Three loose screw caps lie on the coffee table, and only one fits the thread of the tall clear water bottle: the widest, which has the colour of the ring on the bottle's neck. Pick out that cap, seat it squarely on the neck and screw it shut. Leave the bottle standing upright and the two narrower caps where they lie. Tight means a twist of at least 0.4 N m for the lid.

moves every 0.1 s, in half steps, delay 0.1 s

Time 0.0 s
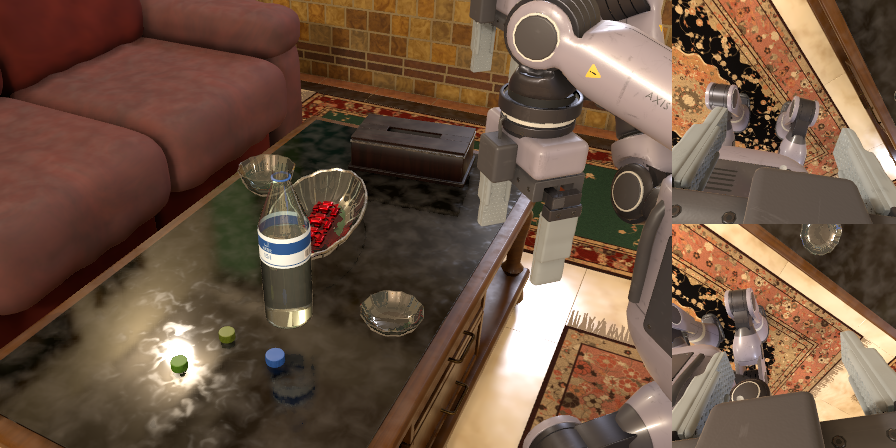C533 R549588472500600500470500596094e601567509 L538597388500600500471501596094e593571351

hold
R499500503
R497504509498506501500
R492508520496514501500
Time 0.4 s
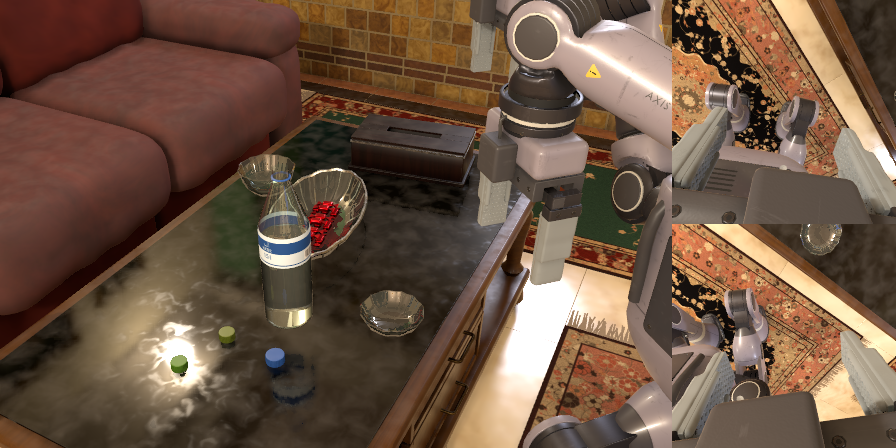C533 R549588473500600501470500596094e601567509 L538597388500600500471501596094e593571351

R486514534494524502500
R480522547492532503500e498530532
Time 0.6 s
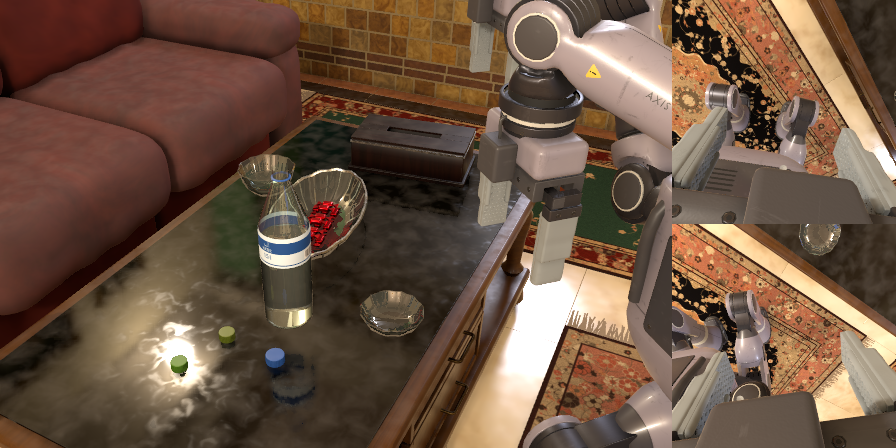C533 R548589475500600499475501597094e602568511 L538597388500600500471501596094e593571351

R475532559490540501500e495540542
R472544566487548500500e494548546
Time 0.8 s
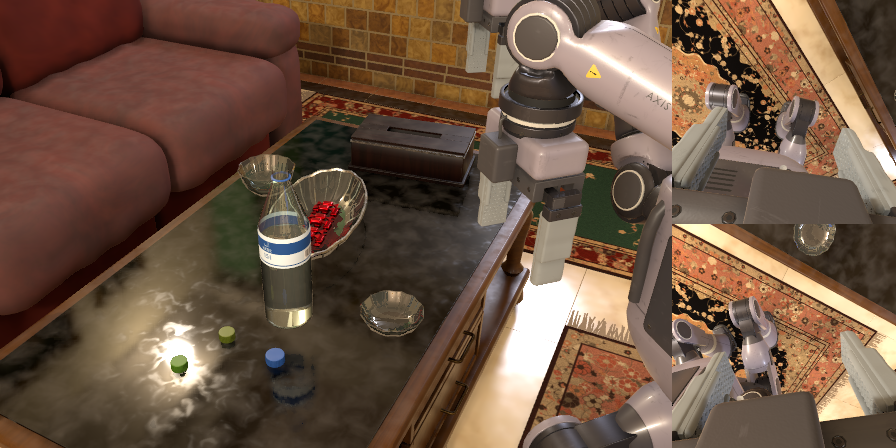C533 R546591479498600497486503599094e602571514 L538597388500600500471500596094e593571351

R469558571487554498500e495556548
R465572573485558494500e489566550
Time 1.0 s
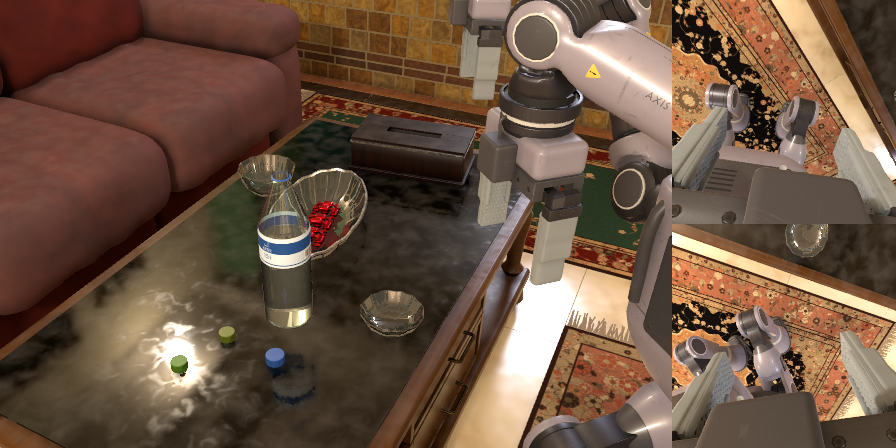C533 R543595486497600492504508600094e601576519 L538597388500600500471500596094e593571351

R460586570487562492500e482576548
R458600563488564489500e477584546
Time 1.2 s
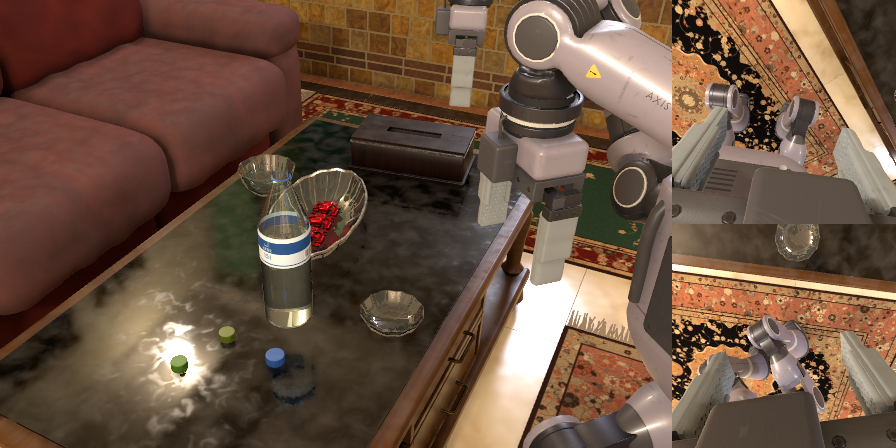C533 R539602494497599487525513596094e600583524 L538597388500600500471500596094e593571351

R456614551489562485500e471590539
R452626533490560482500e462594532
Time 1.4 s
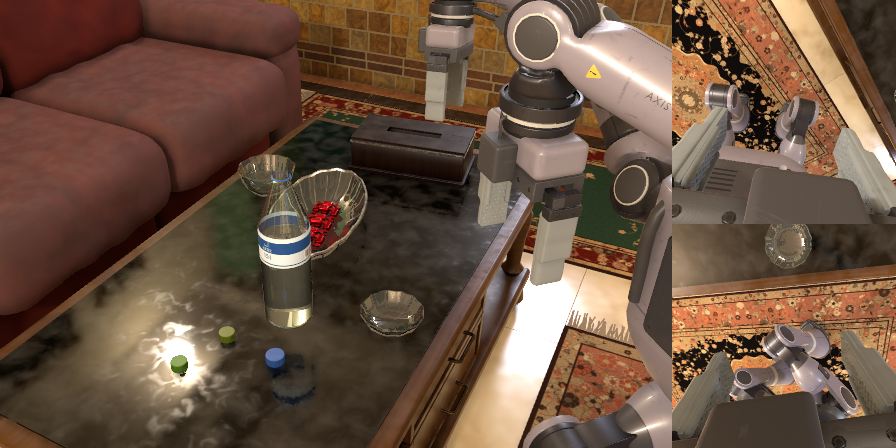C533 R535613501497598483547516587094e598592529 L538597388500600500471501596094e593571351

R450634515493560479500e453598522
R449636492497556478500e447598511
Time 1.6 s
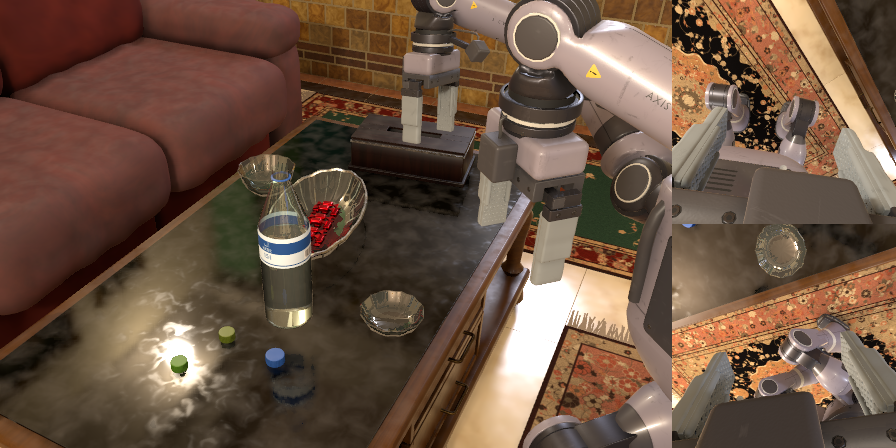C533 R530626505500598479566516573094e594602533 L538597388500600500471500596094e593571351

R450634470499550479500e442596503
R450630451502546480500
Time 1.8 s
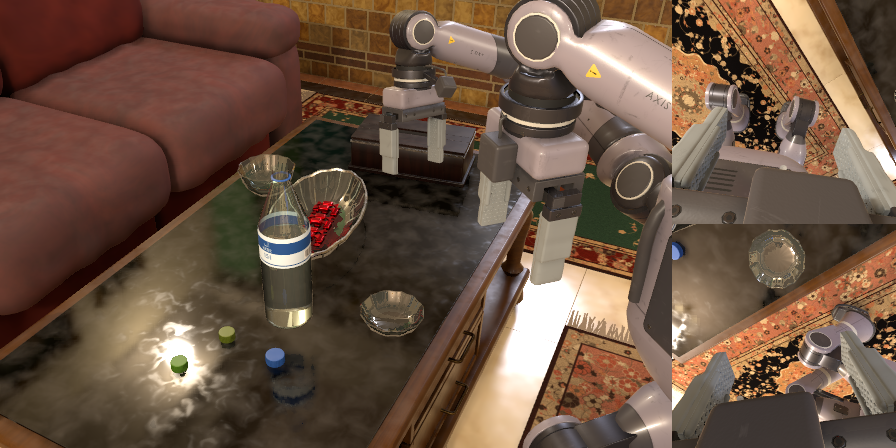C533 R525640505503597477581511557094e588612534 L538597388500600500471500596094e593571351

R450620432507542483500e432586480
R453612421510538486500e430574468
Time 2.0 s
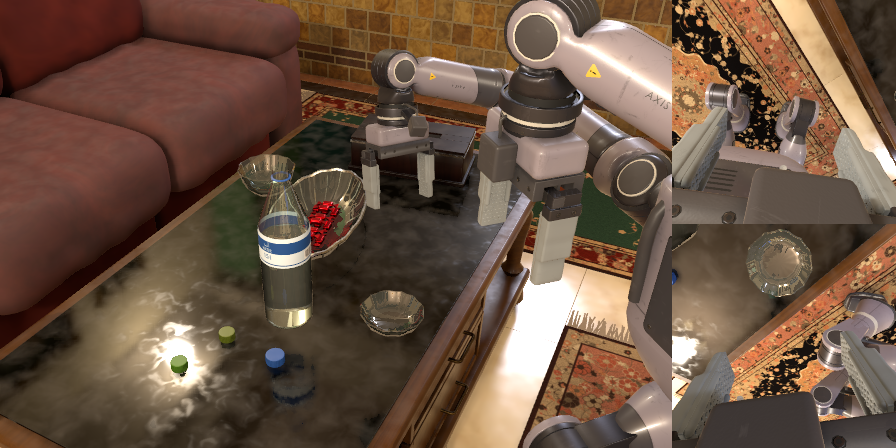C533 R519654500506597476590505543094e582622533 L538597388500600500471501596094e593571351

R453596410513536489500e430558460
R457582409516534492500e432546455
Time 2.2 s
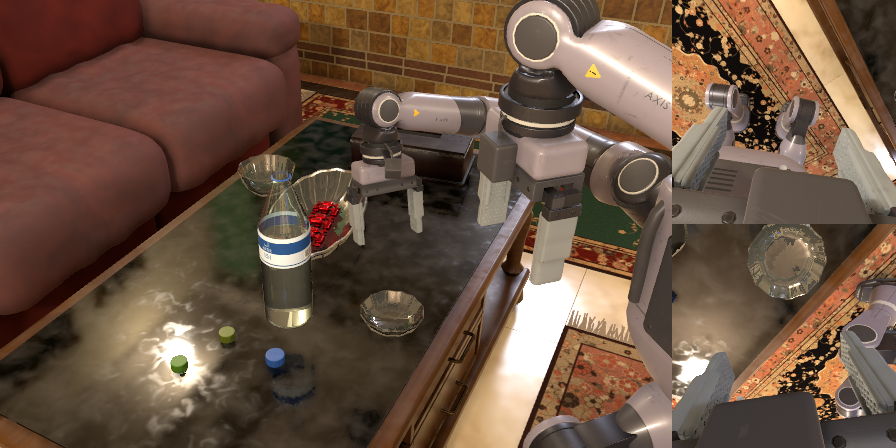C533 R514667491509597479595498530094e574631530 L538597388500600499471501596094e593571351

R459562417518532498500e438536453
R463546426518530503500e444526453
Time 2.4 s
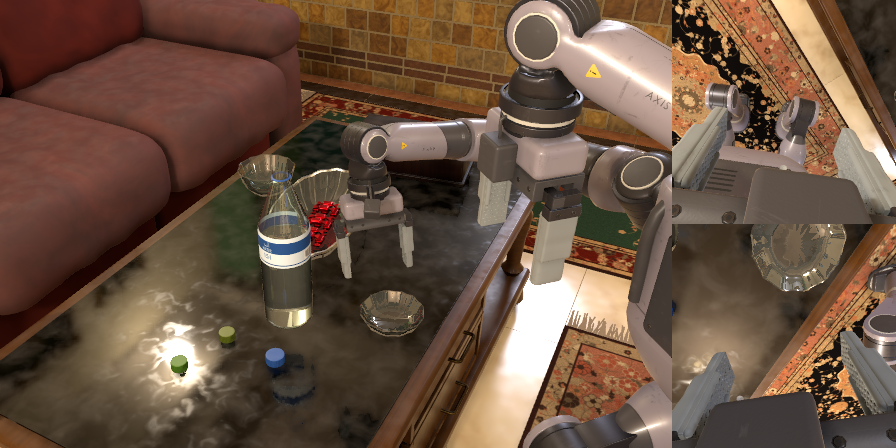C533 R510676482510598483598493517094e567636524 L538597388500600500471501596094e593571351

R466534437516528503500e452514457
R471526446515524506500e461502465
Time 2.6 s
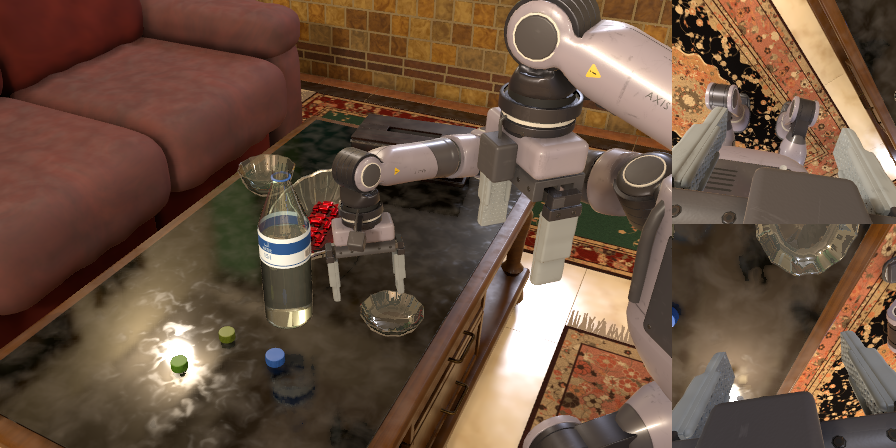C533 R506681473508599489600493506094e560639519 L538597388500600499471501596094e593571351

R475516458513520508500e469498470
R478510467511518507500e475496475
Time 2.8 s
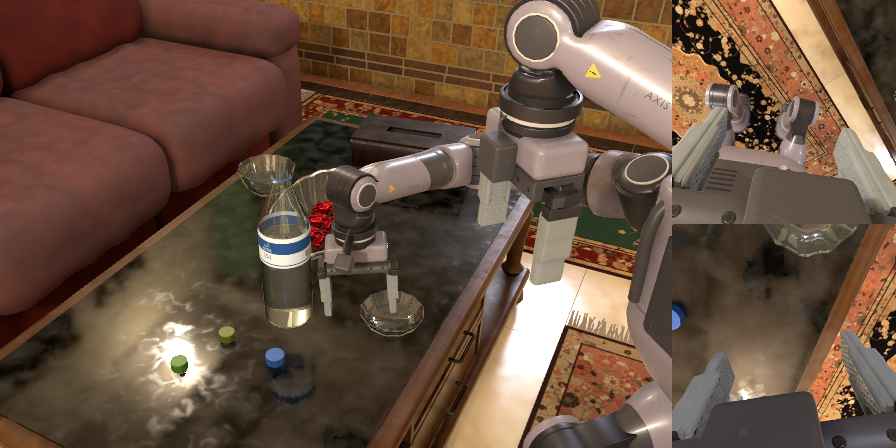C533 R503684467506600494600494496094e556640515 L538597388500600499471501596094e593571351

R484508476508514506500e480498479
R490506482506508504500e487500485
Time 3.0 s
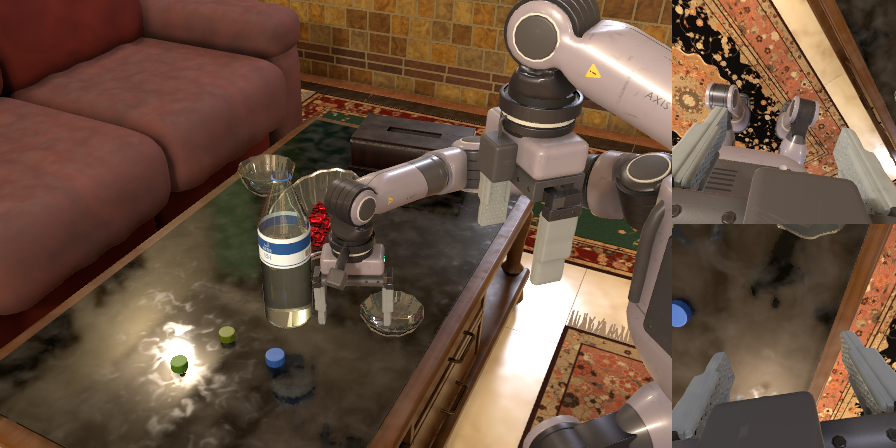C533 R501685464503600498599497489094e553639512 L538597388500600499471501596094e593571351

R495502491503504503500e494498494
hold
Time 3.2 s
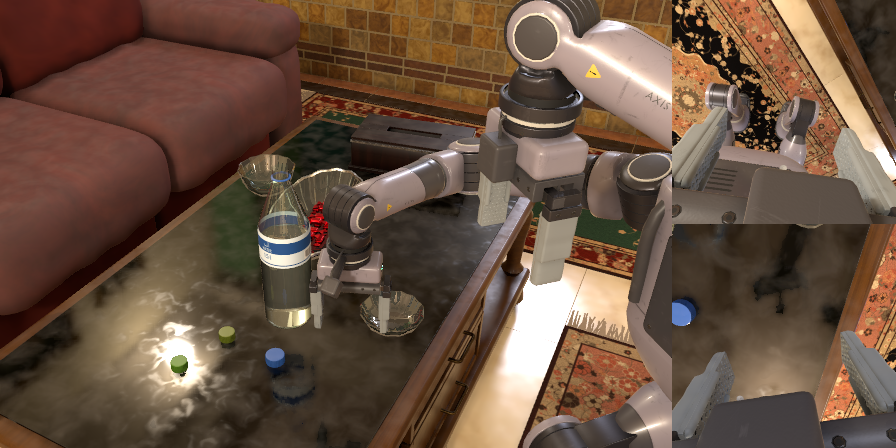C533 R499686462501600500599499486094e551639510 L538597388500600500471501596094e593571351

hold
R496502501498500501460
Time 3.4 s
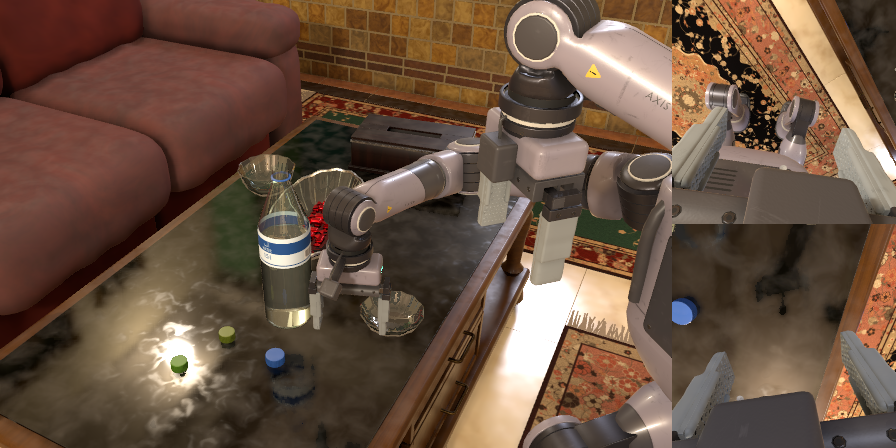C533 R499686461500600500599500485094e551639510 L538597388500600500471501596094e593571351

R483510506
R465518514
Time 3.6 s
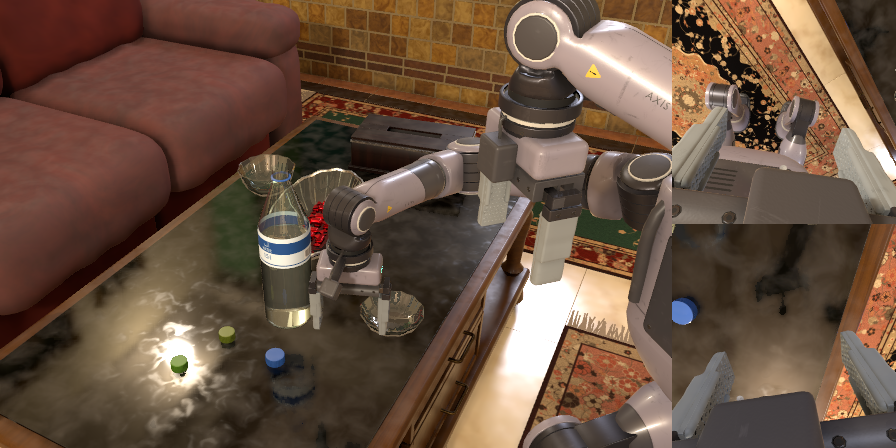C533 R499686461500600500599500485094e551639510 L538597388500600500471501596094e593571351

R446530520
R432536525501500502500
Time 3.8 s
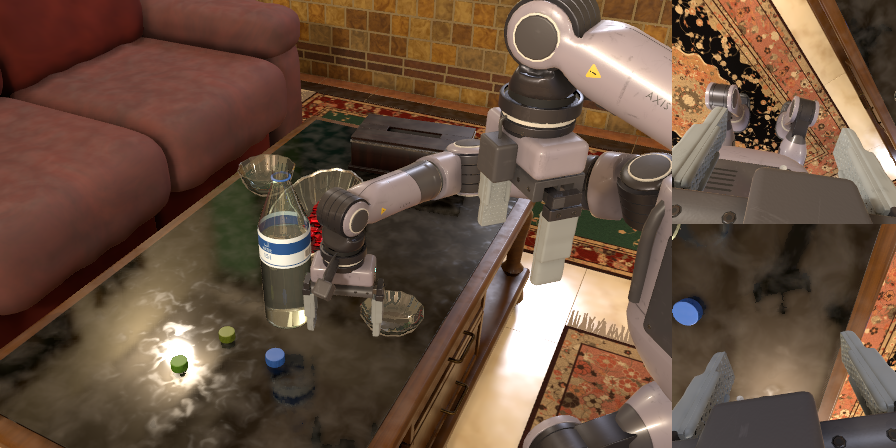C533 R495688463500600499599500485094e550639509 L538597388500600500471501596094e593571351

R425540527
R420542531
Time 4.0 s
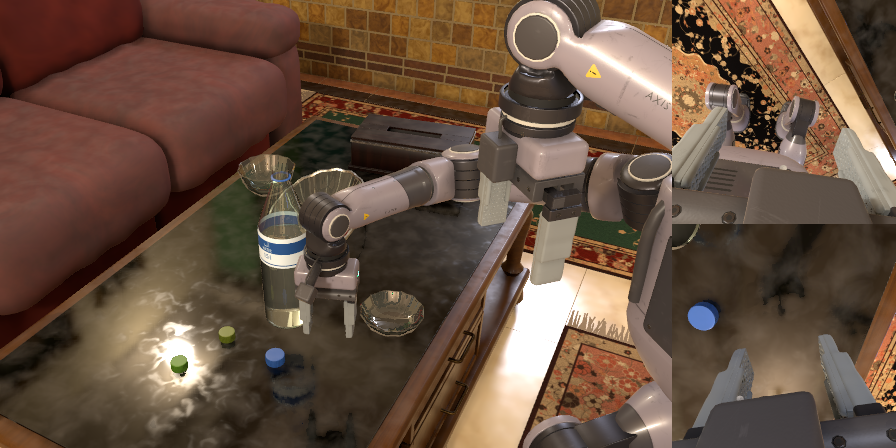C533 R488692465500600499599500485054e548641505 L538597388500600500471501596094e593571351

R420546531501500504500
R425546527499500504500
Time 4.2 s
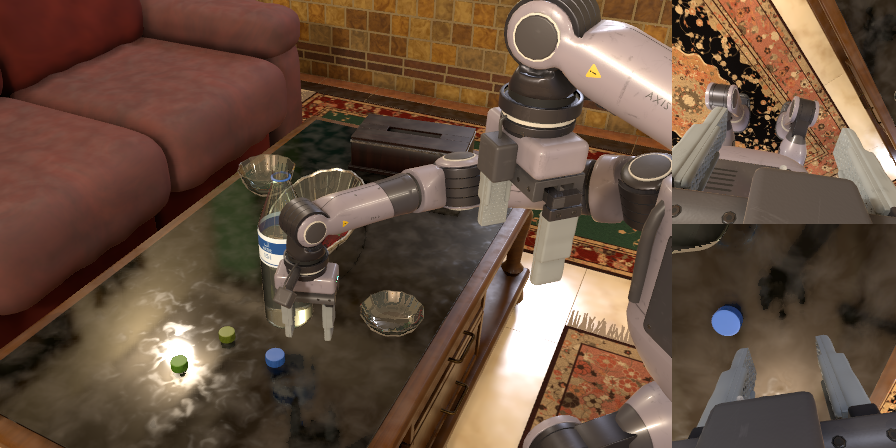C533 R480696468500600500599500485054e545642500 L538597388500600500471501596094e593571351

R437548521
R453550516
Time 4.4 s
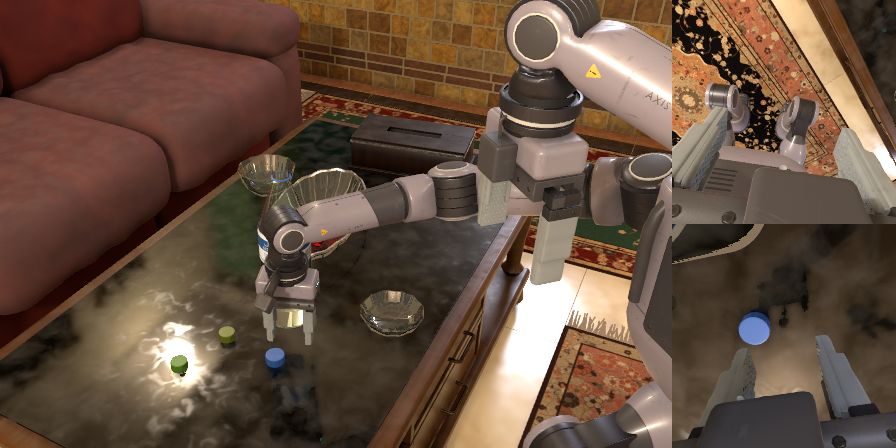C533 R472701471499600499599501485054e541642493 L538597388500600499471501596094e593571351

R473548509
R489544504
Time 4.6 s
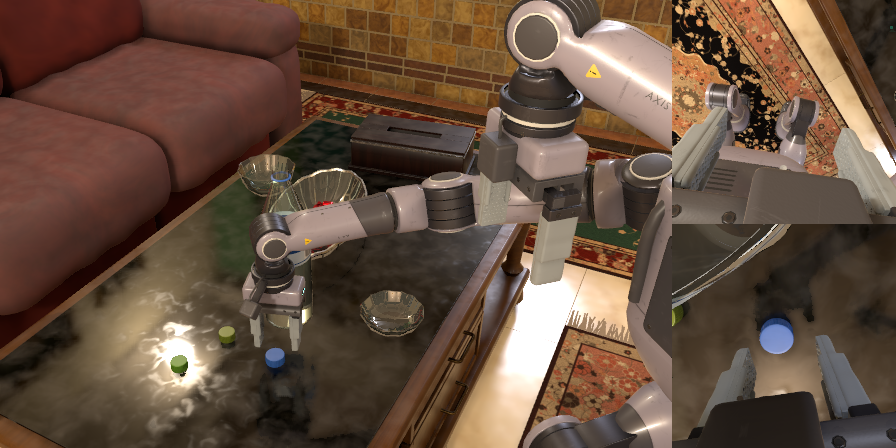C533 R467707473499600499599501485054e538643485 L538597388500600499471501596094e593571351

R497538503
R500528500
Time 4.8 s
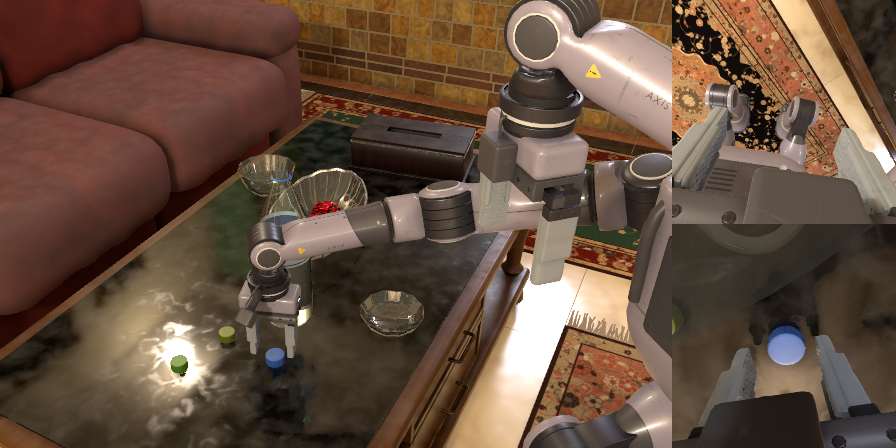C533 R466711474499600499599501485054e537644480 L538597388500600499471501596094e593571351

R500514500
hold
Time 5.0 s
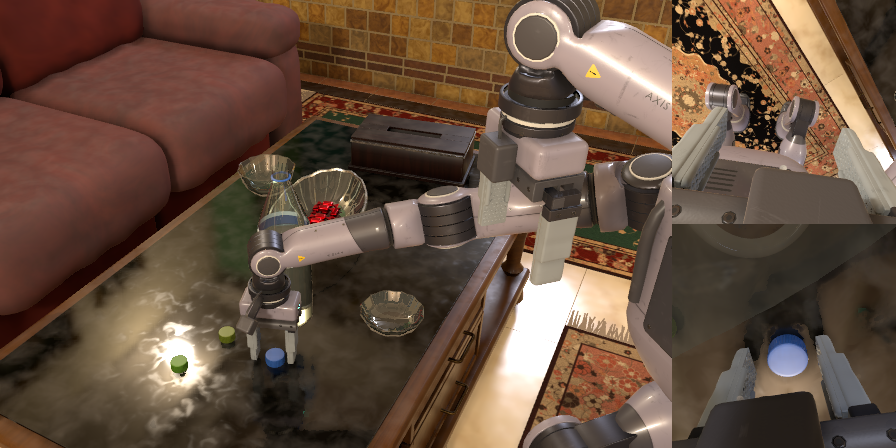C533 R466714474499600499599501485054e537645479 L538597388500600500471501596094e593571351

hold
hold
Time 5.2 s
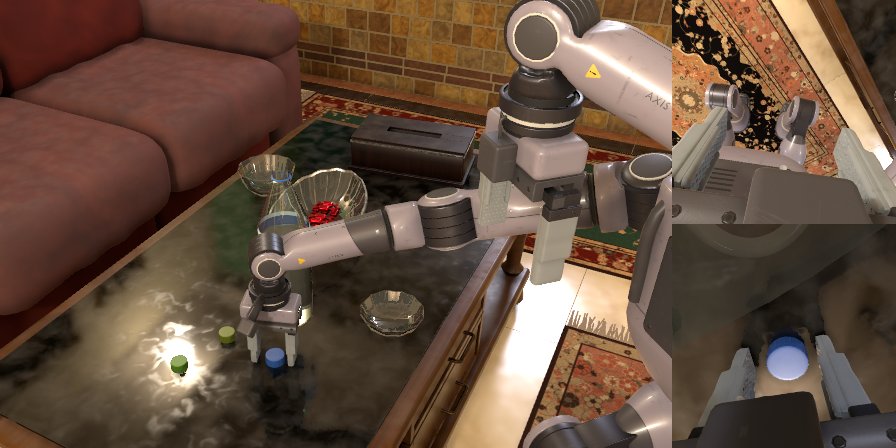C533 R466715474498600499599502485054e537645478 L538597388500600500471501596094e593571351

R501502502500500500460
R499504503500500500460
R499504503500500500460
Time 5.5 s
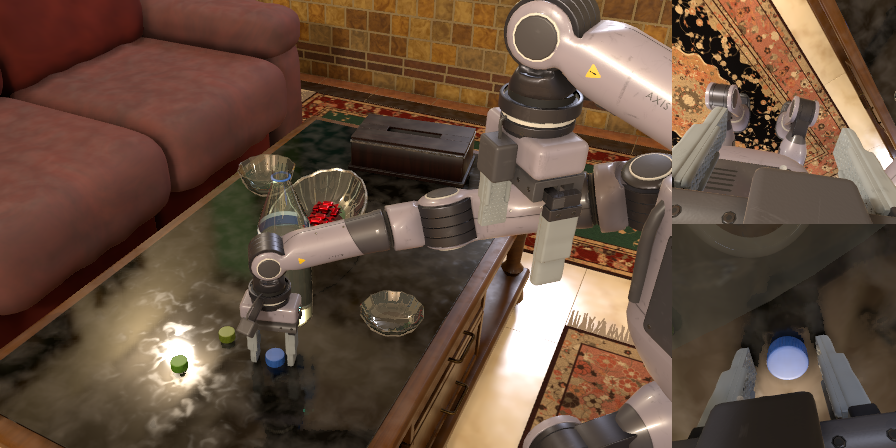C533 R466715474498600499599502485054e537645478 L538597388500600500471501596094e593571351

hold
hold
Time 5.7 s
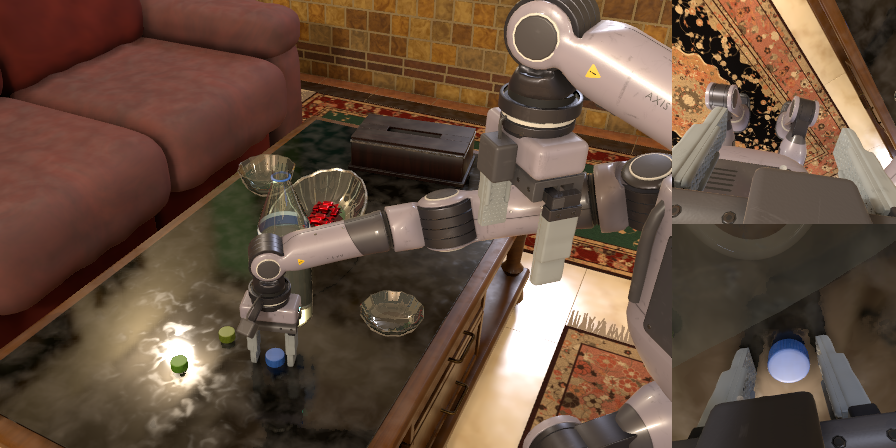C533 R466716474498600499599502485054e537645477 L538597388500600500471501596094e593571351

R502500499500500500468
hold
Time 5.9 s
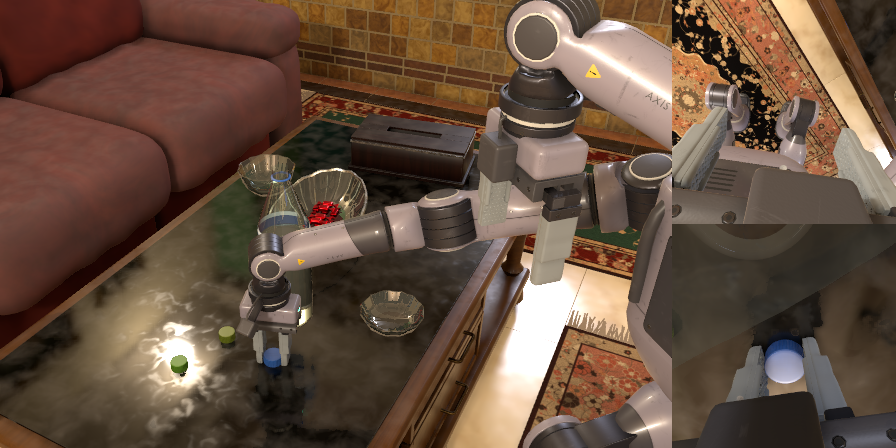C533 R466716474498600499599502485032e537645478 L538597388500600500471501596094e593571351

hold
hold
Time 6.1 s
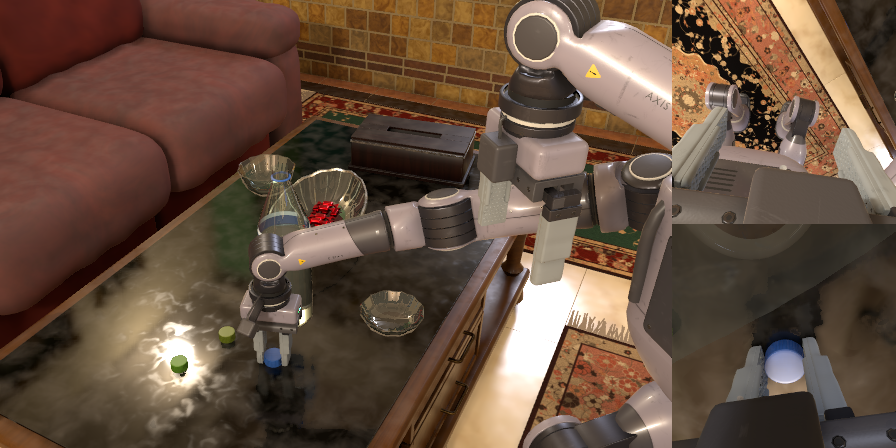C533 R466716474498600499599502485032e537645478 L538597388500600500471501596094e593571351

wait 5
R500496500 L500496500
R500486500e499486498 L500486500e500486500
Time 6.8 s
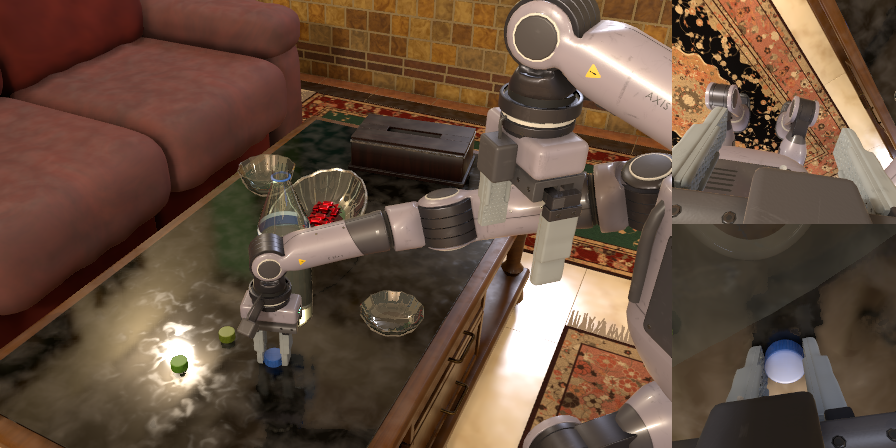C533 R466716474498600499599502485032e537645478 L538597388500600500471501596094e593571351

R499472503e499468496 L500472500e499468498
R500456500e500456500 L500456500e500458500
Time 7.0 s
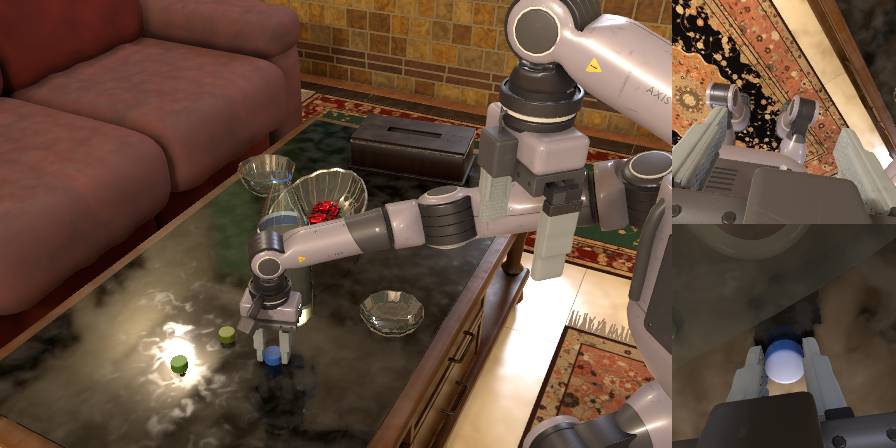C533 R466714474498600499599501485032e537644479 L538595388501600499471501596094e593570351

R500446500e501454508 L500446500e499458509
R500448500e501456508 L500448500e499460509
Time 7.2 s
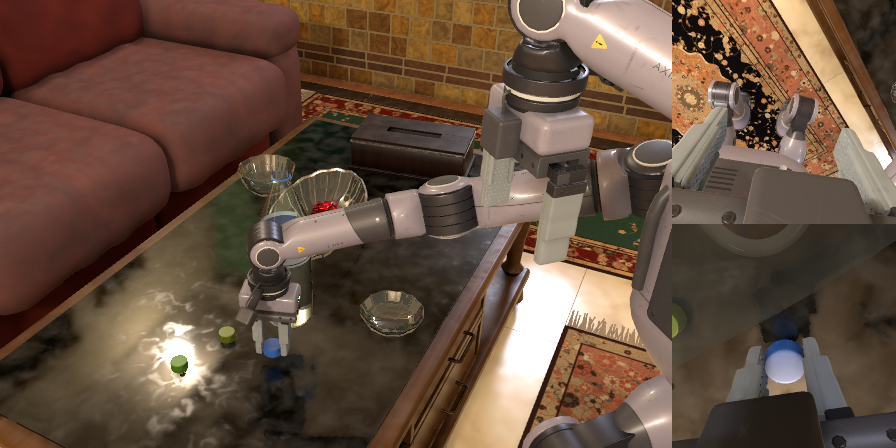C533 R466708474498600499599502485032e537640478 L538589388500600500471500596094e593566351

R500456500e501458502 L500456500e499460504
R500462500e500460500 L500462500e500460500
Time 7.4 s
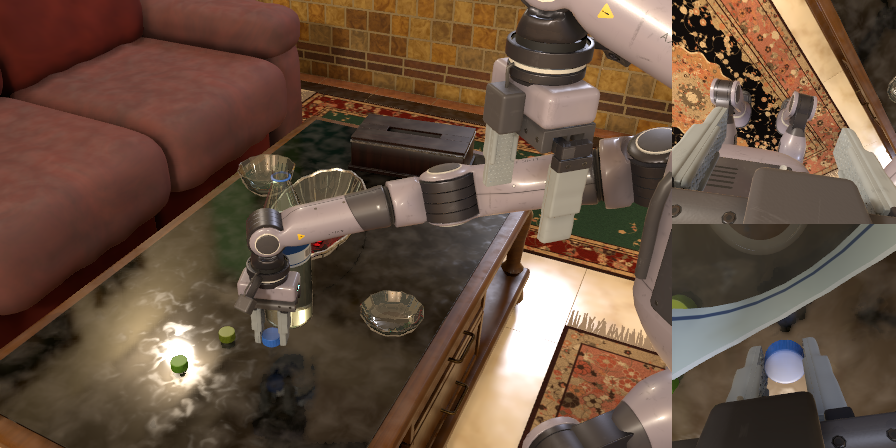C533 R466703474498600499599502485032e537635479 L538584388500600500471501596094e593561352

R500462500e499460498 L500462500e499460498
R500460500e500460500 L500460500e499460498
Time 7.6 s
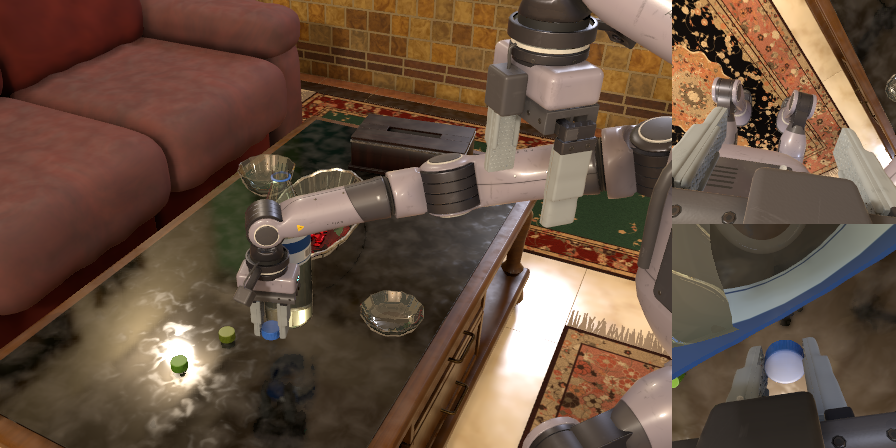C533 R466699474498600499599502485032e537631479 L538580388500600499471501596094e593557352

R500458500e500460500 L500458500e500460500
R500460500e500460500 L500460500e500458500
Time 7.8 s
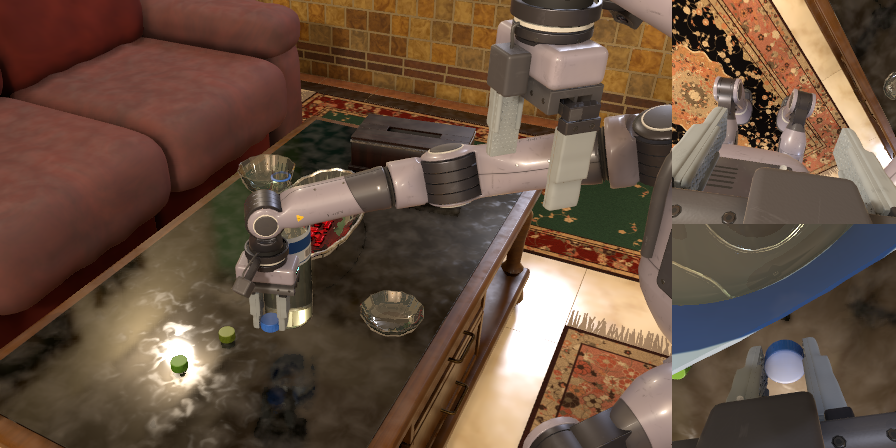C533 R466694474498600499599502485032e537626479 L538576388500600500471501596094e593553352

R500466500e501462496 L500466500e501458496
R500478500e499466490 L500476500e502458487
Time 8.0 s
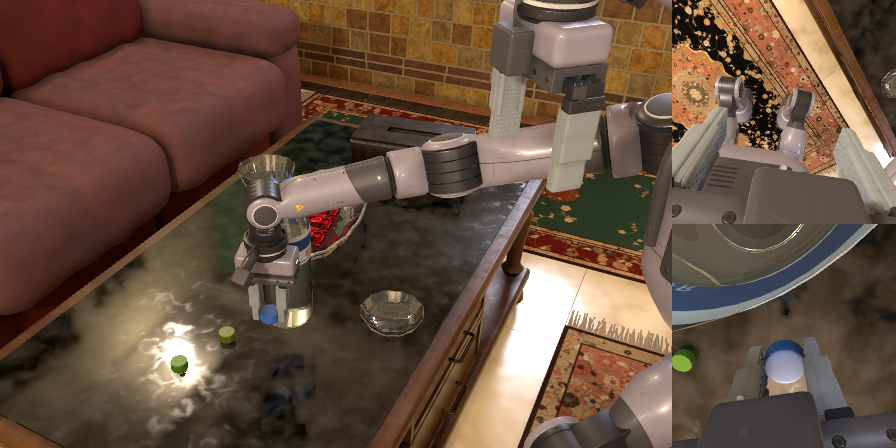C533 R466690474498600499599502485032e537622479 L538571388500600499471501596094e593549352

hold
R500498500
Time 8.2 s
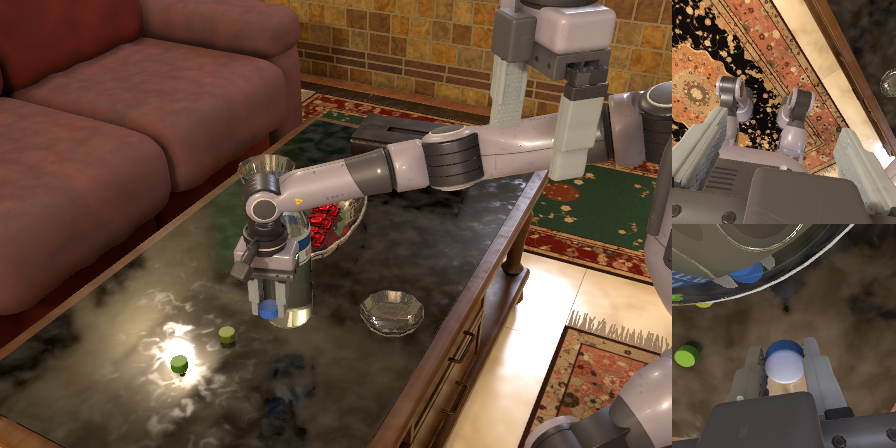C533 R466688474498600499599502485032e537618478 L538569388500600500471501596094e593544351

R500500500
hold
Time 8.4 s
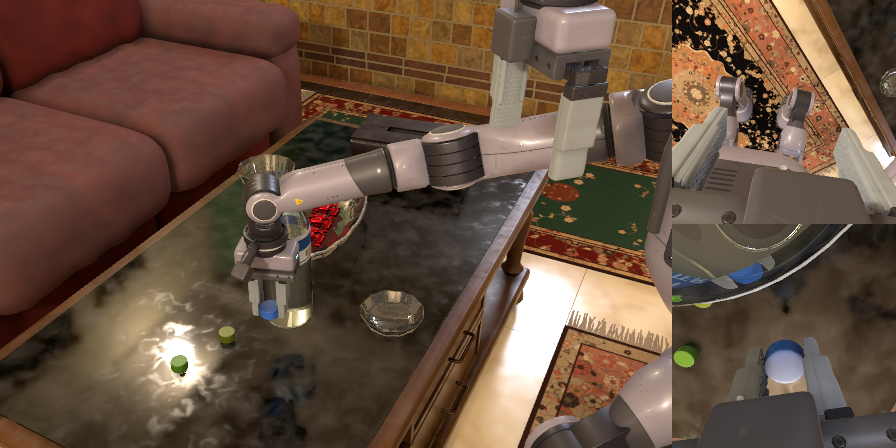C533 R466689474498600499599502485032e537618478 L538570388500600500471501596094e593543351

hold
R500474500501492497500 L489518512503506508500
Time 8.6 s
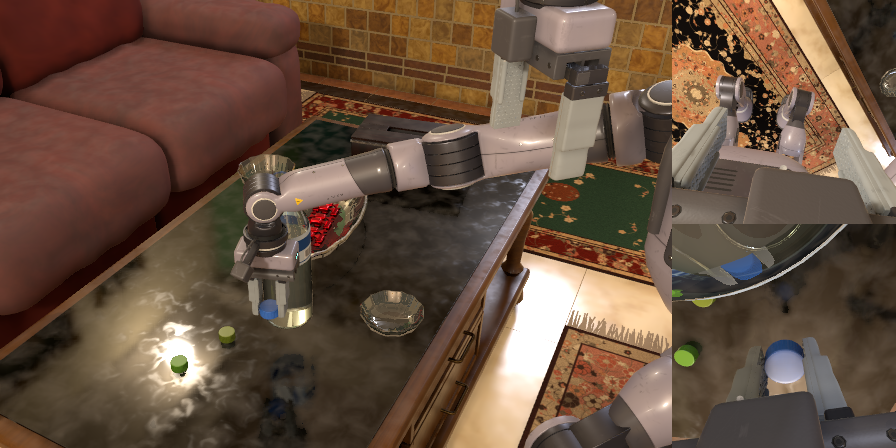C533 R466688474498600499599502485032e537618478 L538569388500600500471501596094e593543351

R501448502503482497500 L481538525506514517500e499496465
R501420504501478497500 L478552535510518524500
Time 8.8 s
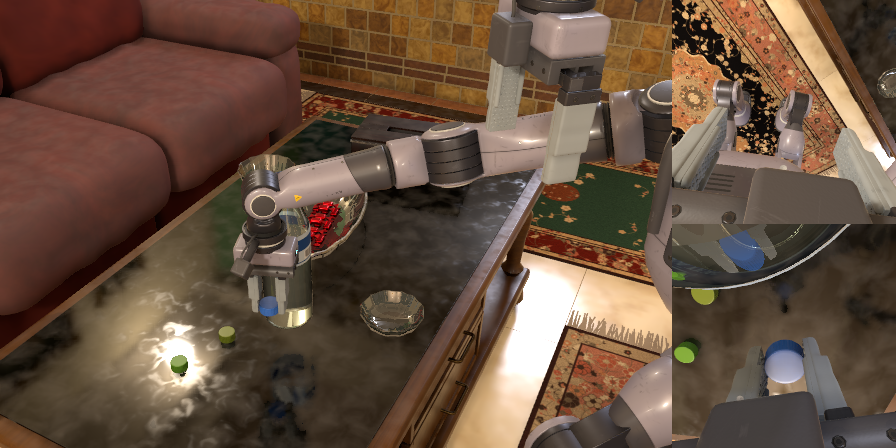C533 R466685474499600500599501489032e537617478 L537572390497600501474499597094e593543350

R503408508499478498500 L475556540511520528500
R503406509499474498500 L474556542511522528500
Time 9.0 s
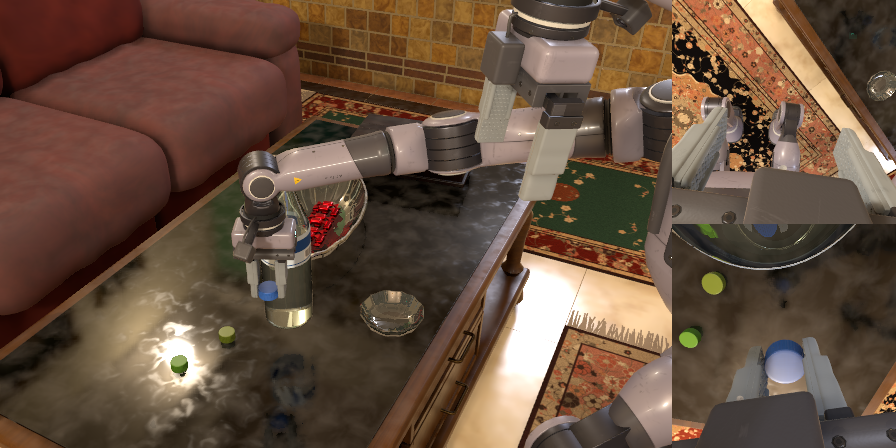C533 R466676475500600500600500497032e537614482 L535578394488599505481493598094e593543345

R503412509500466500500 L475556544511522528500
R502408512500462500500 L474558542511522528500
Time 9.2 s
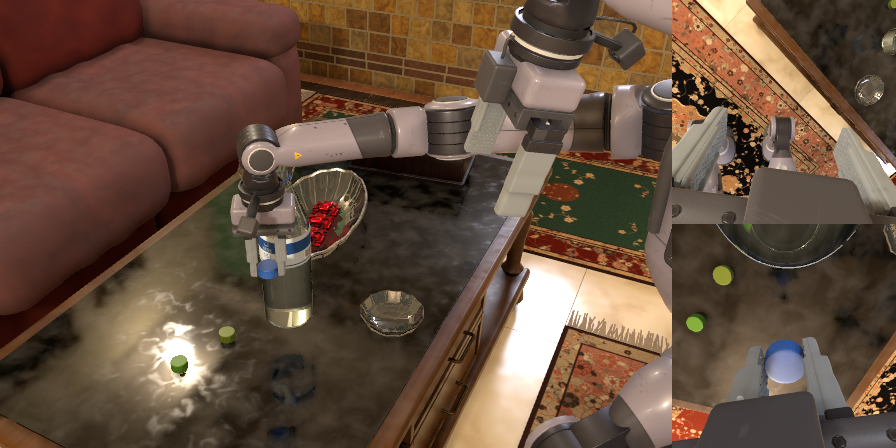C533 R466666476500600500600500508032e537610486 L532584398478597510491488599094e593543341

R503402514499462498500 L474556542510522528500e495506485
R503396516499462498500 L474556542510520528500e494508489
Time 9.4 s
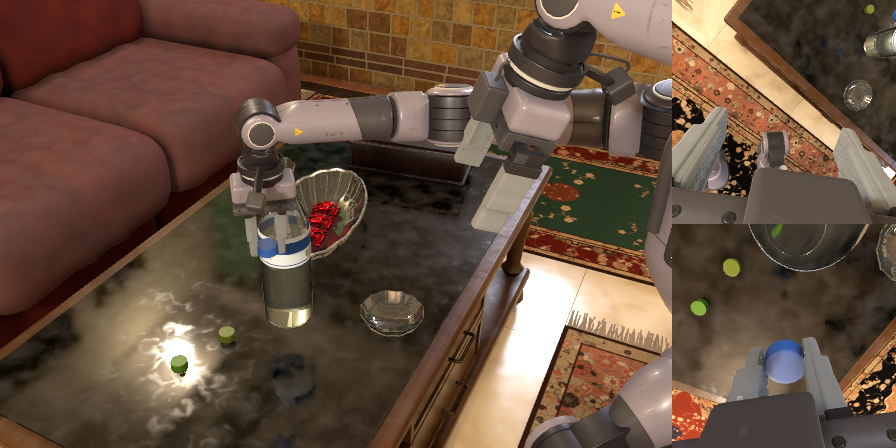C533 R466656477499600500598500522032e537606488 L529590403470594516500483599094e592544339

R504398520500462500500 L474556542511520528500e491510492
R504408524500464500500 L473556540511522526500
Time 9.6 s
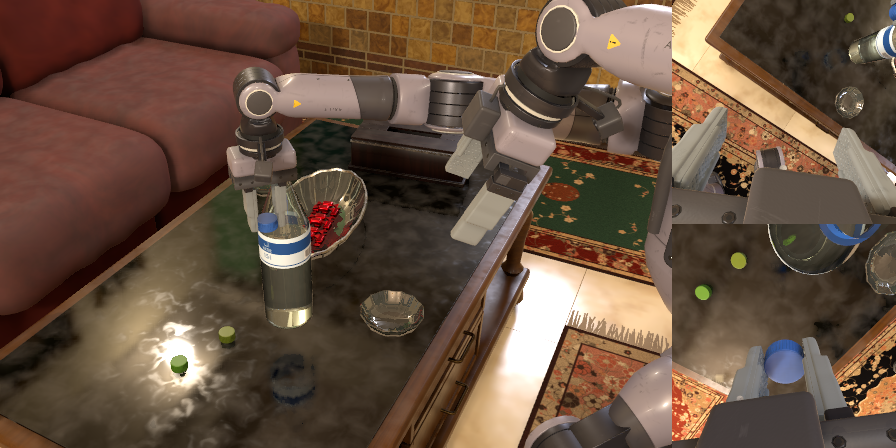C533 R466645479500600500594500535032e537601489 L526596407462590521509481598094e591545338

R503420527500462500500 L473556540511522528500
R504434532500462500500 L476556542511522528500
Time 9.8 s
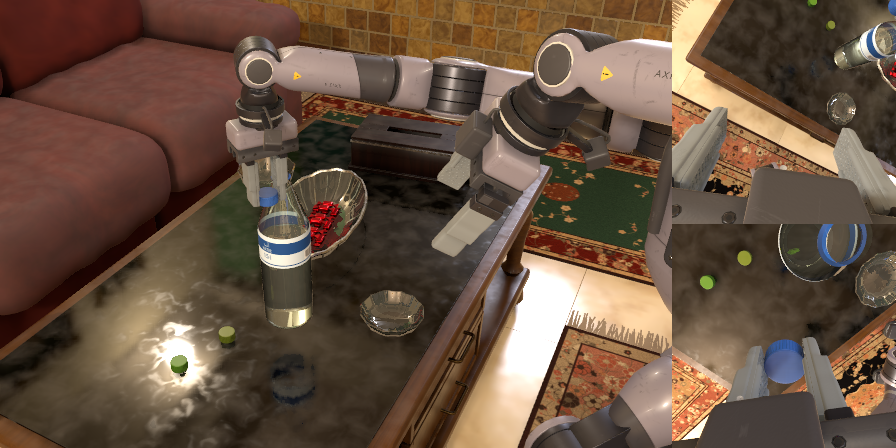C533 R467636482500600500588500548032e537596489 L524602412455585528519478596094e590546337

R504448539502462499500 L476554542510520528500
R505464547503462501500 L477554544510520528500e491508528
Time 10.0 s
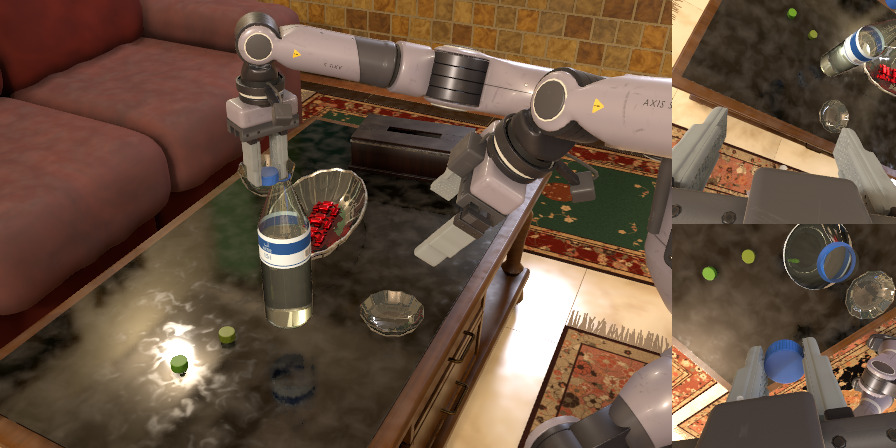C533 R467629485499600500580500560032e537591489 L521608416449579535529477593094e588548337

R505478547501462502500 L477554544511520526500e494506538
R508490548501468502500 L480546536510518524500e493508536
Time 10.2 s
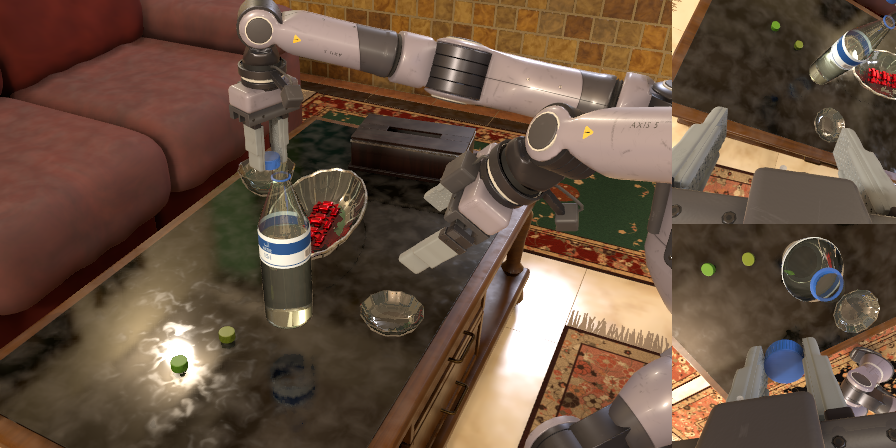C533 R468626490499600501571500570032e538589489 L519614421445572542538477590094e587549340

R506498542502472499500 L483542531508516523500e486518528
R504502543502472499500 L485542530507516521500e468542506
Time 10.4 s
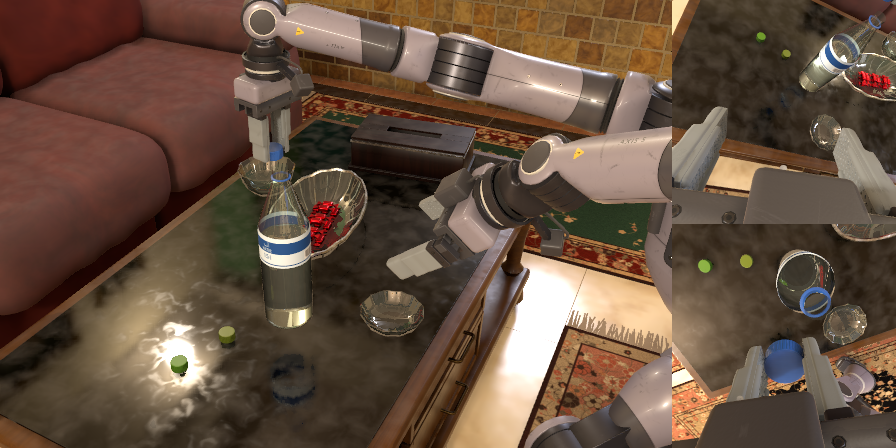C533 R468625495498600501563500578032e539588491 L517619424442565548546478586094e586550344

R504502543501470502500 L484544533507518521500e449576479
R504502543501470502500 L480544536508518523500
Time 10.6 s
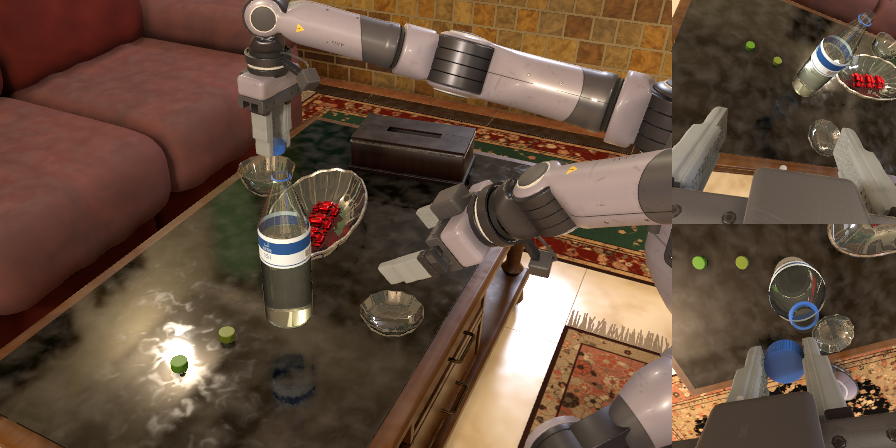C533 R469625499499600501554500584032e539587492 L515624428441560553553479582094e583554345

R503502528501480502500 L477548537509518527500
R501500510 L477552539511520528500
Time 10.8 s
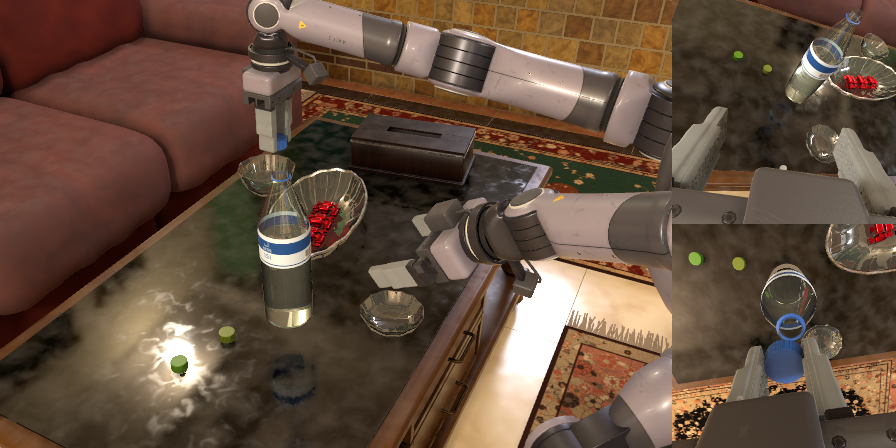C533 R469625504498600501545500589032e540587493 L513628432440553559560481578094e577564342

L480554540511522528500
L480552542510522530500
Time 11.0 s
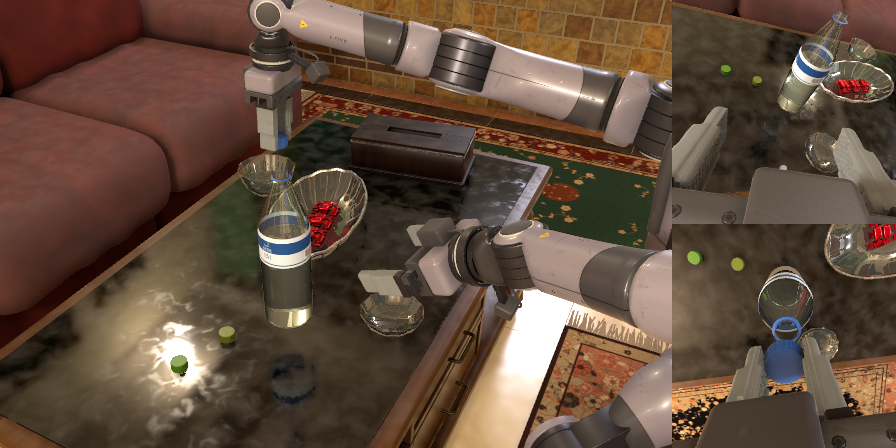C533 R469625505497600501544500590032e540587494 L511634437440545566567484572094e572578339

L480552542510522530500
L482554540511522528500
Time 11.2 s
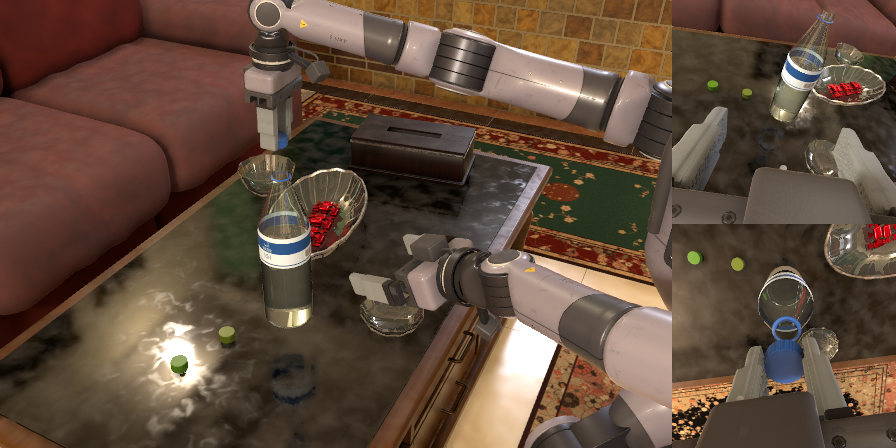C533 R469625505497600501544500590032e540587494 L509640441441536572574489566094e569593338

L483550537509520527500
L485546532508516525500
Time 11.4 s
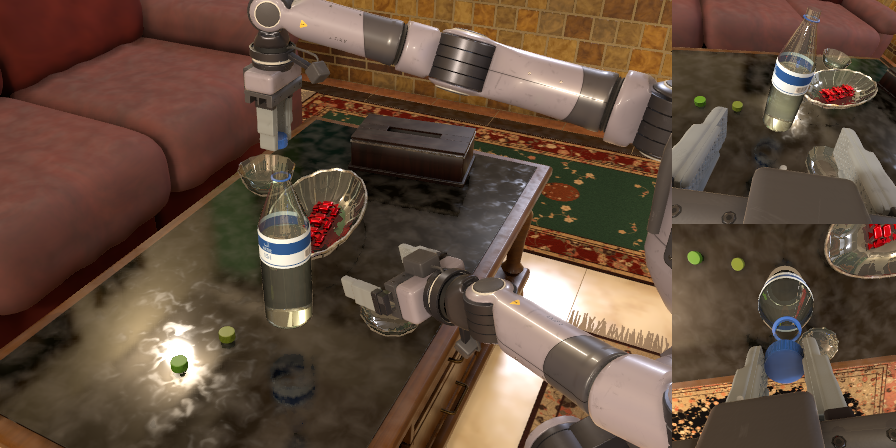C533 R469625504497600501544500590032e540587494 L507645445444527578580494560094e570608340

L492528520505510515500
L497512505
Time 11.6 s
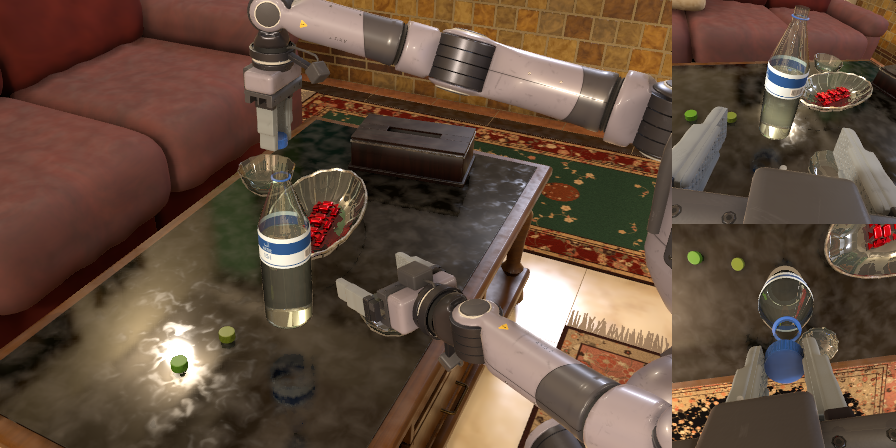C533 R469625504497600501544500590032e540587494 L506650449446521582583499555094e573620343

hold
hold
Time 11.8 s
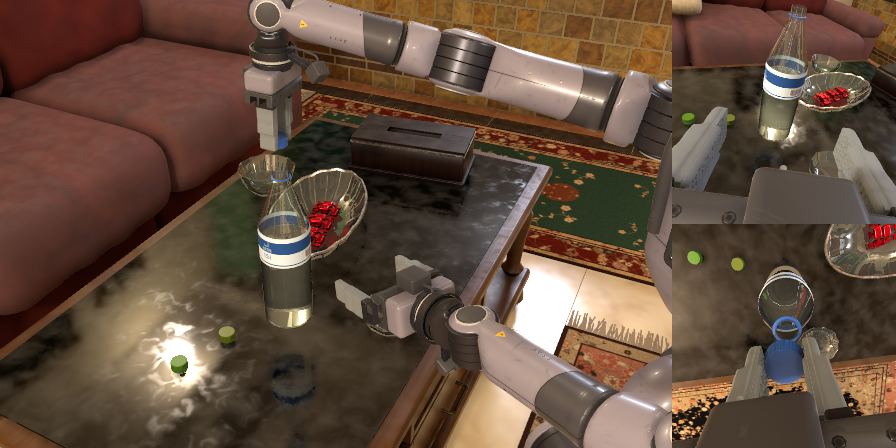C533 R469625504497600501544500590032e540587494 L506650449447520582584500554094e574623344

R503520501499498496500
R505538503498498494500
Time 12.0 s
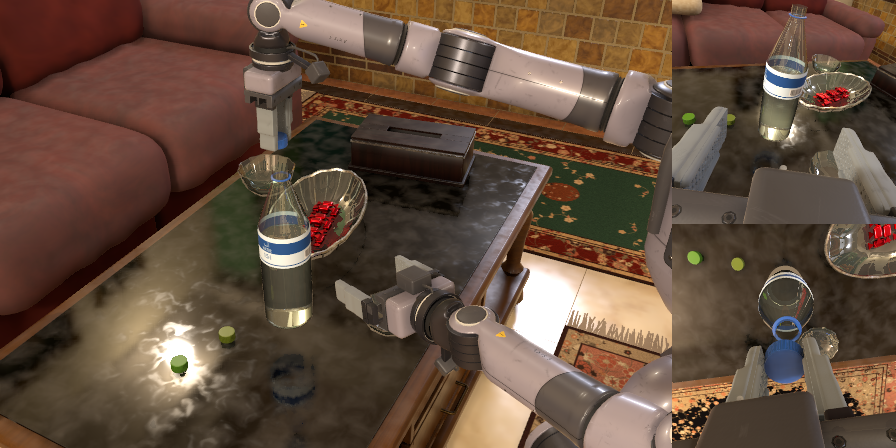C533 R469625504497600501544500590032e540587494 L506650449447520582584500554094e574623344

R503544501499500496500
R501538502
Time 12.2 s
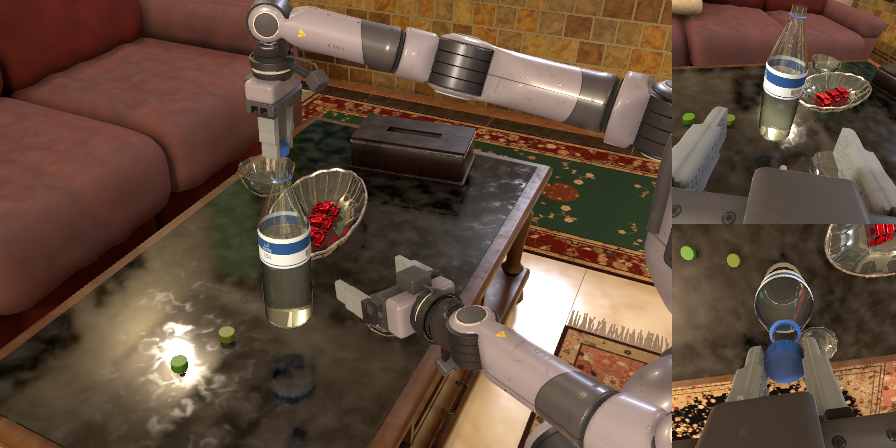C533 R470630505500600500543500590032e540589494 L506650449447520582584500555094e574623344

R500530500
R501522502
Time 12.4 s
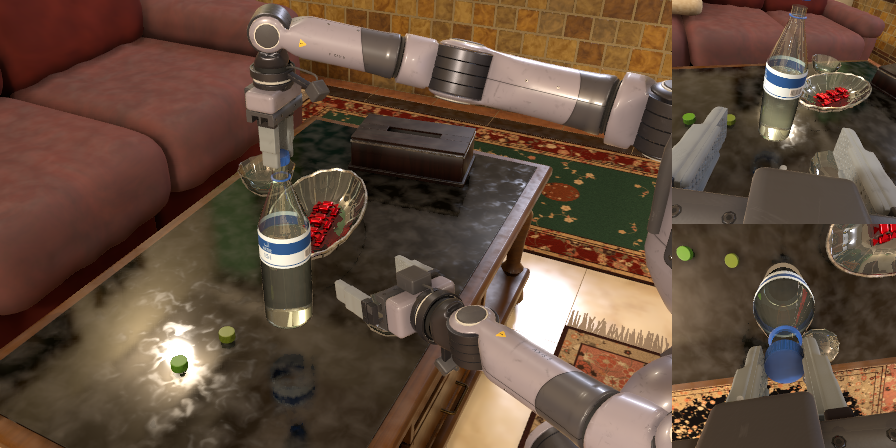C533 R470634505500600500543500590032e540591495 L506650449447520582584500555094e574623344

R500514500
R500512500
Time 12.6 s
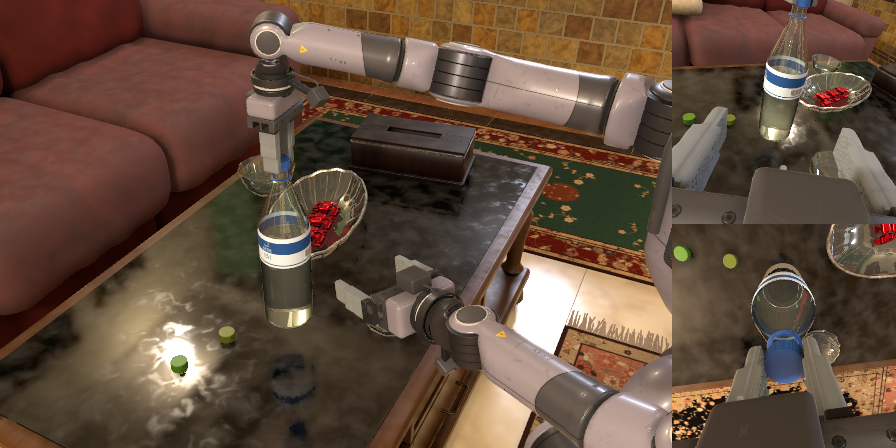C533 R470636505500600500543500590032e541593496 L506650449447520582584500555094e574623344

R500512500
R500510500
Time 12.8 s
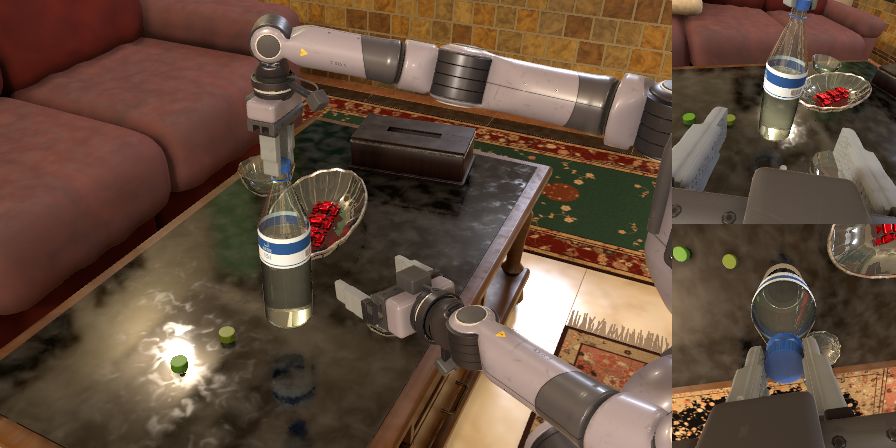C533 R470637505500600500543500590032e541594497 L506650449447520582584500555094e574623344

R500506500
hold
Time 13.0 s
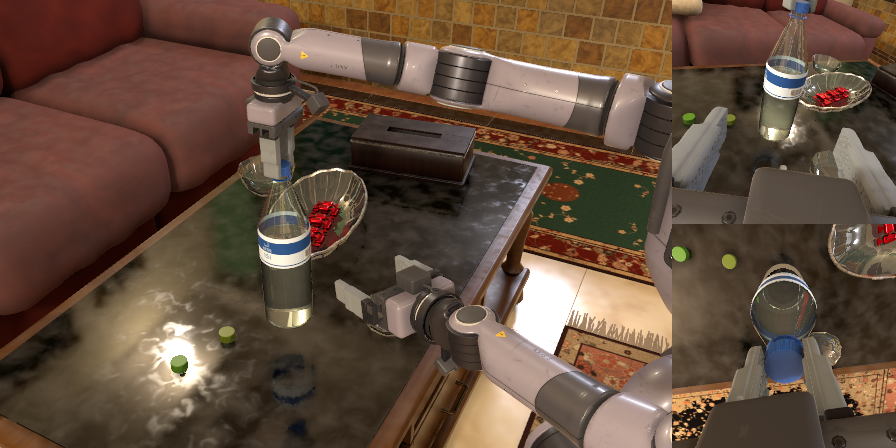C533 R470638505500600500543500590033e541594497 L506650449447520582584500555094e574623344

hold
hold
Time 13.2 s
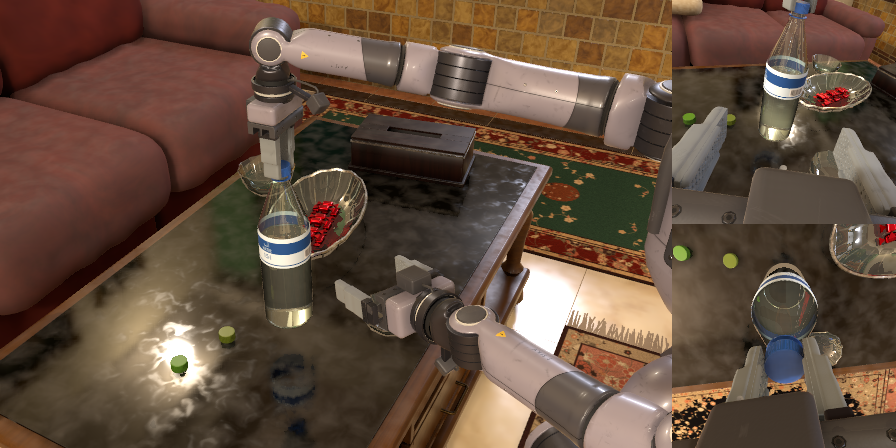C533 R470638505500600499543501590032e541594497 L506650449447520582584500555094e574623344

R500502500504528499500
R500504500504558499500
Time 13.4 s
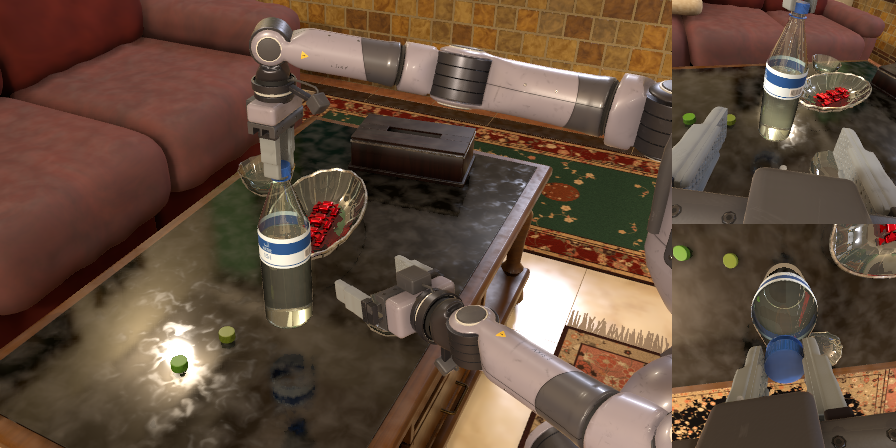C533 R470638505500600499545501589032e541594497 L506650449447520582584500555094e574623344

R501506502502586499500
R501506502502602499500
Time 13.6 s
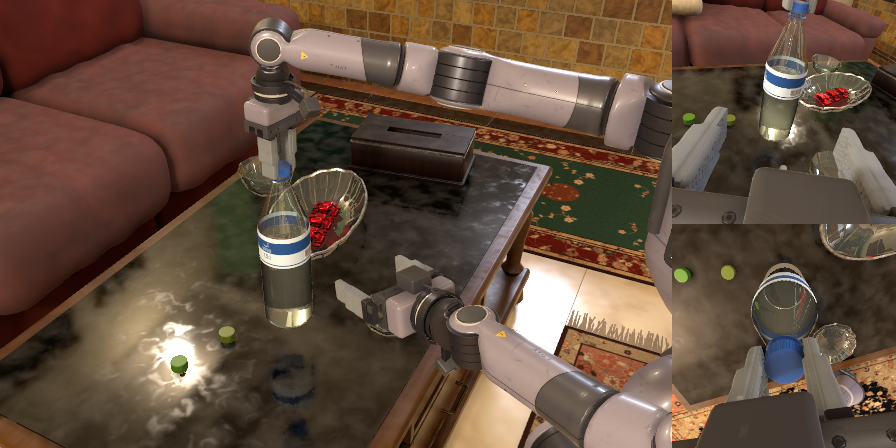C533 R470638505500600500566500575032e541594497 L506650449447520582584500555094e574623344

R501506502502610499500
R500506500502612499500
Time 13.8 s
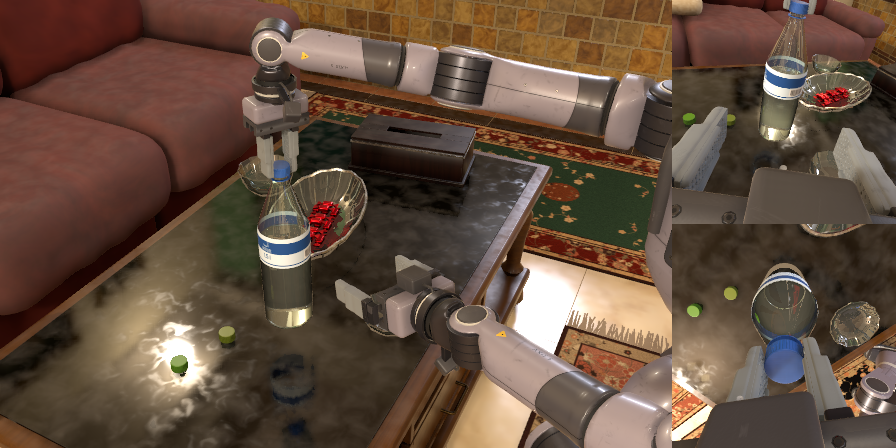C533 R470638505499600500590501544032e541595497 L506650449447520582584500555094e574623344

R500506500502614499500
R500506500501614497500
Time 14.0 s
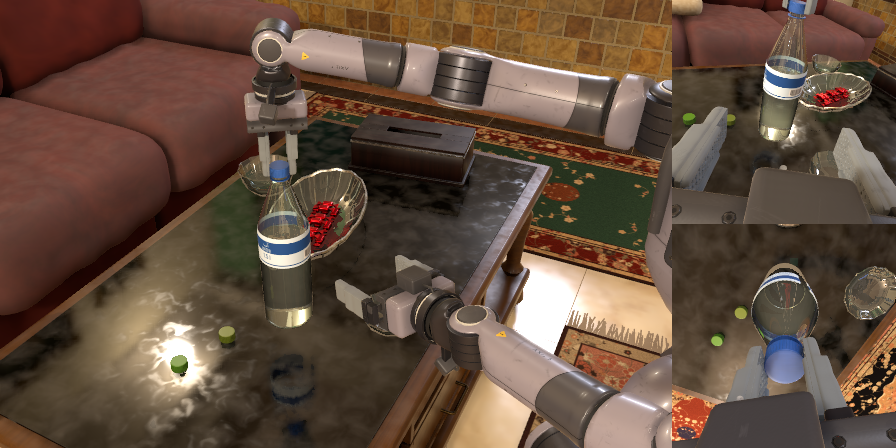C533 R470639505499600500600501505032e541595497 L506650449447520582584500555094e574623344

R500506500500612500500
R500506500500612500500
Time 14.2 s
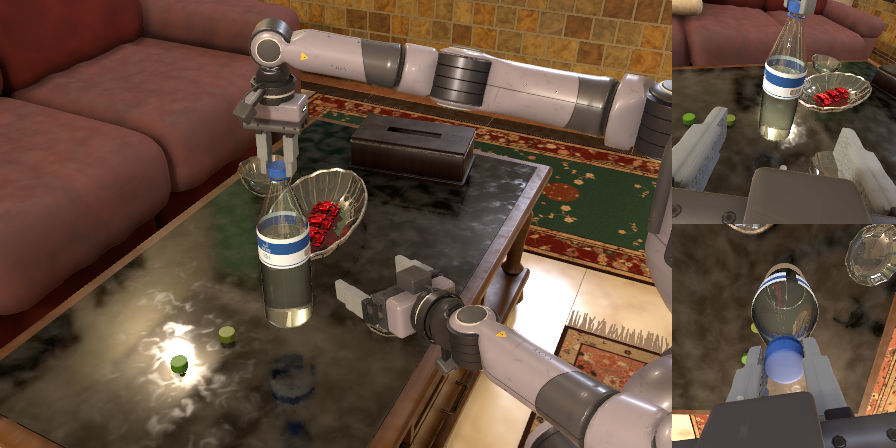C533 R470639505500600501593501464032e541595497 L506650449447520582584500555094e574623344

R500506500500614500500
R499506498500614500500
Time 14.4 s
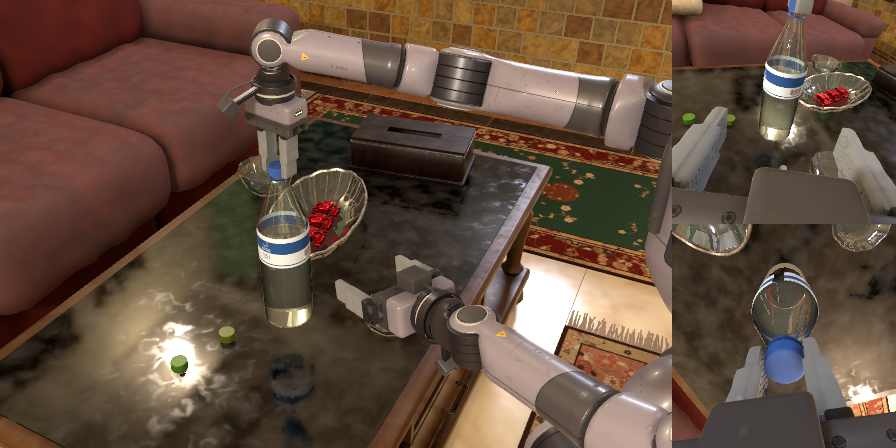C533 R470639505500600501572501430032e541595497 L506650449447520582584500555094e574623344

R500506500500612500500
R498506501500614500500
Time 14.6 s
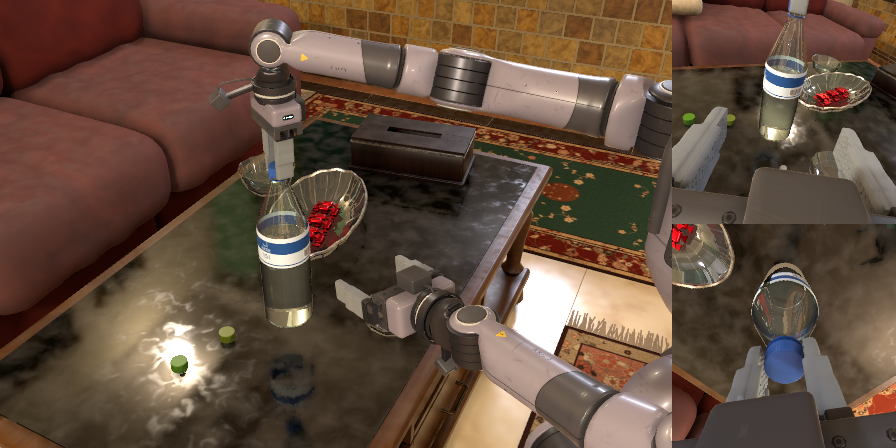C533 R470639505500600501538501407032e541595497 L506650449447520582584500555094e574623344

R497506499499612503500
R497506499501612502500
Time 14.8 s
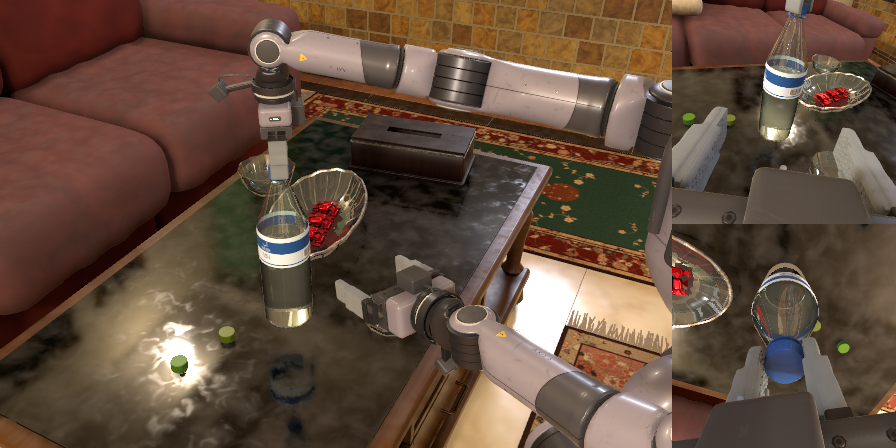C533 R470639505501600501498501400032e540595496 L506650449447520582584500555094e574623344

R497506499501614502500
R497506499501614502500 L498502501
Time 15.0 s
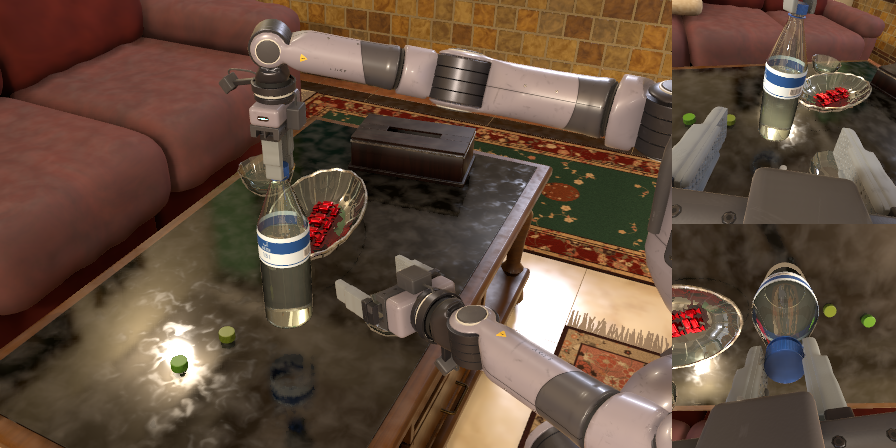C533 R470639505501600501458501409032e540595496 L506650449447520582584500555094e574623344

R498506501499614503500
R496506501501612504500
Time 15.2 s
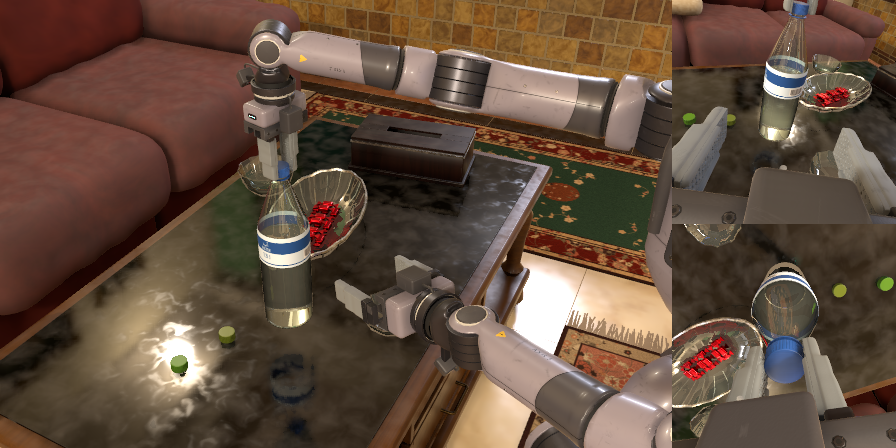C533 R470639505501600501425501434032e540595496 L506650449447520582584500554094e574623344

R496506501501604504500
R496506501501594502500
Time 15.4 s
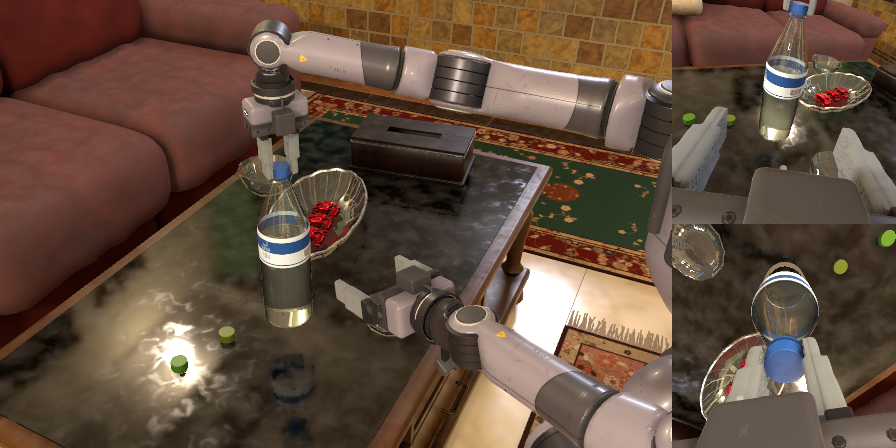C533 R470639504501600501405501468033e540596496 L506650449447520582584500554094e574623345

R497506503501578502500
R499506503501560502500
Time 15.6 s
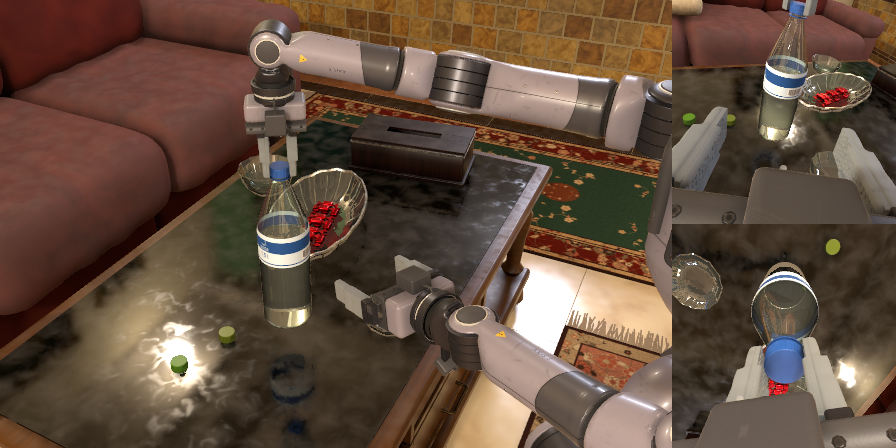C533 R470639504501600500400501499032e540596496 L506650449447520582584500555094e574623345

R499506504501534502500
R498506501501512502500
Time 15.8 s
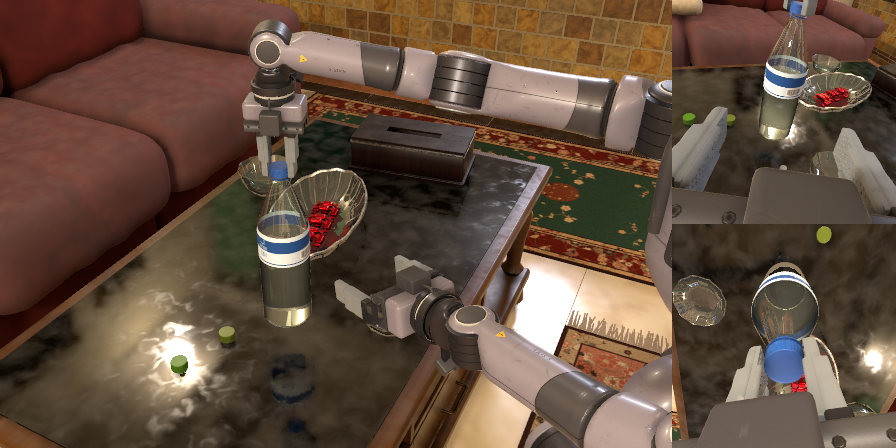C533 R470639505500600501402500518032e540596496 L506650449447520582584500555094e574623345

hold
hold
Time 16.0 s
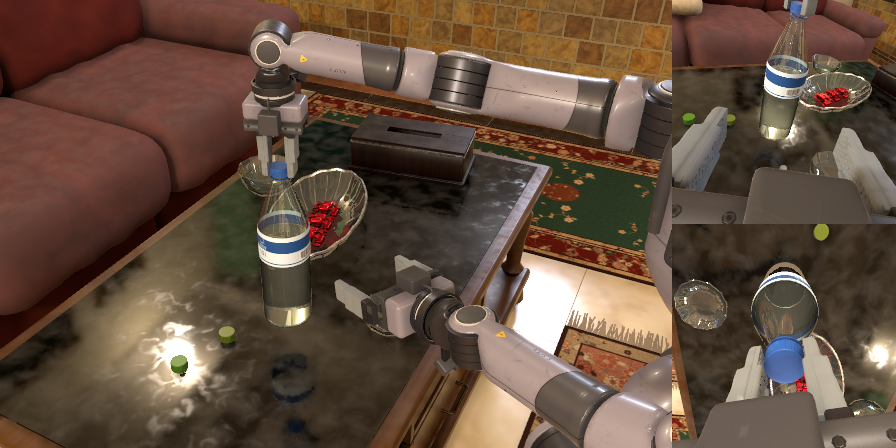C533 R470639505501600501402500520032e540596496 L506650449447520582584500555094e574623345

R502488493e502508506 Le500500500
R509474482500498500500
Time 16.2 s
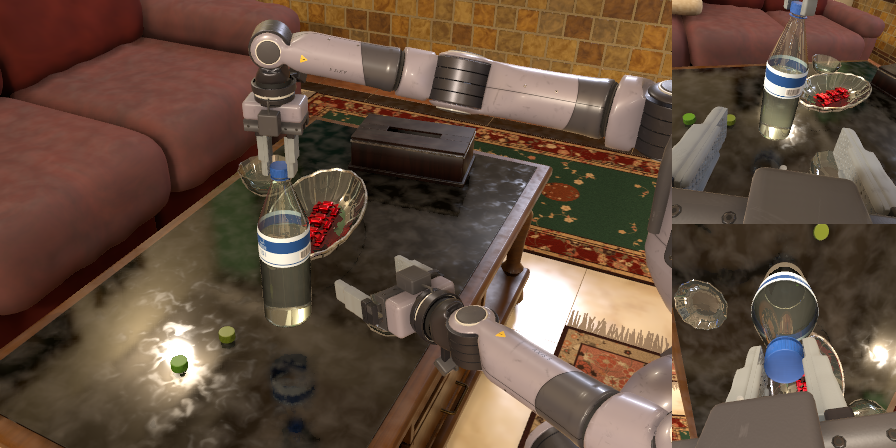C533 R470639505501600501402500521032e540596496 L506650449447520582584500555094e574624345

R520472464499488503500
R532476445498478501500
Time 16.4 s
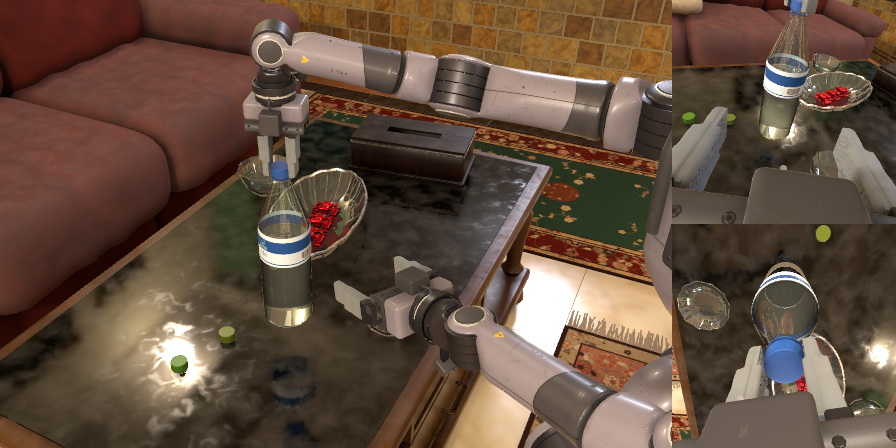C533 R471637502500600501402500519032e541598498 L505650449447520582584500555094e574624345

R539482434498476501500
R542484431499476498500
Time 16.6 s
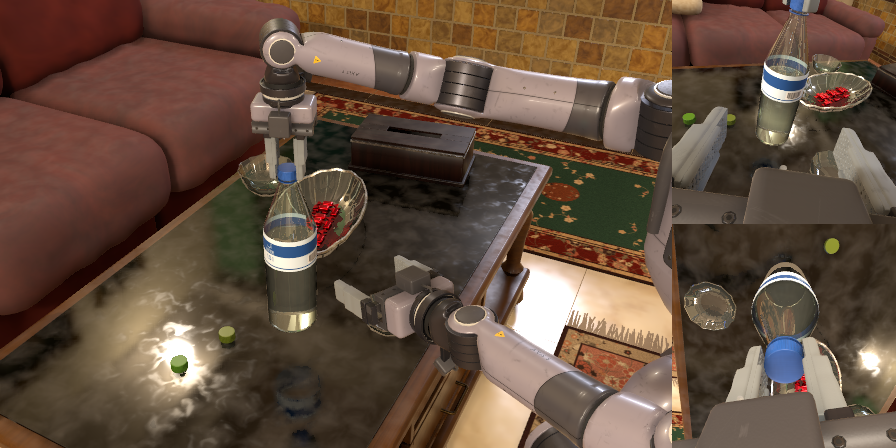C533 R475636496500600501401500511032e544600502 L506650449447520582584500554094e574623345

R542486431500476500500e518504523 L502498499
R542490429500476500500e515496520
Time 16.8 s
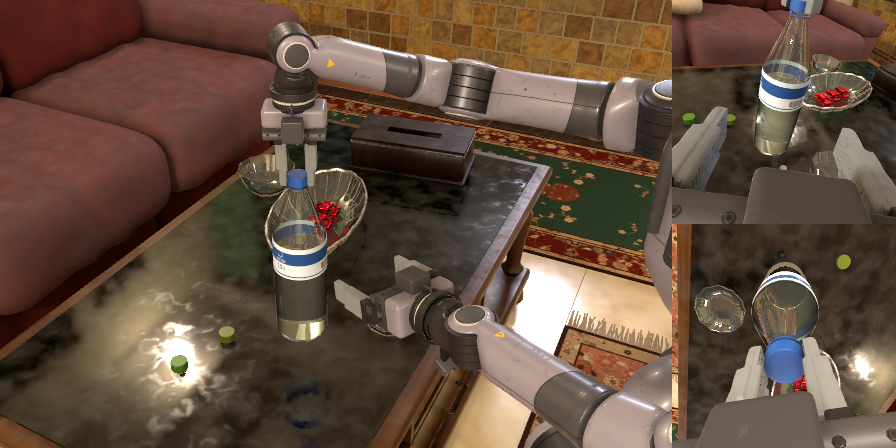C533 R480636489500600501400500502032e546602505 L506650449447520582584500554094e574623345

R542490431498478501500e509488516
R542488431498478501500e505490509
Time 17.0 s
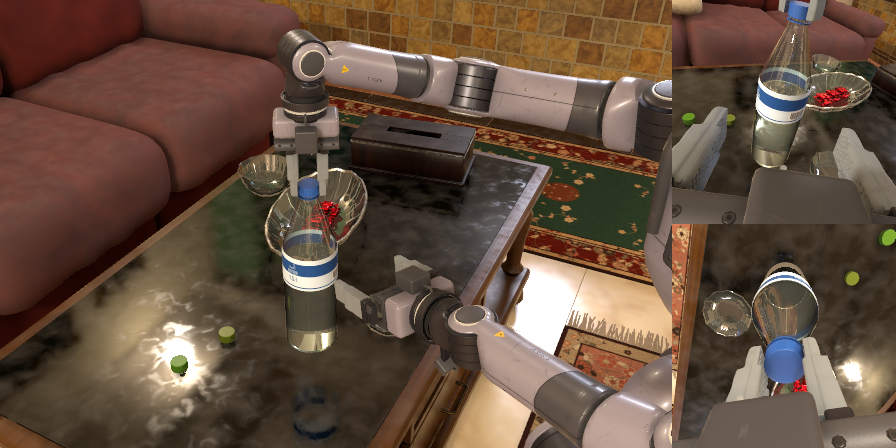C533 R484636482500600502400500494032e547602507 L506650449447520582584500554094e574623345

R540488430500476500500e503492503
R540490430500476500500e500492500
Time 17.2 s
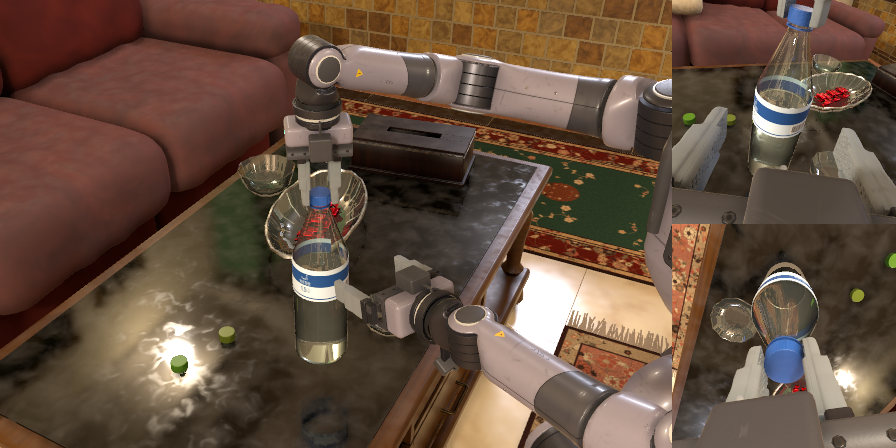C533 R489636475500600501401500486032e548602509 L506650449447520582584500555094e574623344

R540490432500478500500e497490497
R540490432499478498500
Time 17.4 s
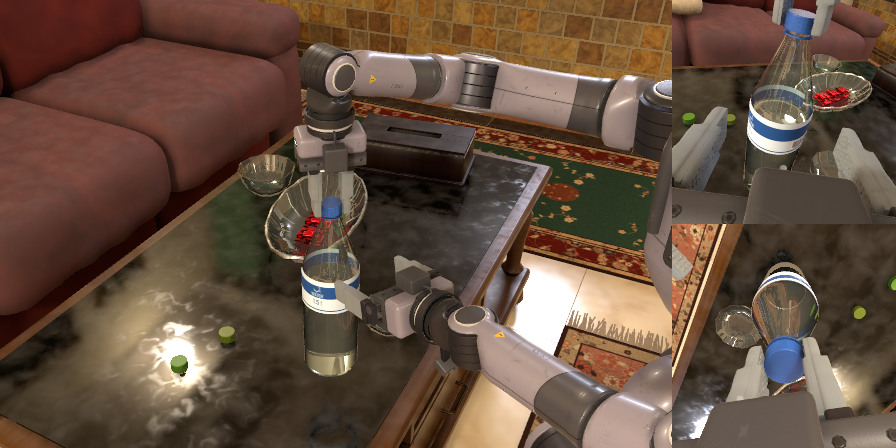C533 R493636468500600501403500478032e548601509 L506650449447520582584500555094e574623345

R540490432499476498500
R540492432498476501500e489490487
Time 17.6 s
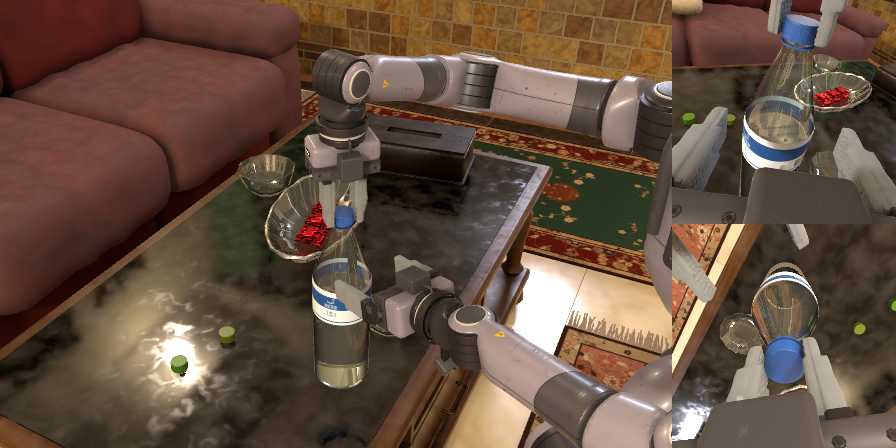C533 R497636460500600501405501470032e548600508 L506650449447520582584500555094e574624344

R540492436498480501500e492488490
R535492440500482500500e488494483
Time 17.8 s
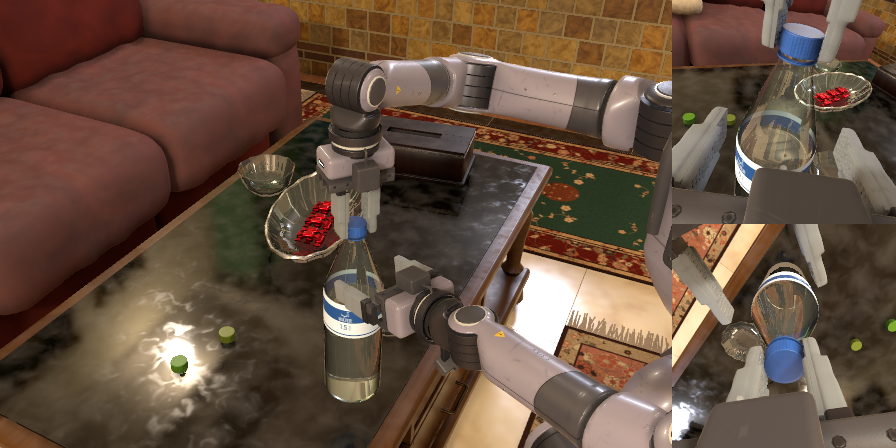C533 R502636453500600501408500462032e547600506 L506650449447520582584500555094e574623344

R530492450500484500500e488498483
R523492463500486500500e492496488
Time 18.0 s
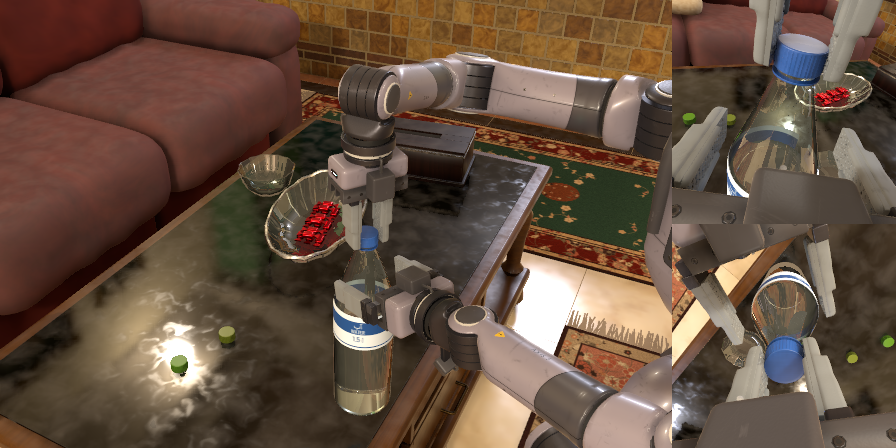C533 R505636447500600501410500456032e545599505 L506650449447520582584500555094e574623344

R512492479
R504492492
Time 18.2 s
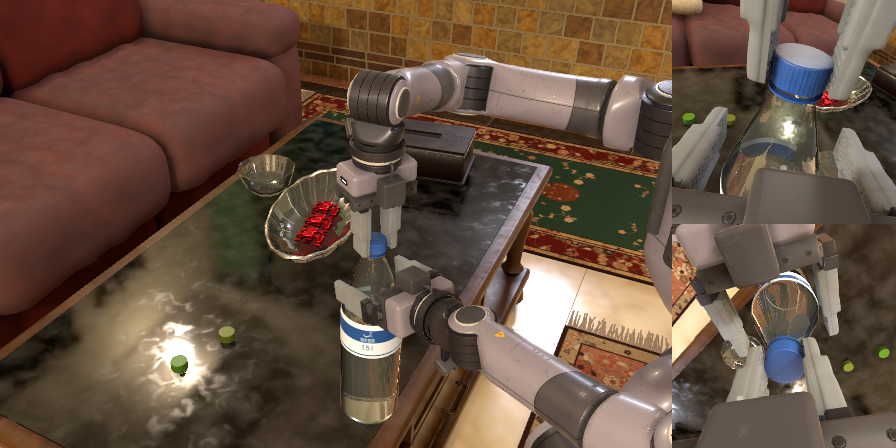C533 R508636444500600500412500452032e544599503 L506650449447520582584500555094e574623344

hold
hold
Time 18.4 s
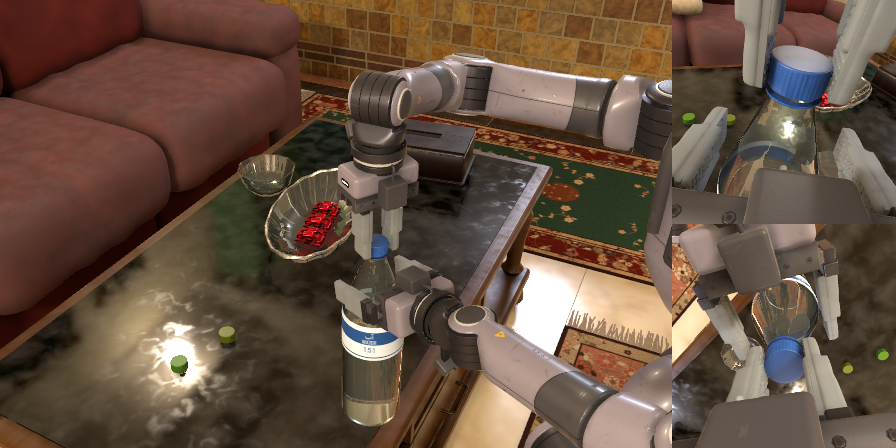C533 R508636444500600500412500452032e544599502 L506650449447520582584500555094e574623345

hold
L500500500500500500460
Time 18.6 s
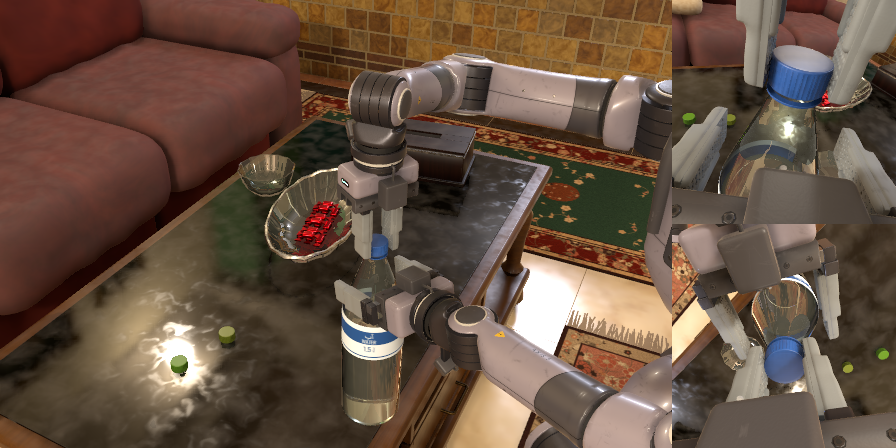C533 R508636444500600500412500452032e544599503 L506650449447520582584500555094e574623345

L500500500500500500460
L502498499500500500460
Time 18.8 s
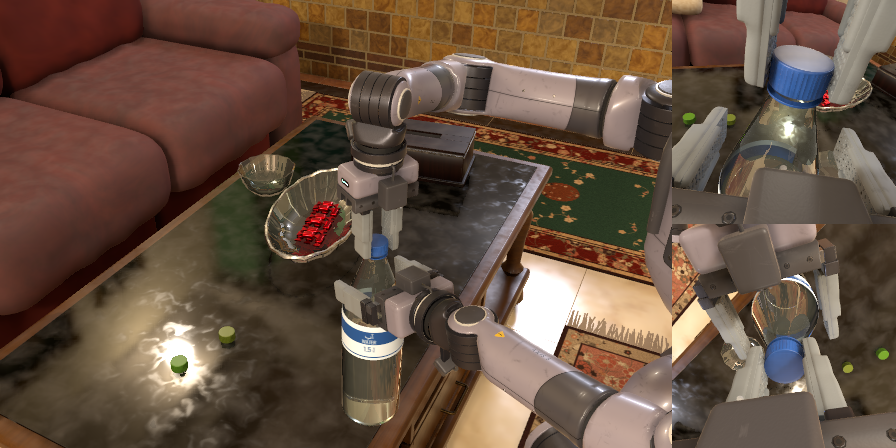C533 R508636444500600500412500452032e544599503 L505650449447520582584500555094e574623345

L502498499
L500498500501500502460
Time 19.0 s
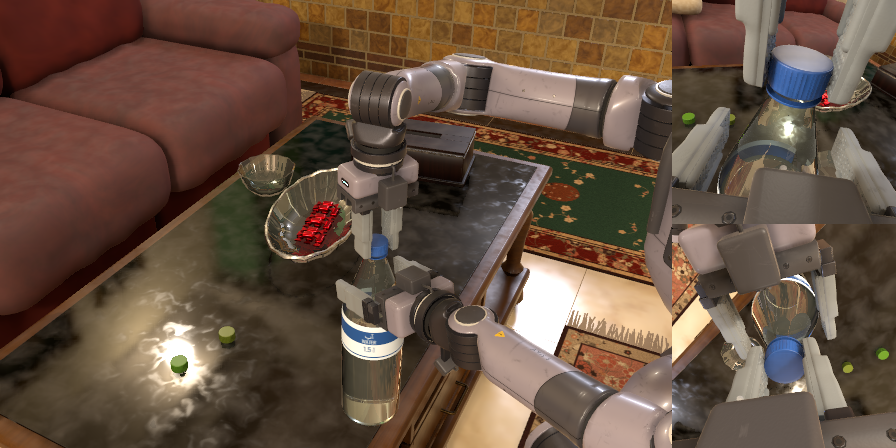C533 R508636444500600500412501452032e544599503 L506650449447520582584500555074e574623345

L503500503501502502460
R499492498499502503500 L503500501500502500490
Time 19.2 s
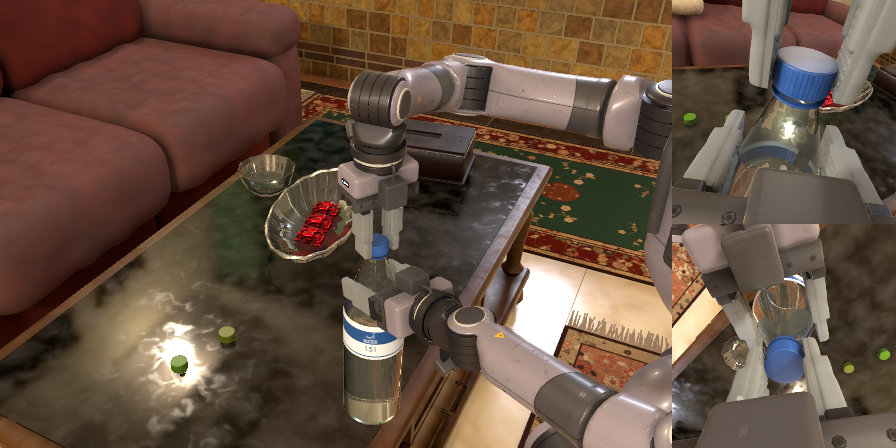C533 R508636444501600501412501452032e544599503 L505650449446520582584500555066e574624345

R499490498499514503500e501492502 L504498501500500500490
R499490498501528502500e499486504 L503498501500500500490
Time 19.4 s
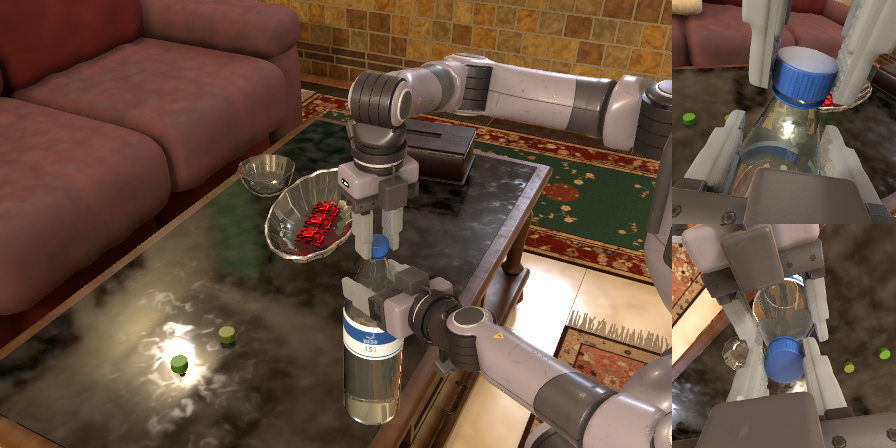C533 R508636444501600500412501453032e544599503 L505650449447520582584500554066e574624345

R499490498501536502500e503484501
R497492499499536503500e504490505
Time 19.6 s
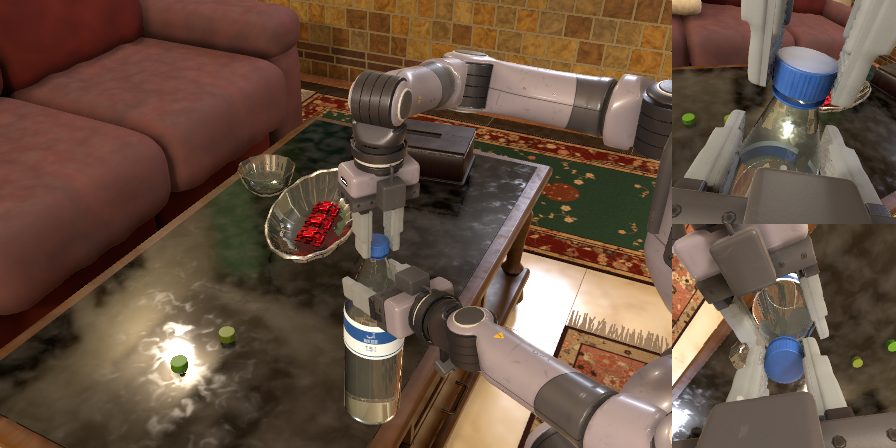C533 R508636444501600501407501463032e544598503 L505650449447520583584500554066e574624344

R499492498499534503500 L503500501
R500492500499530503500
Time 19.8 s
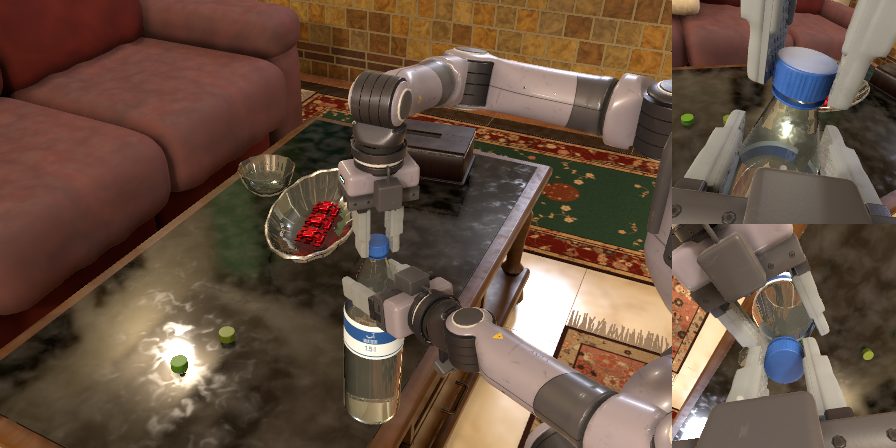C533 R508636444501600501403501474032e544597503 L505650449448520583585500553066e574624344

R498490501501526502500
R497490499501522502500
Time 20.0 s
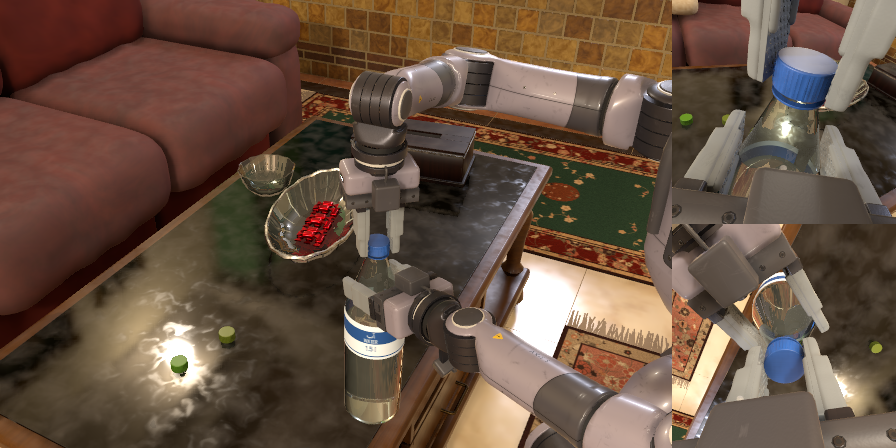C533 R508636444501600500402501482033e544597503 L506650449448520583585499553066e574624344

hold
hold
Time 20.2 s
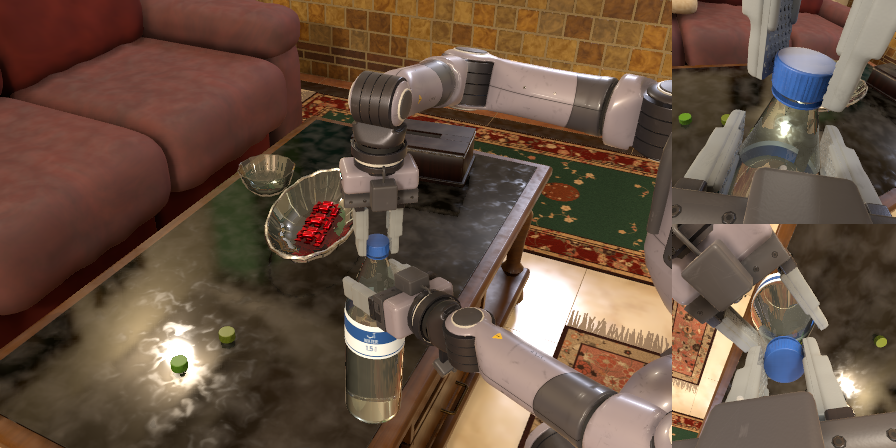C533 R508636444500600501401500488033e544597503 L506650449449520583585499553065e574623344

hold
L500498500500500500500
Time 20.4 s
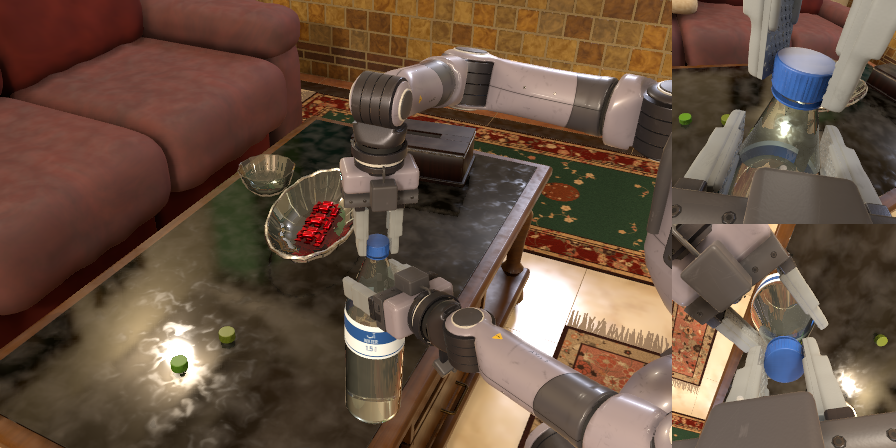C533 R508636444500600501401500488032e544597503 L506650449448520583585499553065e574623344

hold
R500492500
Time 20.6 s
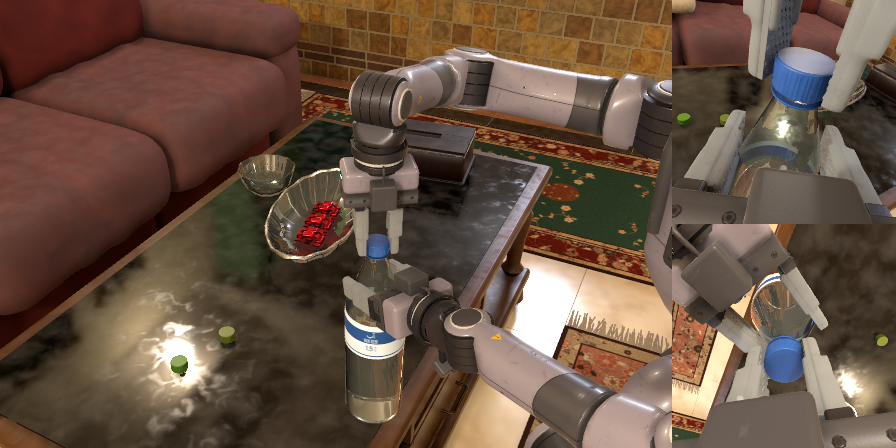C533 R508636444500600501401500489032e544597503 L506650449450520584586499552065e574623344

hold
L500500500500498500529
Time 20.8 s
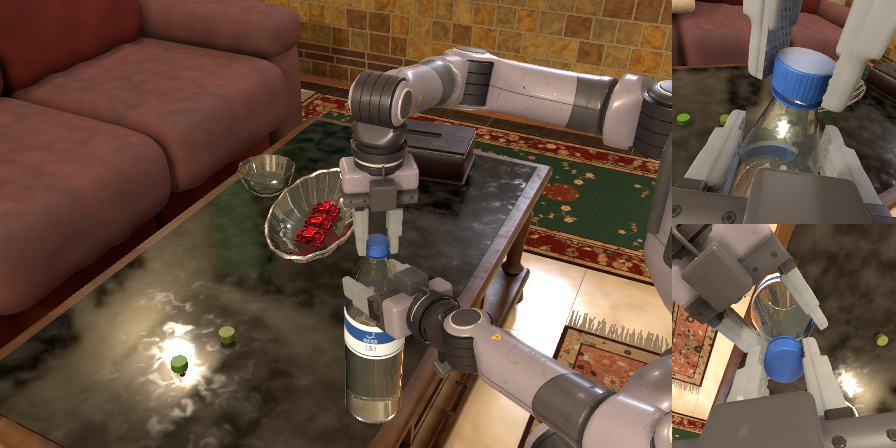C533 R508636444500600501401500489032e544597503 L506650449449520584586499552065e574623344

hold
hold
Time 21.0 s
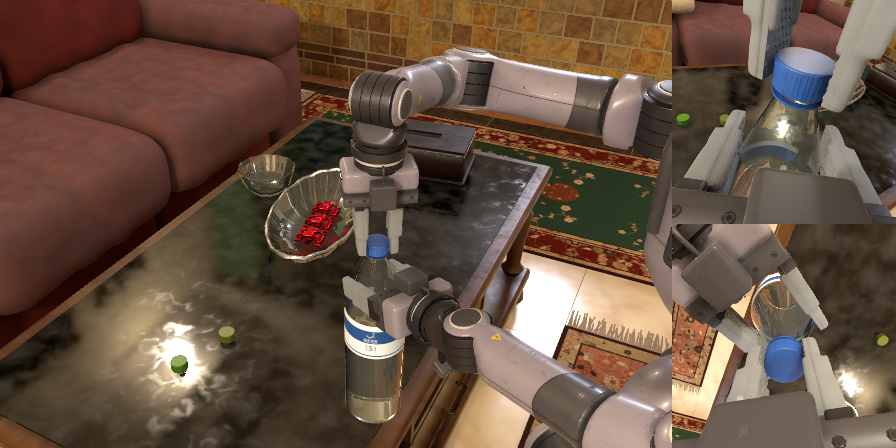C533 R508636444500600501401500489032e544597503 L506650449450520584586499552065e574623344

hold
hold
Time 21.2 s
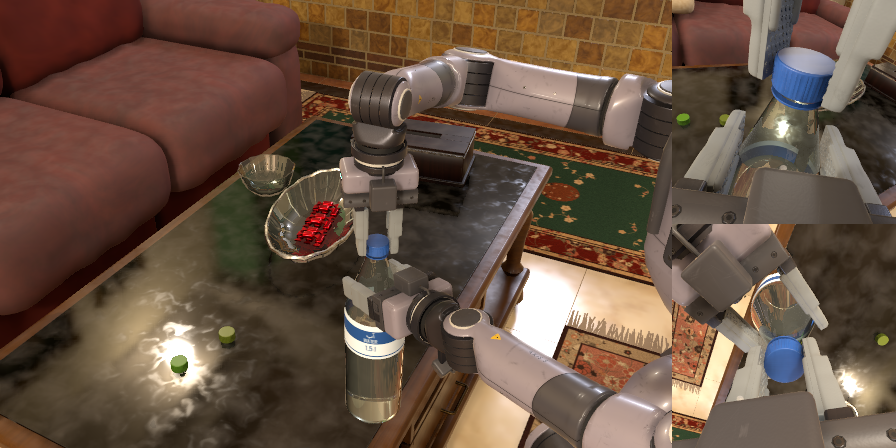C533 R508636444500600501401500489032e544597503 L506650449450520584586499552070e574623344

hold
hold
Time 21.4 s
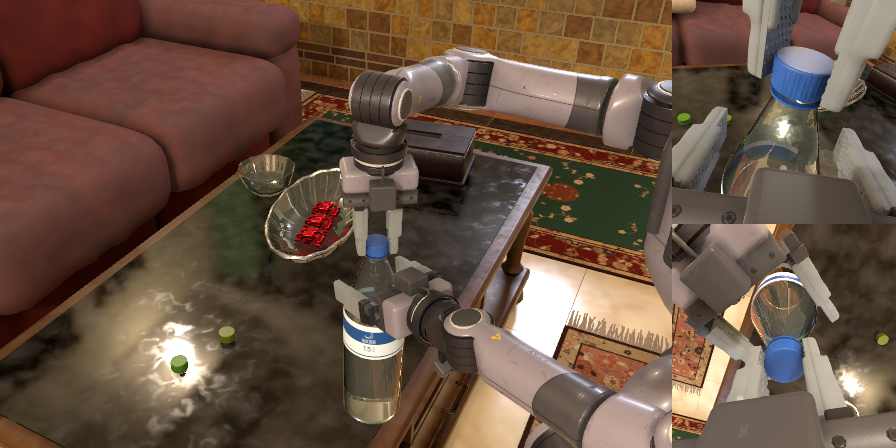C533 R508636444500600500400500490032e544597503 L506650449449520584585499552094e574623344

R500492500500500500500
L502498499
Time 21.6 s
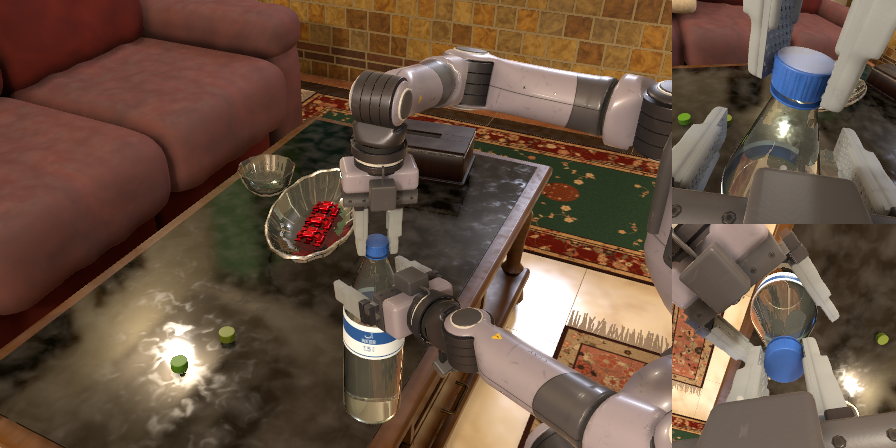C533 R508636444500600501400500490032e544597503 L506650449449520584585499552094e574623344

R492492515 L506496492499496503500
R480490534 L513494481
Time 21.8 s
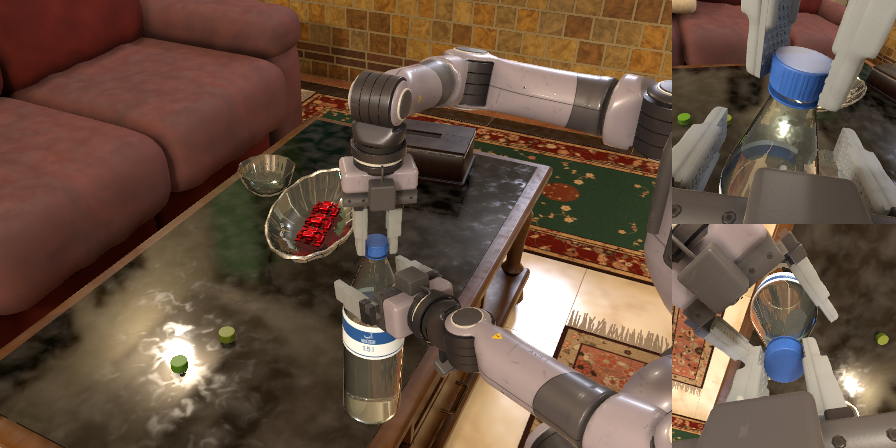C533 R508636444500600500400500490032e544597503 L506650449449520583585499553094e574623344

R468490555500504500500 L516494473
R461490566503508501500 L520492470
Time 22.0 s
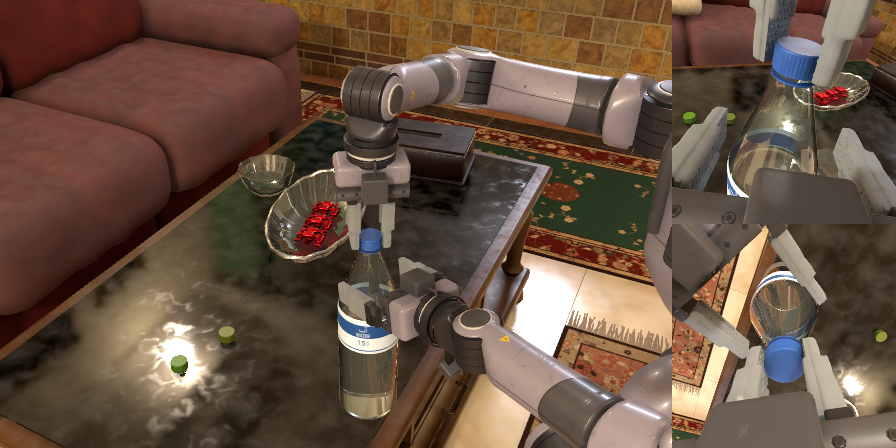C533 R505635448500600500400500490032e545597505 L507649446447520583584500554094e574623342

R459492573501512502500 L514494478
R457492573501516502500 L508496491
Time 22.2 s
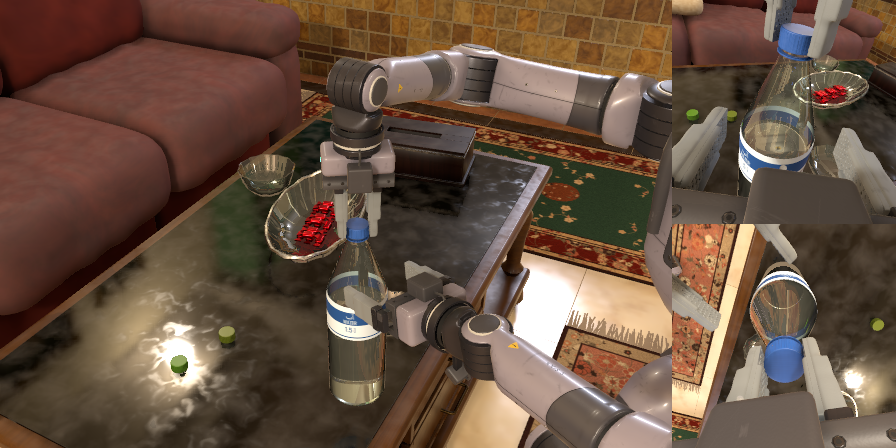C533 R500635456500600500400500494032e547597507 L509649443447520582584500554094e574623337

R457492573500520500500
R457490573500522500500
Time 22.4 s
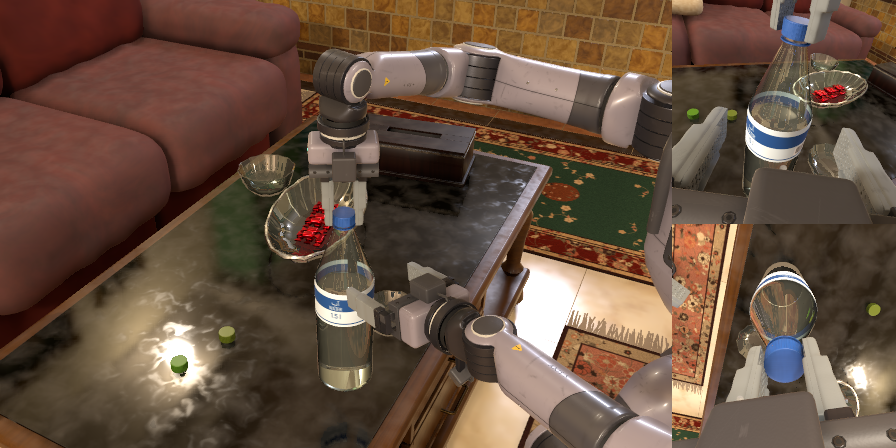C533 R495635464500600500400500500032e548597509 L510649443447520583584500554094e574623336

R457490573501520502500 L500500500
R456490572501520502500
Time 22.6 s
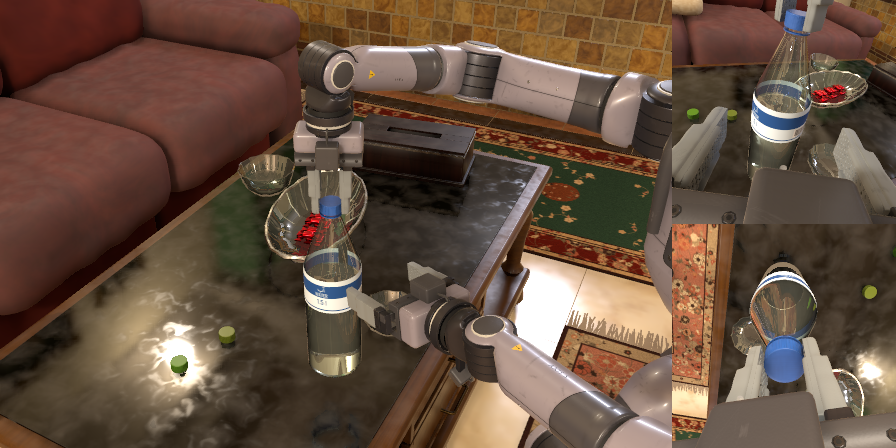C533 R491635472501600500400501509032e549597510 L510649443447520583584500554094e574623336

R456490572501520502500
R457490573501520502500
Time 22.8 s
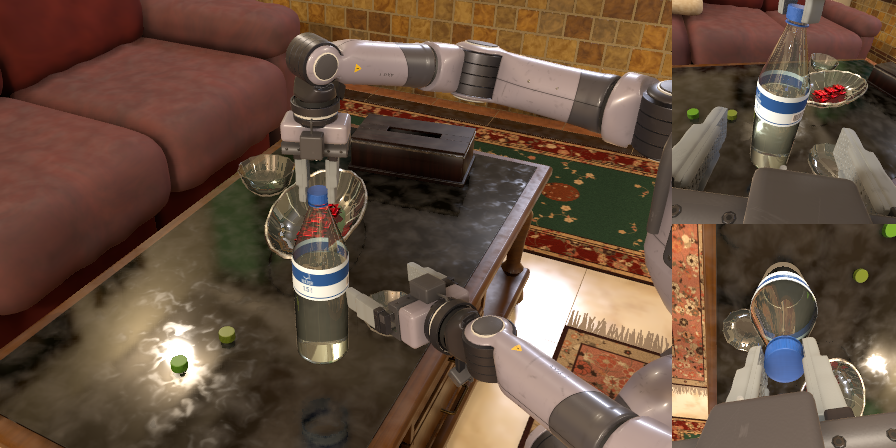C533 R486635479500600500401500516032e549597510 L510649443447520583584500554094e574623336

R457492573503520501500
R455492572503520501500
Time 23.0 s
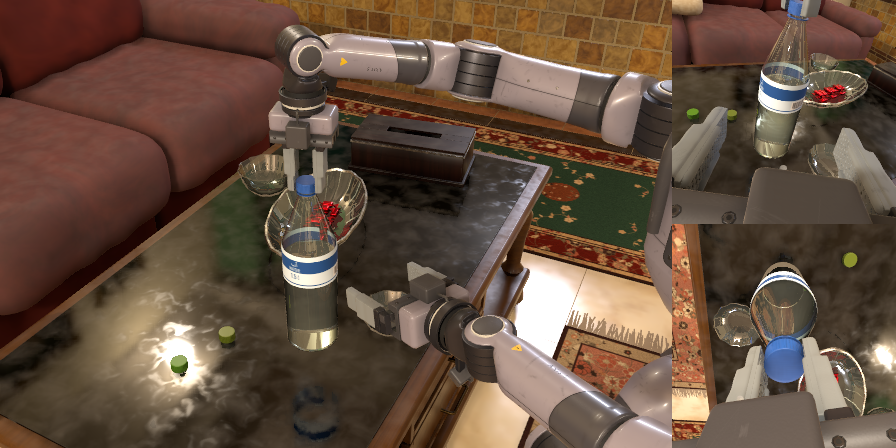C533 R481635487500600500403500523032e548596509 L510649443447520583584500554094e574623336

R458492569500520500500
R460490564501522502500
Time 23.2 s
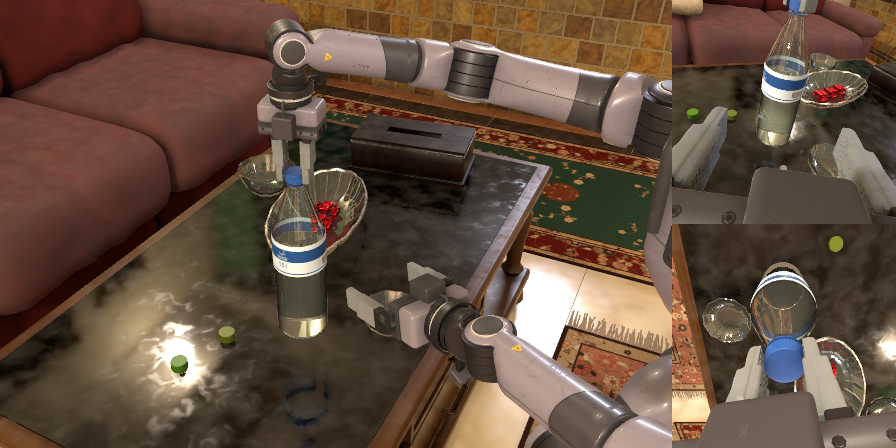C533 R476635495500600500405500530032e547595506 L510649443447520583584500554094e574623336

R470500548501516502500
R479512532503508501500
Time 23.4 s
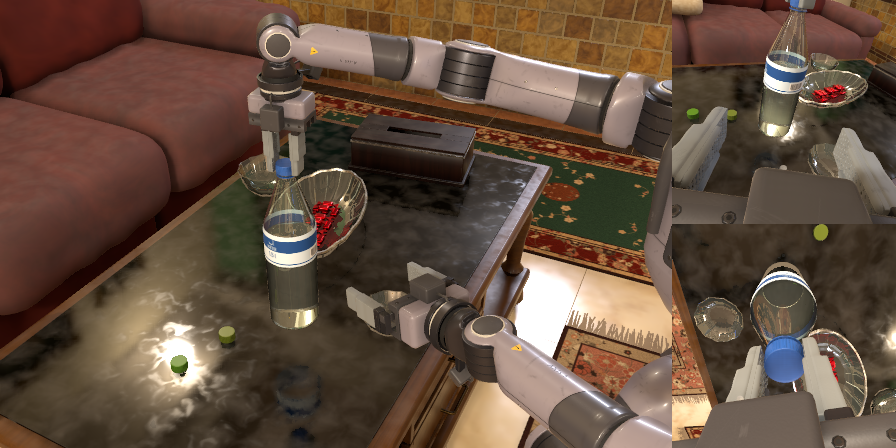C533 R472635502500600500407500538032e544594502 L510649443447520583584500554094e574623336

R491518516
R497514505
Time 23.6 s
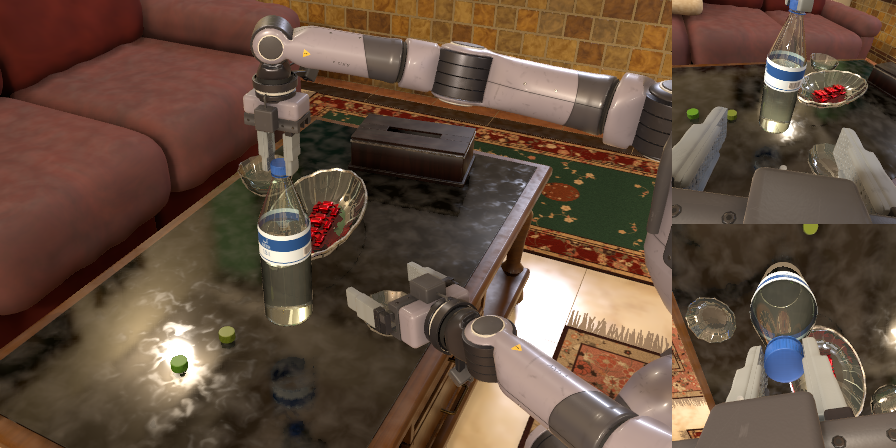C533 R470638505500600501408500539032e542593499 L510649443447520583584500554094e574623336

R499504498
R499504498
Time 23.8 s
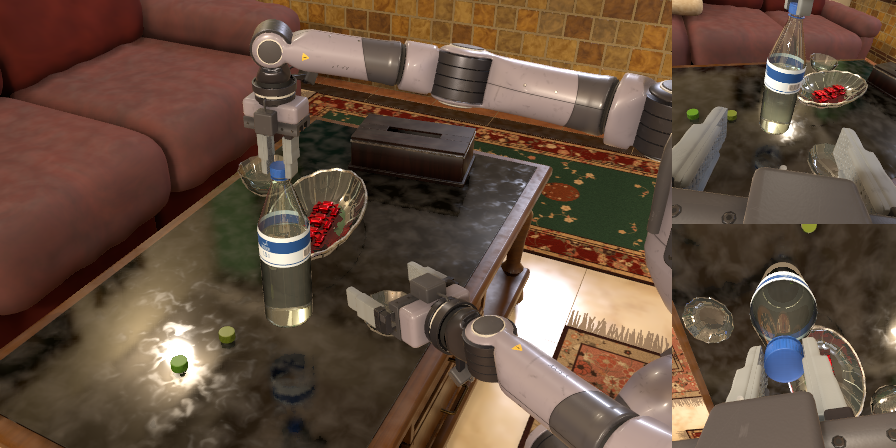C533 R470639505500600501408499539032e541594498 L510648443447520583584500554094e574623336

L500500500500498500500
hold
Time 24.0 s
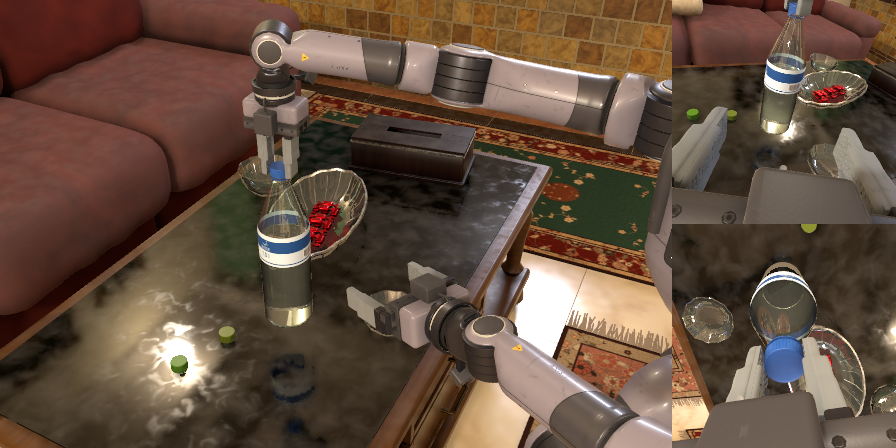C533 R470639505500600501408499539032e541594498 L510649443447520582584500554094e574623336

L500500500
R500494500
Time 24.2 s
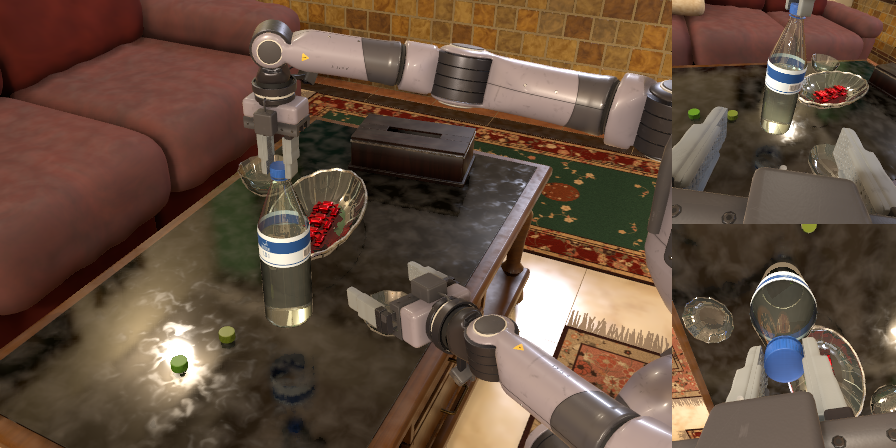C533 R470639505500600501408499539032e541594498 L510649443446520582584500555094e574623336

hold
hold
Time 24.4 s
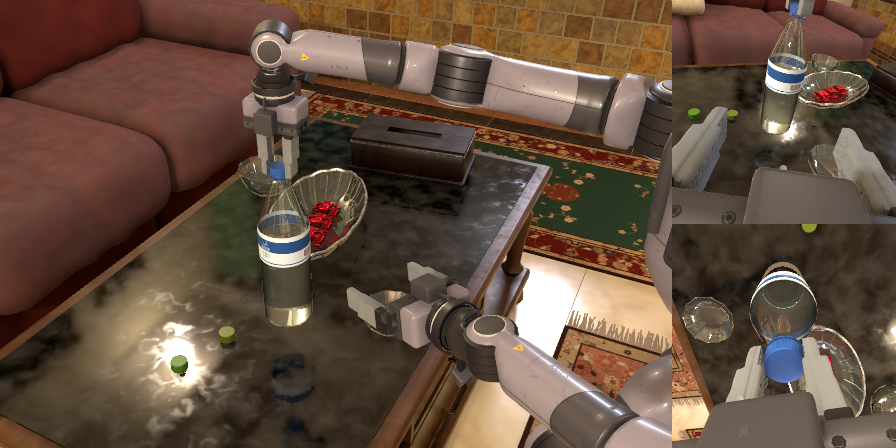C533 R470639505500600501408500539032e541594498 L510649443446520582584500555094e574623336

hold
hold
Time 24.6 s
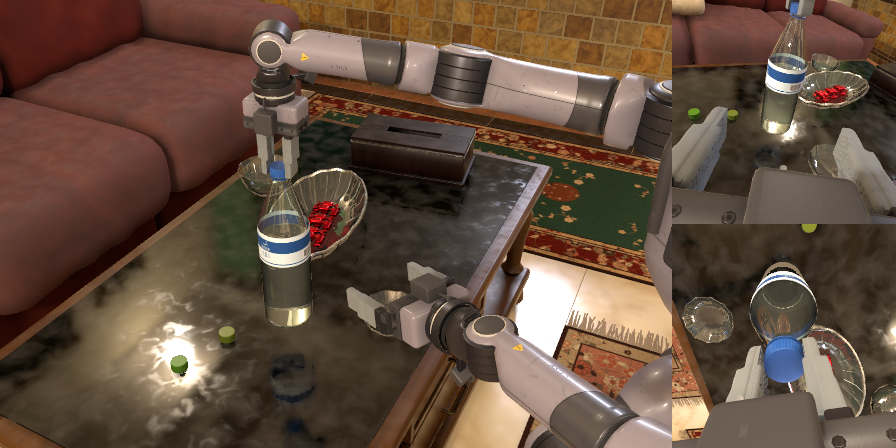C533 R470639505500600501408500539032e541594498 L510649443446520582584500555094e574623336

R500492500
hold
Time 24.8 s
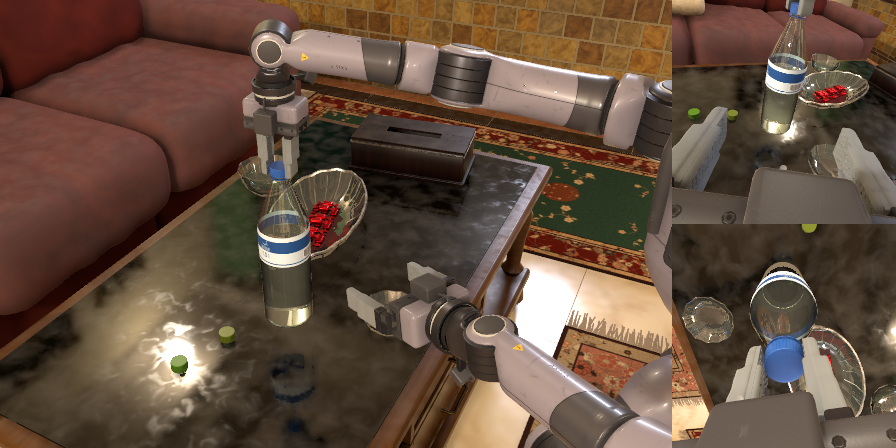C533 R470639505500600501408500539032e541594498 L510649443446520582584500555094e574623336

hold
hold
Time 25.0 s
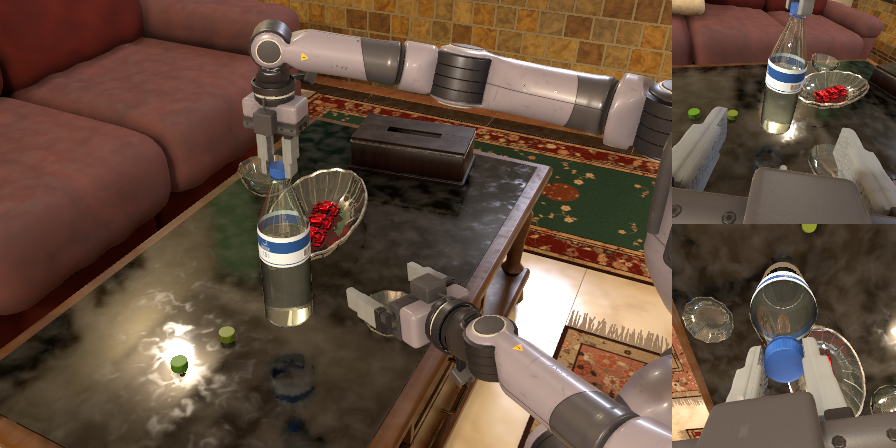C533 R470639505500600501408500539032e541594498 L510649443446520582584500555094e574623336

hold
hold
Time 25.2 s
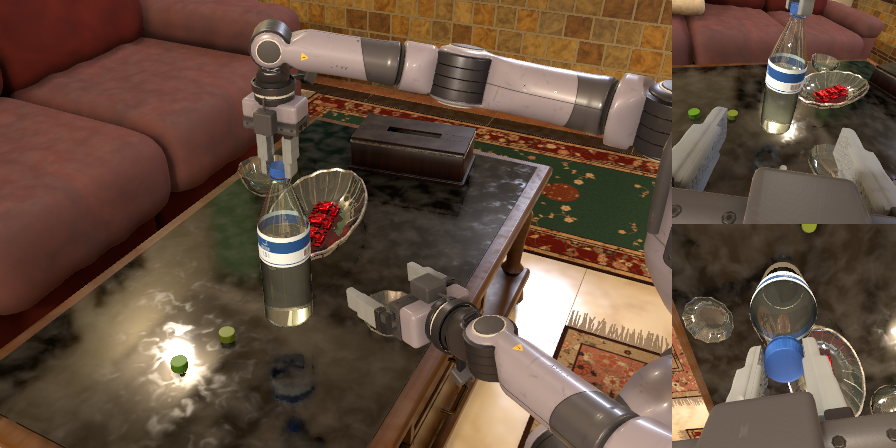C533 R470639505500600501408500539032e541594498 L510649443446520582584500555094e574623336

hold
hold
R502498499500500500522
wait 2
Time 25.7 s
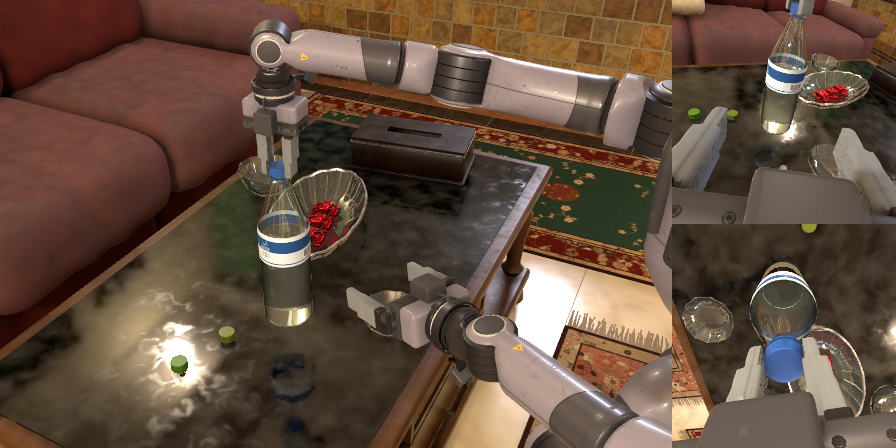C533 R470639505500600501408500539032e541594498 L510649443446520582584500555094e574623336

R500498500
hold
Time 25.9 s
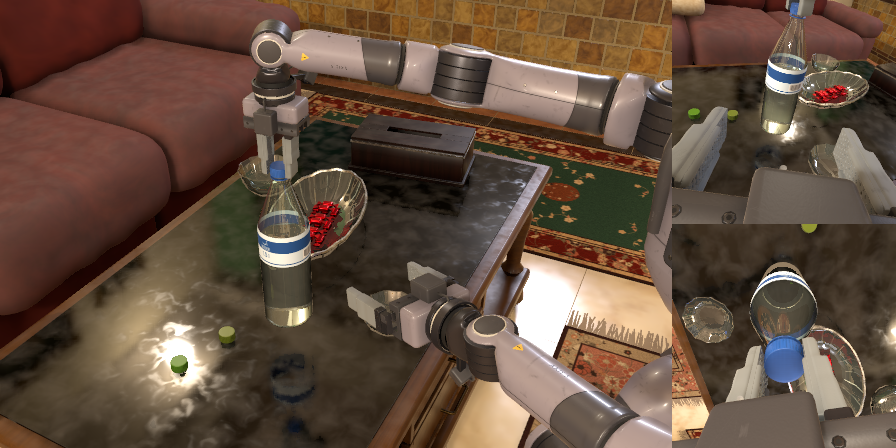C533 R470639505500600501408500539032e541594498 L510649443446520582584500555094e574623336

hold
R500498500
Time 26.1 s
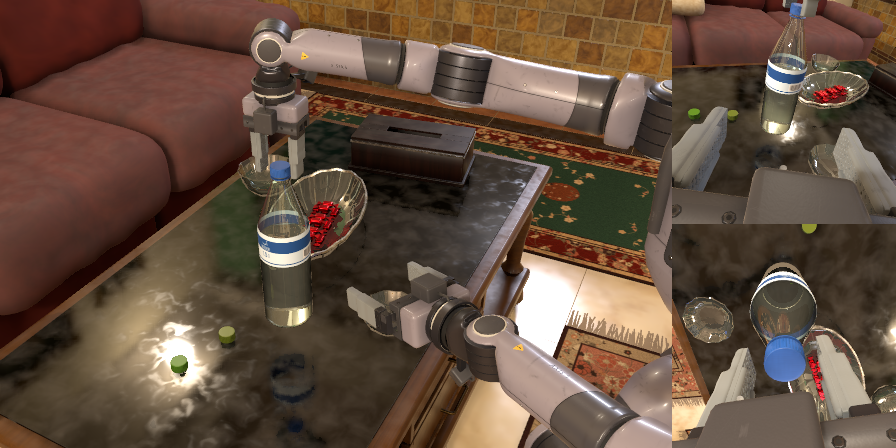C533 R470639505500600501408500539054e541594497 L510649443446520582584500555094e574623336

R500486500501500502500
R502470499499500504500
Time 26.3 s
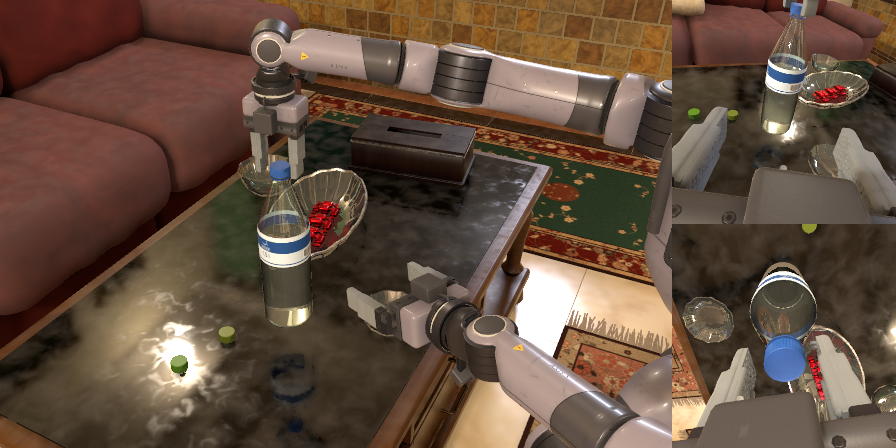C533 R470639505500600501408500539054e541594497 L510649443446520582584500555094e574623336

R506450506501500508500
R515442514504500511500
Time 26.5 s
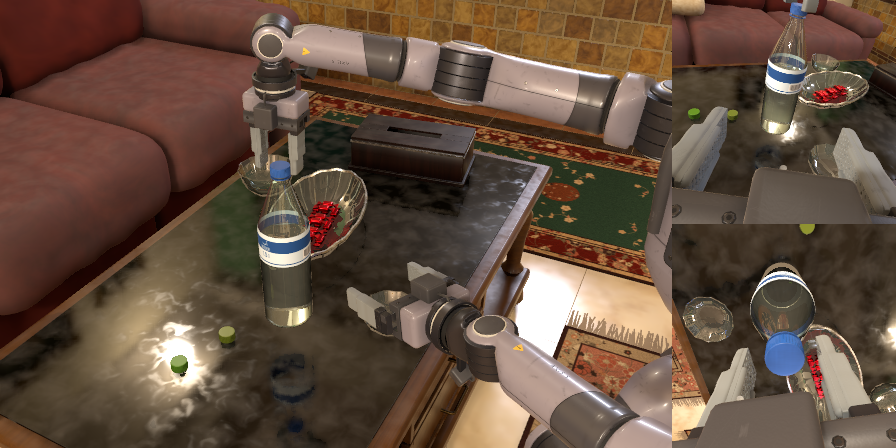C533 R470636505498600501408498539054e542593499 L510649443446520582584500555094e574623336

R531452530505500515500
R542472539506500519500
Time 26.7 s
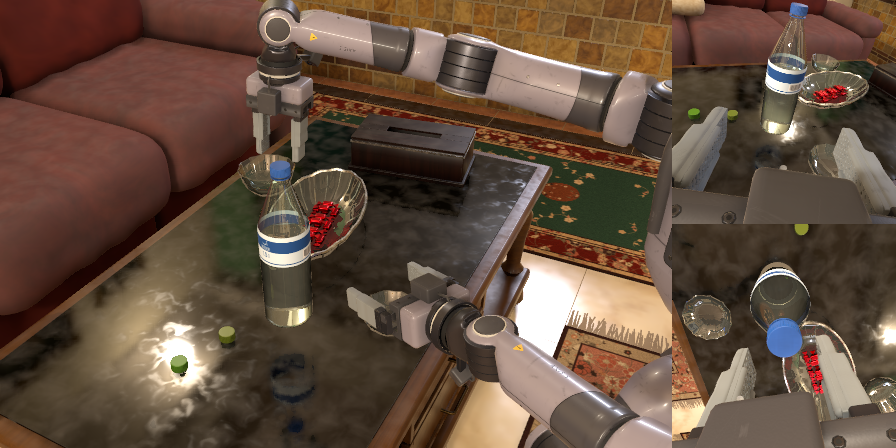C533 R471629506494600502408494539054e545591503 L510649443447520582584500555094e574623336

R542486539506500517500
R535494530504500513500
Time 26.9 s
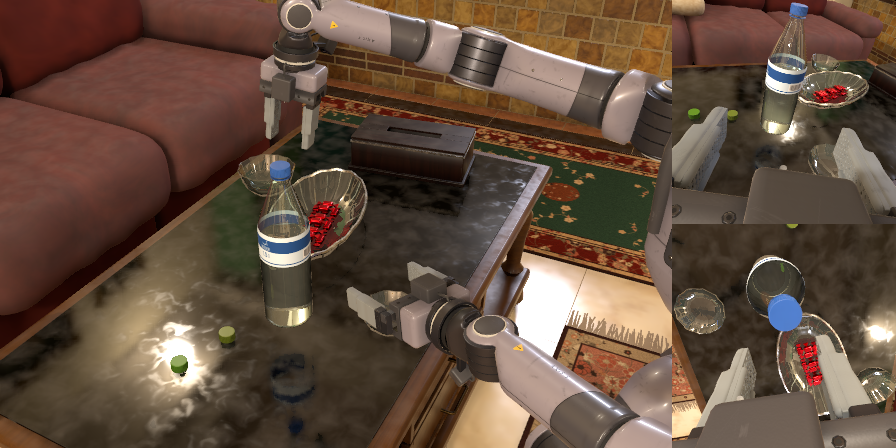C533 R476626510487599504409486539054e552592512 L510649443447520582584500555094e574623336

R520498516
hold
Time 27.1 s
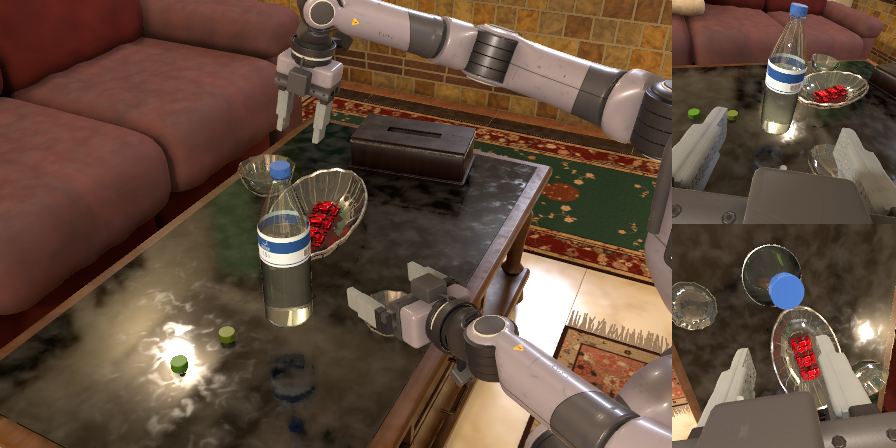C533 R480625514482598506410481539054e558593518 L510649443446520582584500555094e574623336

R499500498
hold
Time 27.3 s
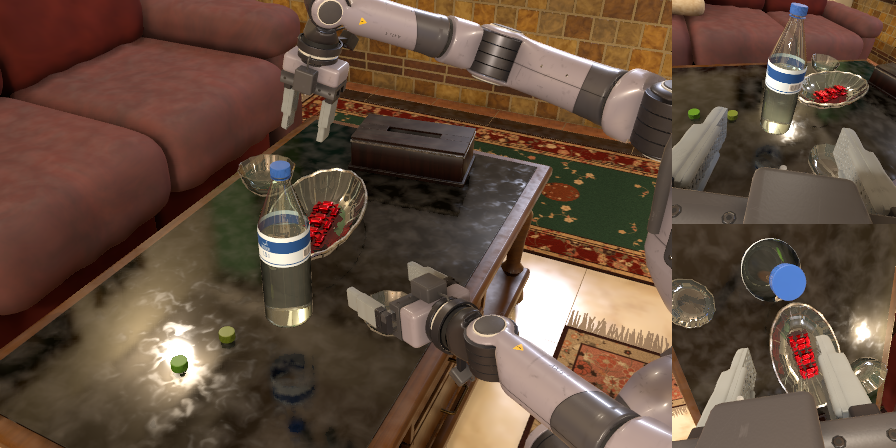C533 R481625514481598506410480539054e559594520 L510649443446520582584500555094e574623336

R500500500
hold
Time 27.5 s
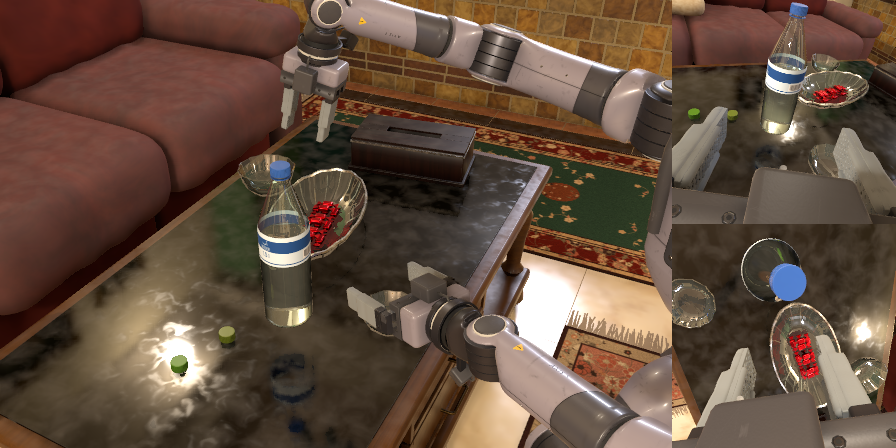C533 R481625514481598506410480539054e559594519 L510649443446520582584500555094e574623336

hold
hold
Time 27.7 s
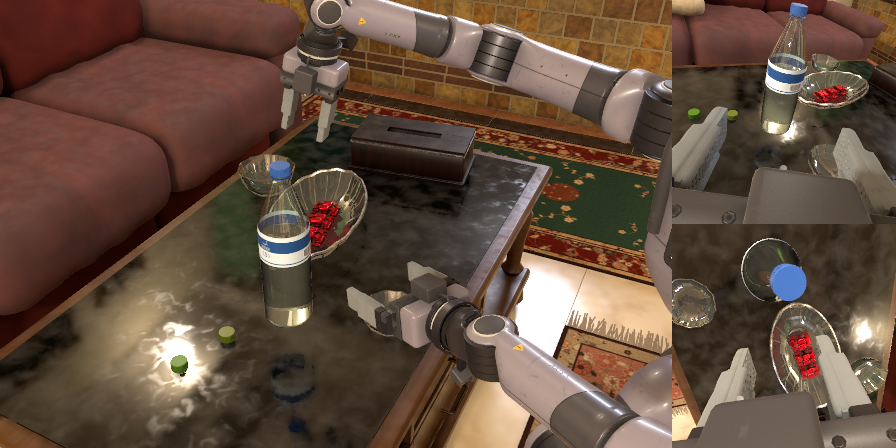C533 R481625514481598506410480539054e559594519 L510649443446520582584500555094e574623336

hold
hold
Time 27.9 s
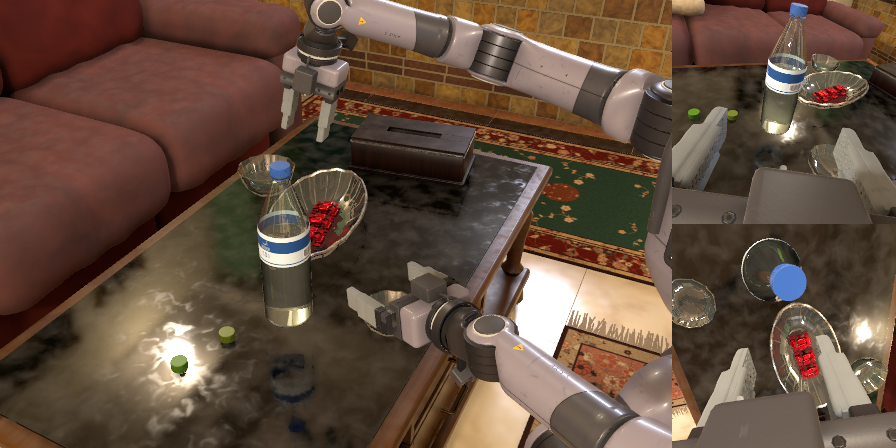C533 R481625514481598506410480539054e559594519 L510649443446520582584500555094e574623336

hold
hold
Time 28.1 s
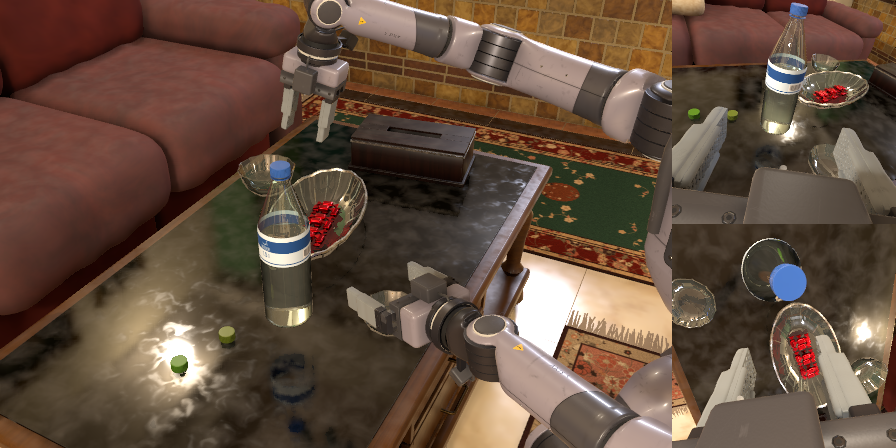C533 R481625514481598506410480539054e559594519 L510649443446520582584500555094e574623336

done
